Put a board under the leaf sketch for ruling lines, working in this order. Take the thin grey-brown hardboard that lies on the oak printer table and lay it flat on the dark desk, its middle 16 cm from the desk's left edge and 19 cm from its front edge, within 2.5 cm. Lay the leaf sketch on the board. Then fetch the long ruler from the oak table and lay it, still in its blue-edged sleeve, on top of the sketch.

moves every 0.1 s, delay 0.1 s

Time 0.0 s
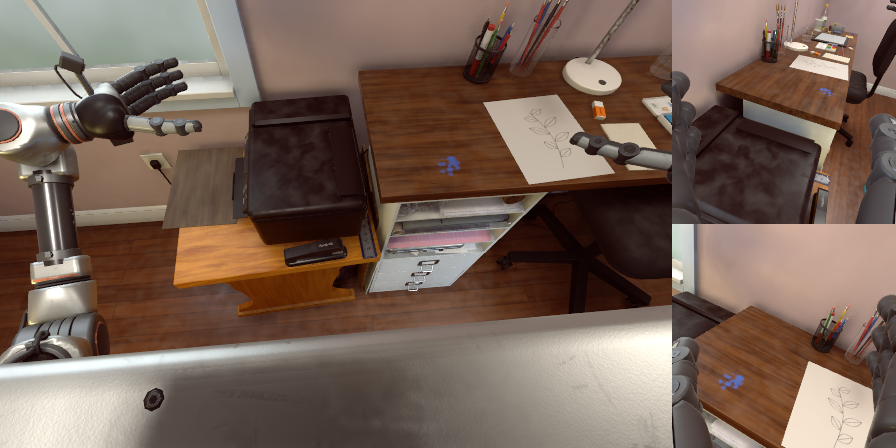C561 R601572340455508589583465545126t500425645i523574647m500574647r477574647e611626232 L435588364590507543544495410126t500576645i523426647m500426647r477426647e396627269 E495561

hold
E501490
E504467
E506442
E507431
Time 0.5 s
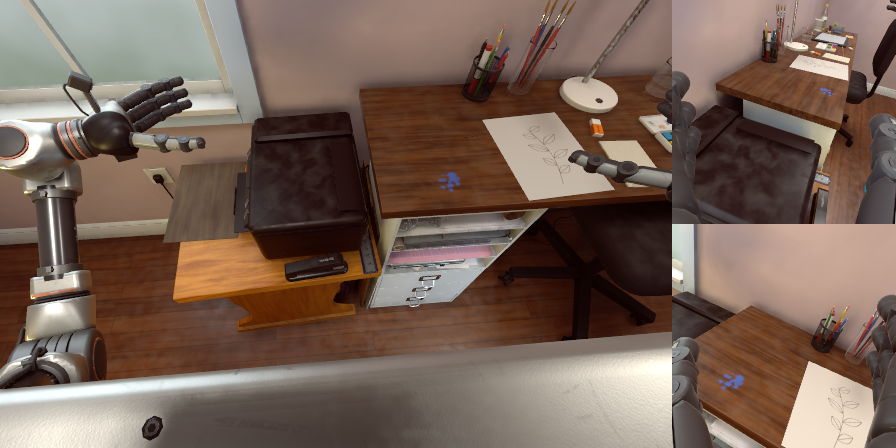C554 R602573337456508590583465543126t500425645i523574647m500574647r477574647e611628229 L436589363590507542542495410126t500576645i523426647m500426647r477426647e397628269 E496555

E506442
hold
hold
hold
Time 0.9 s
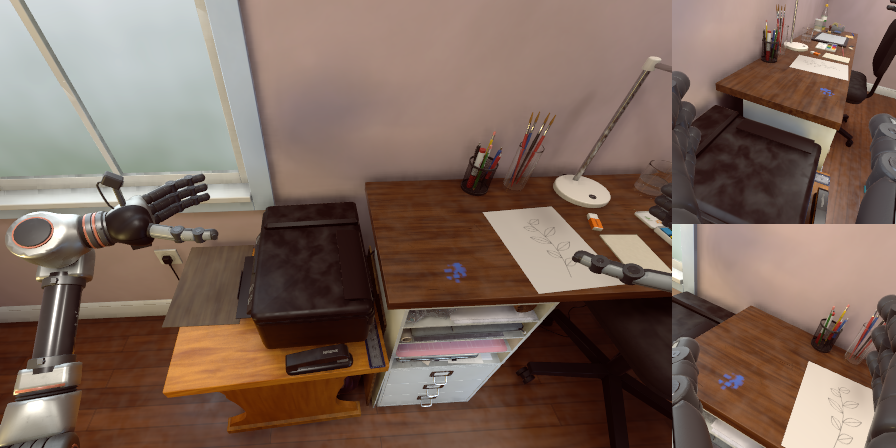C543 R604576332458508591584465542126t500425645i523574647m500574647r477574647e611631224 L439592361591507540541495409126t500576645i523426647m500426647r477426647e397631268 E497544

hold
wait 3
B500502498
B500508492
B500517483
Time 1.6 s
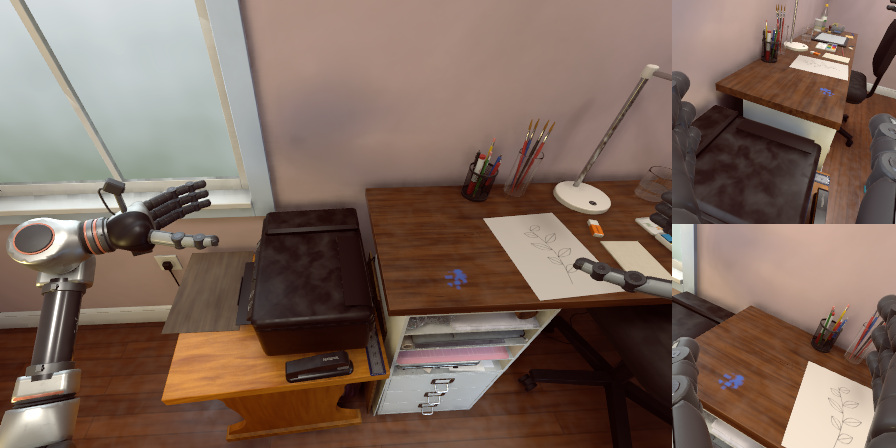C543 R604577332458508591584465542126t500425645i523574647m500574647r477574647e611631223 L439592361591507540541495409126t500576645i523426647m500426647r477426647e397631268 E497543

B500527473
B499536464
B498544457
B496551451
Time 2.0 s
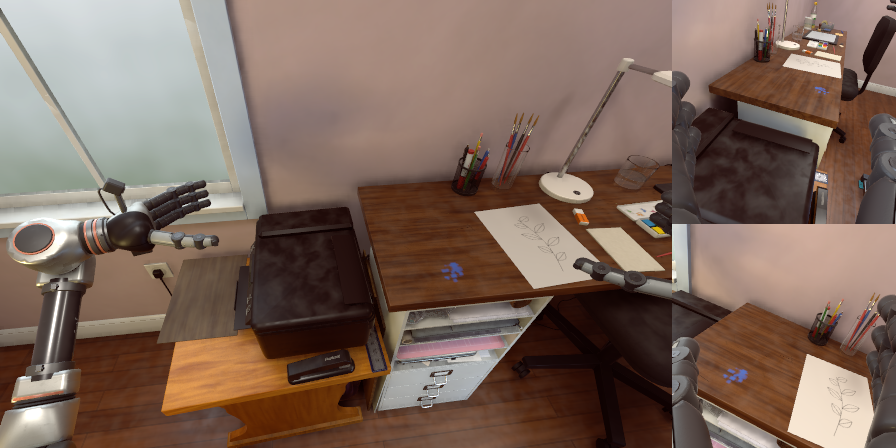C543 R604577332458508591584465542126t500425645i523574647m500574647r477574647e611631223 L439592361591507540541495409126t500576645i523426647m500426647r477426647e397631268 E497543

B493557445
B491561441
B488564437
B484566435
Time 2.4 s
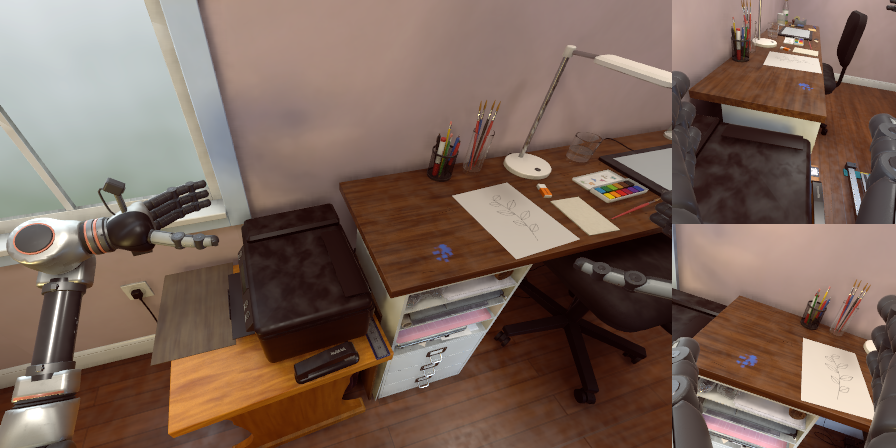C543 R604576332458508591584465542126t500425645i523574647m500574647r477574647e607631219 L439592361591507540540495409126t500576645i523426647m500426647r477426647e395631269 E497543

B480566435
B477563436
B476560438
B475555442
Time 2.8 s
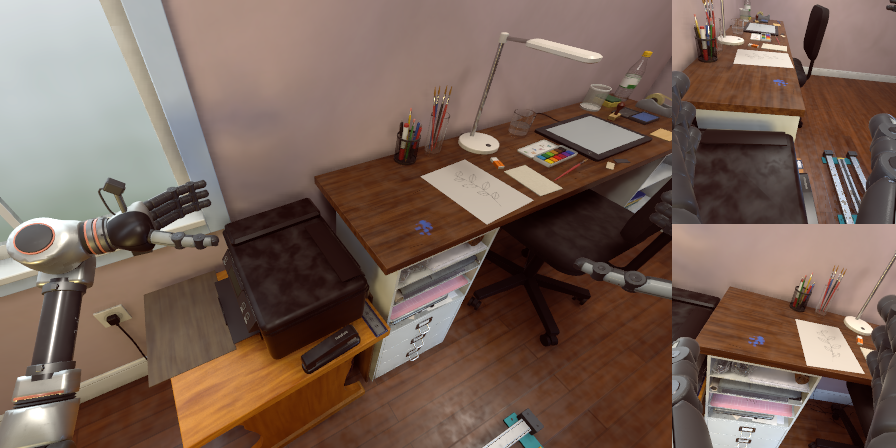C542 R604576332458508591584465542126t500425645i523574647m500574647r477574647e611631223 L439592361591507540540495409126t500576645i523426647m500426647r477426647e398631268 E497543

B474549446
B475542452
B477535459
B481527467
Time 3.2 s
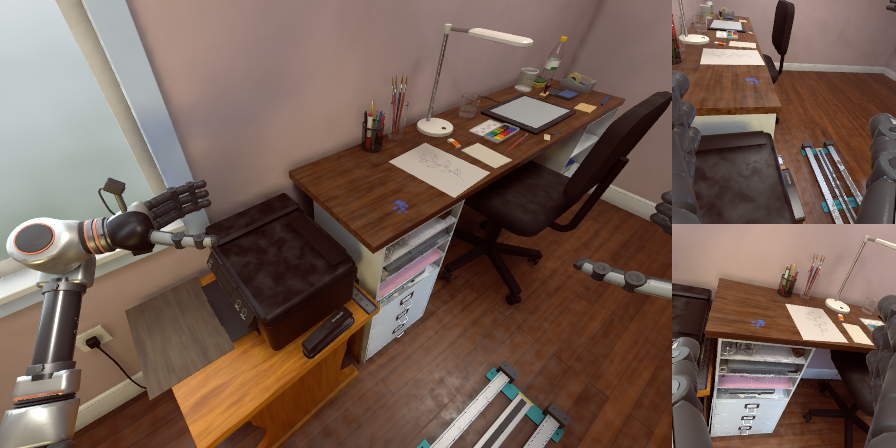C542 R604576332458508591584465542126t500425645i523574647m500574647r477574647e610631221 L439592361591507540540495409126t500576645i523426647m500426647r477426647e397631268 E497543

B486520475
B491512484
B495505493
hold
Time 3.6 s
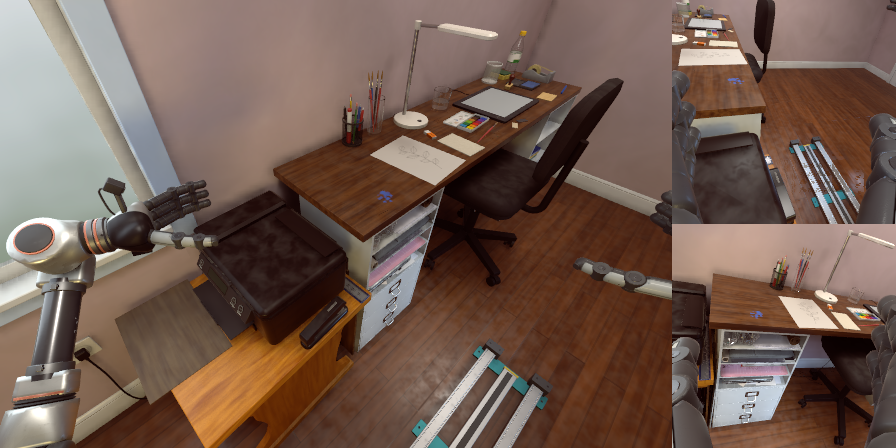C542 R604576332458508591584465542126t500425645i523574647m500574647r477574647e612631223 L439592361591507540540495409126t500576645i523426647m500426647r477426647e398631268 E497543

hold
hold
hold
hold
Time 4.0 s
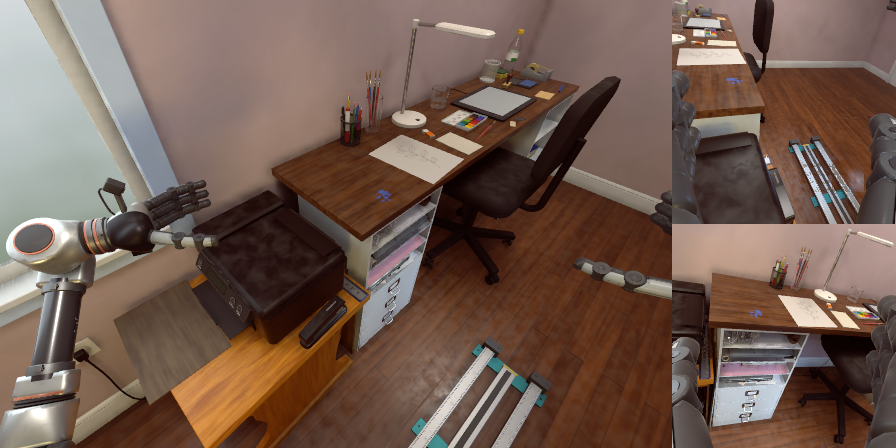C543 R604577332458508591584465542126t500425645i523574647m500574647r477574647e611631223 L439592361591507540541495409126t500576645i523426647m500426647r477426647e397631268 E497543

hold
hold
L497502499498499499500t500498500i500502500m500502500r500502500
L493504497496498498500t500492500i500508500m500508500r500508500
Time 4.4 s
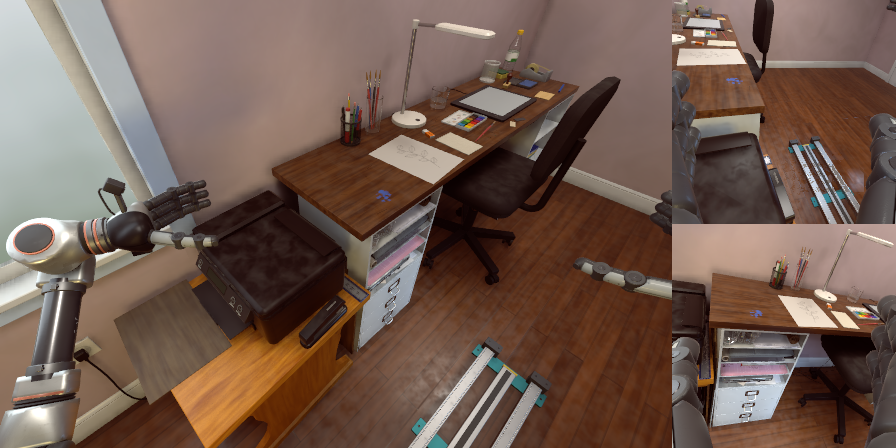C543 R604577332458508591584465542126t500425645i523574647m500574647r477574647e611631223 L439592361591507540541495409126t500576645i523426647m500426647r477426647e397631267 E497543

L486506495494497497500t500488500i500512500m500512500r500512500
L480509493491496495500t500489500i500511500m500511500r500511500
L475512492487494494500t500491500i500511500m500511500r500511500
L472514490486493493500t500493500i500511500m500511500r500511500
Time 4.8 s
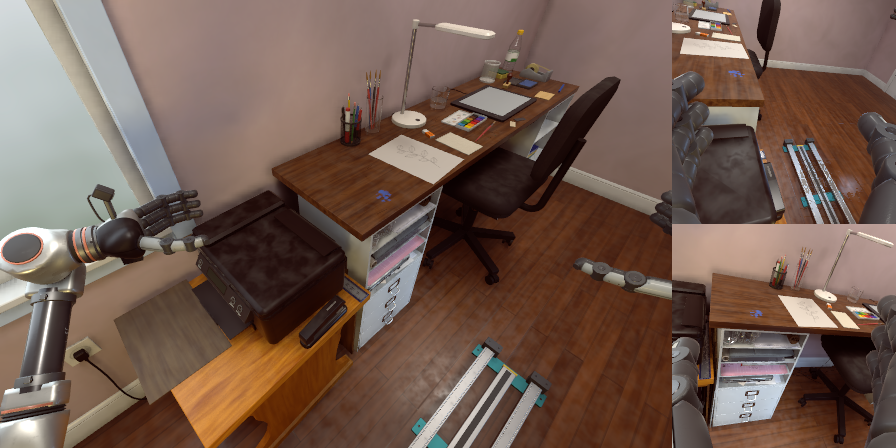C543 R604577332458508591584465542126t500425645i523574647m500574647r477574647e611631223 L433595359590507543544485412110t500565645i523437647m500437647r477437647e395632263 E497543

L471515489486493492500t500494500i500511500m500511500r500511500
L471515490486493491500t500494500i500511500m500511500r500511500
L471514490485493491500t500493500i500511500m500511500r500511500
L471514490486493491500t500492499i500511500m500511500r500511500e496501481
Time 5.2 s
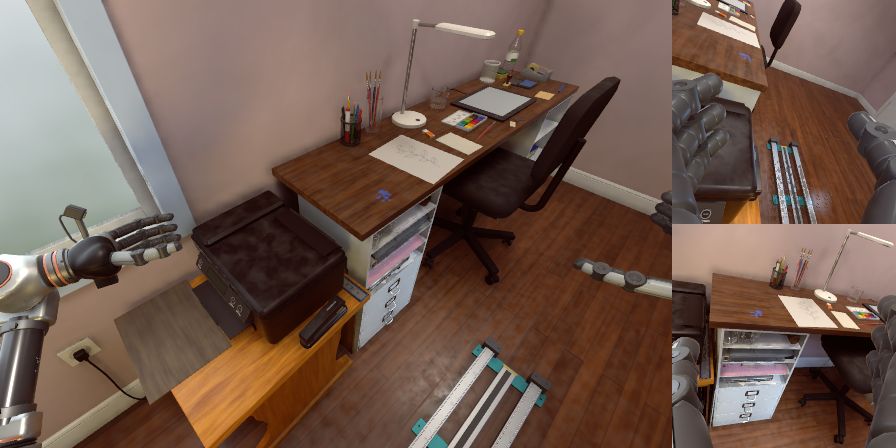C543 R604576332458508591584465542126t500425645i523574647m500574647r477574647e611631223 L421601355586506551550461422090t500558646i523450647m500450647r477450647e392633253 E497543

L470514490486493491500t500491499i500512500m500512500r500512500e497501482
L471515490486493491500t500490500i500505500m500505500r500505500
L471515489487493490500t500490500i500505500m500505500r500505500
L471515489487493490500t500490500i500504500m500504500r500504500
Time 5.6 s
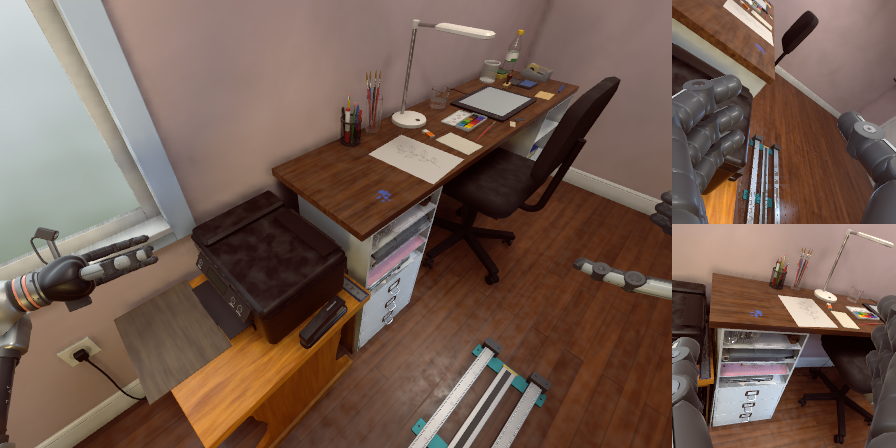C543 R604577332458508591584465542126t500425645i523574647m500574647r477574647e611631223 L407608351581507559550439439070t500550645i523462647m500462647r477462647e390633244 E497543

L471515490487493490500t500490500
L471514490488493489500t500498500
L470514490488493489500t500490499i500507499m500507499r500507499
L470515490488494488500t500496500i500500499m500500499r500500499
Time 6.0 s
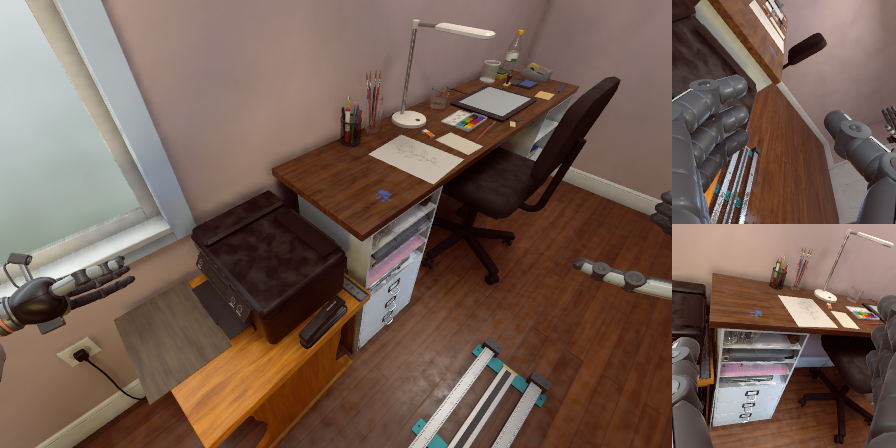C543 R604577332458508591584465542126t500425645i523574647m500574647r477574647e611631223 L393615345574506567543419460057t500540645i523466647m500466647r477466647e387632235 E497543

L471515490488494488500t500491498i500503499m500503499r500503499
L471514490488493488500t500499500i500497500m500497500r500497500
L471515490488493488500t500501500
L471515490489493488500
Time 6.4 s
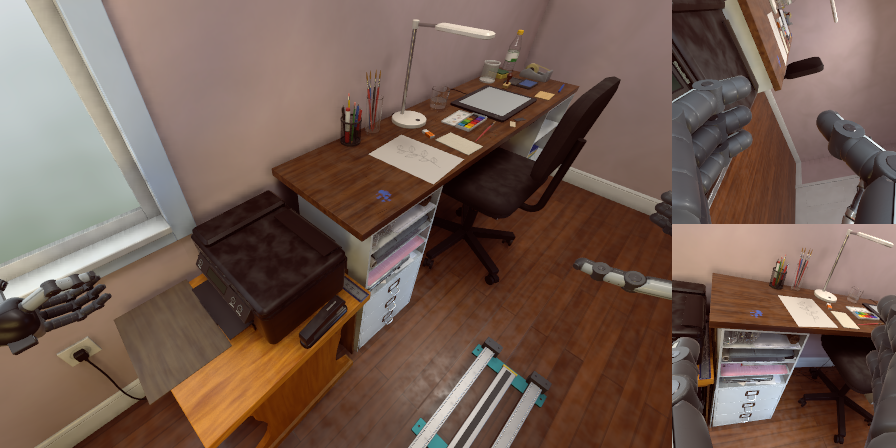C543 R604577332458508591584465542126t500425645i523574647m500574647r477574647e611631223 L381620342569505572531408477048t500534644i523468646m500468646r477468646e386631231 E497543

L471514490489493488500
L471514489490493488500
L468516489491494488500e497498496
L466518488492494490500e494496500
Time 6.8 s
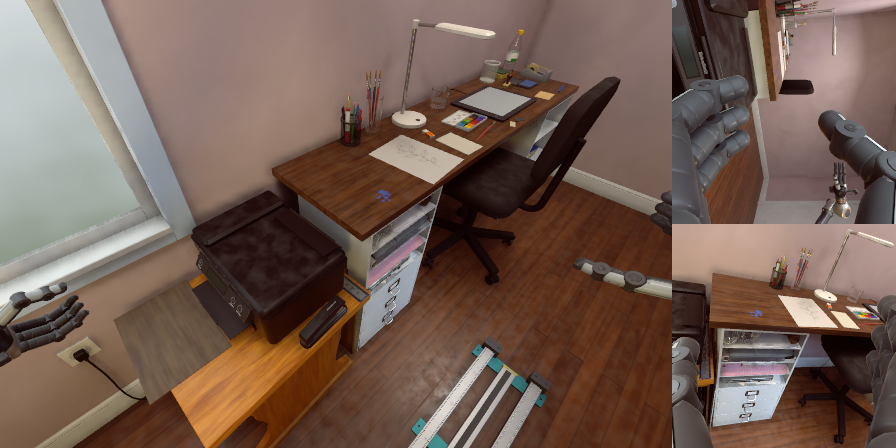C543 R604577332458508591584465542126t500425645i523574647m500574647r477574647e611631223 L368627337562505578514401495052t500536645i523466646m500466646r477466646e384630227 E497543

L466516489494496493500e491494502
L470515490
L478511493499499499500
L486506496
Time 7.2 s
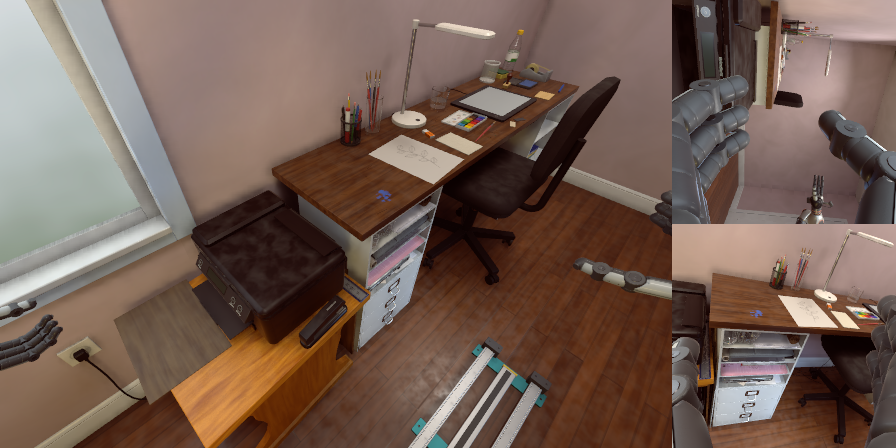C543 R604576332458508591584465542126t500425645i523574647m500574647r477574647e611631223 L354634332559505581503400504052t500536645i523466646m500466646r477466646e380627228 E497543

L493503498
hold
hold
hold
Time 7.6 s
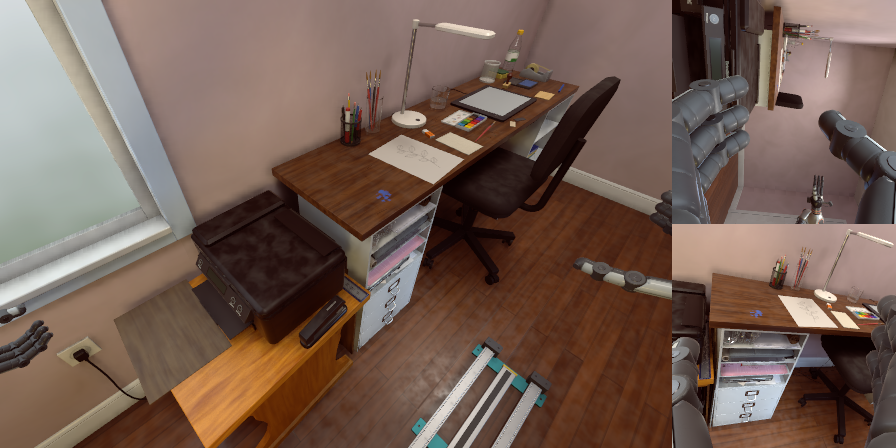C543 R604576332458508591584465542126t500425645i523574647m500574647r477574647e611631223 L350636331558505581503400504052t500536645i523466646m500466646r477466646e379626229 E497543

R500501500 L501501500
R500504500e500504500 L500504500e500504500
R500509500e500509500 L500508500e499508500
R500513500e501513500 L500513500e499513500
R500516500e501517500 L500517500e500517500
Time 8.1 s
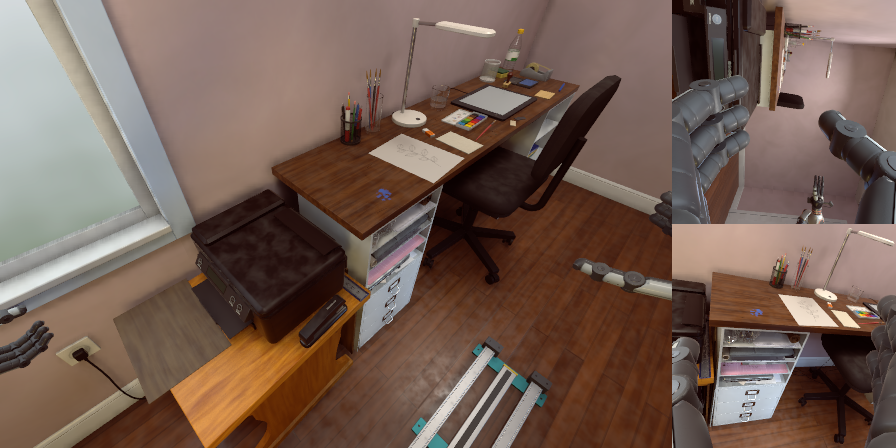C543 R604577332458508591584465542126t500425645i523574647m500574647r477574647e611632223 L350636331558505581503400504052t500536645i523466646m500466646r477466646e379627229 E497543

R500520500e500520500 L500521500e500520501
R500524500e497522499 L500524500e500521501
R500525500e496522499 L500524500e500521501
R500523500e498521499 L500523500e500521501
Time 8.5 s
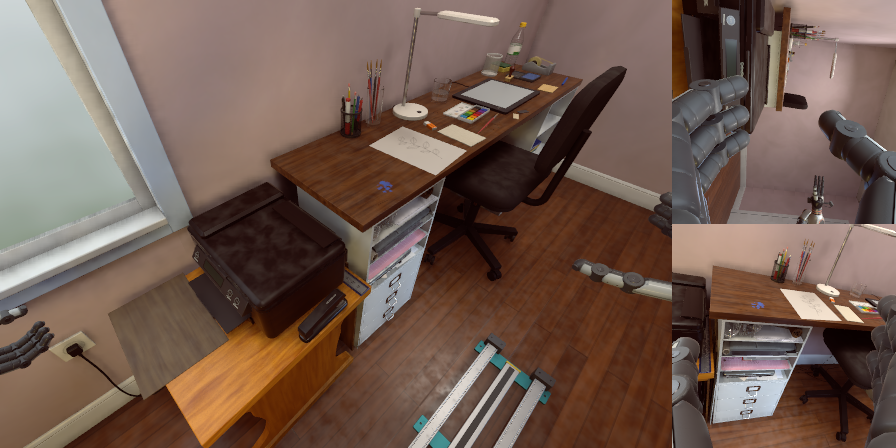C543 R604578332458508591584465542126t500425645i523574647m500574647r477574647e610631223 L350637331558505581503400504052t500536645i523466646m500466646r477466646e379626229 E497543

R500521500e500520500 L500521500e500521500
R500520500e500520500 L500520500e500521500
R500520500e500520500 L500521500e500520500
R500520500e501520500 L500520500e500520500
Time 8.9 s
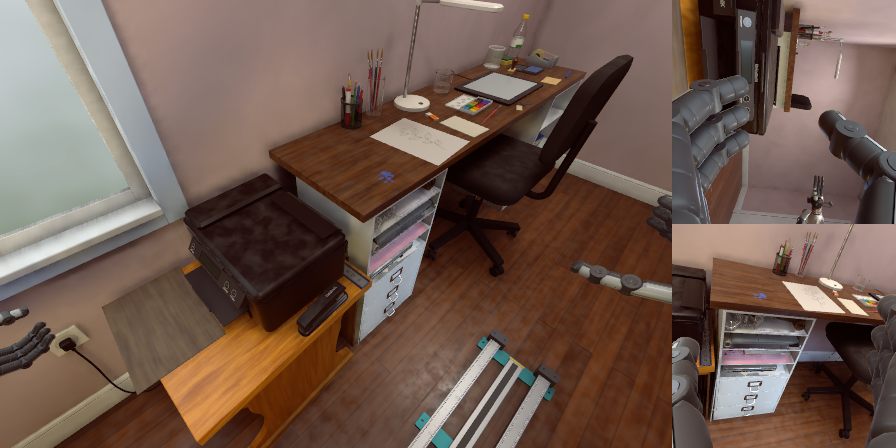C543 R604578332458508591584465542126t500425645i523574647m500574647r477574647e610632223 L350637331558505581503400504052t500536645i523466646m500466646r477466646e379627230 E497543

R500520500e500521500 L500520500e500520500
R500520500e501520501 L500519500e500520500
R500521500e500520500 L500521500e500520500
R500520500e500520500 L500520500e500520500
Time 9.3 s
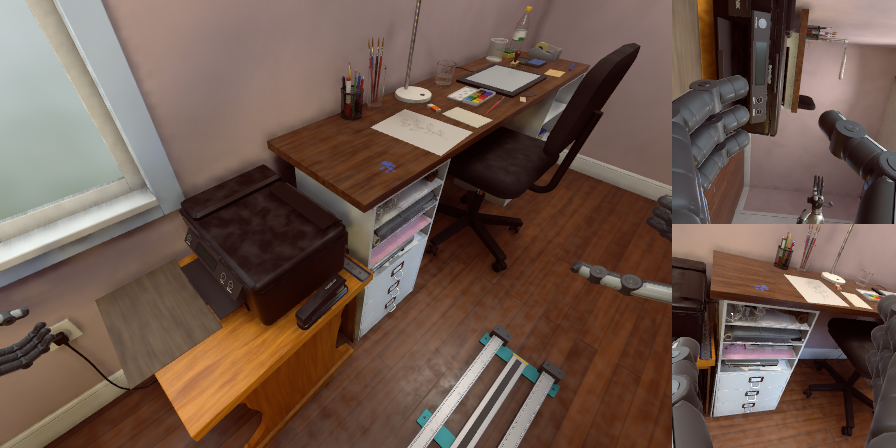C543 R604578332458508591584465542126t500425645i523574647m500574647r477574647e609632223 L350637331558505581503400504052t500536645i523466646m500466646r477466646e379627230 E497543

R500519500e501520501 L500519500e500520500
R500520500e501520500 L500520500e500520500
R500520500e501520500 L500520500e500520500
R500520500e500520500 L500521500e500520500
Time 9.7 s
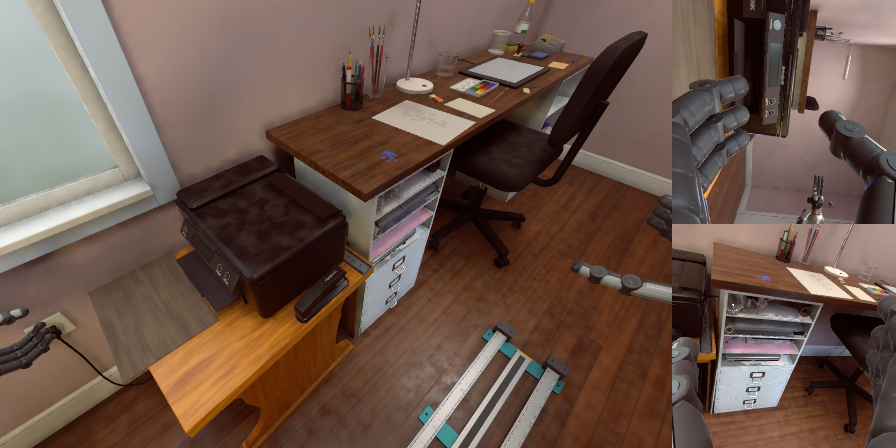C543 R604578332458508591584465542126t500425645i523574647m500574647r477574647e610632223 L350637331558505581503400504052t500536645i523466646m500466646r477466646e379627230 E497543

R500519500e500520501 L500520500e500520500
R500520500e500520500 L500520500e500520500
R500520500e500520500 L500520500e500520500
R500520500e500520500 L500520500e500520500
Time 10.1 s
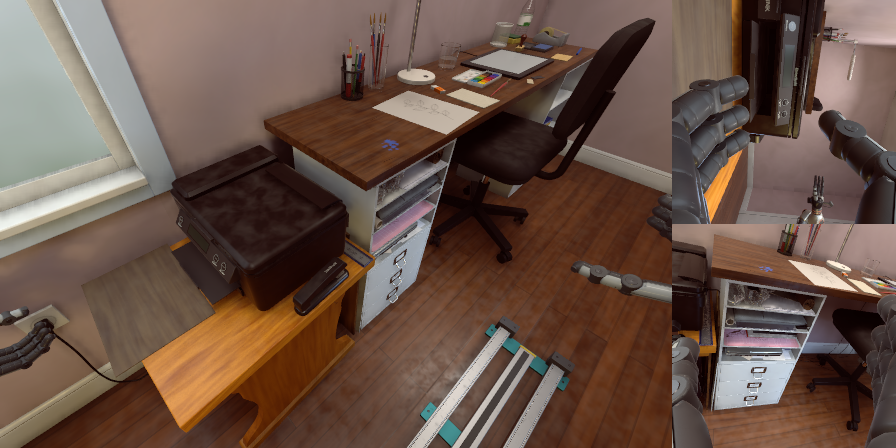C543 R604578332458508591584465542126t500425645i523574647m500574647r477574647e609633223 L350637331558505581503400504052t500536645i523466646m500466646r477466646e379628230 E497543

R500519500e501520500 L500519500e500520500
R500520500e501520500 L500519500e500520500
R500521500e500520500 L500520500e500520500
R500520500e500520500 L500520500e500520500
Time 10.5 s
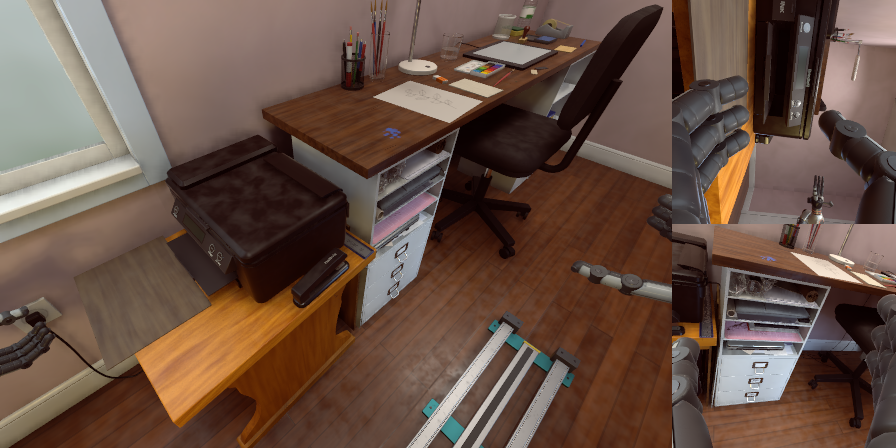C543 R604578332458508591584465542126t500425645i523574647m500574647r477574647e609633223 L350637331558505581503400504052t500536645i523466646m500466646r477466646e379628230 E497543

R500520500e501520500 L500520500e500520500
R500518500e502520501 L500519500e499520499
R500515500e505518502 L500515500e499520498
R500510500e505514502 L500510500e499515499
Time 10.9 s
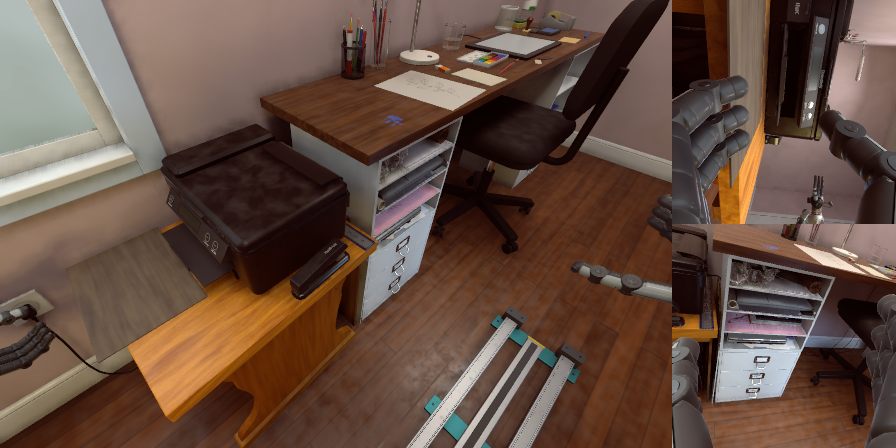C543 R604578332458508591584465542126t500425645i523574647m500574647r477574647e610631223 L350637331558505581503400504052t500536645i523466646m500466646r477466646e379626230 E497543

R500506500e502507501 L500506500e500508500
hold
hold
hold
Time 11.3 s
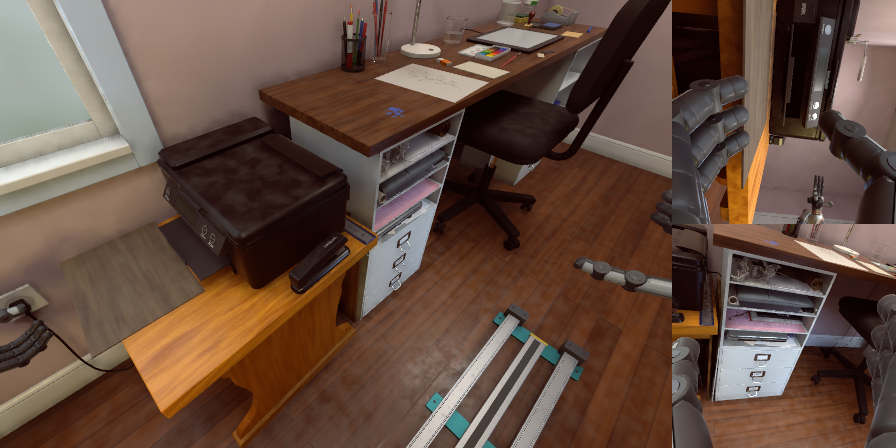C543 R604576332458508591584465542126t500425645i523574647m500574647r477574647e611631223 L350635331558505581503400504052t500536645i523466646m500466646r477466646e379626229 E497543

hold
L503504503t500498500i500501500m500501500r500501500
L506509506t500495500i500505500m500505500r500505500
L509515511
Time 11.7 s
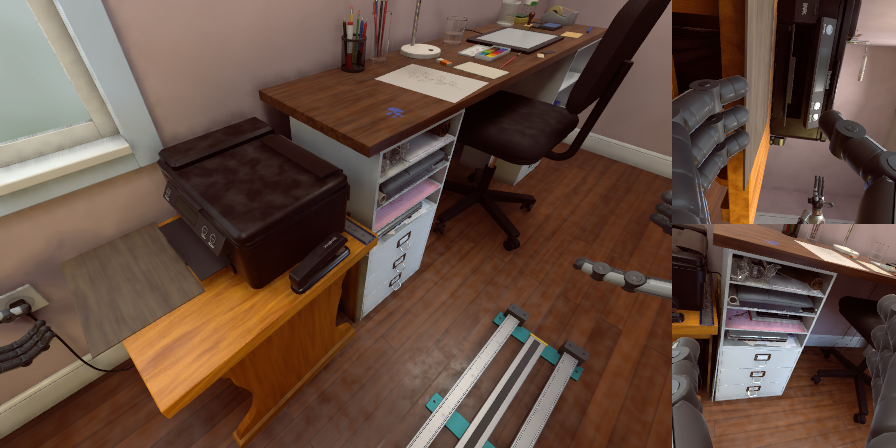C543 R604577332458508591584465542126t500425645i523574647m500574647r477574647e611631223 L351637332558505581503400504050t500535645i523467646m500467646r477467646e379627230 E497543

L512519515t500495500
L513519517t500495500i500504500m500504500r500504500
L513516517t500495500i500504500m500504500r500504500
L512511517t500495500i500504500m500504500r500504500
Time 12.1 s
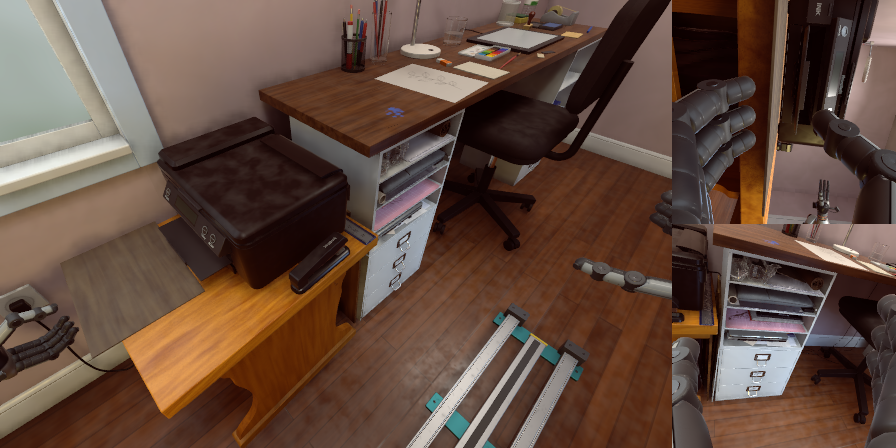C543 R604577332458508591584465542126t500425645i523574647m500574647r477574647e611631223 L356644338558505581503400504041t500530645i523471646m500471646r477471646e382629234 E497543

L511506515t500495500i500504500m500504500r500504500
L511503514t500495500i500504500m500504500r500504500
L511502515t500495500i500504500m500504500r500504500
L509501513t500495500i500504500m500504500r500504500
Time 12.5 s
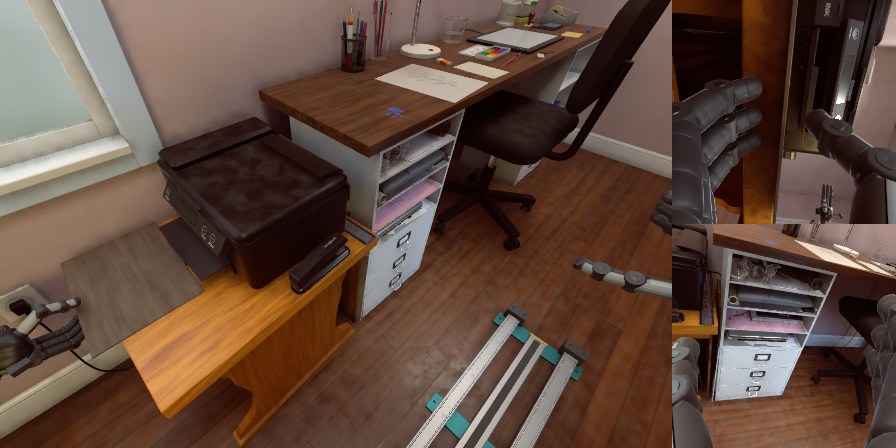C543 R604577332458508591584465542126t500425645i523574647m500574647r477574647e611631223 L361647345558505581503400504031t500525645i523476646m500476646r477476646e384630239 E497543

L507501509t500495500i500504500m500504500r500504500
L504500505t500495500i500504500m500504500r500504500
Lt500495500i500504500m500504500r500504500
Lt500495500i500504500m500504500r500504500
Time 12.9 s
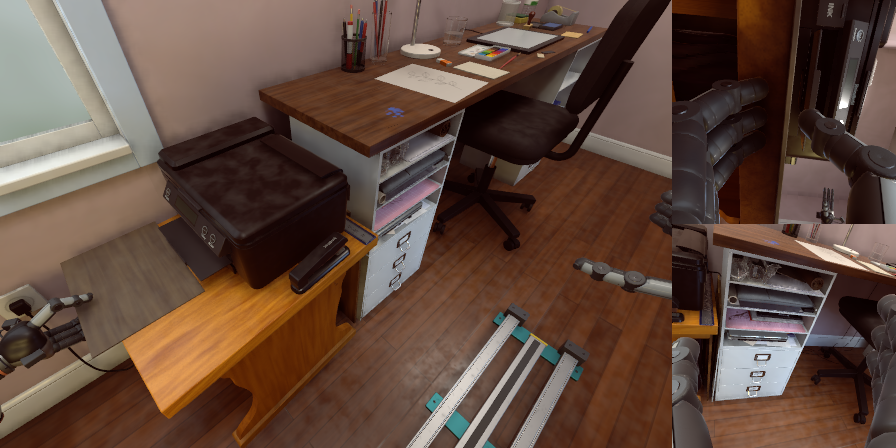C543 R604576332458508591584465542126t500425645i523574647m500574647r477574647e611631223 L363647348558505581503400504020t500519645i523481646m500481646r477480646e385631241 E497543

Lt500495500i500504500m500504500r500504500
Lt500495500i500504500m500504500r500504500
Lt500495500i500504500m500504500r500504500
Lt500495500i500504500m500504500r500504500
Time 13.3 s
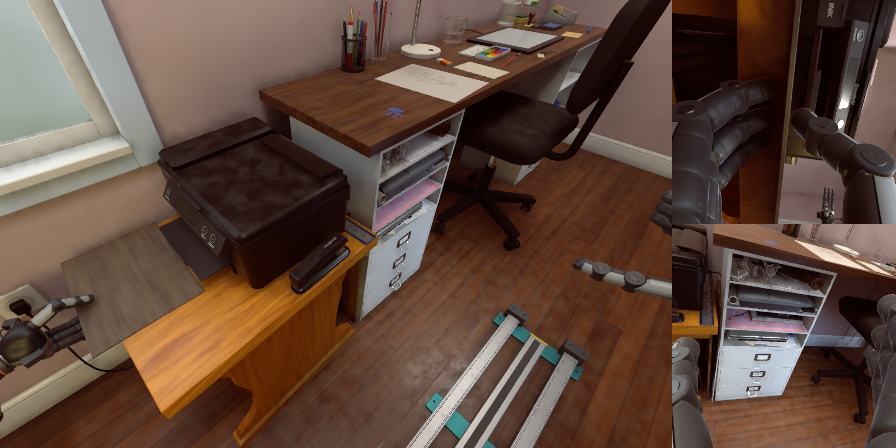C543 R604577332458508591584465542126t500425645i523574647m500574647r477574647e611631223 L363647348558505581503400504011t500514645i523485646m500485646r477483646e385631241 E497543

Lt500495500i500504500m500504500r500504500
Lt500498500i500504500m500504500r500504500
Lt500501500i500504500m500504500r500505500
Li500504500m500504500
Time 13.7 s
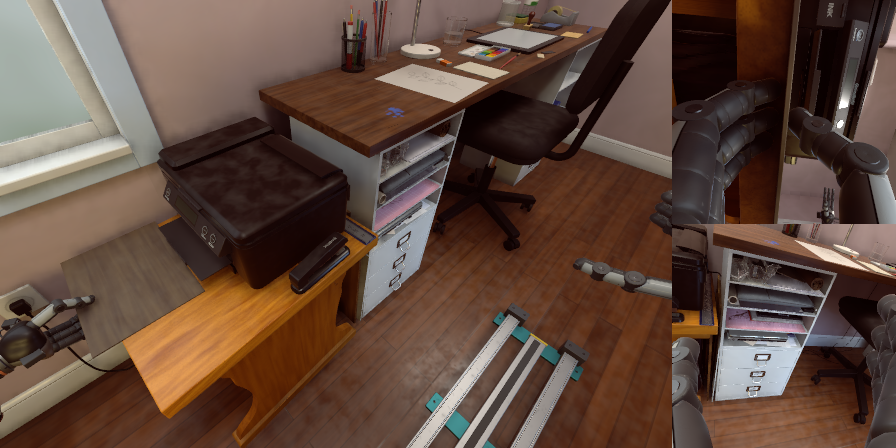C543 R604577332458508591584465542126t500425645i523574647m500574647r477574647e611631223 L363647348558505581503400504004t500511645i523489646m500489646r477486646e385631241 E497543

Li500504500m500504500r500505500
Li500504500m500504500r500505500
Li500504500m500504500r500505500
Lr500505500
Li500500499m500499500r500505500
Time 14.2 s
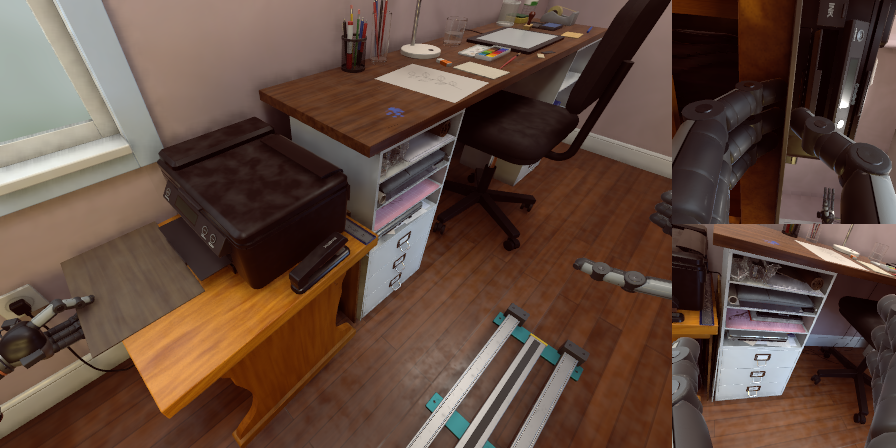C543 R604577332458508591584465542126t500425645i523574647m500574647r477574647e611631223 L363647348558505581503400504001t500513645i523494647m500494647r477490647e385631241 E497543

Li500499500m500499500r500505500
Lt500489495i500506497m500506497r500504498
Lt500480490i500511495m500512495r500508495
Lt500474485i500515493m500516493r500512493
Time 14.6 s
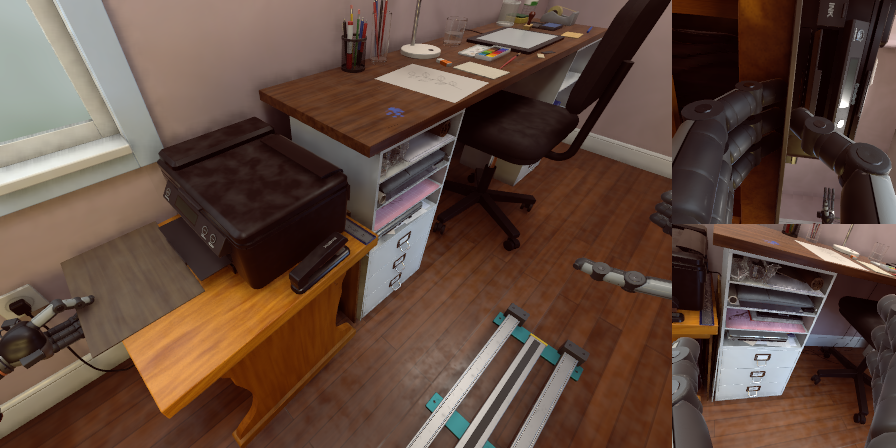C543 R604577332458508591584465542126t500425645i523574647m500574647r477574647e611631223 L363647348558505581503400504000t500510644i523494646m500494646r477494646e385631241 E497543

Lt500476486i500515493
Lr500511495
hold
L499499500t500477487
L496499497
L492498493
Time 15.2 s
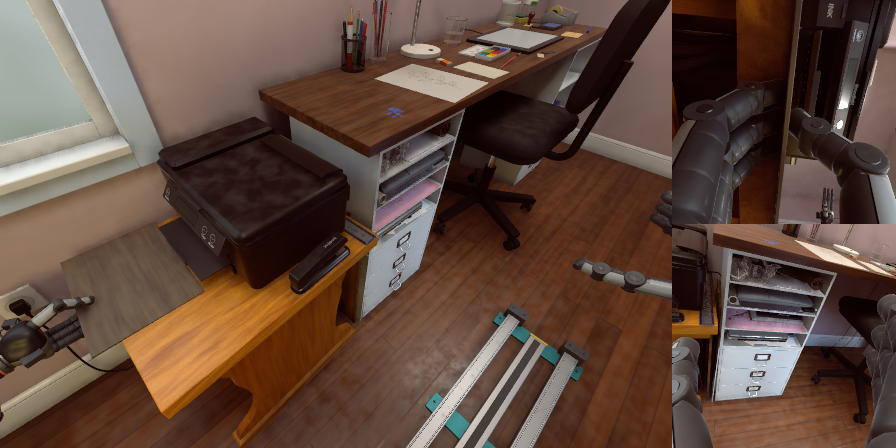C543 R604577332458508591584465542126t500425645i523574647m500574647r477574647e611631223 L362647348558505581503400504000t500509644i523495646m500495646r477494645e385631241 E497543

L487496488
L485492485
L490481485501500499500
L495469488502500499500
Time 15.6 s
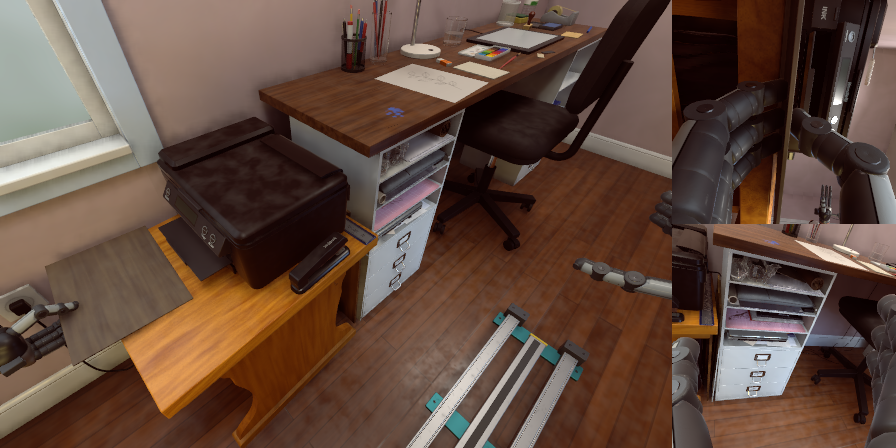C543 R604577332458508591584465542126t500425645i523574647m500574647r477574647e611631223 L358644343558505581503400505000t500510644i523495646m500495646r477494645e383629239 E497543

L501459490503500499500
L505453492503500498500e500500486
L506450493503500497500e500500489
L506449493504500497500e498498490
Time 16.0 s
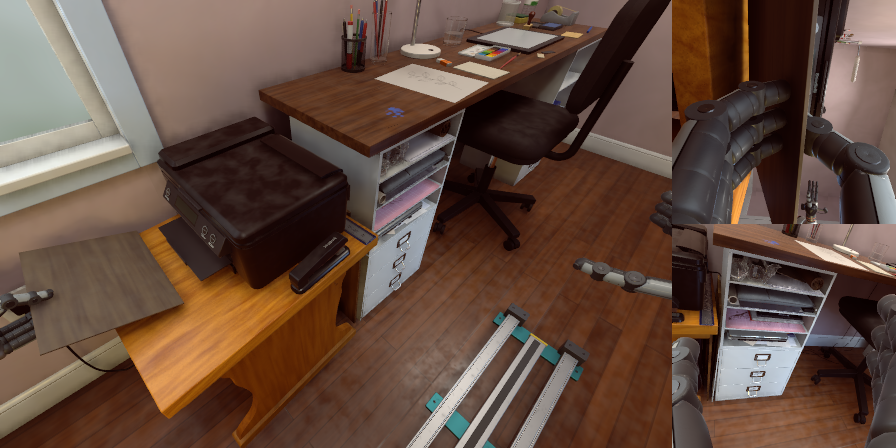C543 R604576332458508591584465542126t500425645i523574647m500574647r477574647e611631223 L359623339558501582500400501000t500511645i523496646m500495646r477494645e381628230 E497543

L507449492504501498500e497497492
L506450492504501498500t500475485i500513494m500514493r500510496
L506450492504500497500
L506450492503500497500
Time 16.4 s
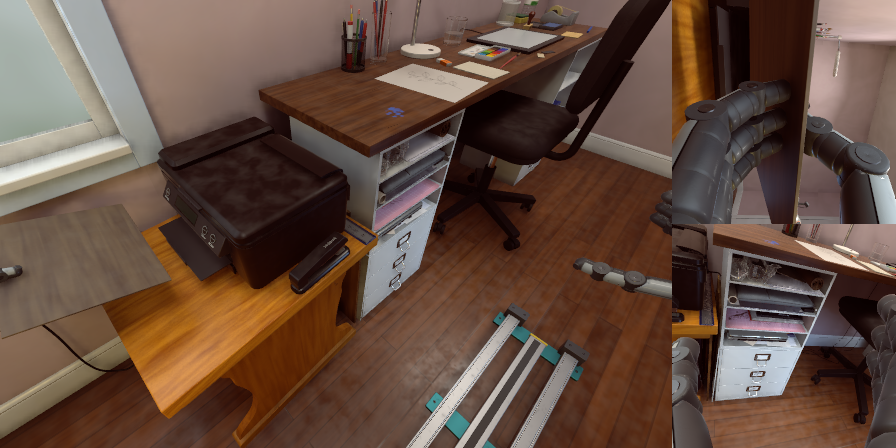C543 R604577332458508591584465542126t500425645i523574647m500574647r477574647e611631223 L361603336558497581498400497000t500511645i523496646m500495646r477494645e380627227 E497543

L507450493503500498500
L507450493504501498500
L509450494504501497500
L513451498503501497500
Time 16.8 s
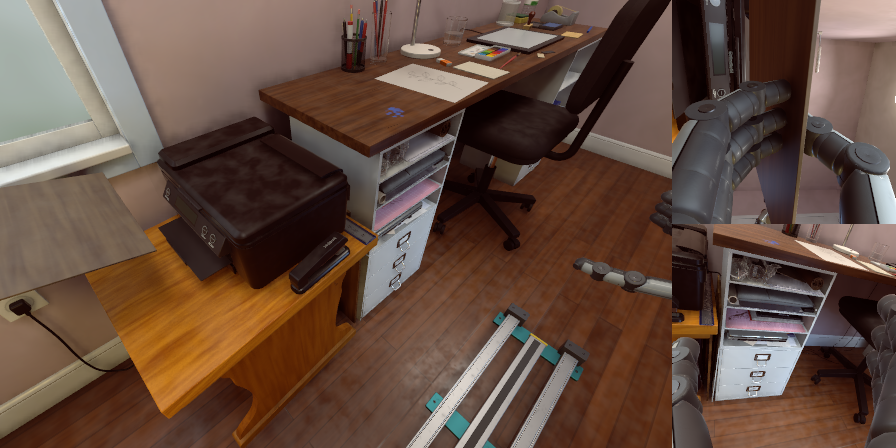C543 R604576332458508591584465542126t500425645i523574647m500574647r477574647e611631223 L365579332558492581495400493000t500511645i523496646m500495646r477494645e374622225 E497543

L520455505
L528462512502502499500
L534472520501503500500
L538480525500504500500
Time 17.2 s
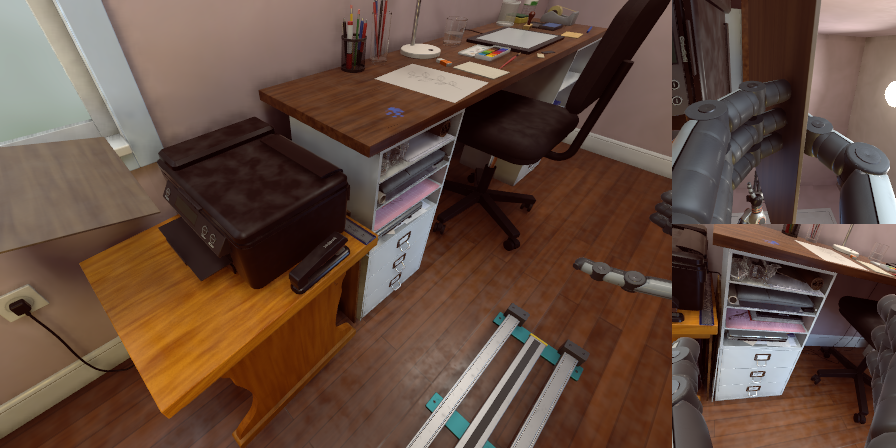C543 R604577332458508591584465542126t500425645i523574647m500574647r477574647e611631223 L374563336560490580494400492000t500511645i523496646m500495646r477494645e370619228 E497543

L540486527500504500500
L540488528500504501500
L540489529499504501500
L540489528499503501500
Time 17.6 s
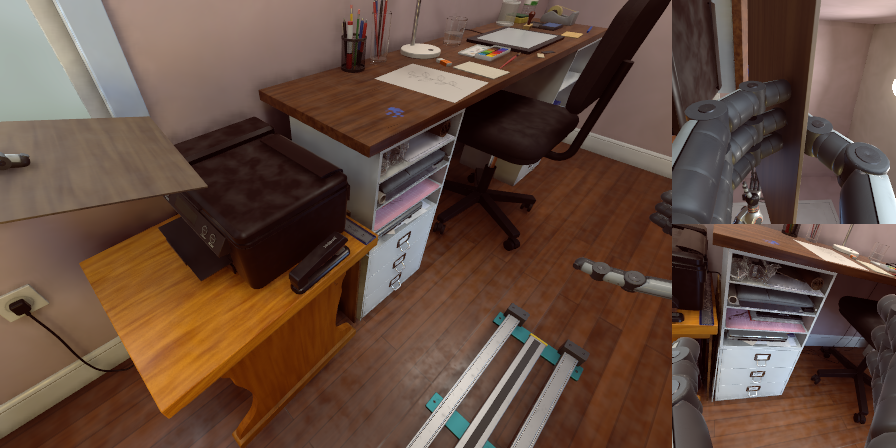C543 R604576332458508591584465542126t500425645i523574647m500574647r477574647e611631223 L394556350565493575495400494000t500511645i523496646m500495646r477494645e364613242 E497543

L536491525499503501500
L529492521
L520495515500502500500
L513497509
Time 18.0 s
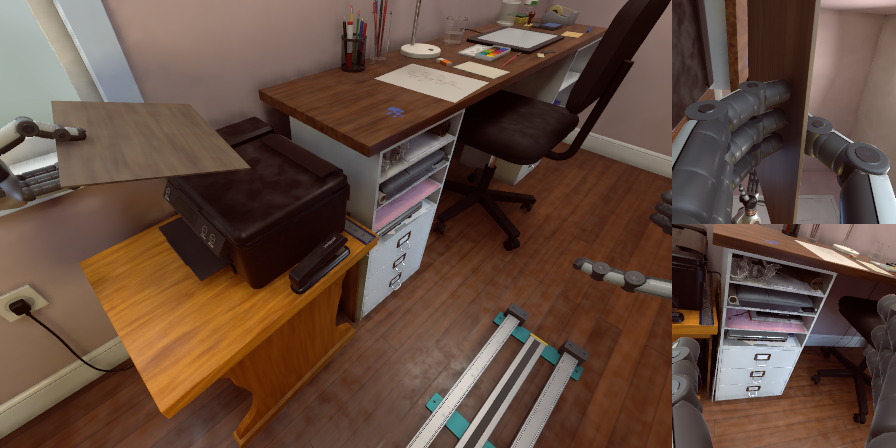C543 R604577332458508591584465542126t500425645i523574647m500574647r477574647e611631223 L406553358568494573496400496000t500511645i523496646m500495646r477494645e362609250 E497543

hold
L501499501
hold
hold
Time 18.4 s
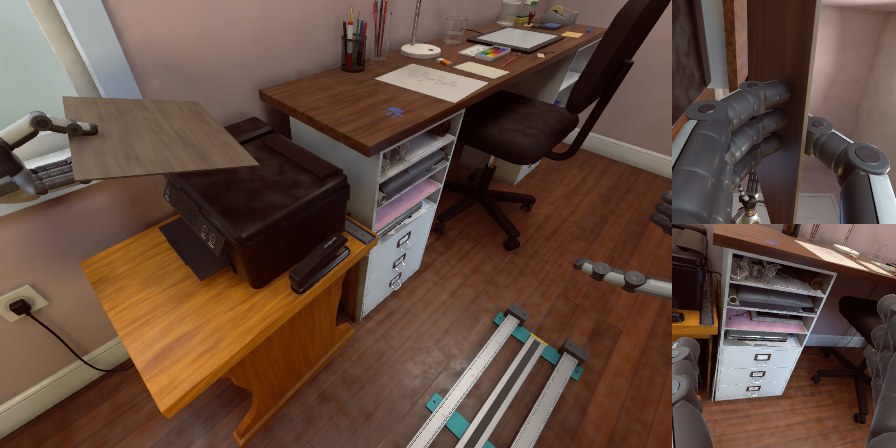C543 R604576332458508591584465542126t500425645i523574647m500574647r477574647e611631223 L409552360568495573496400496000t500511645i523496646m500495646r477494645e362608253 E497543

Li500512494r500509496e495494496
Le483481487
Le476470482
Le477468482
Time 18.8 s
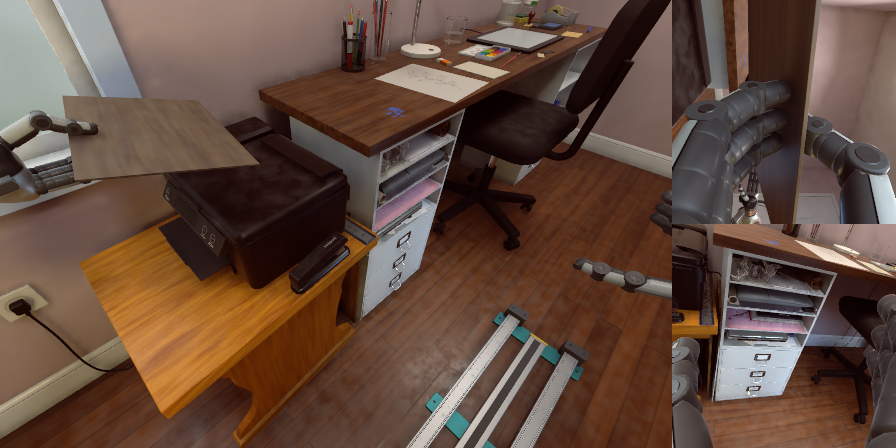C543 R604576332458508591584465542126t500425645i523574647m500574647r477574647e611631223 L409552360569495573496400496000t500511645i523496646m500495646r477494645e359604250 E497543

L500500500e481469485
Le484470487
Le487472489
Le489474490
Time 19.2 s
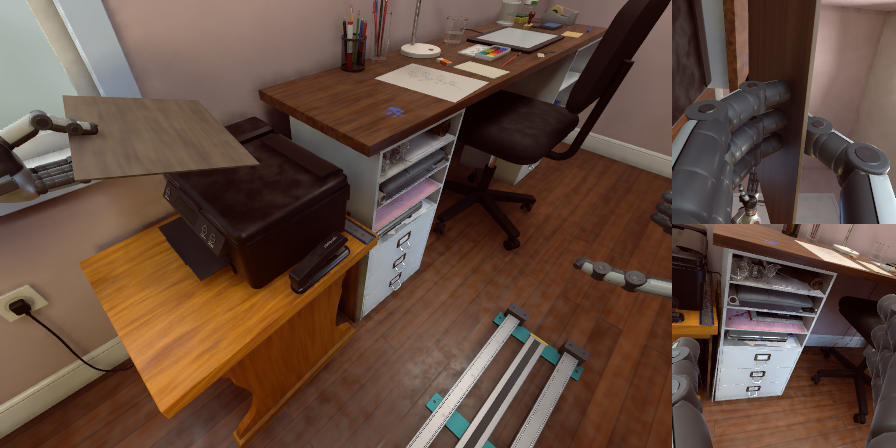C543 R604576332458508591584465542126t500425645i523574647m500574647r477574647e611631223 L409552360569495573496400496000t500511645i523496646m500495646r477494645e349589244 E497543

hold
hold
hold
hold
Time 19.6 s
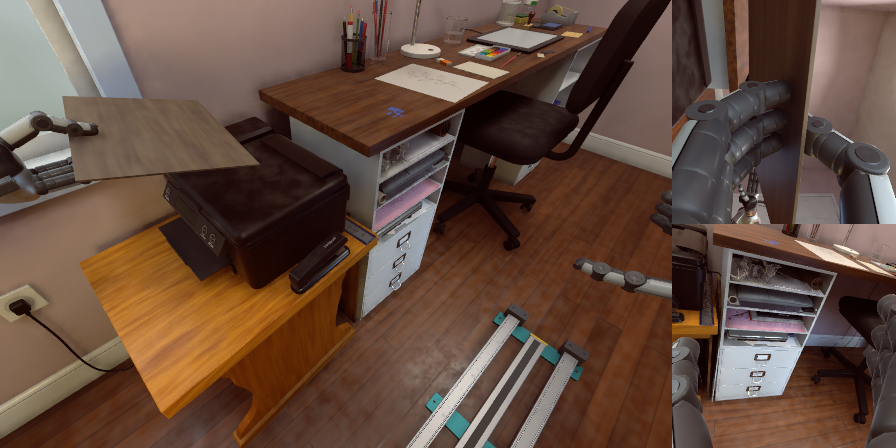C543 R604577332458508591584465542126t500425645i523574647m500574647r477574647e611631223 L408553360568495573496400496000t500511645i523496646m500495646r477494645e346582241 E497543

hold
B503497501
B508491502
B513484503
B518478504
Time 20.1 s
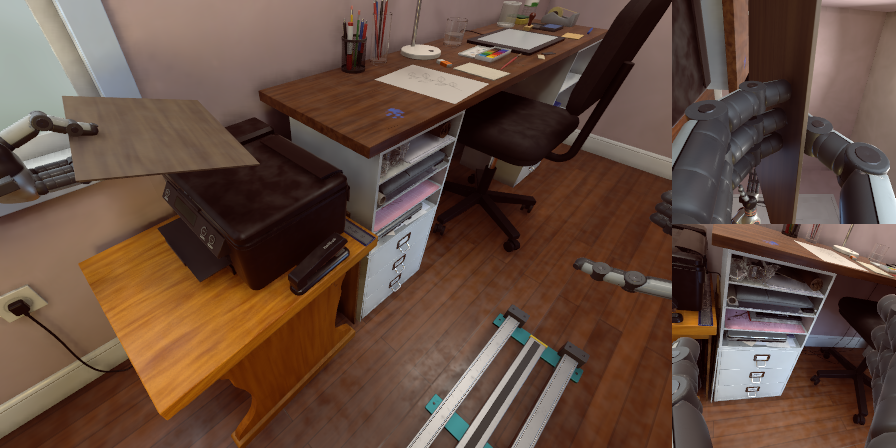C543 R604576332458508591584465542126t500425645i523574647m500574647r477574647e612631224 L409553360568494573496400496000t500511645i523496646m500495646r477494645e348582242 E497543

B523472505
Lt500474484m500515492r500508497 B527466506
B531461507
B534457508
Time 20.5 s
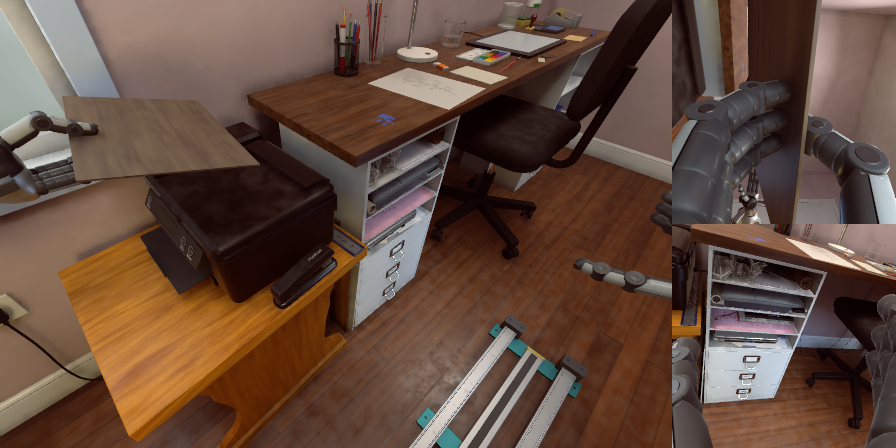C543 R604576332458508591584465542126t500425645i523574647m500574647r477574647e611631223 L409553360568494573496400496000t500511645i523496646m500495646r477494645e347582241 E497543

B537453509
B539450510
B540447510
B541445510
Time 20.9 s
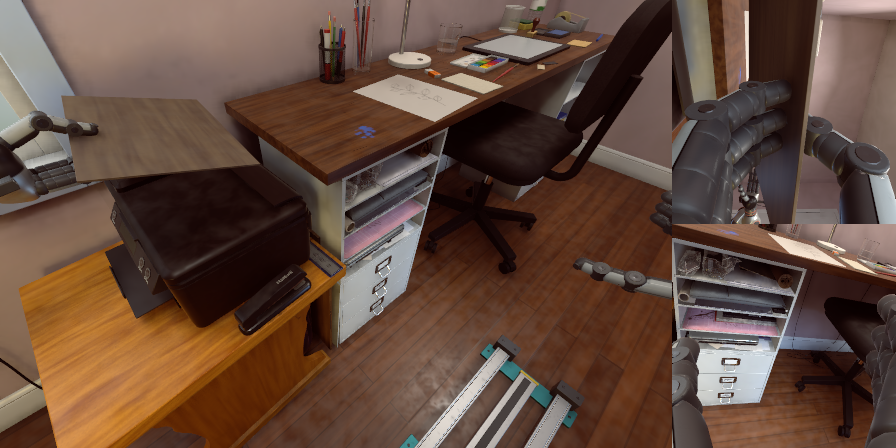C543 R604576332458508591584465542126t500425645i523574647m500574647r477574647e611631223 L409553360568495573496400496000t500511645i523496645m500495646r477494646e347582241 E497543

B542444510
B541443510
B540444510
B539446510
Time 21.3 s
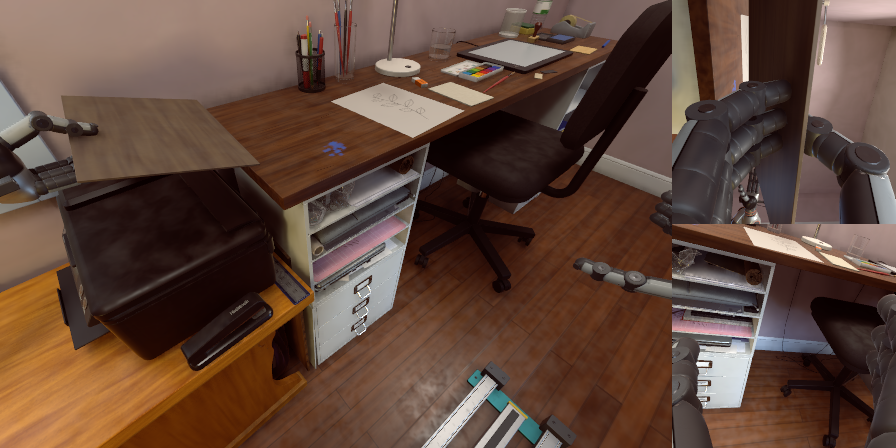C543 R604577332458508591584465542126t500425645i523574647m500574647r477574647e614631226 L409553360568495573496400496000t500511645i523496645m500495646r477494646e349582243 E497543

B536447509
B533450509
B531454508
B528459507
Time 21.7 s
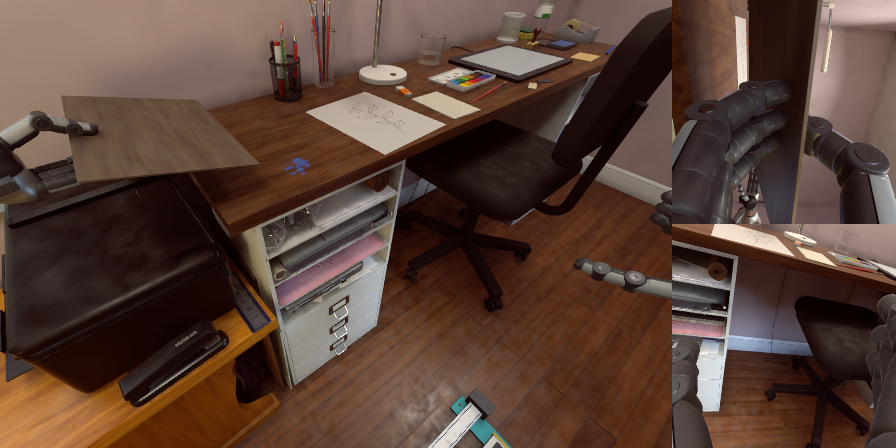C543 R604577332458508591584465542126t500425645i523574647m500574647r477574647e613631225 L408552360568495573496400496000t500511645i523496645m500495646r477494646e348582242 E497543

B524464506
B519469506
B515476505
B511483503
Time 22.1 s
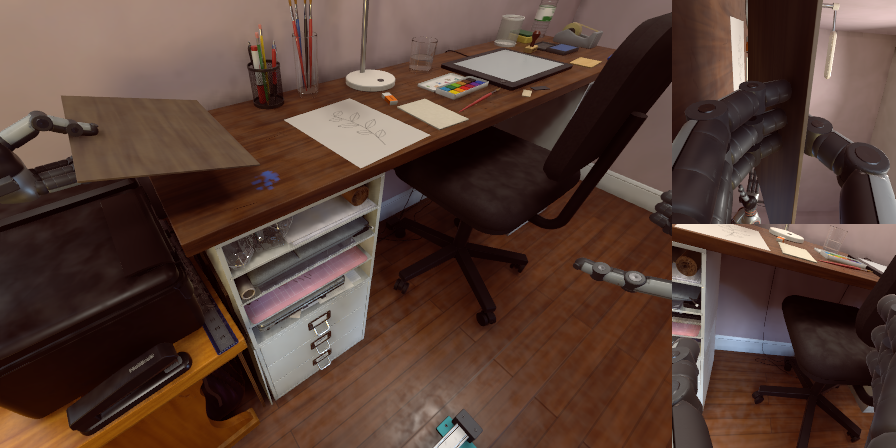C543 R604577332458508591584465542126t500425645i523574647m500574647r477574647e611631223 L408553360568495573496400496000t500511645i523496645m500495646r477494646e346582241 E497543

B507489501
hold
hold
hold
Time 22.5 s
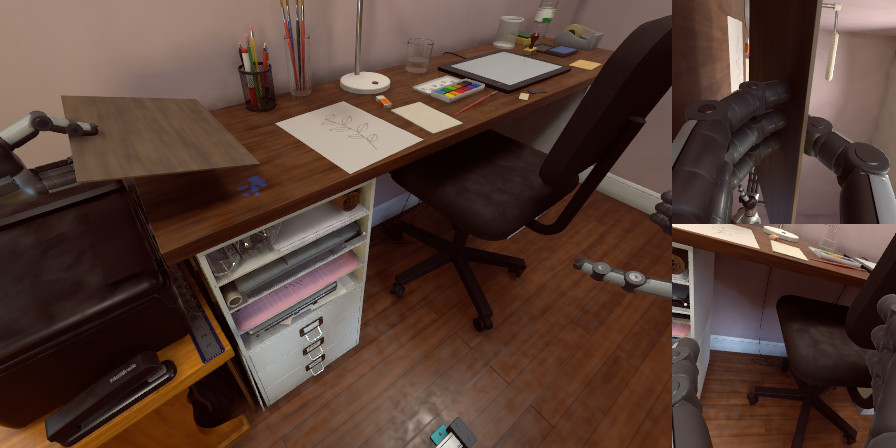C543 R604577332458508591584465542126t500425645i523574647m500574647r477574647e611631223 L408553360568495573496400496000t500511645i523496645m500495646r477494646e346582241 E497543

hold
hold
L500503500499500501500
L500507499498500502500
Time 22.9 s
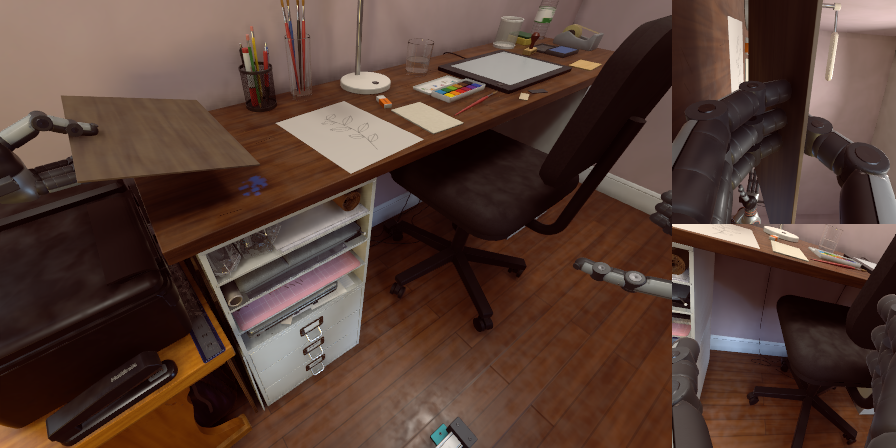C543 R604577332458508591584465542126t500425645i523574647m500574647r477574647e611631223 L409553360568495573496400496000t500511645i523496645m500495646r477494646e346582241 E497543

L500514499496500504500
L499520499494500506500
L499525499492499507500
L499526499491499508500
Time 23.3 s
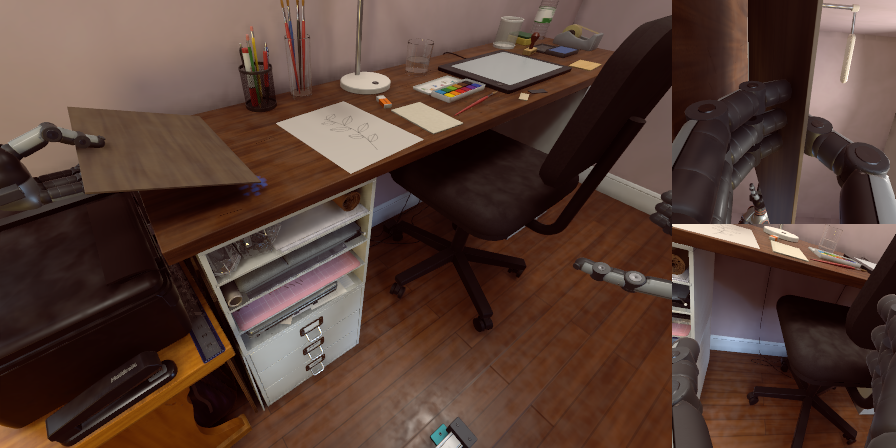C543 R604577332458508591584465542126t500425645i523574647m500574647r477574647e611631223 L408560359568506573504400504000t500511645i523496645m500495646r477494646e344575239 E497543

L500527499491500509500
L500526499491500508500
L499522499493500507500
L499518499495500505500
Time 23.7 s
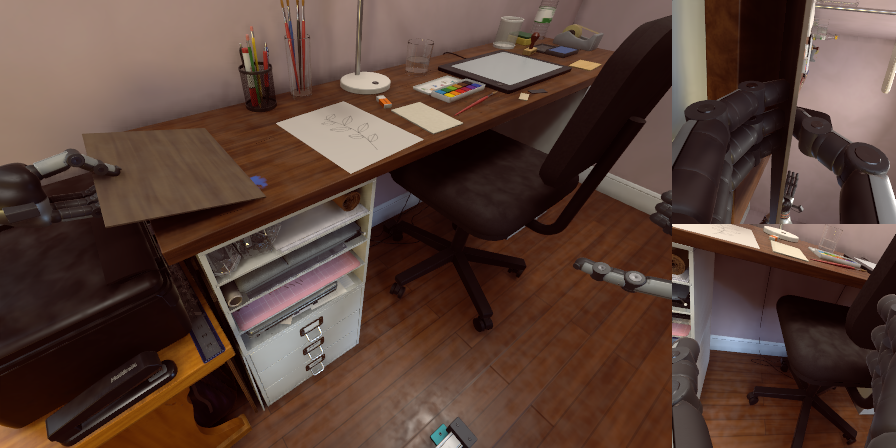C543 R604577332458508591584465542126t500425645i523574647m500574647r477574647e611631223 L408571359566522572514402516000t500509644i523496646m500495646r477493646e342567239 E497543

L499515500497500503500
L500513500
L500510500499500501500
L500508500t500477486i500515493
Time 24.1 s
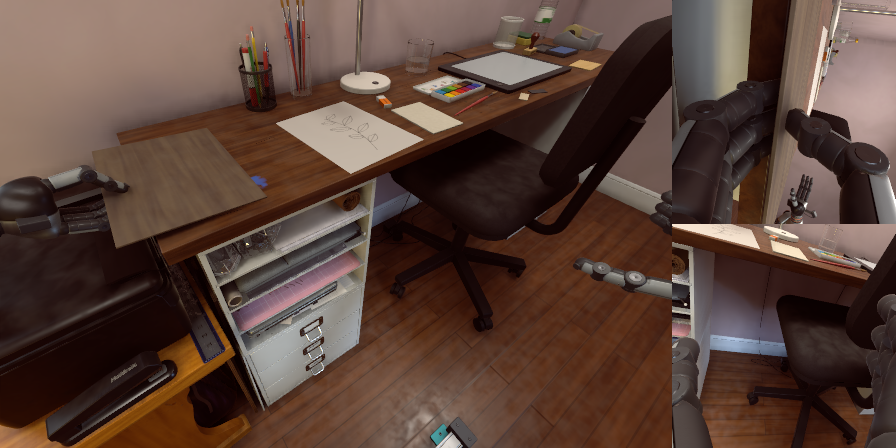C543 R604576332458508591584465542126t500425645i523574647m500574647r477574647e611631223 L408579359565528570519404521000t500508643i523494646m500494646r477493646e342566239 E497543

L500505500
hold
hold
Rt500505500i500495500m500495500r500495500 Lt500488494i500508496m500509496r500505498
Rt500511500i500489500m500489500r500489500 Lt500499500i500501500m500501500r500501500
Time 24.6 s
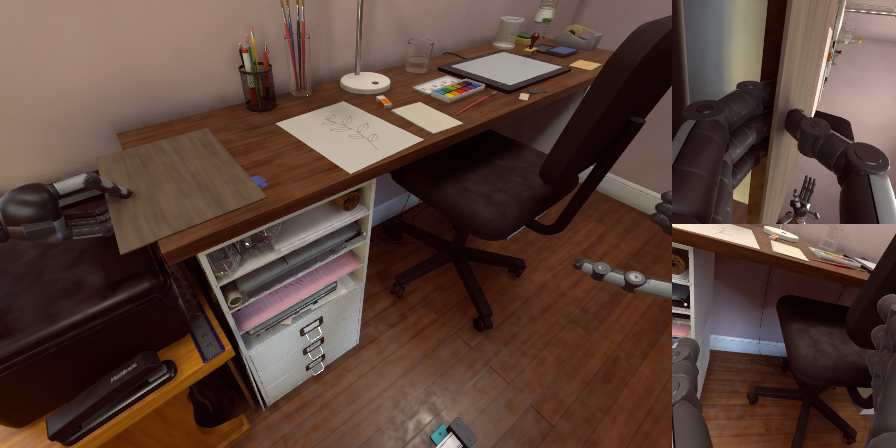C543 R604577332458508591584465542126t500425645i523574647m500574647r477574647e611631223 L408580359565529570519404522000t500508643i523494646m500494646r477493646e342566239 E497543

Rt500511500i500489500m500489500r500489500 Lt500501500i500499500m500499500r500499500
Rt500510499i500489499m500489499r500489499 Lt500501500i500498500m500498500r500498500
Rt500507499i500489499m500489499r500489499 Lt500502499i500498499m500498499r500497499
Rt500506500i500489500m500489500r500489500 Lt500502500i500497500m500497500r500497500
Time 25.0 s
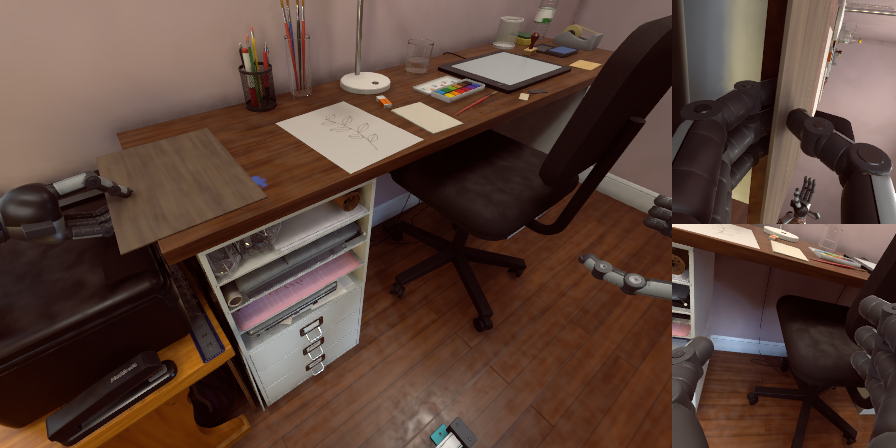C543 R604577332458508591584465542105t500437645i523560647m500560647r477560647e611631223 L408580359565529570520404522001t500511644i523492647m500492647r477492646e342566239 E497543

Rt500506500i500488500m500488500r500488500 Lt500504500i500497500m500497500r500496500
Rt500507500i500487500m500487500r500487500
Rt500508500i500488500m500488500r500488500 Lt500502500
Rt500509499i500488500m500488500r500488500 Li500496500m500496500r500498500
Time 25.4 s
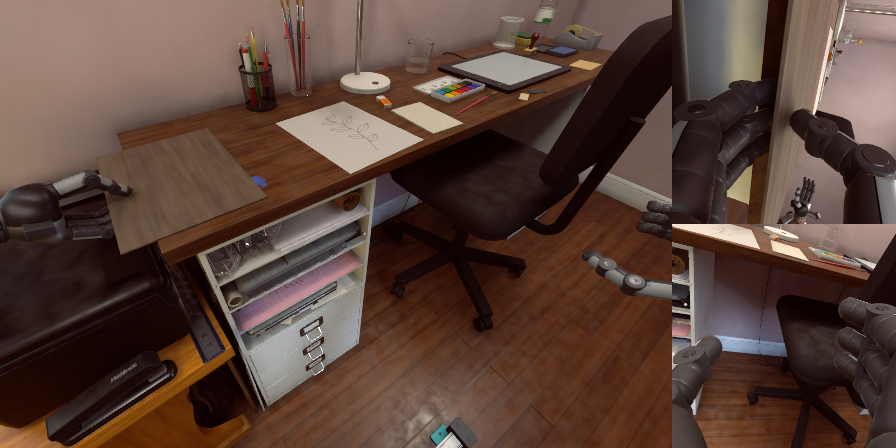C543 R604577332458508591584465542084t500444645i523545646m500545646r477545646e611631223 L408581359565529570520404522007t500514644i523489647m500489647r477488646e342566239 E497543

Rt500510499i500488500m500488500r500488500 Lt500501501
Rt500510500i500495500m500495500r500495500 Lr500498500
Rt500511500i500495500m500495500r500495500
Rt500511500i500497500m500497500r500497500 Lt500501501
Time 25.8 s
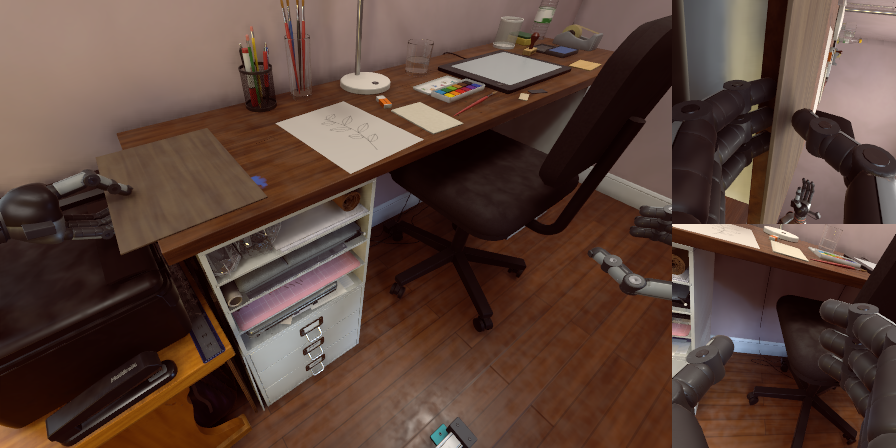C543 R604576332458508591584465542062t500455645i523534647m500534647r477534647e611631223 L408581359565529570520404522012t500515644i523486647m500486647r477486646e342566239 E497543

Rt500512500
Rt500503500i500497500m500497500r500497500
Rt500511498i500493499m500493499r500493499
Rt500503500i500499500m500499500r500499500
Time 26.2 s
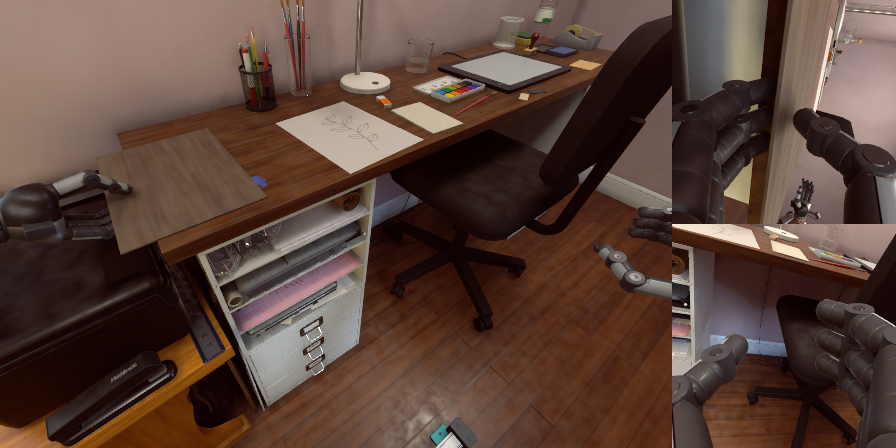C543 R604576332458508591584465542051t500463645i523531647m500531647r477531647e611631223 L408581359565529570520404522013t500516645i523486647m500486647r477486646e342566239 E497543

Rt500508499i500497500m500497500r500497500
Rt500500501i500503500m500503500r500503500
Ri500502500m500502500r500502500
hold
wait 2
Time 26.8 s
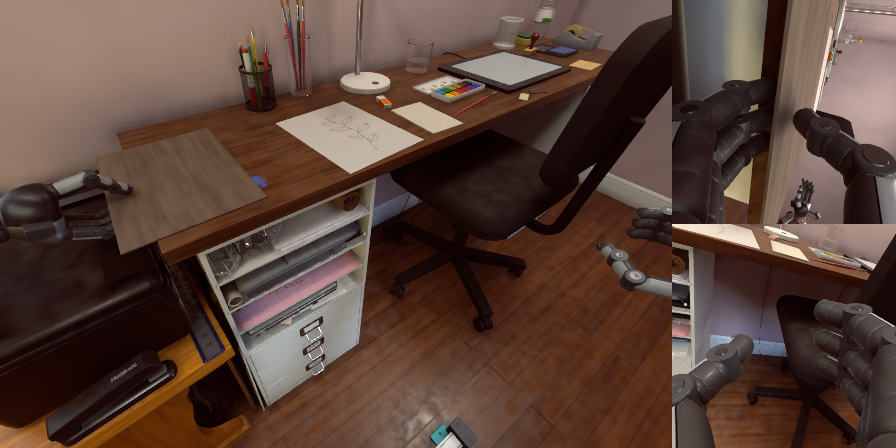C543 R604576332458508591584465542046t500467645i523530646m500530646r477530646e611631223 L408581359565529570520404522013t500516645i523486647m500486647r477486646e342566239 E497543

L497500498
L493500495
L489499492
L484499490
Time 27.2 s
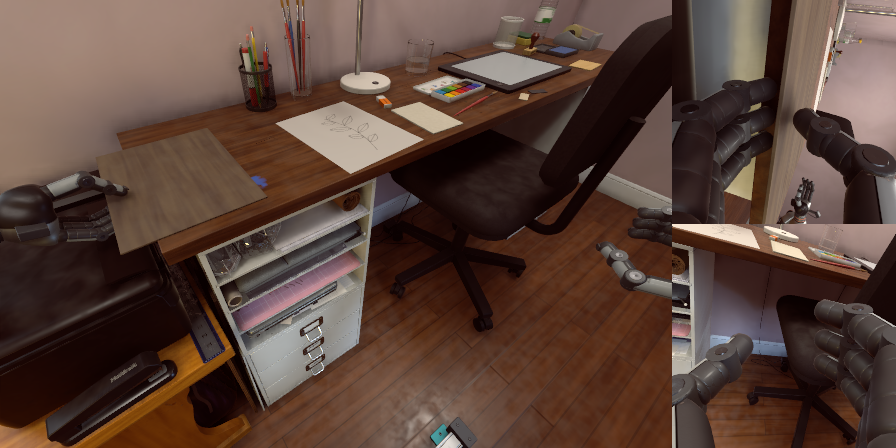C543 R604577332458508591584465542046t500467645i523531646m500531646r477531646e611631223 L405580357565529570520404522013t500516645i523486647m500486647r477486646e342565236 E497543

L481500488
L483499491497501503500
L487497495494503507500
L493494500492504510500
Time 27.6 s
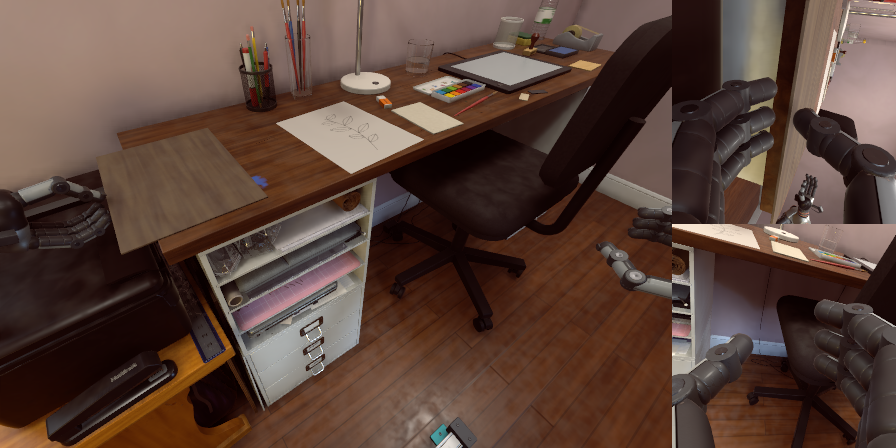C543 R604576332458508591584465542046t500467645i523531646m500531646r477531646e611631223 L398580353565535568525406525013t500516645i523486647m500486647r477486646e342565232 E497543

L496494504490505512500
R498500502499500502500 L497494505488506513500
R496500504498500504500 L498493505488506513500
R492500506496500506500 L498494505488506513500
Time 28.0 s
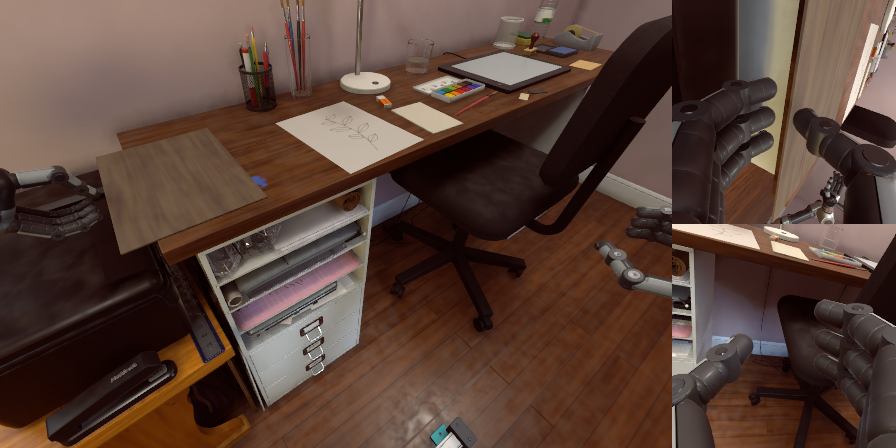C543 R604576332458508591585467542046t500467645i523531646m500531646r477531646e611631223 L396578354562554557541416535013t500516645i523486647m500486647r477486646e341551239 E497543

R488500508494499509500 L498495505488506513500
R485500511492499513500 L498494505489505513500
R484500513491500515500 L499494506490505512500
R483500514491500515500 L506497508493504508500
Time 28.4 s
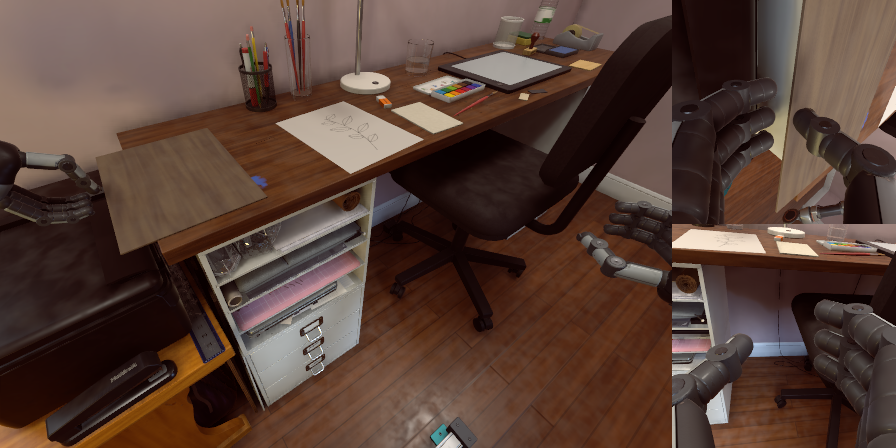C543 R597577337456511589589489545046t500467645i523531646m500531646r477531646e615630228 L395576356553576539561434545013t500516645i523486647m500486647r477486646e346526252 E497543

R482500514491499515500 L513499512497502504500
R482500514490499515500 L518499514499500502500
R483500514490500514500 L520500514
R483500514490500514500 L521500515
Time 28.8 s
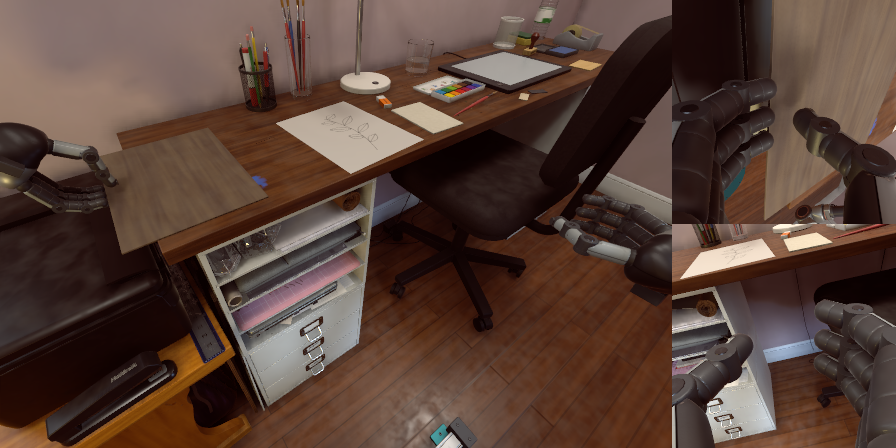C543 R589577343453513587588516545046t500467645i523531646m500531646r477531646e618628235 L403575362550579535564439546013t500516645i523486647m500485647r477486646e351518261 E497543

R482500514490500515500 L521500515
R482500514490500515500 L521500515
R483500513490501514500 L522500515
R483500513490501514500 L522500515
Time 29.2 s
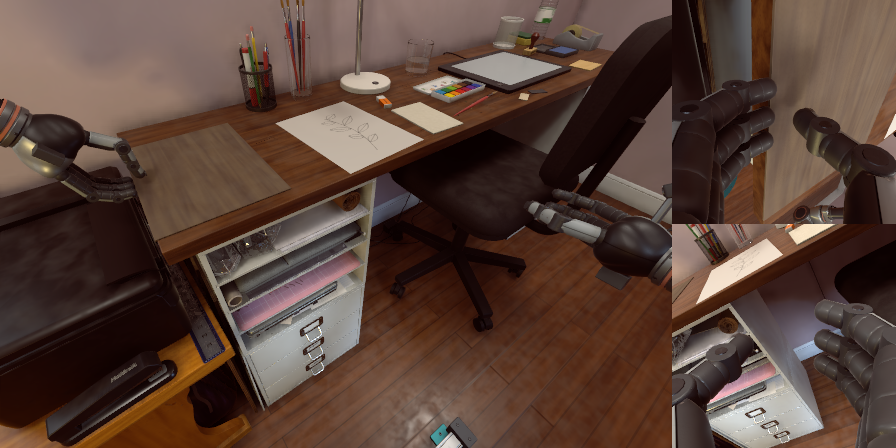C543 R582577349450515585582538541046t500467645i523531646m500531646r477531646e619628241 L411575368550579536564439546013t500516645i523486647m500486647r477485646e355515268 E497543

R483500514489500514500 L521500515r500500501
R483500514489500514500 L516500512
R482500514489501514500e493502524 L511500508m500499500
R482499514489501514500 L504497501
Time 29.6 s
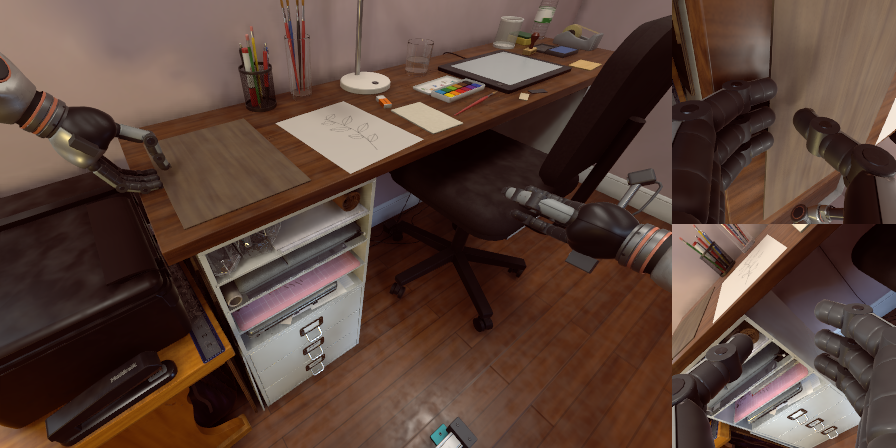C543 R575577355447518583572561532046t500467645i523531646m500531646r477531646e619628251 L419575373550579535564439546013t500516645i523486647m500486647r477486647e360512276 E497543

R482499514489501513500 L498493494
R482500514489501513500 L494485487
R482500513489501514500 L491480481
R483500513489502514500 L491478475500498500500
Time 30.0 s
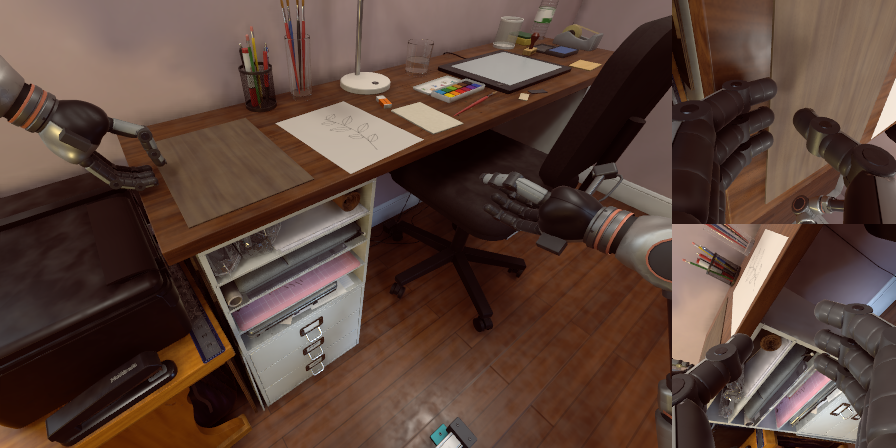C543 R567577361444521580558579519046t500467645i523531646m500531646r477531646e615628262 L418571370550579536564438546013t500516645i523486647m500485646r477485647e360511273 E497543

R483500514489502513500 L493479469500496500500
R482500514488501513500 L496481462500494500500e487500461
R482499514488502513500 L497483456499492500500
R482500514488502513500 L499485453499490500500
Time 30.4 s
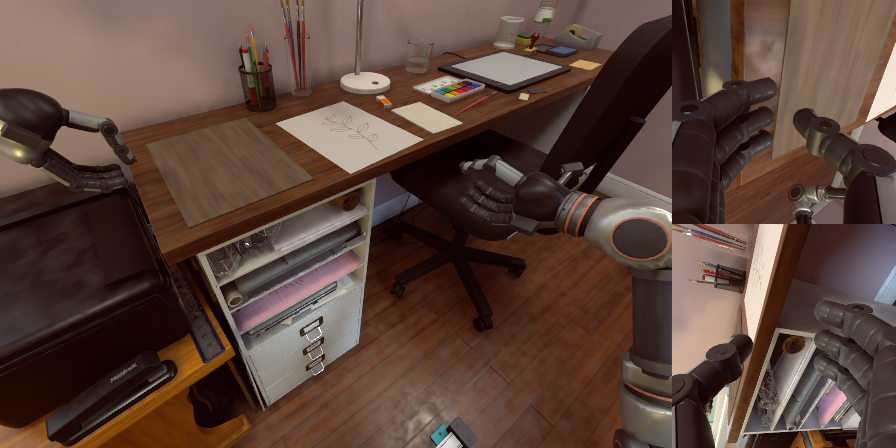C543 R558577368442523578538593500046t500467645i523531646m500531646r477531646e608629274 L415561353546579541559438551013t500516645i523486647m500485646r477485647e353510253 E497543

R482500514488502512500e480501521 L500485452499489500500
R481500515489502512500 L501486452499489500500
R479500516490502511500 L500487452499490500500
R478500518493502507500 L500487452499490500500
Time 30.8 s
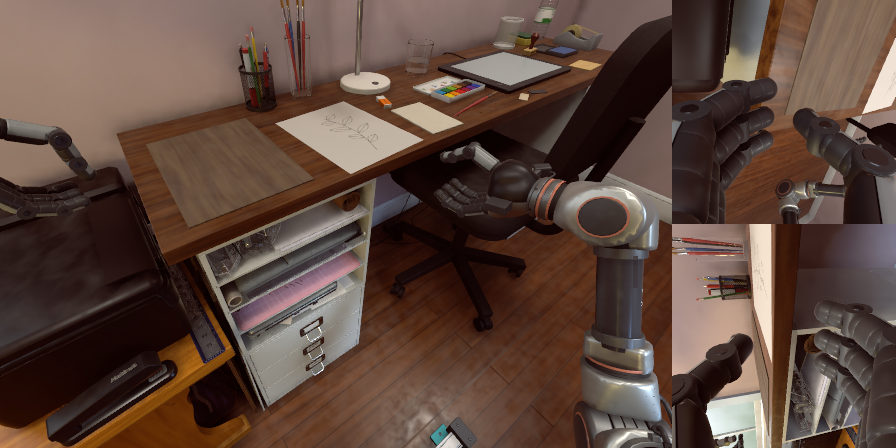C543 R549577375439525575520597484046t500467645i523531646m500531646r477531646e599629283 L415555332539578548550438560013t500516645i523486647m500485647r477485647e349514232 E497543

R478500518496501504500 L500486452499489500500e502507454
R482500514 L500486452499489500500e508501450
R488500509 L501486452499490500500e512500450
R494500504 L500488458498491500500e513500456
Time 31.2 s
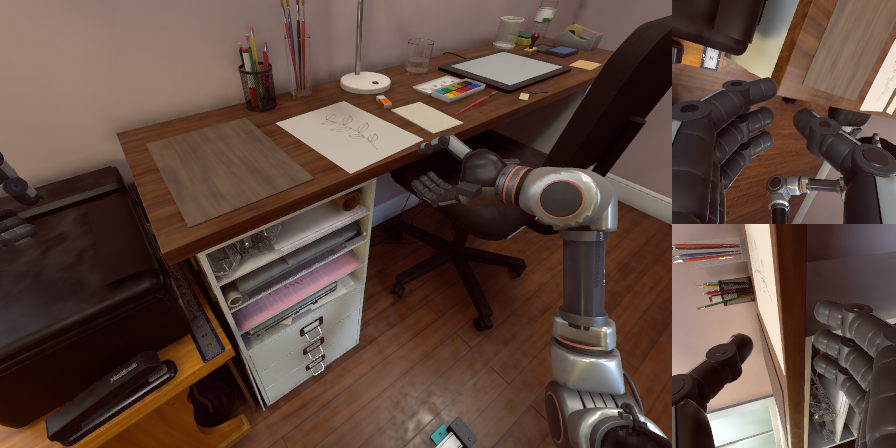C543 R542577380439526575516597480046t500467645i523531646m500531646r477531646e594628288 L415549314532578554540437567013t500516645i523486647m500485647r477485647e350516216 E497543

L500491466498492501500e512500464
L500494476499494500500e510502474
L500496485499497500500e507500483
L499498493499499500500e504499493
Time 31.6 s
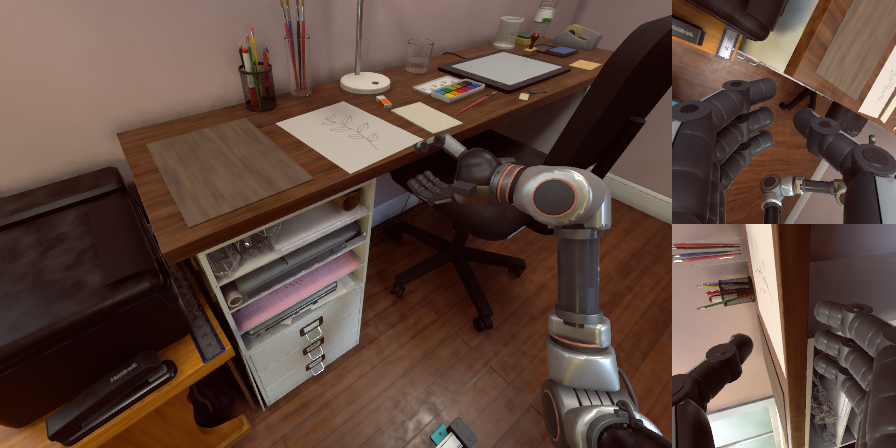C543 R541577381439526575516597480046t500467645i523531646m500531646r477531646e592628289 L415546301526578557533438571013t500516645i523486647m500485647r477485647e355517200 E497543

hold
hold
hold
R498502503
R494506507
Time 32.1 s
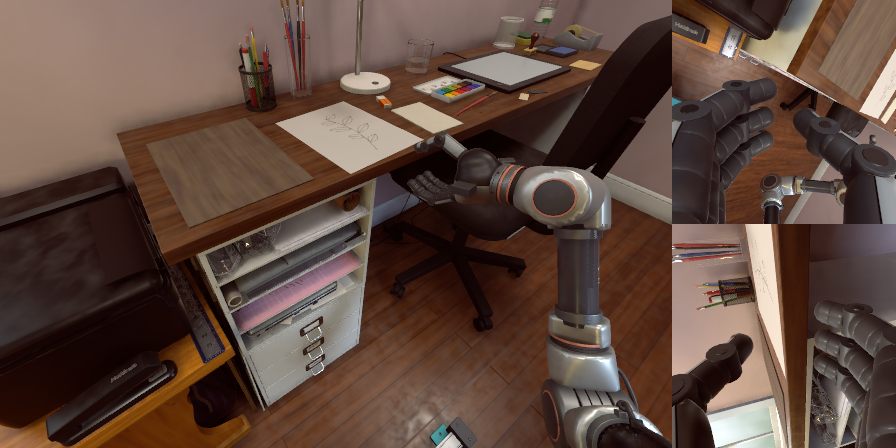C543 R541577381439526575516597480046t500467645i523531646m500531646r477531646e592628289 L415546300526579556533438572013t500516645i523486647m500485647r477485647e356517198 E497543

R489511513
R485514517
R482512520
R482508521500501500500
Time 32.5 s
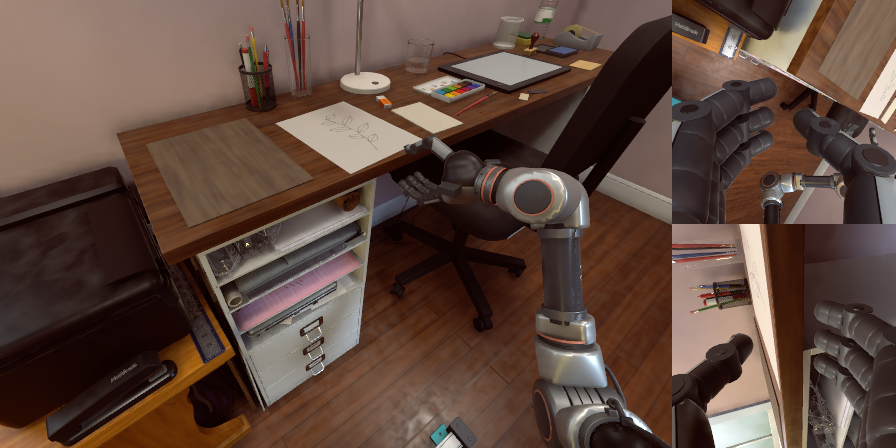C543 R536582386439526575517597480046t500467645i523531646m500531646r477531646e589628290 L415546300526579556533438572013t500516645i523486647m500485647r477485647e356517198 E497543

R482504521e482497513
R482502522
R482501522
R483500521
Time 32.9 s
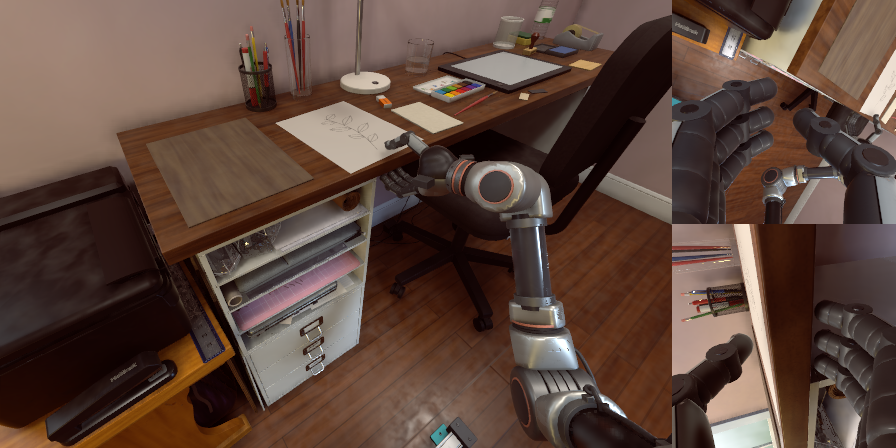C543 R527584397439526575516597480046t500467645i523531646m500531646r477531646e581626297 L415545300526579556533438572013t500516645i523486647m500485647r477485647e356517198 E497543

R486502517
R490505512
R495507506
R500508501
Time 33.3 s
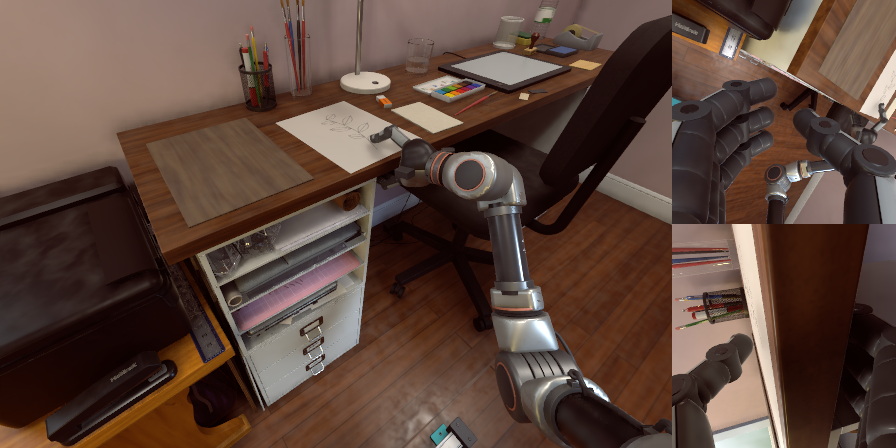C543 R522585403439526575516597480046t500467645i523531646m500531646r477531646e578624300 L415545300526579556533438572013t500516645i523486647m500485647r477485647e356517198 E497543

R504505496
R507503491
R510502487t500503499
R513501485t500504499e507506489
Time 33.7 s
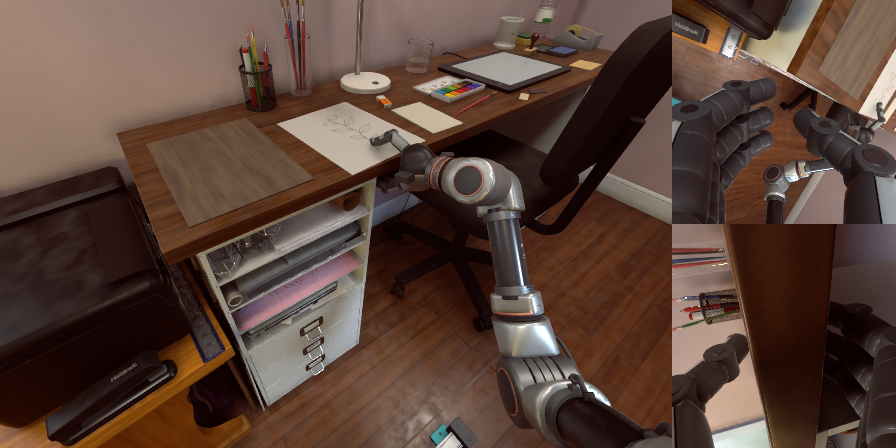C543 R524587401439526575516597480049t500464646i523531646m500531646r477531646e580626297 L415546300526579556533438572013t500516645i523486647m500485647r477485647e356517198 E497543

R513501484t500505499
R513501484t500505499
R511501487t500505499
R509500489t500506499
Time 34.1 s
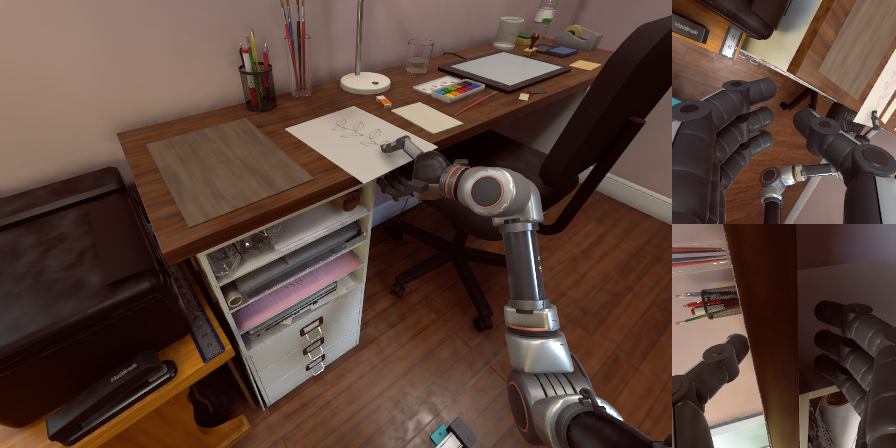C543 R529587395439526575516597480048t500465645i523531646m500531646r477531646e582628293 L415546300526579556533438572013t500516645i523486647m500485647r477485647e356517198 E497543

R507497492t500506499
R506493494501500501500t500506499
R506489494504500503500
R506488493506500505500t500500501
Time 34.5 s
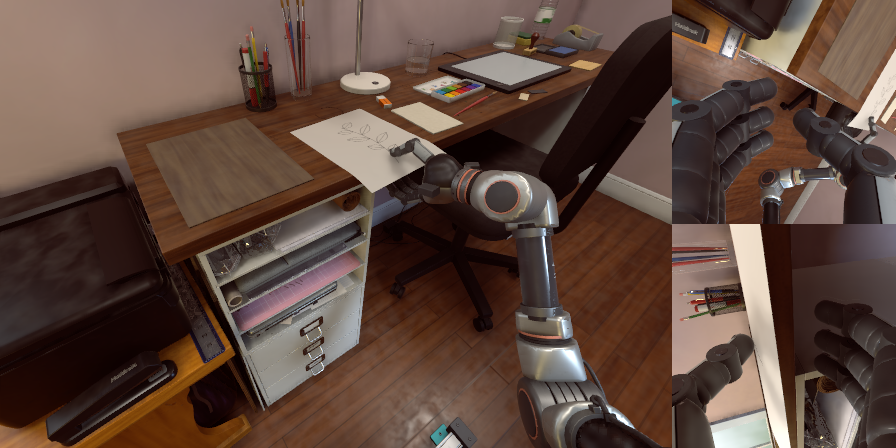C543 R532585391439524576515597481043t500470644i523531646m500531646r477531646e585629290 L415546300526579556533438572013t500516645i523486647m500485647r477485647e356517198 E497543

R506490494506500505500t500497501
R504494496505500504500
R502497498
hold
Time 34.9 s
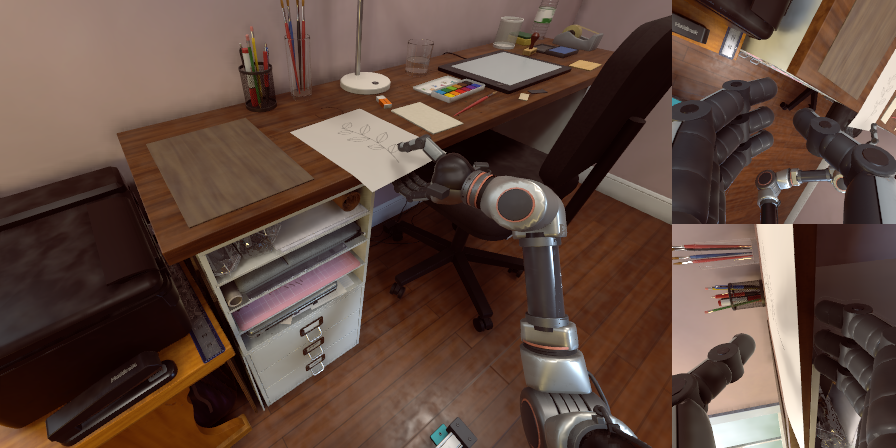C543 R534581389438515577509599488045t500468645i523531646m500531646r477531646e585631287 L415546300526579556533438572013t500516645i523486647m500485646r477485647e356517198 E497543

hold
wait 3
R499500500
hold
R499500500
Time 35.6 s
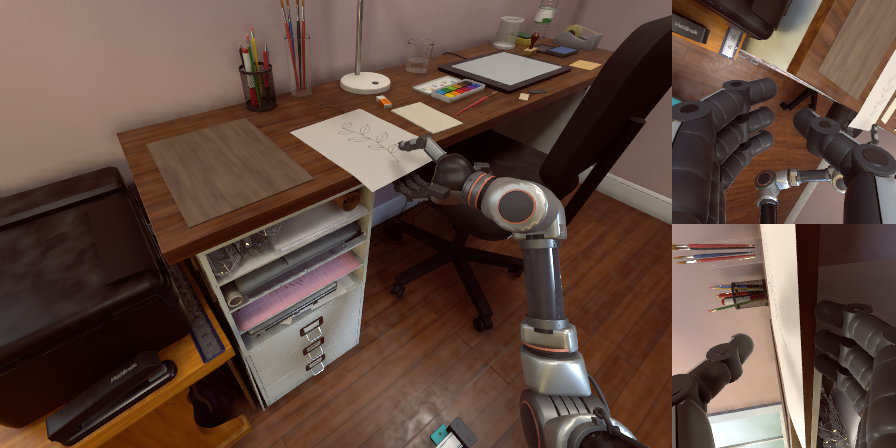C543 R534581389438514577509599489045t500468645i523531646m500531646r477531646e585631287 L415546300526579556533438572013t500516645i523486647m500485647r477485647e356517198 E497543

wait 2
Rt500509500i500491500m500491500r500491500
Rt500517499i500493502m500489499r500493502
Rt500521496i500493502m500485496r500493502
Rt500521495i500492501m500485495r500492501
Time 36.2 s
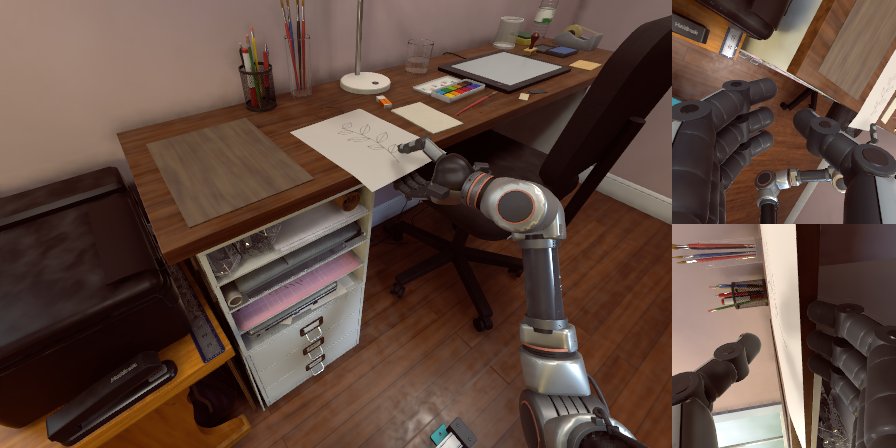C543 R534581389438514577509599489029t500477645i523525647m500523646r477525647e585631287 L415546300526579556533438572013t500516645i523486647m500485647r477485647e356517198 E497543

Rt500520494i500490500m500486495r500490500
Rt500518494i500489499m500488496r500489499
Ri500490499m500489497r500490499
Rm500489496
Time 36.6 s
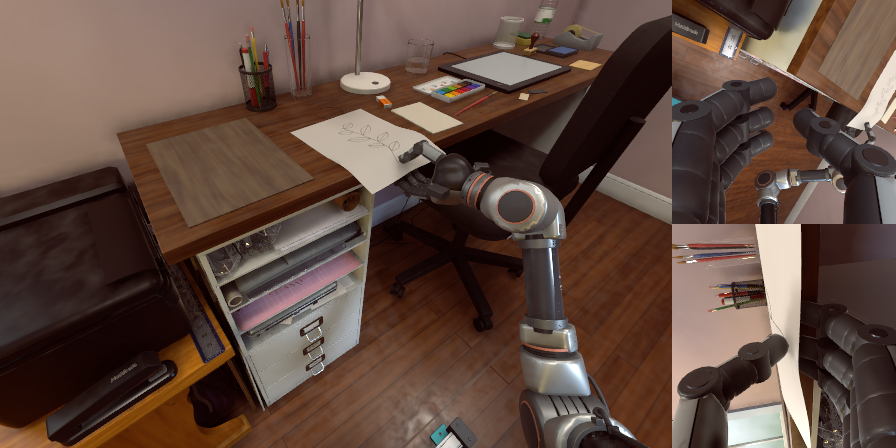C543 R534581389438514577509599489000t500494641i523515648m500511642r477515648e585631287 L415546300526579556533438572013t500516645i523486647m500485646r477485647e356517198 E497543

hold
hold
hold
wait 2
R500495500499499499500
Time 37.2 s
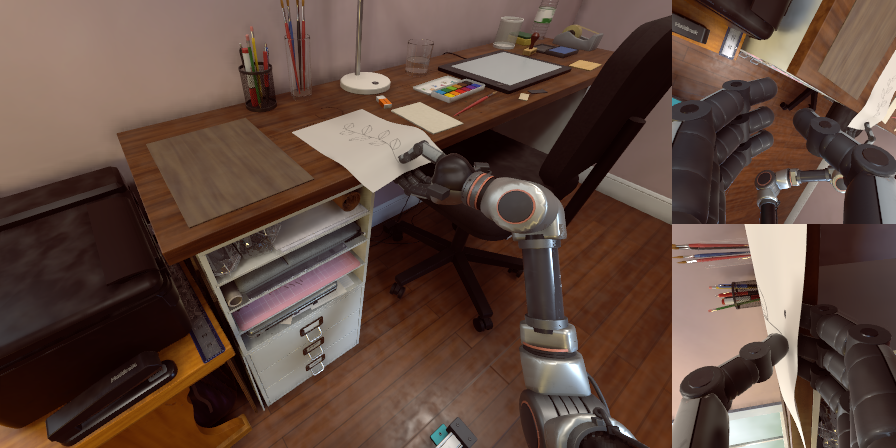C543 R534581389438514577509599489000t500494642i523510647m500511642r477510647e585631287 L415546300526579556533438572013t500516645i523486647m500485647r477485647e356517198 E497543

R499487501497499497500e501491516
R499475502494500495500m500488496
R498464502491500493500
R498456502489500492500
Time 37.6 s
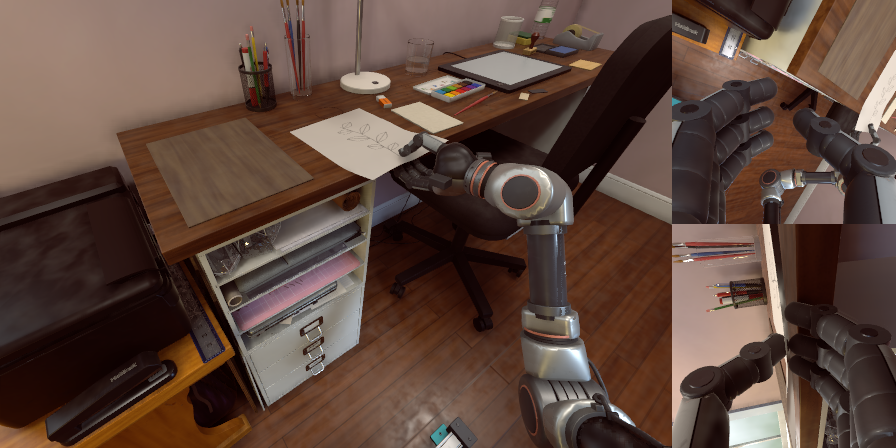C543 R534573389439522576514597483000t500494642i523510647m500511643r477510647e587623299 L415545300526579556533438572013t500516645i523486647m500485647r477485647e356517198 E497543

R498452503489501491500m500488495e504448551
R496450505491500492500m500487495e498445548
R494449508492500494500e494444543
R492449510495500496500e491446536
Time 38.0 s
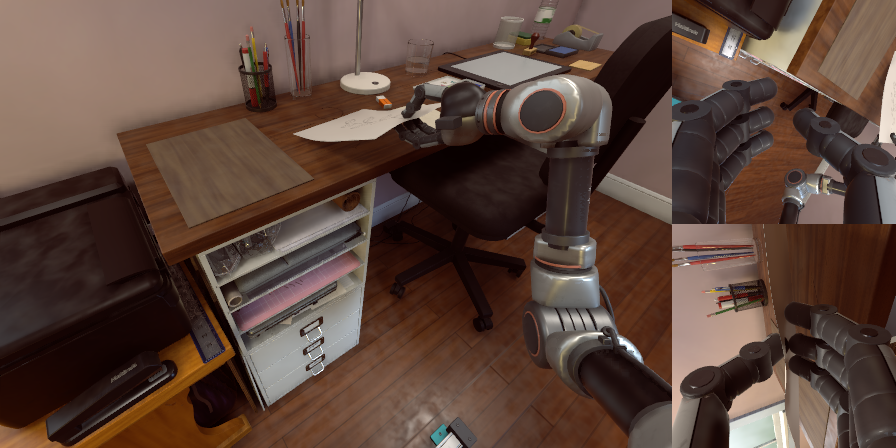C543 R532553391442540571525592469000t500494642i523510647m500511643r477510647e587600319 L415546300526579556533438572013t500516645i523486647m500485647r477485647e356517198 E497543

R490449512497500498500e489449529
R489450513e487451524
R488451514500500499500e486453520
R485452513500500499500e483453517
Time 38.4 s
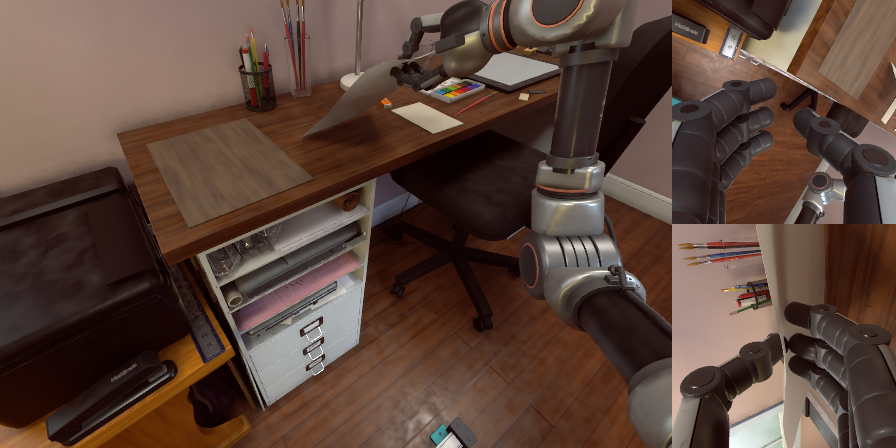C543 R529534396444545569528589465000t500494642i523510647m500511643r477510647e583583328 L415546300526579556533438572013t500516645i523486647m500485647r477485647e356517198 E497543

R480455512
R470466508
R460479503e481477505
R454491499501501501500e483485503
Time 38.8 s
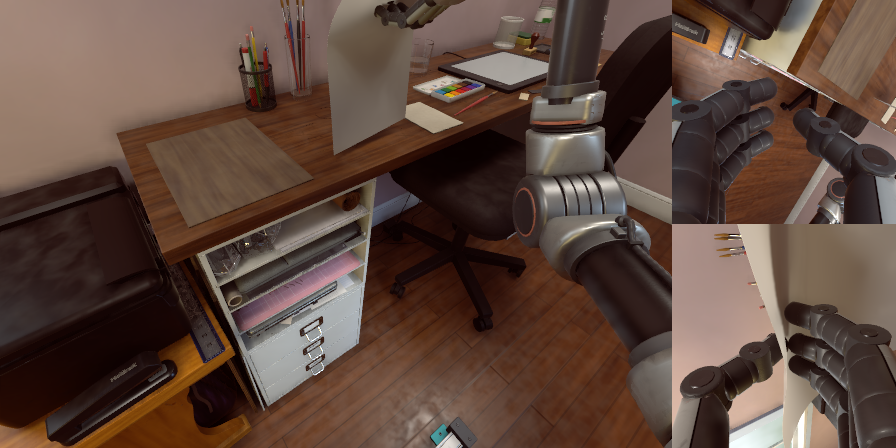C543 R519515401444546569529589464000t500494642i523510647m500511643r477510647e575564334 L415545300526579556533438572013t500516645i523486647m500485646r477485647e356517198 E497543

R452498496
R453502495
R452502495501500501500
R452502496e470498499
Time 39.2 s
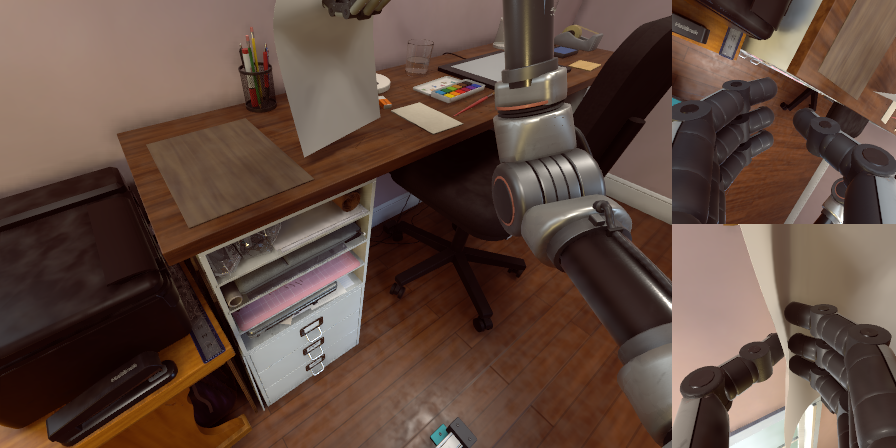C543 R499513399444545570528589464000t500494642i523510647m500511643r477510647e566559335 L415546300526579556533438572013t500516645i523486647m500485647r477485647e356517198 E497543

R452502495e467497498
R451501495501500500500e475492498
R452502495e480487498
R453501495501500501500e483482498
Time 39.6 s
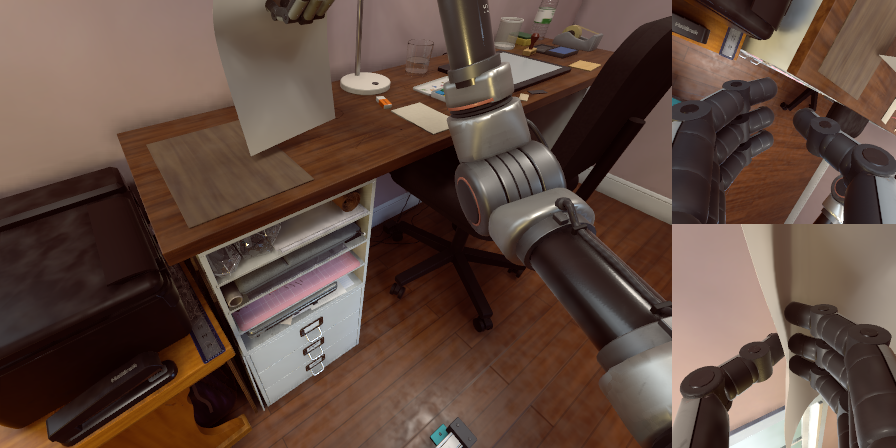C543 R475514397444544570528590466000t500494642i523510647m500511643r477510647e551554334 L415546300526579556533438572013t500516645i523486647m500485647r477485647e356516198 E497543

R452501495e487476498
R452501496e485475496
R453501495e482475494
R457501495501500501500e483473494
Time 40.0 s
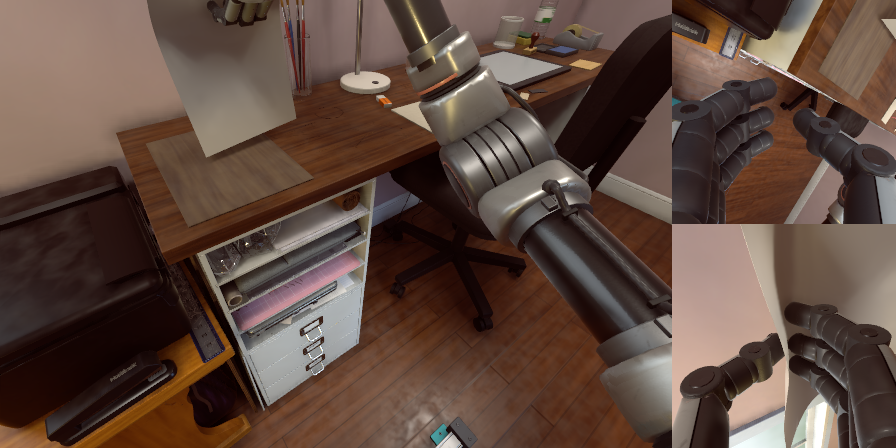C543 R456514396444544571527590466000t500494642i523510647m500511643r477510647e546546333 L415545300526579556533438572013t500516645i523486647m500485647r477485647e356517198 E497543

R463501496e485475493
R473500498e487480494
R483500498e491488496
R493500499
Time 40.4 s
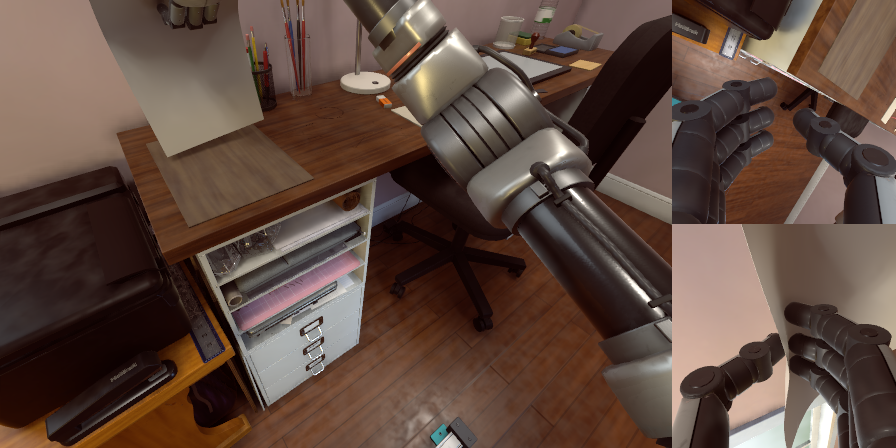C543 R439515394444543571526590466000t500494642i523510647m500511643r477510647e538535330 L415546300526579556533438572013t500516645i523486647m500485646r477485647e356517198 E497543

R499500500
hold
hold
hold
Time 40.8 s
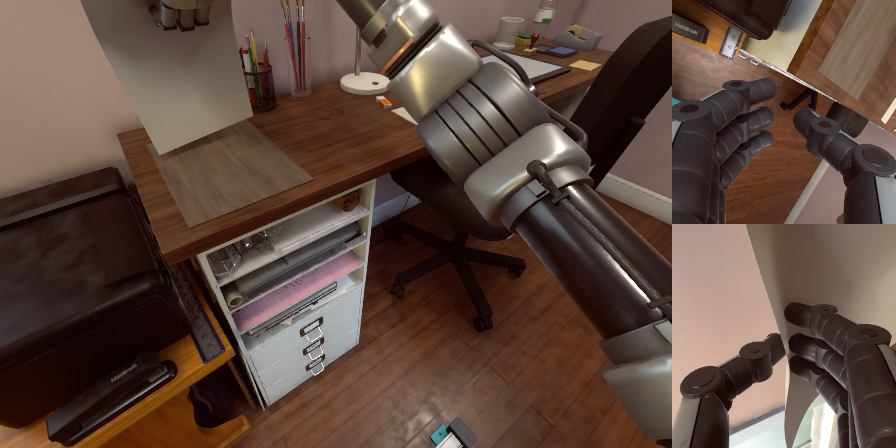C543 R438515394444543571526590466000t500494642i523510647m500511643r477510647e537535330 L415546300526579556533438572013t500516645i523486647m500485647r477485647e356517198 E497543

hold
hold
hold
hold
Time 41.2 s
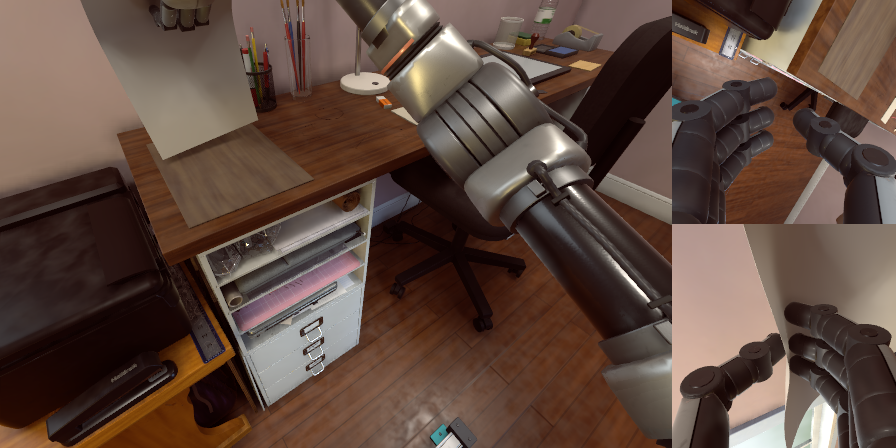C543 R438515394444543571526590467000t500494642i523510647m500511643r477510647e538535330 L415546300526579556533438572013t500516645i523486647m500485647r477485647e356517198 E497543

hold
hold
hold
hold
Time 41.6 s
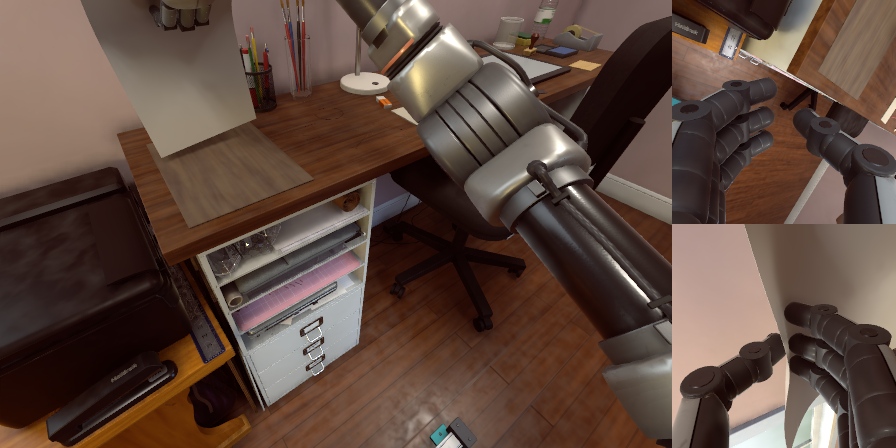C543 R438515394444543571526590467000t500494642i523510647m500511643r477510647e538535330 L415546300526579556533438572013t500516645i523486647m500485647r477485647e356517198 E497543

hold
hold
hold
hold
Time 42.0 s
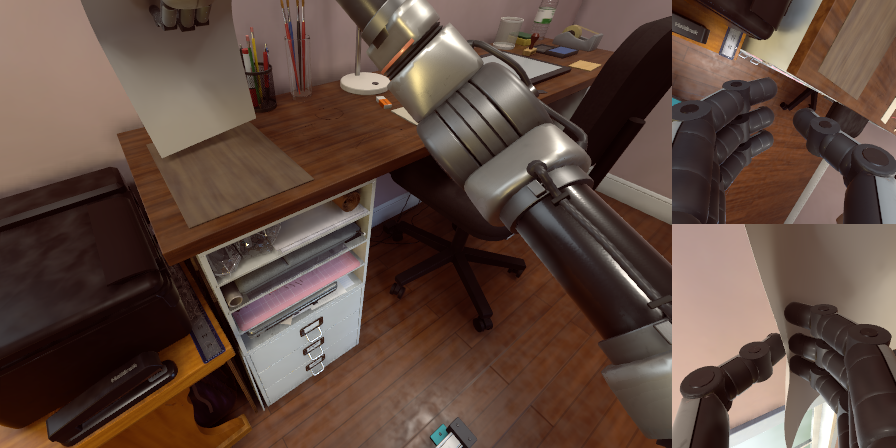C543 R438515394444543571526590467000t500494642i523510647m500511643r477510647e538535330 L415546300526579556533438572013t500516645i523486647m500485646r477485647e356517198 E497543

hold
hold
R503503497
R506507492
R511512486499500499500
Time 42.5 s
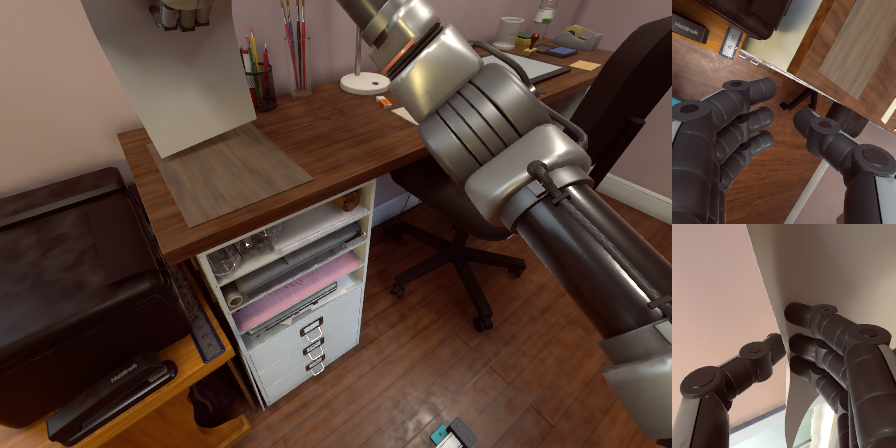C543 R439515393444543571526591467000t500494642i523510647m500511643r477510647e538536330 L415546300526579556533438572013t500516645i523486647m500485647r477485647e356517198 E497543

R515516481
R518520477498500499500
R519522475
R519522475498501498500
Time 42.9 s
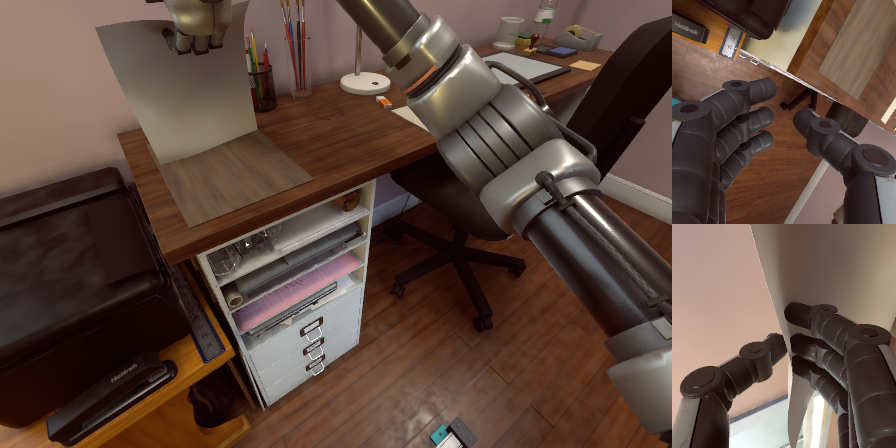C543 R445522385444544571527590466000t500494642i523510647m500511643r477510647e546542333 L415546300526579556533438572013t500516645i523486647m500485647r477485647e356517198 E497543

R519522476
R518522476498500499500
R519523476498500499500
R518524477498500498500
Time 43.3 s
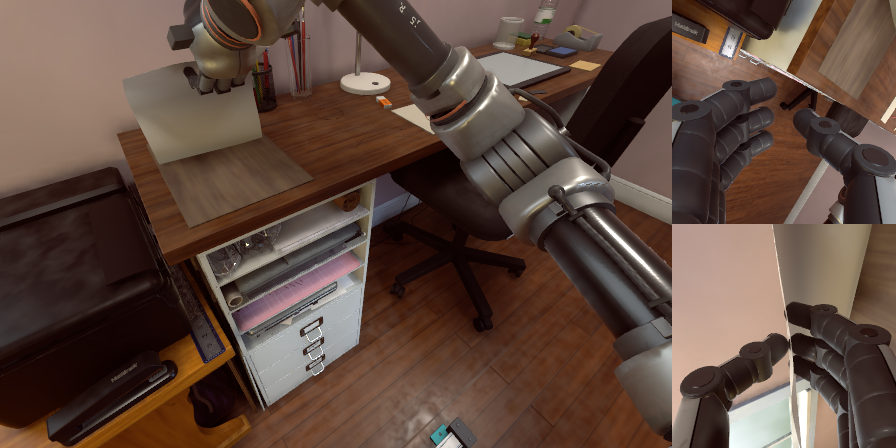C543 R453532374445546570528589464000t500494642i523510647m500511643r477510647e556549335 L415546300526579556533438572013t500516645i523486647m500485646r477485647e356517198 E497543

R517525477
R517527478
R516528480
R513530484
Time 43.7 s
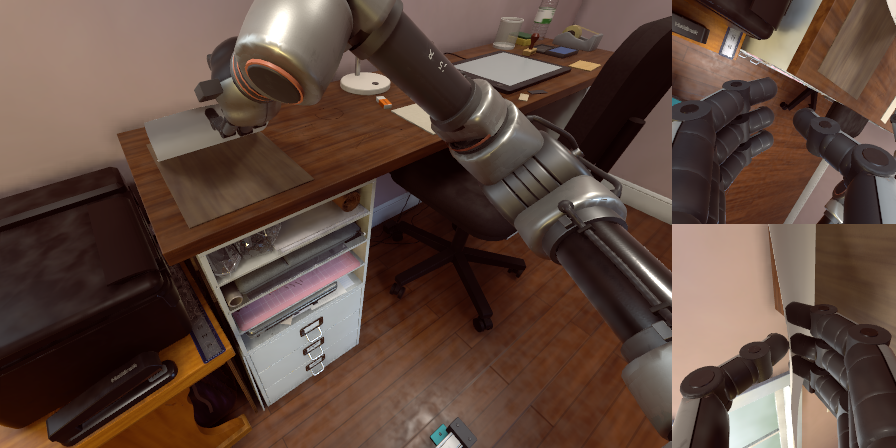C543 R461543364446547570529588463000t500494642i523510647m500511643r477510647e564557335 L415546300526579556533438572013t500516645i523486647m500485647r477485647e356517198 E497543

R509532488
R506533494
R502533499
R498532504
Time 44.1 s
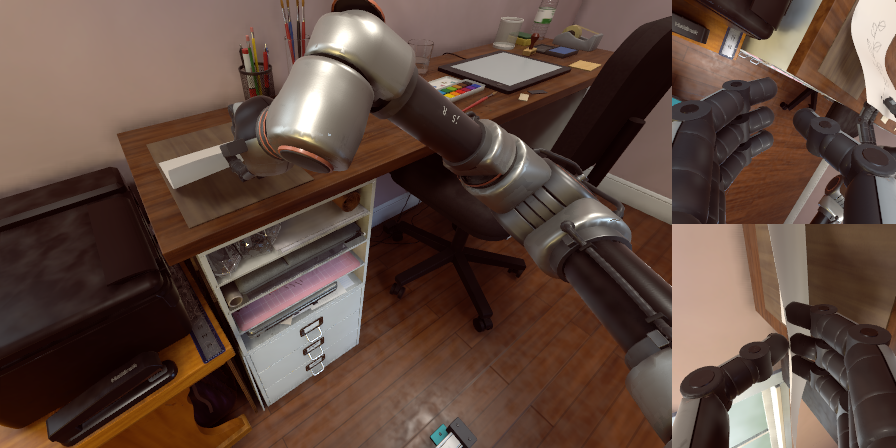C543 R465556359446547570529588463000t500494642i523510647m500511643r477510647e570566334 L415546300526579556533438572013t500516645i523486647m500485647r477485647e356517198 E497543

R494530509
R489523515
R487515519
R489508516
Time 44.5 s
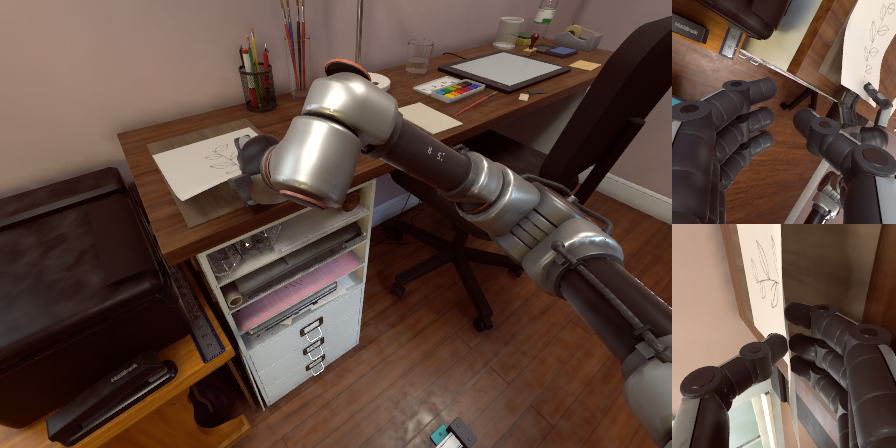C543 R463569363446548570529588462000t500494642i523510647m500511643r477510647e570573333 L415546300526579556533438572013t500516645i523486647m500485647r477485647e356517198 E497543

R492503512
R496500506
R499500502
R500500500501500501500
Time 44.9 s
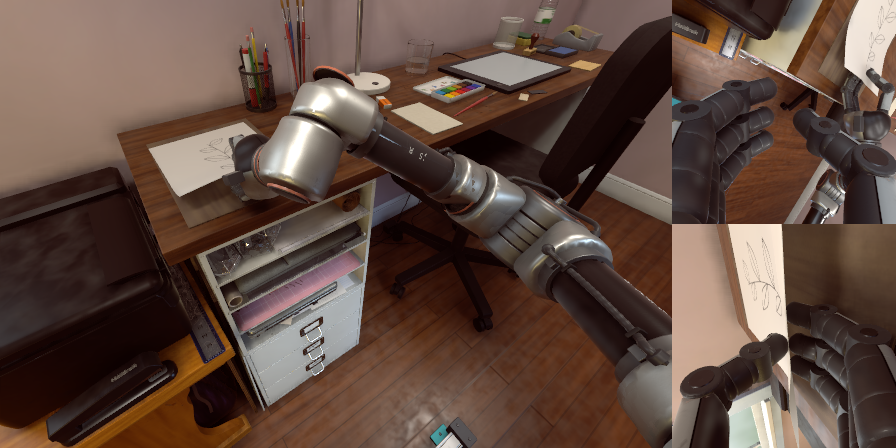C543 R459571368446548569530588462000t500494642i523510647m500511643r477510647e568574333 L415546300526579556533438572013t500516645i523486647m500485647r477485647e356517198 E497543

hold
hold
hold
R500497499t500489504i500504500m500503504r500504500
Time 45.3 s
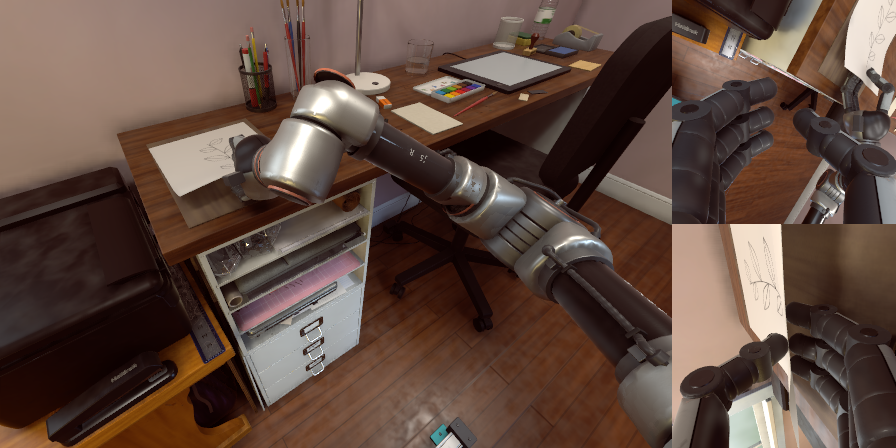C543 R459571368446547570529588463000t500494642i523510647m500511643r477510647e568575333 L415546300526579556533438572013t500516645i523486647m500485646r477485647e356517198 E497543

R502494497t500481504i500510500m500510505r500510500
R506496491t500478503m500513504
R511499485t500488501m500508501
R514501482t500497500
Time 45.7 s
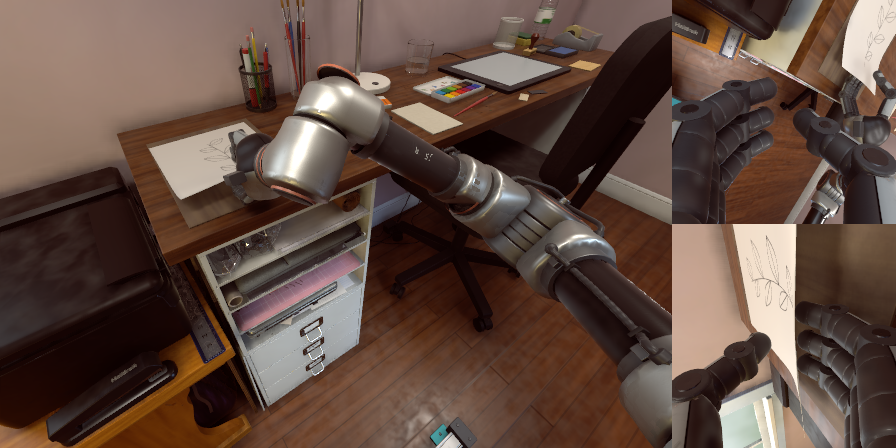C543 R462570364446547570529588463027t500476645i523519647m500521647r477518647e570574333 L415546300526579556533438572013t500516645i523486647m500485647r477485647e356517198 E497543

R514501480m500499499
R514500479
R515499480499501499500
R516497478498501499500t500501500
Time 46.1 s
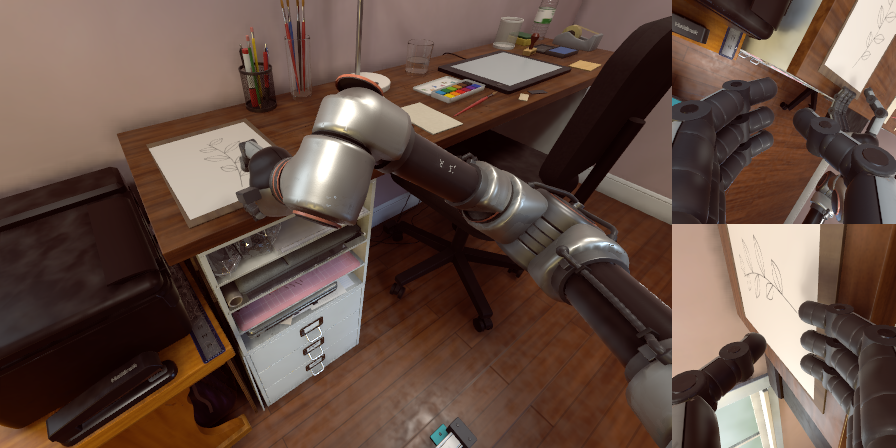C543 R468570355446547570529588463025t500478645i523520647m500520647r477520647e574575332 L415546300526579556533438572013t500516645i523486647m500485646r477485647e356517198 E497543

R517495474498501499500
R518493473498502498500
R517492475497503498500
R513494481498503498500
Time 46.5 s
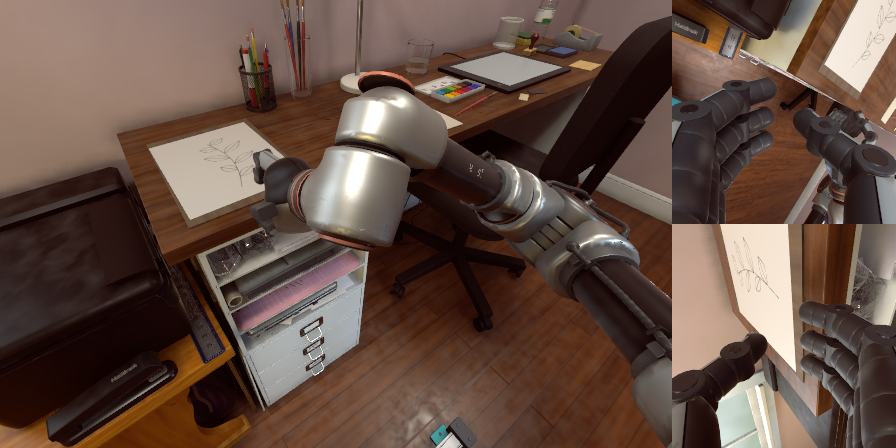C543 R475567346448549570529587460024t500478645i523520647m500520646r477520647e576573332 L415546300526579556533438572013t500516645i523486647m500485646r477485647e356517198 E497543

R508497488e501487503
R504498494499501499500
hold
hold
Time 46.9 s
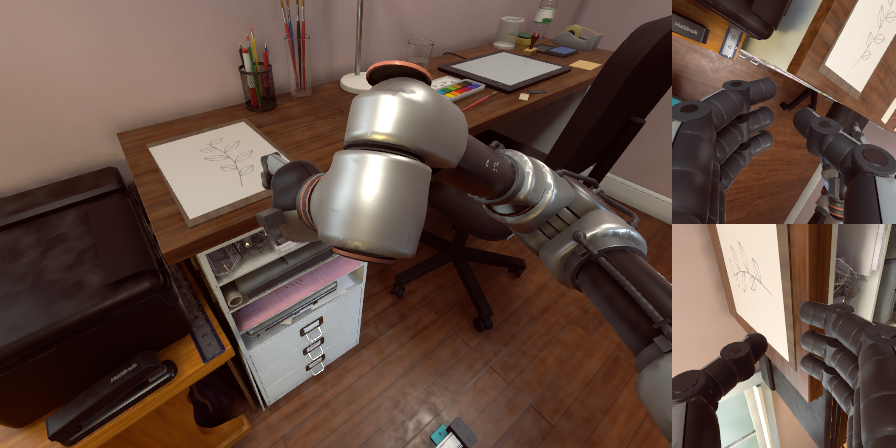C543 R478566341451551570529586458024t500478645i523520647m500520646r477520647e576569333 L415546300526579556533438572013t500516645i523486647m500485646r477485647e356517198 E497543

hold
B498503500
B494509501
B488519503
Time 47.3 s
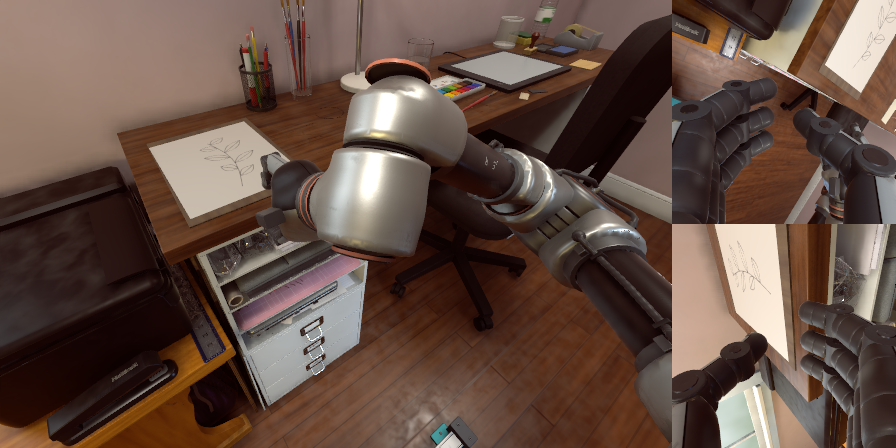C543 R478566341451552570530586458024t500478645i523520647m500520646r477520647e576568333 L415546300526579556533439572013t500516645i523486647m500485647r477485647e356517198 E497543

R498500499 B482529504
B477538505
B473545505
B469550506
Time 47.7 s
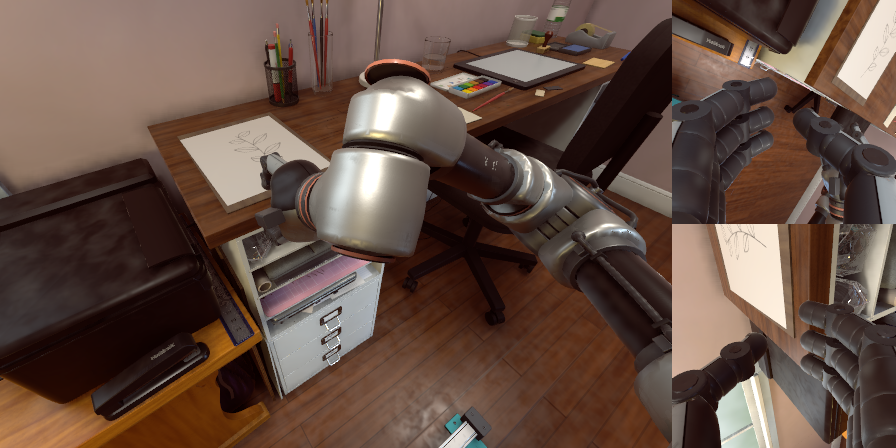C543 R478566341451552570530586458024t500478645i523520647m500520646r477520647e578569335 L415546300526579556533438572013t500516645i523486647m500485647r477485647e359517200 E497543

B467553507
B467555507
B468556507
B469553507
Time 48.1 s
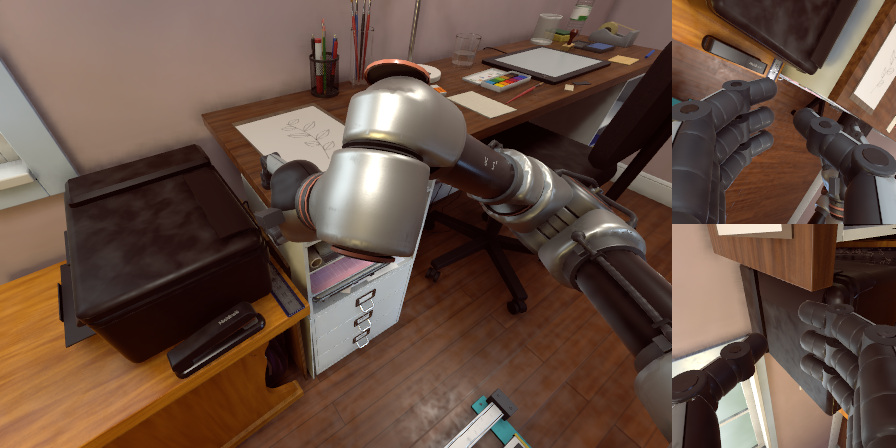C543 R478566341451552570530586458024t500478645i523520647m500520646r477520647e579569335 L415546300526579556533438572013t500516645i523486647m500485647r477485647e359517200 E497543

B471549506
B476543505
B480536504
B485527503
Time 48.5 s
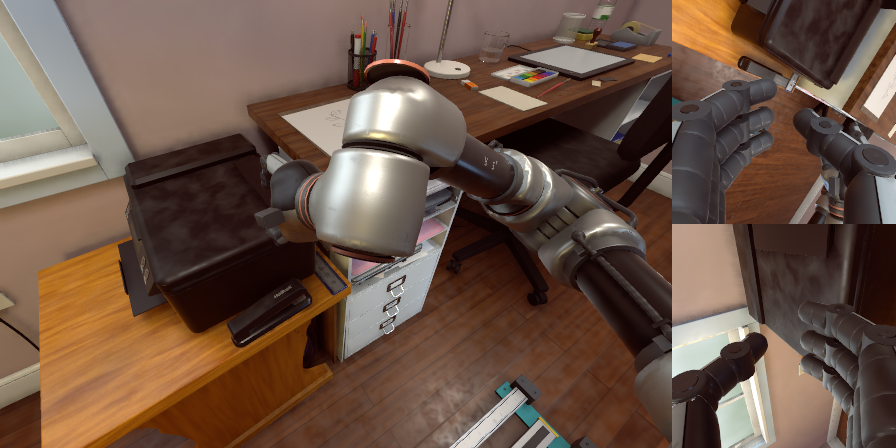C542 R478566341451552570530586458024t500478645i523520647m500520646r477520647e578569335 L415546300526579556533438571013t500516645i523486647m500485647r477485647e359517200 E497543

B490518502
hold
hold
hold
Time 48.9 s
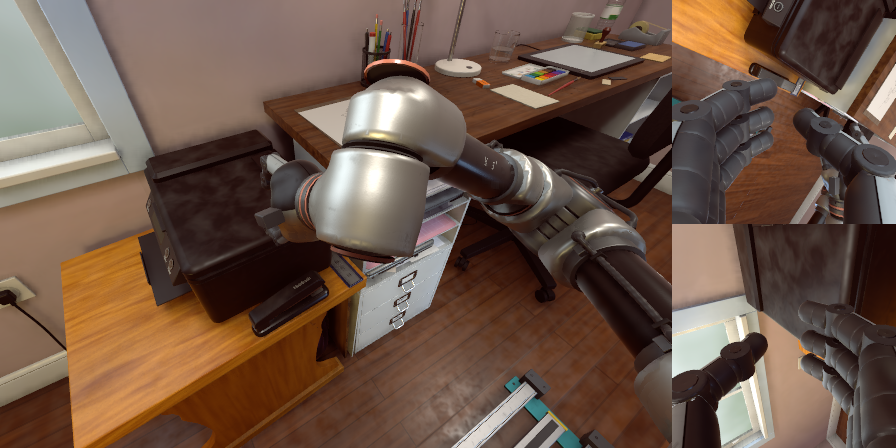C542 R478566341451552570530586458024t500478645i523520647m500520646r477520647e576569334 L415546300526579556533438571013t500516645i523486647m500485646r477485647e357517198 E497543

hold
hold
hold
hold
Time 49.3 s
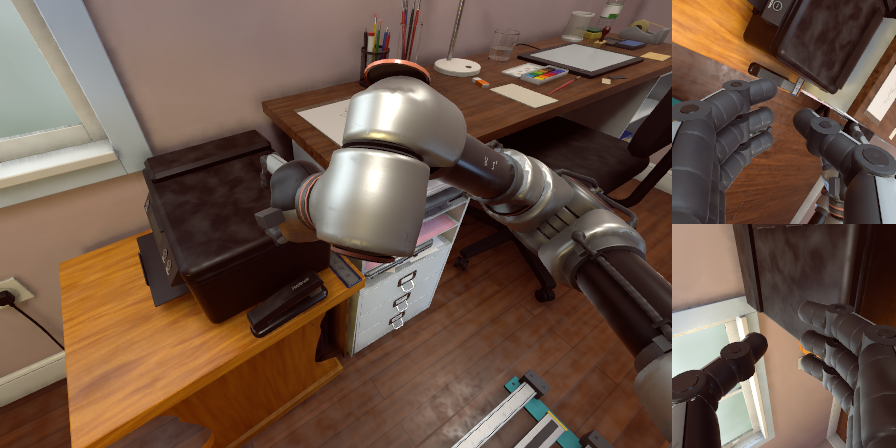C543 R478566341451552570530586458024t500478645i523520647m500520646r477520647e576569333 L415546300526579556533438572013t500516645i523486647m500485647r477485647e356517198 E497543

R504503498t500499500i500502499m500501500r500502499
R510507496t500493500i500507499m500507500r500507499
R519514492499500499500t500487500i500513500m500513500r500513500
R526521490t500483500i500517500m500517500r500517500
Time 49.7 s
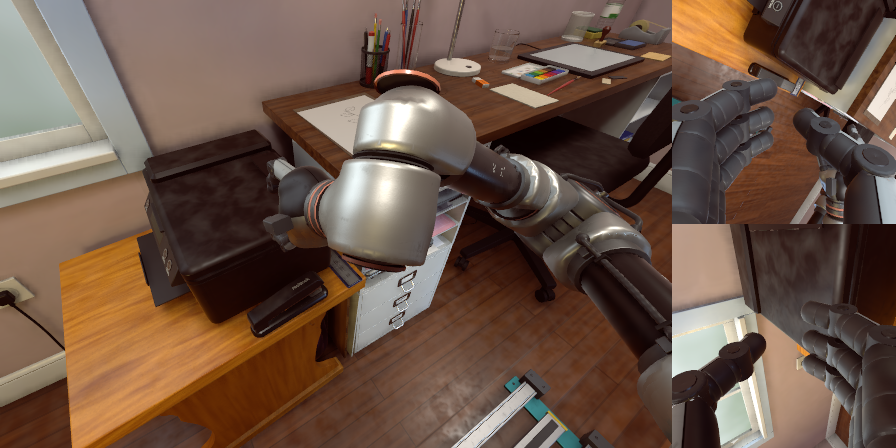C543 R481568340451552570530586458030t500476645i523523646m500523647r477523646e578570333 L415546300526579556533438572013t500516645i523486647m500485647r477485647e356517198 E497543

R531529489t500481500i500519500m500518500r500519500
R534535490499500499500m500514500
R534539494498500499500
R531542498
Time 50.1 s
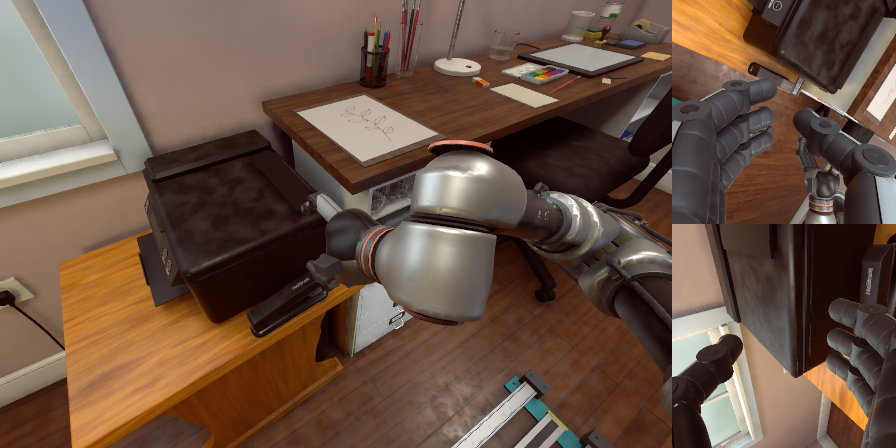C543 R495581335452553570531585457067t500458645i523542647m500542647r477542647e593578327 L415546300526579556533438571013t500516645i523486647m500485646r477485647e356517198 E497543

R527545502
R524547506
R522548509e540515465
R521548510e536510466
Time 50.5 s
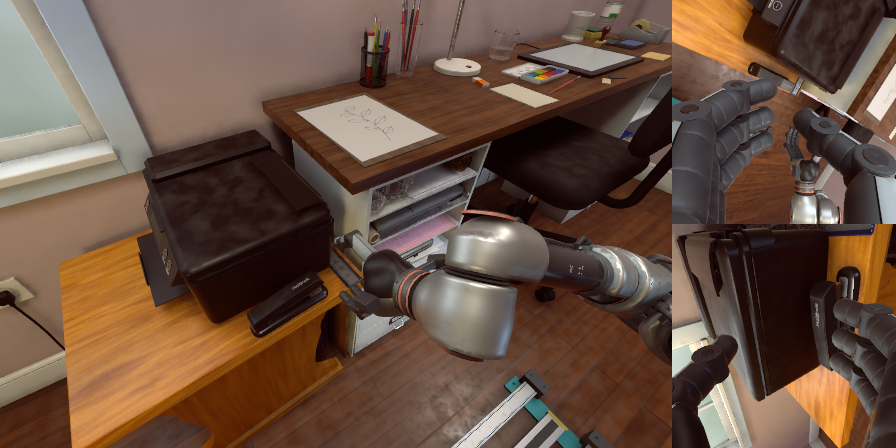C543 R508604337452554569531584456072t500455645i523544646m500544647r477544646e617590310 L415546300526579556533438571013t500516645i523486647m500485647r477485647e356517198 E497543

R520548510e531509468
R520548510
R520547511
R519546511e517516467
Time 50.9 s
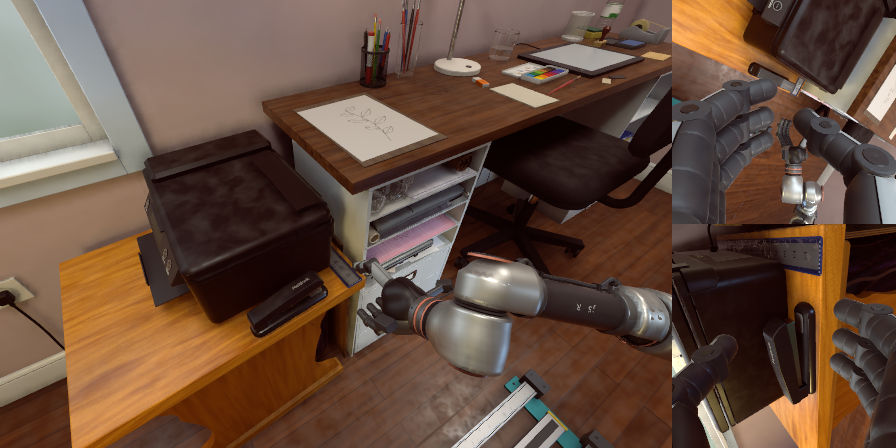C543 R515622341452554569531584456072t500455645i523544646m500544647r477544646e626593299 L415546300526579556533438572013t500516645i523486647m500485646r477485647e356517198 E497543

R517542509e510530458
R515536508e505535456
R512527506500500500500e502525467
R507517504e500514480
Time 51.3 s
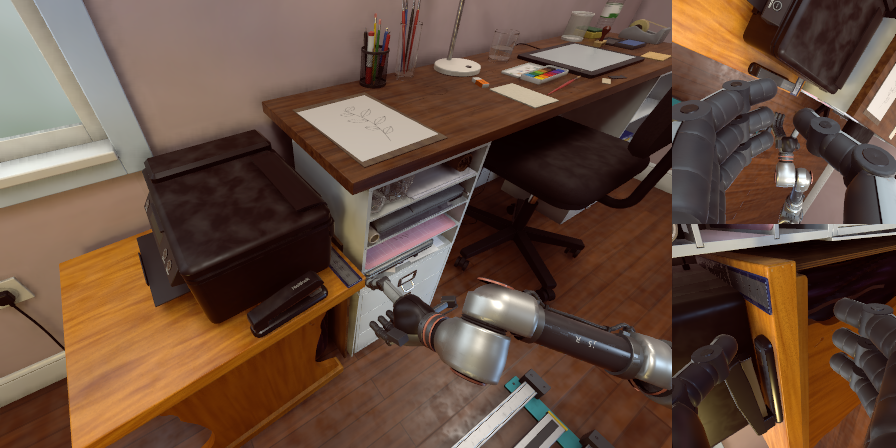C543 R523641345452554569531584456072t500455645i523544646m500544647r477544646e631606280 L415545300526579556533438572013t500516645i523486647m500485647r477485647e356517198 E497543

R503508503e500506491
Re500503497
hold
hold
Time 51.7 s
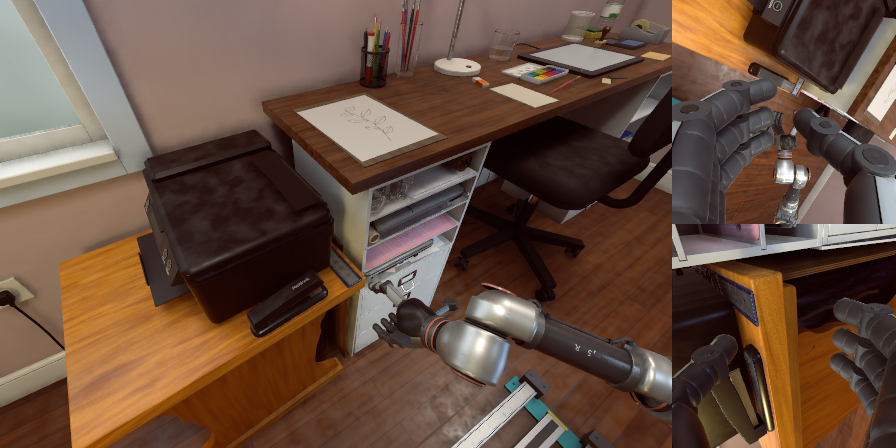C543 R524643346452554569531584456072t500455645i523544646m500544647r477544646e631607278 L415546300526579556533438572013t500516645i523486647m500485646r477485647e356517198 E497543

hold
hold
hold
R501500500
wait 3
R498503503
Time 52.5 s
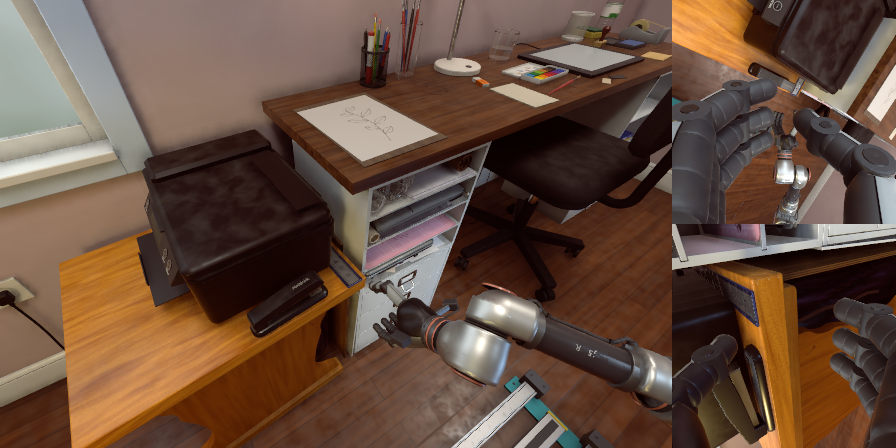C543 R524643346452554569531584456072t500455645i523544646m500544647r477544646e631607278 L415546300526579556533438572013t500516645i523486647m500485647r477485647e356517198 E497543

R495507507
R491512513
R489516517e483515504
R487514519
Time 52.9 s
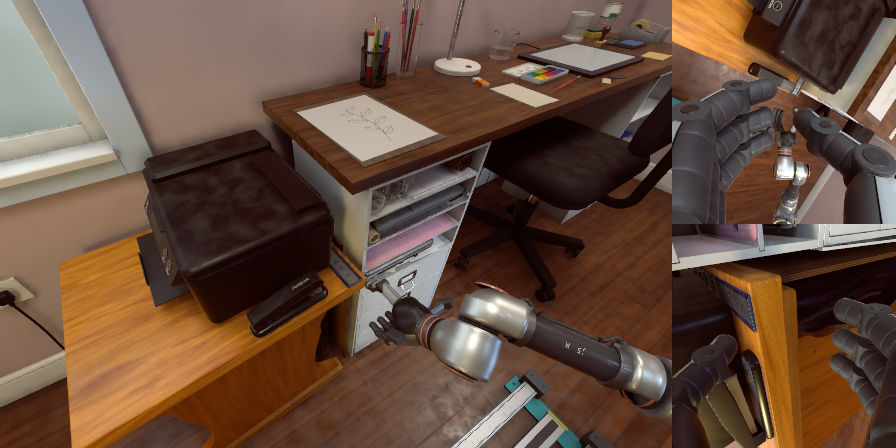C543 R522646349452554569531584456072t500455645i523544646m500544647r477544646e628609279 L415546300526579556533438572013t500516645i523486647m500485646r477485647e356517198 E497543

R486509519
R486505519
R487502520
R487501520
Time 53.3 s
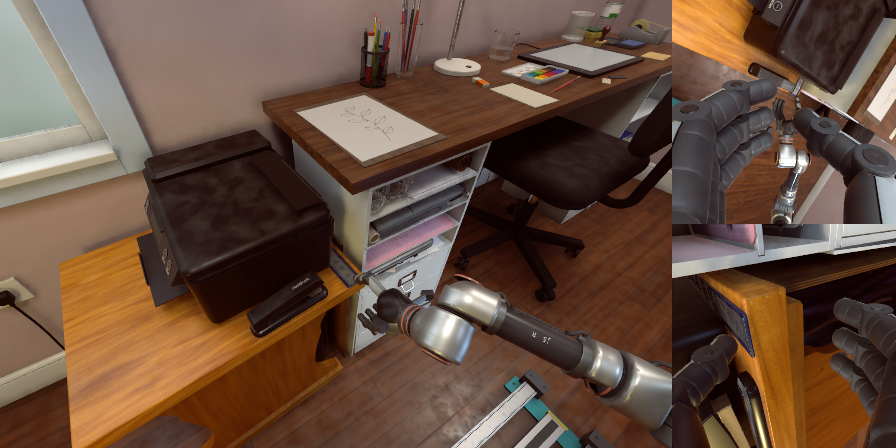C543 R516650357452554569531584456072t500455645i523544646m500544647r477544646e621615283 L415546300526579556533438572013t500516645i523486647m500485646r477485647e356517198 E497543

R487501518
R489503514
R493506509
R497508504
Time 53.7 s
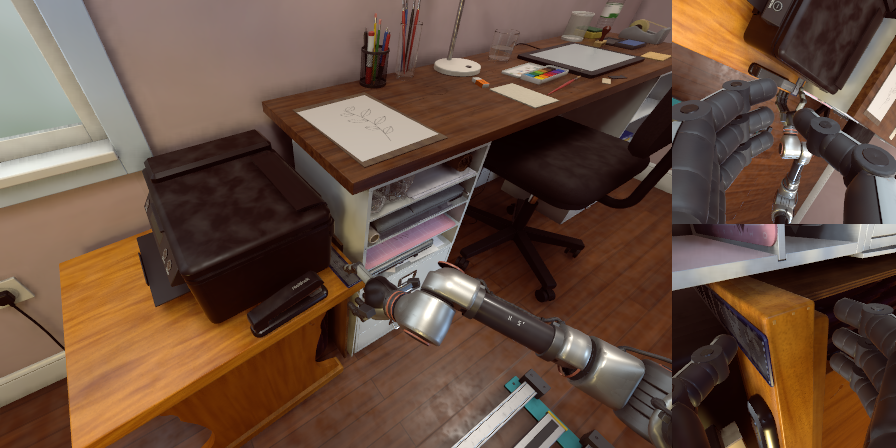C543 R510651365452554569531584456072t500455645i523544646m500544647r477544646e614616289 L415546300526579556533438572013t500516645i523486647m500485647r477485647e356517198 E497543

R500508501
R503505497
R505503493
R507502490
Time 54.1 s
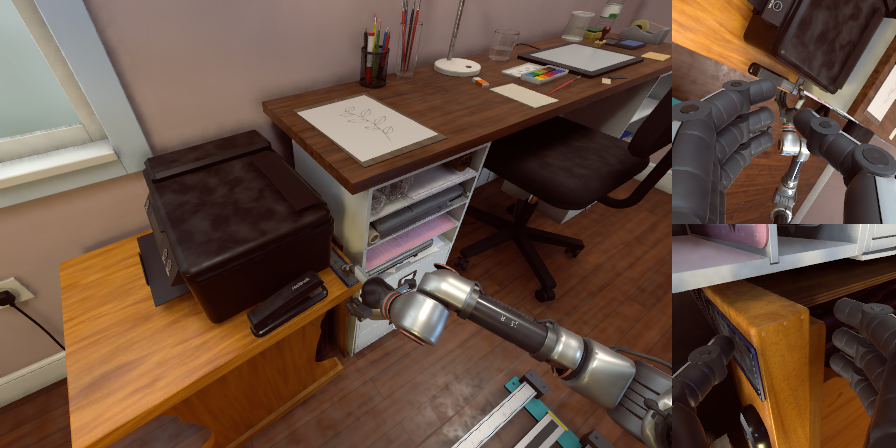C543 R510654366452554569531584456074t500452645i523544646m500544647r477544646e613617288 L415546300526579556533438572013t500516645i523486647m500485647r477485647e356517198 E497543

R508501489e509497494
R507501489t500504499
R507502490
R507501490t500505499
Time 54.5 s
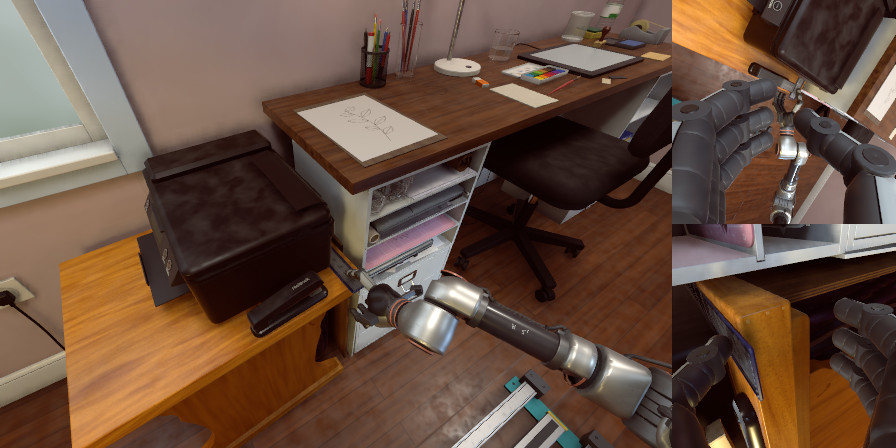C543 R513654362452554569531584456075t500451645i523544646m500544647r477544646e617616285 L415546300526579556533438572013t500516645i523486647m500485646r477485647e356517198 E497543

R506500491e506502489
R504498494501500501500t500506500e502506486
R503494497502500502500e500508485
R502492498503500502500e499509486
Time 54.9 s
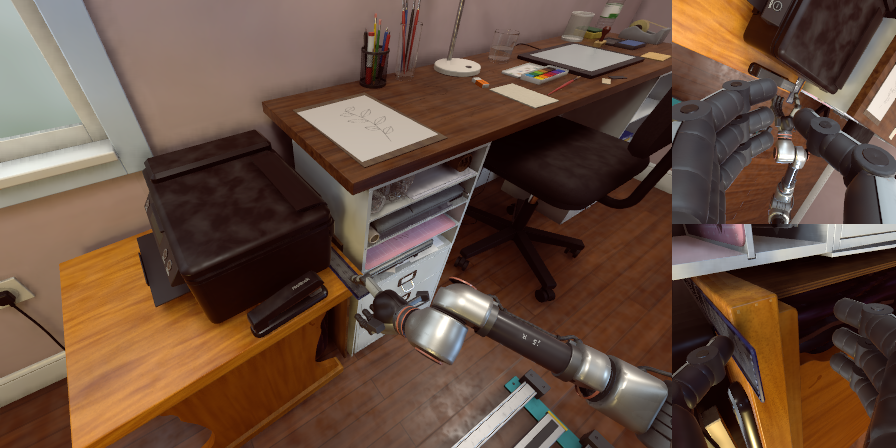C543 R515653358451553569530585457072t500454644i523544646m500544647r477544646e619619279 L415546300526579556533438572013t500516645i523486647m500485647r477485647e356517198 E497543

R501492498503500501500t500501501e499508488
R500495499502500501500t500498500e499505493
hold
Rt500498500
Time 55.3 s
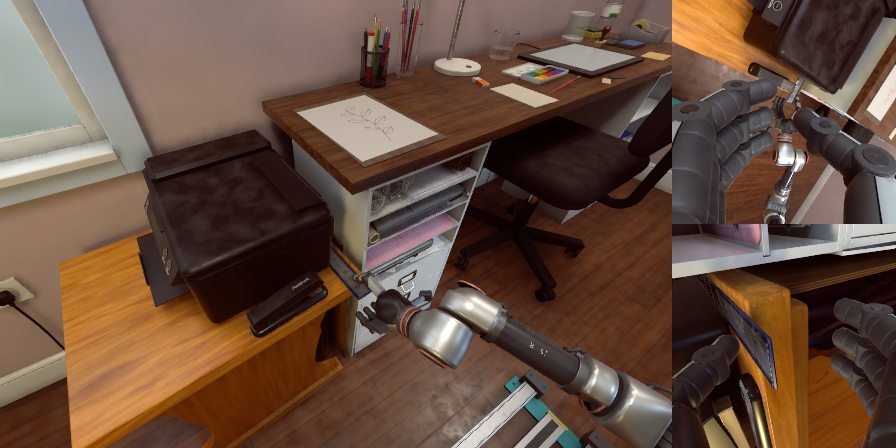C543 R516650358450550571529587459070t500456645i523544646m500544647r477544646e619620276 L415546300526579556533438572013t500516645i523486647m500485647r477485647e356517198 E497543

hold
Rt500503500i500497500m500497500r500497500
R500500500501500501500t500505500i500495500m500495500r500495500e497505492
R500499500503500502500i500495500r500495500e494512483
R500498500506500504500t500505500i500495500m500495500r500495500e489519472
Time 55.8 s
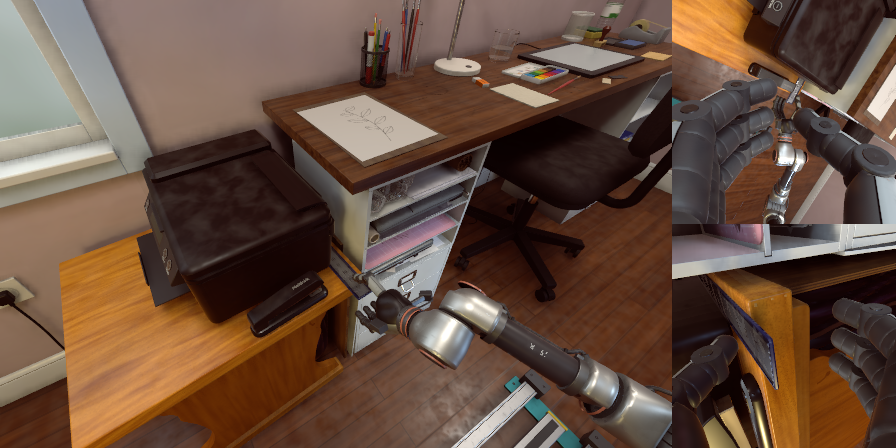C543 R516650358450549571528587460068t500456645i523542646m500542647r477542646e618621275 L415546300526579556533438572013t500516645i523486647m500485646r477485647e356517198 E497543

R500498500509500506500t500505500i500495500m500495500r500495500e487521466
R500498500511500508500t500505500i500495500m500495500r500495500e485520464
R500497501513500509500t500505500i500495500m500495500r500495500e485517466
R500497501514500510500t500505500i500495500m500495500r500495500
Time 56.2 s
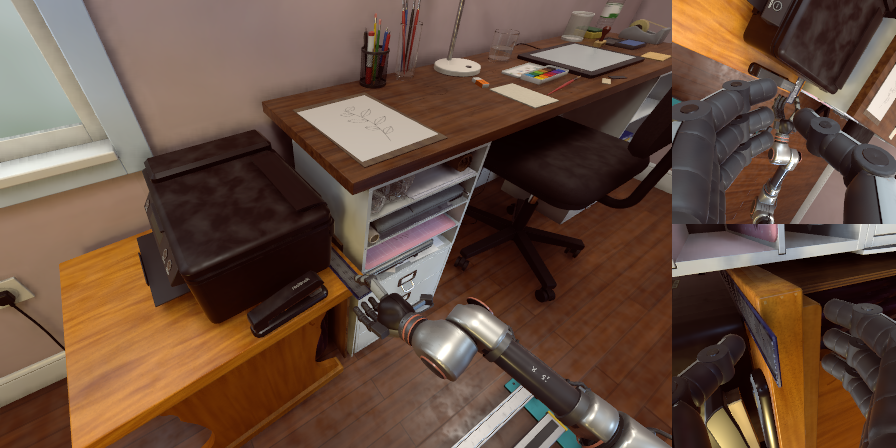C543 R515649358445533577519594473056t500462645i523536647m500536647r477536646e612631258 L415546300526579556533438572013t500516645i523486647m500485647r477485647e356517198 E497543

R500497500514501510500t500505500i500495500m500495500r500495500
R499498499513500509500t500505500i500495500m500495500r500495500
R499498500511500507500t500505500i500495500m500495500r500495500
R500499501507500505500t500505500i500495500m500495500r500495500
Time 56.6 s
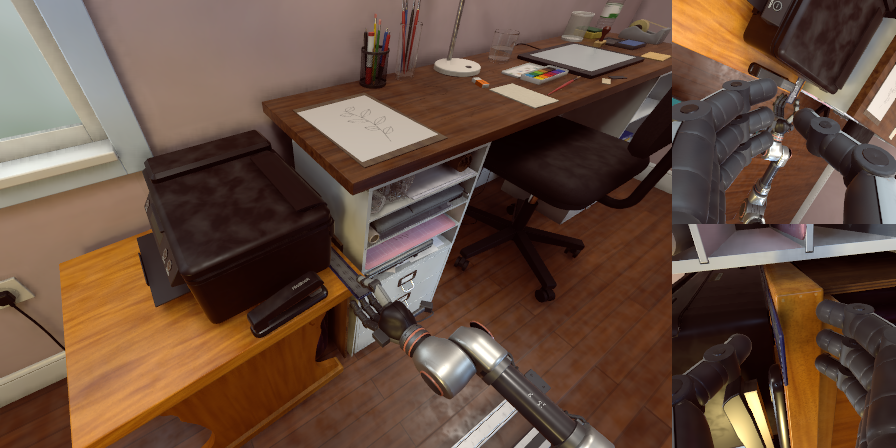C543 R515647358442513581507599490047t500467645i523531647m500531647r477531647e609634253 L415546300526579556533438572013t500516645i523486647m500485647r477485647e356517198 E497543

R500500500504500503500t500505500i500495500m500495500r500495500
Rt500505500i500495500m500495500r500495500
R500500500501500501500t500505500i500495500m500495500r500495500
Rt500505500i500495500m500495500r500495500
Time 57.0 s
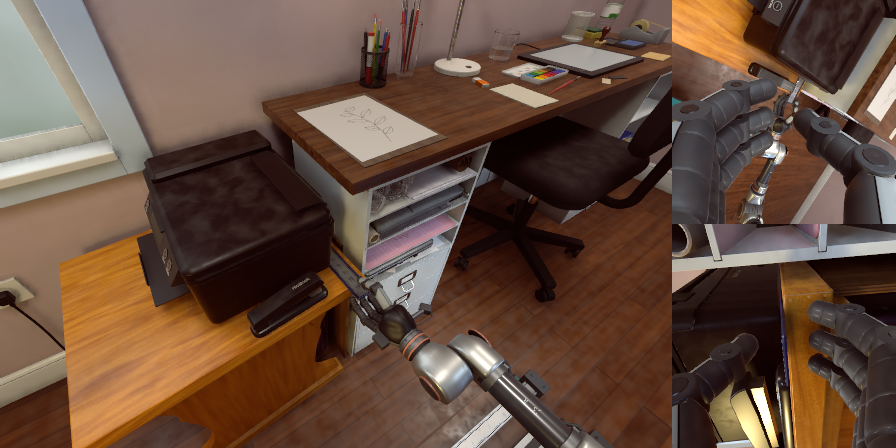C543 R515647358442504581502600497035t500472645i523525647m500525647r477524647e607635251 L415546300526579556533438572013t500516645i523486647m500485646r477485647e356517198 E497543

Rt500505500i500495500m500495500r500495500
Rt500505500i500495500m500495500r500495500
Rt500505500i500495500m500495500r500495500
Rt500505500i500495500m500495500r500495500
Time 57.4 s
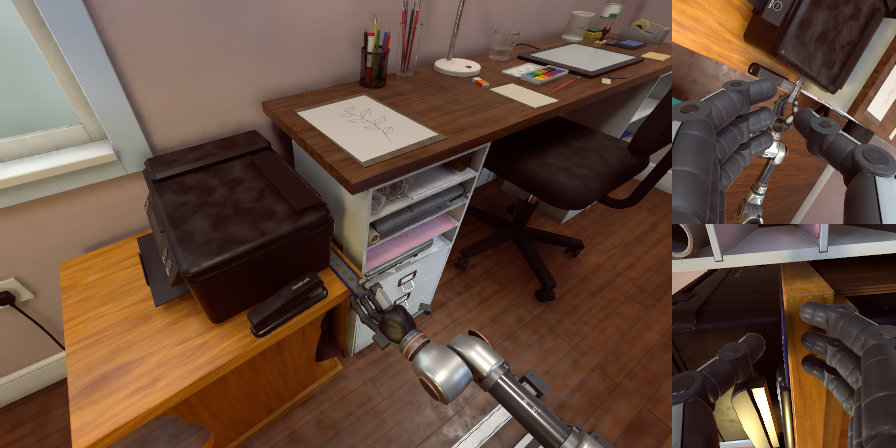C543 R515647358442503581502600498024t500478645i523519647m500519647r477519647e607635251 L415546300526579556533438572013t500516645i523486647m500485647r477485647e356517198 E497543

Rt500505500i500495500m500495500r500495500
Rt500505500i500495500m500495500r500495500
Rt500504500i500495500m500495500r500495500
Rt500504500i500495500m500495500r500495500
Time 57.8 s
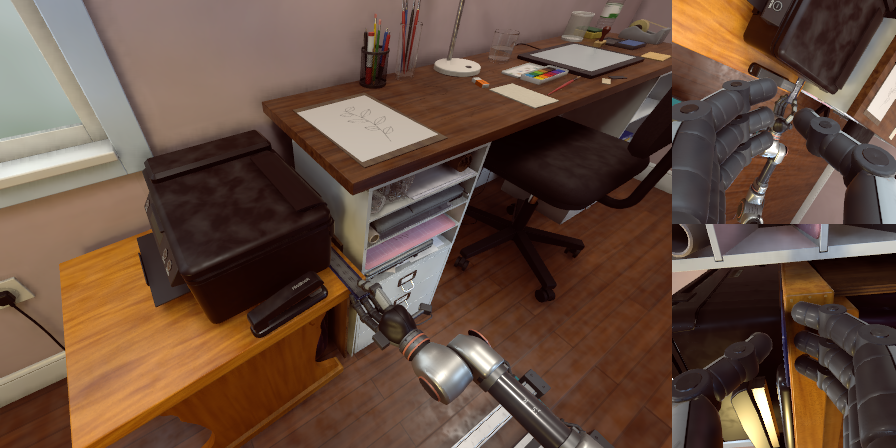C543 R515647358442503581502600497013t500483645i523513647m500514647r477513647e607635251 L415546300526579556533438572013t500516645i523486647m500485647r477485647e356517198 E497543

Rt500504500i500495500m500495500r500495500
Rt500504500i500495500m500495500r500495500
Rt500504500i500495500m500494500r500495500
Rt500504500i500495500m500495500r500500499
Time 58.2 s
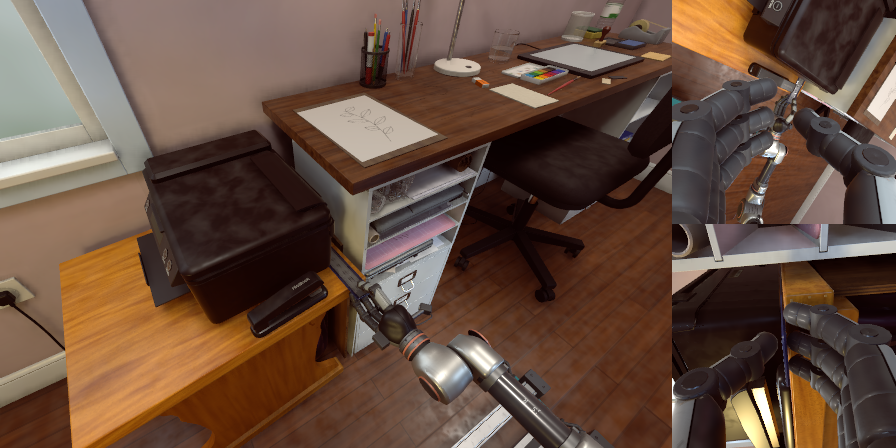C543 R515647358442503581502600497004t500487645i523508647m500509647r477509647e607635251 L415546300526579556533438572013t500516645i523486647m500485646r477485647e356517198 E497543

Rt500504500i500499499m500499499r500501499
Rt500505500i500500499m500500499
Rt500508496i500494497m500493497r500493498
Rt500517491i500488495m500486495r500488496
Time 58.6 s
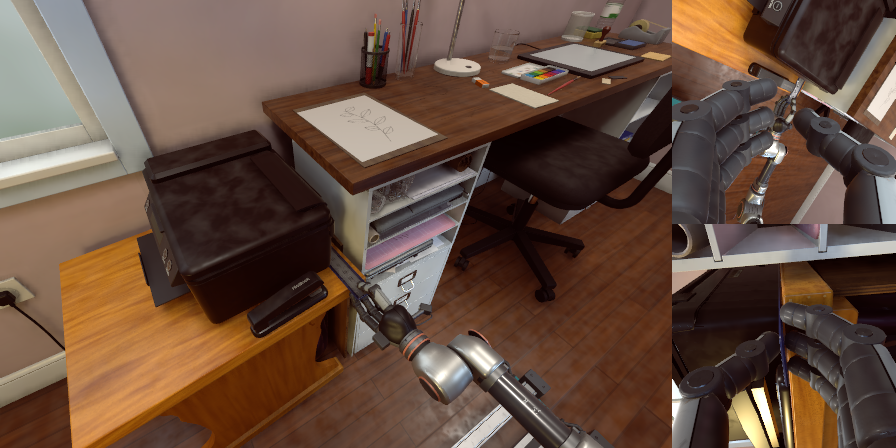C543 R515647358442503581502600497001t500490645i523507647m500508647r477509646e607635251 L415546300526579556533438572013t500516645i523486647m500485647r477485647e356517198 E497543

Rt500523485i500483492m500481491r500484493
Ri500484493m500483492r500486494
Rt500523486r500486494
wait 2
R503499495
R508499489
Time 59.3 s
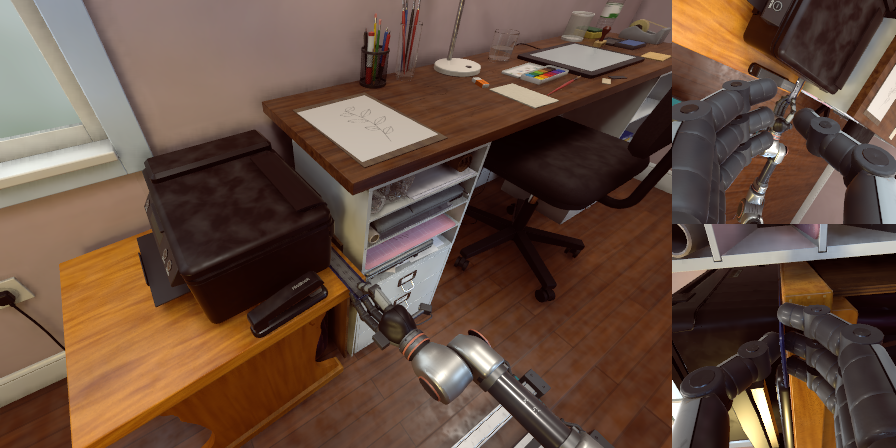C543 R515647358442503581502600497000t500492644i523505646m500506647r477506646e608634250 L415546300526579556533438572013t500516645i523486647m500485646r477485647e356517198 E497543

R515499479
R521499470501500501500
R526499463502500501500e524486469
R527499460502500501500e529480472
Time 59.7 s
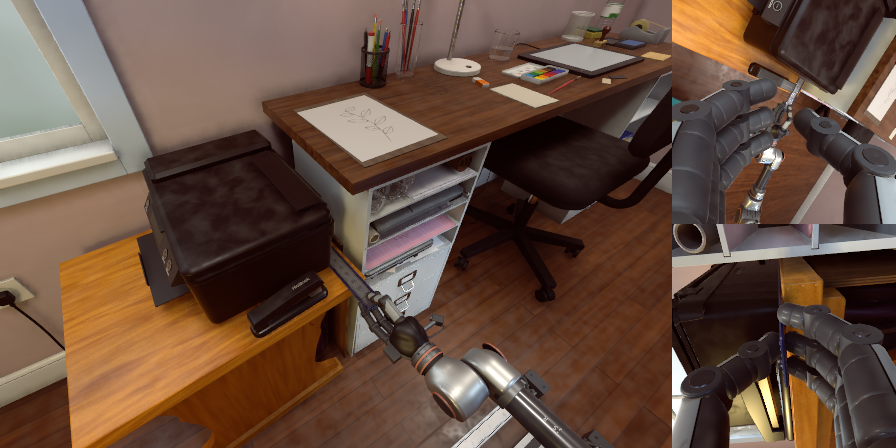C543 R522647347442503581502600498000t500492644i523505646m500506647r477506646e616630239 L415546300526579556533438572013t500516645i523486647m500485647r477485647e356517198 E497543

R529500460502501501500e532474475
R529500460e531471477
R529500460502500502500e529470476
R528500459e527470477
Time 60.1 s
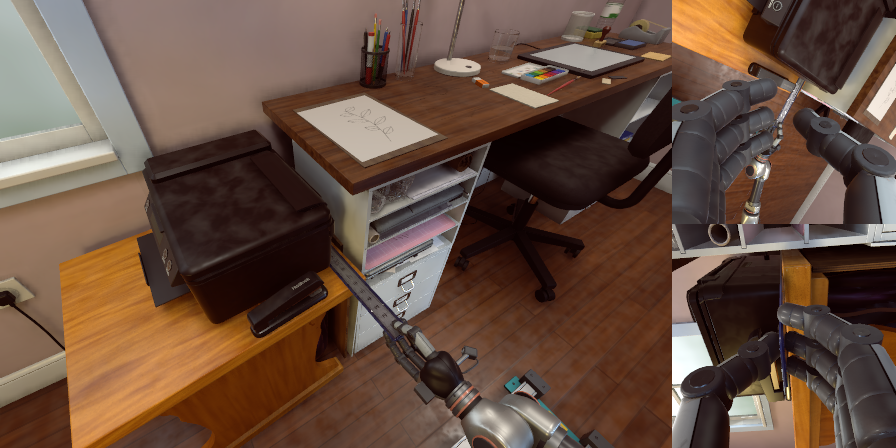C543 R535647330442501582501600499000t500492644i523505646m500506647r477506646e629618228 L415546300526579556533438572013t500516645i523486647m500485647r477485647e356517198 E497543

R529500459502500502500e525468479
R529500459
R528500459502500501500
R528500459502500501500
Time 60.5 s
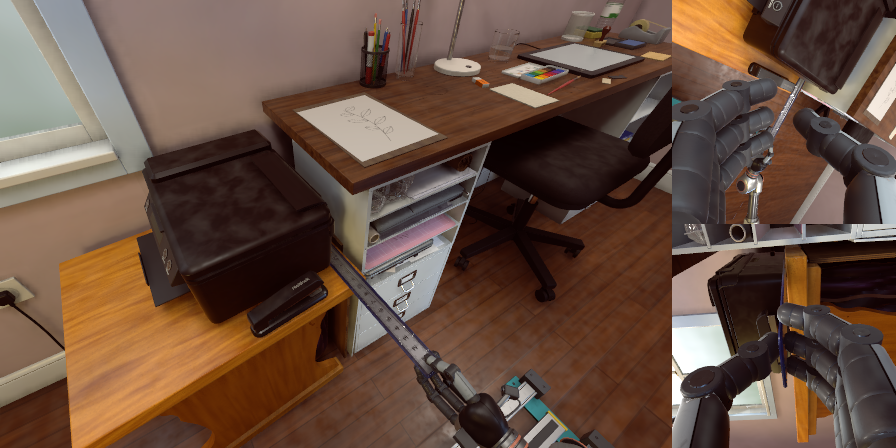C543 R546647314442499582499600500000t500491644i523505646m500506647r477506646e638607221 L415546300526579556533438572013t500516645i523486647m500485647r477485647e356517198 E497543

R528500459503500502500
R528501460504500503500
R528500460505500504500
R528499460507500505500e509482501
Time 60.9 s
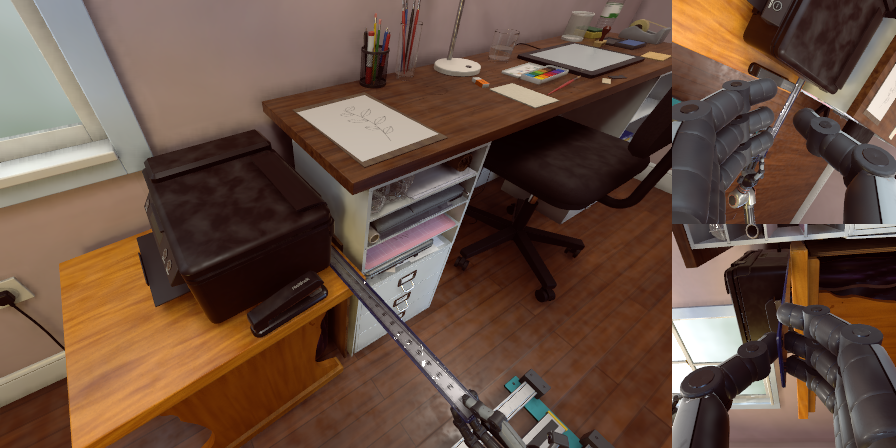C543 R559647296442496581498600504000t500491644i523505646m500506647r477506646e645592217 L415546300526579556533438572013t500516645i523486647m500485646r477485647e356517198 E497543

R528497460509500506500e507489508
R527492464510501507500i500487494r500486493e506493510
R523477477511501508500e507490512
R518461491512501508500e510484518
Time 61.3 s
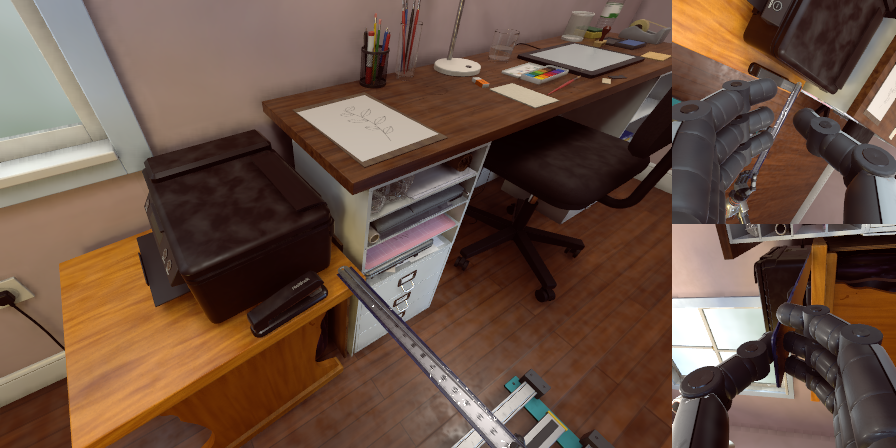C543 R571644279443482581490598514000t500490644i523505646m500506647r477505646e649585219 L415546300526579556533438572013t500516645i523486647m500485647r477485647e356517198 E497543

R515452499512502508500t500525485m500485493r500488494e511480523
R513449503512502508500e510479523
R512448504512502508500m500487494r500489495e509479526
R512448505512502508500e508478529
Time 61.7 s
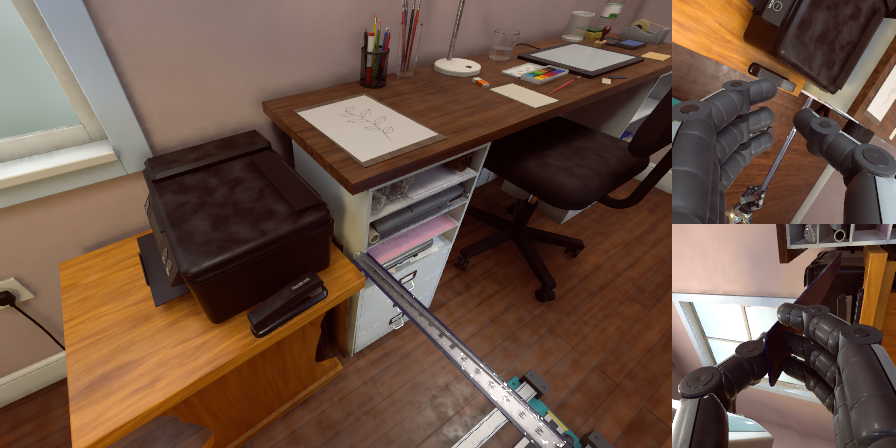C543 R579622277448462577479593531000t500489645i523505646m500505646r477504645e656572233 L415546300526579556533438572013t500516645i523486647m500485646r477485647e356517198 E497543

R511449508512502508500
R509450512511502507500
R503456523508502505500
R497464536505501504500
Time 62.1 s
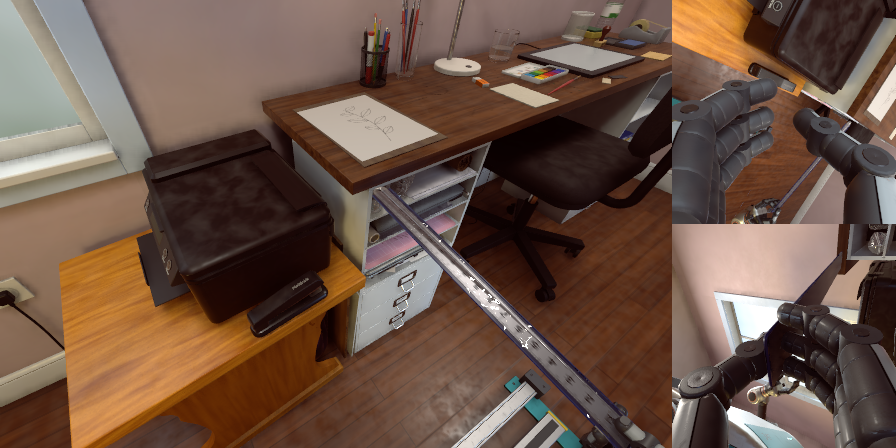C543 R584599282454448572473585544000t500489645i523505646m500505646r477504645e658560248 L415546300526579556533438572013t500516645i523486647m500485647r477485647e356517198 E497543

R491472545502501502500
R488479549500501500500
R487482550499501499500t500527483
R487483550498501499500
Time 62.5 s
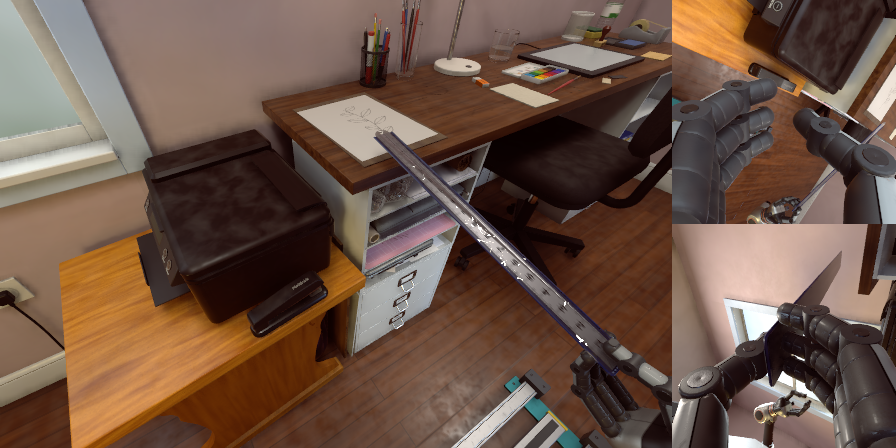C543 R581589299456446572472584546000t500489645i523505646m500505646r477504645e658555254 L415546300526579556533438572013t500516645i523486647m500485647r477485647e356517198 E497543

R486484550497500499500
R486484550497500498500
R485485550497501498500
R484486550497501498500
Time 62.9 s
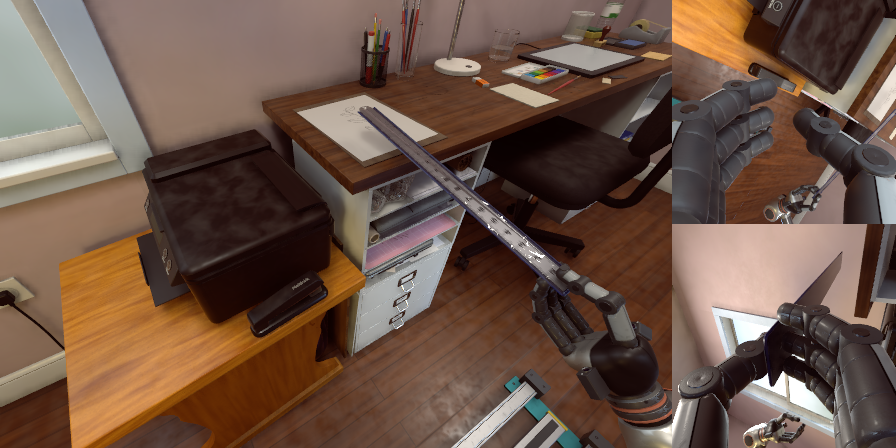C543 R575582321455450574474587543000t500489645i523505646m500505646r477504645e658555254 L415546300526579556533438572013t500516645i523486647m500485647r477485647e356517198 E497543

R483488549497500498500
R482490548497500498500
R481492547497500498500
R481493546497500498500
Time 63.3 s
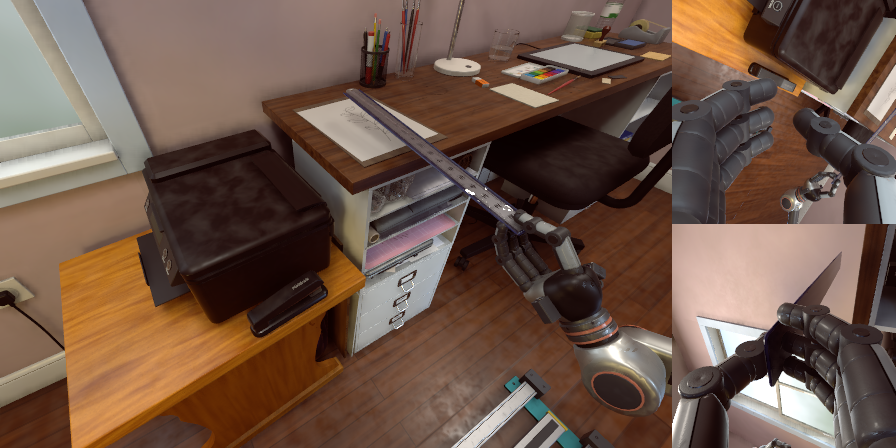C543 R567577342455454576477589540000t500489645i523505646m500505646r477504645e654579246 L415546300526579556533438572013t500516645i523486647m500485647r477485647e356517198 E497543

R479494545496499498500
R477495545496499498500
R477495545497499498500
R477495545497500498500
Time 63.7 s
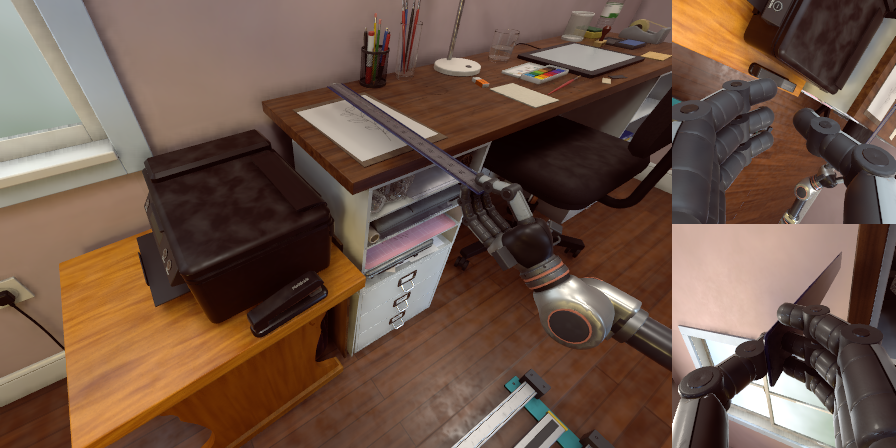C543 R558574362453459578479591535000t500489645i523505646m500505646r477504645e644599257 L415546300526579556533439572013t500516645i523486647m500485647r477485647e356517198 E497543

R477495545497500498500
R478496544497499498500
R482499534495499497500m500488495
R486502522492500495500
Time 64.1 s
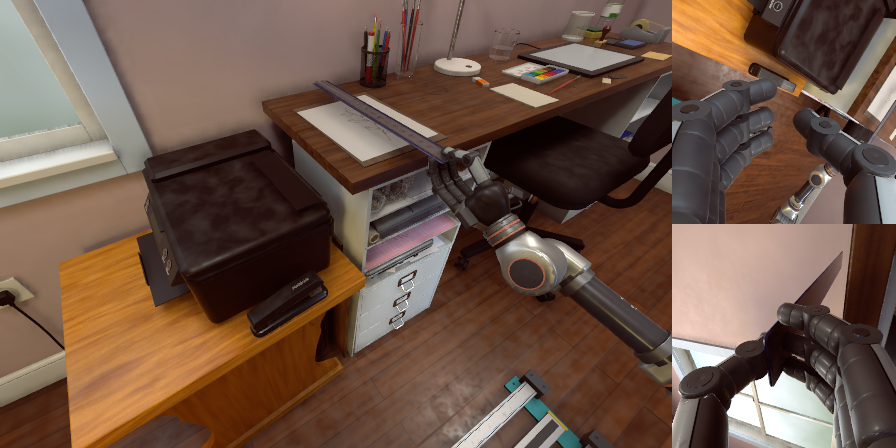C543 R549572381451464579481593531000t500489645i523505646m500505646r477504645e632608274 L415546300526579556533439572013t500516645i523486647m500485646r477485647e356517198 E497543

R492506511489500493500e443553496
R498511503486500492500
R502513501485501492500
R502511501487501493500
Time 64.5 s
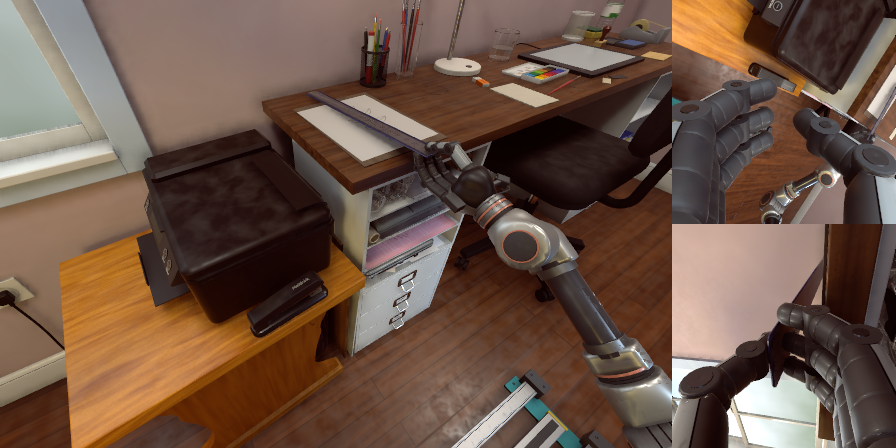C543 R545575387448482583491598515000t500490644i523505646m500505647r477504645e613625275 L415546300526579556533438572013t500516645i523486647m500485647r477485647e356517198 E497543

R501507500491500494500
R500504500494500496500
R500502500
Rm500486494
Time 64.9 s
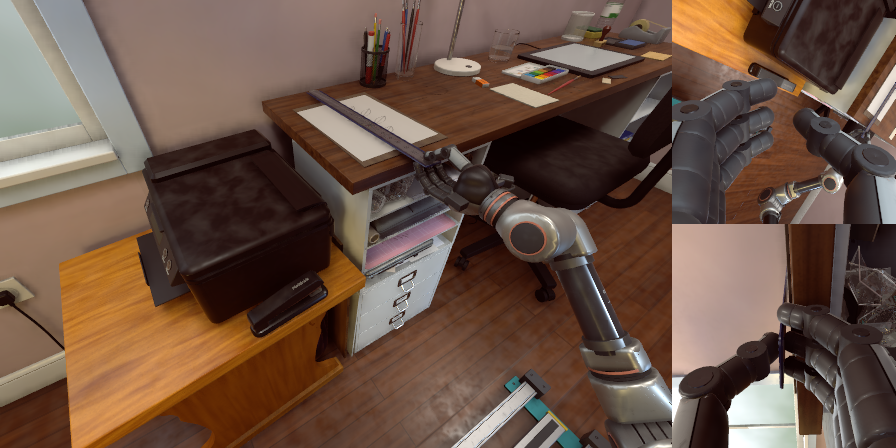C543 R545579387447500585500600500000t500491644i523505646m500506647r477504645e610626277 L415546300526579556533438572013t500516645i523486647m500485647r477485647e356517198 E497543

hold
hold
Rt500513493i500493497m500493497r500495498
Rt500501500i500499500m500499500r500499500
Rt500499500i500501500m500501500r500501500
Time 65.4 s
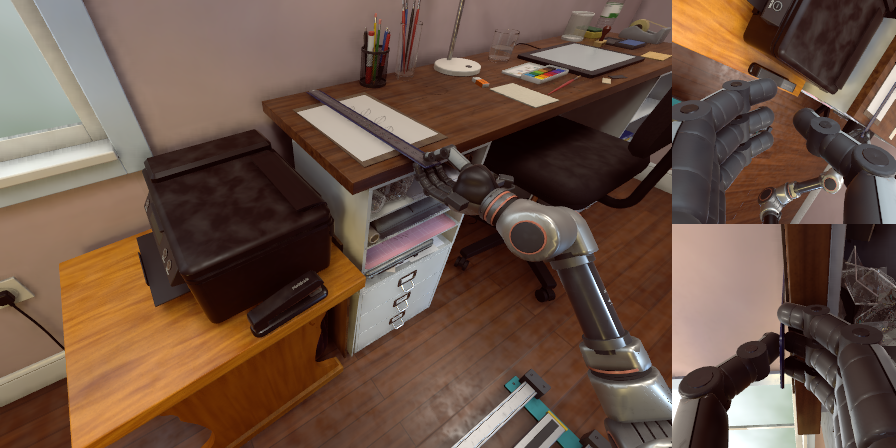C543 R546580387447500585500600500000t500491644i523505647m500506647r477505645e610626277 L415546300526579556533438572013t500516645i523486647m500485647r477485647e356517198 E497543

Rt500499500i500502500m500502500r500502500
Rt500499499i500502499m500502499r500502499
Rt500498499i500503499m500503499r500502499
Rt500490500i500511500m500511500r500510500
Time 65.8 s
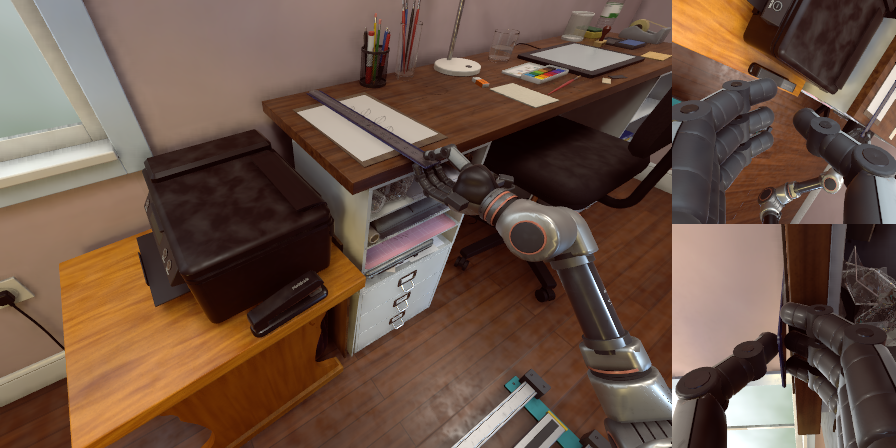C543 R545580387447500585500600500003t500488644i523508646m500508647r477508645e610626277 L415546300526579556533438572013t500516645i523486647m500485647r477485647e356517198 E497543

Rt500484500i500516500m500516500r500519500
Rt500482501i500518500m500517500r500522500
Rt500488501i500513500m500512500r500515501
Rt500494501r500506501
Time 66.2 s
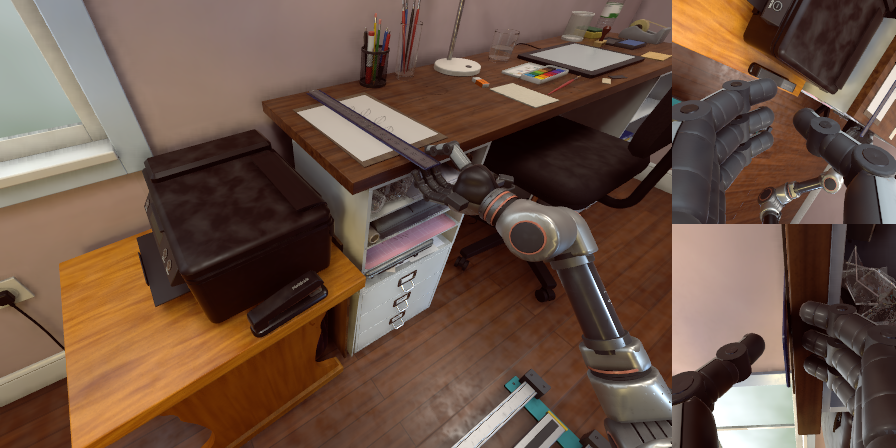C543 R546580387448500585500600500035t500472645i523525646m500525647r477528646e610626277 L415546300526579556533438572013t500516645i523486647m500485647r477485647e356517198 E497543

Rr500500501
hold
hold
R501500498
R503500495
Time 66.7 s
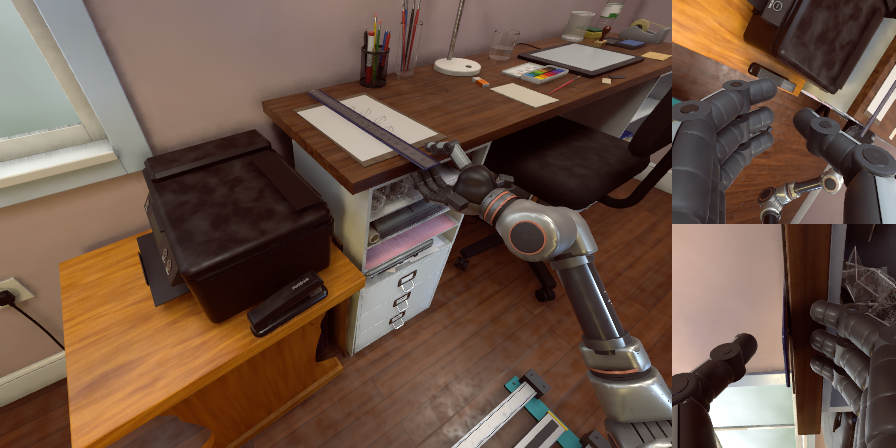C543 R546580387448500585500600500040t500470645i523528646m500527647r477528647e610626277 L415546300526579556533438572013t500516645i523486647m500485647r477485647e356517198 E497543

R506500489
R510500483
R513499479
R514499478
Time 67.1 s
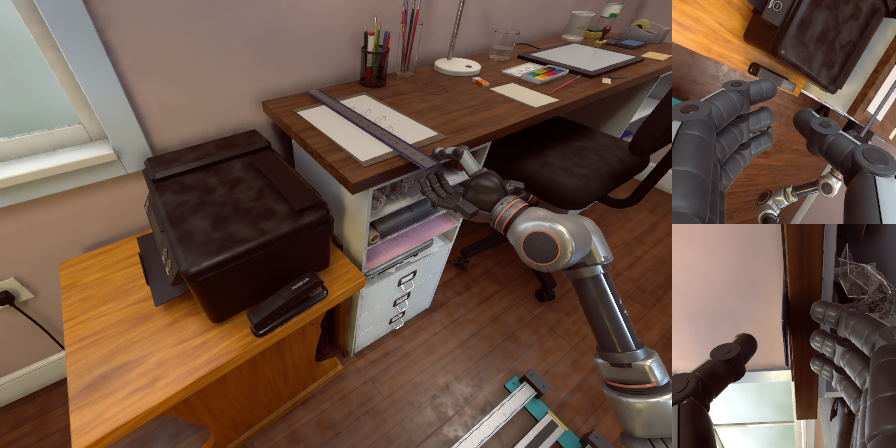C543 R549580381448500585500600500040t500470645i523528646m500528647r477528647e613626272 L415546300526579556533438572013t500516645i523486647m500485647r477485647e356517198 E497543

R515500476
R516500473
R517500472
R516500474
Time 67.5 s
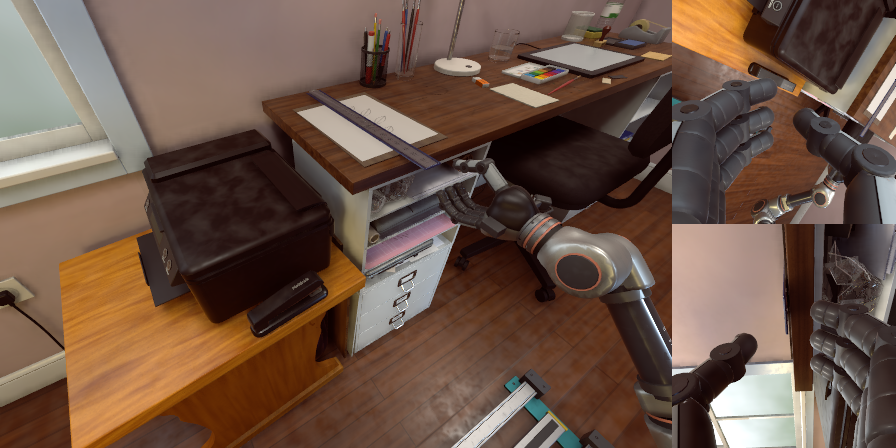C543 R556580370448500585500600500040t500470645i523528646m500528647r477528647e620625261 L415546300526579556533438572013t500516645i523486647m500485646r477485647e356517198 E497543

R513500479
R509500486
R505500493
hold
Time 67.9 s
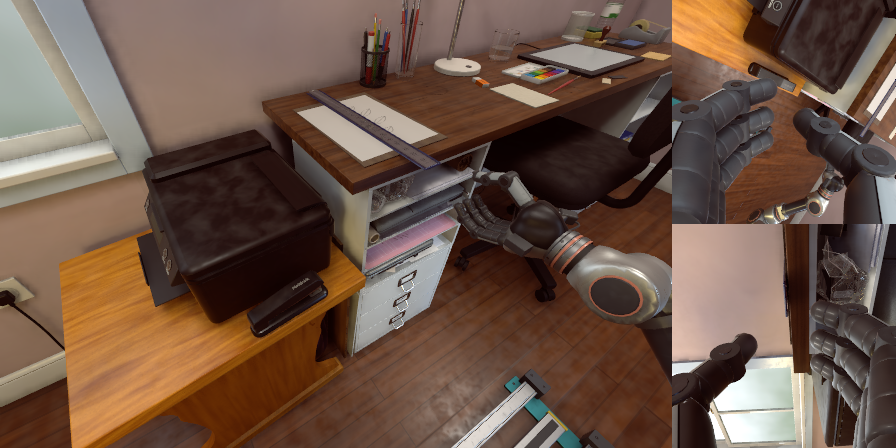C543 R561580362448500585500600500040t500470645i523528646m500528647r477528647e626622250 L415546300526579556533438572013t500516645i523486647m500485647r477485647e356517198 E497543

hold
R500500500
hold
hold
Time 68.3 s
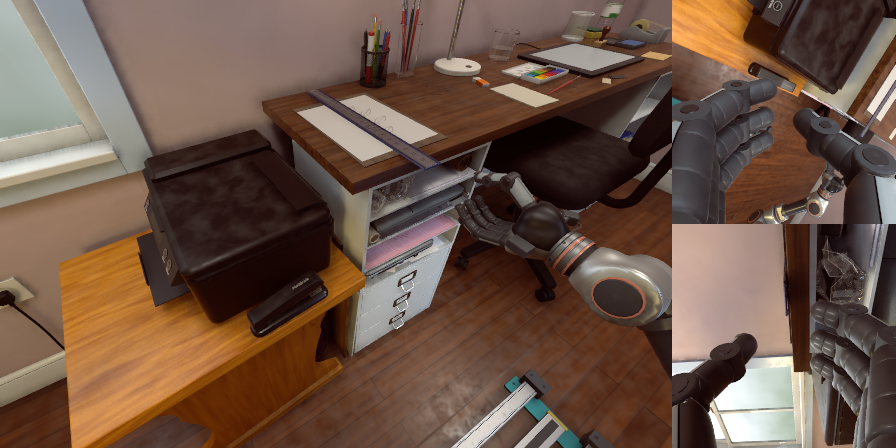C543 R561580362448500585500600500040t500470645i523528646m500528647r477528647e626622249 L415546300526579556533438572013t500516645i523486647m500485647r477485647e356517198 E497543

hold
hold
hold
hold
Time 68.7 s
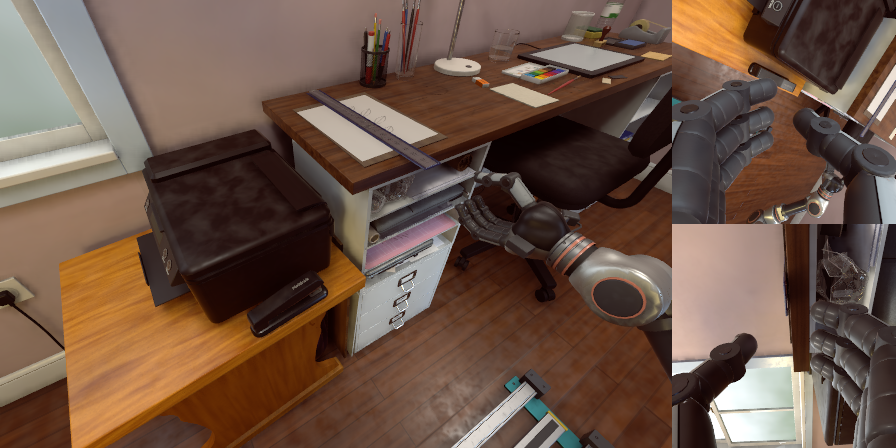C543 R561580362448500585500600500040t500470645i523528646m500528647r477528647e626622249 L415546300526579556533438572013t500516645i523486647m500485647r477485647e356517198 E497543

done
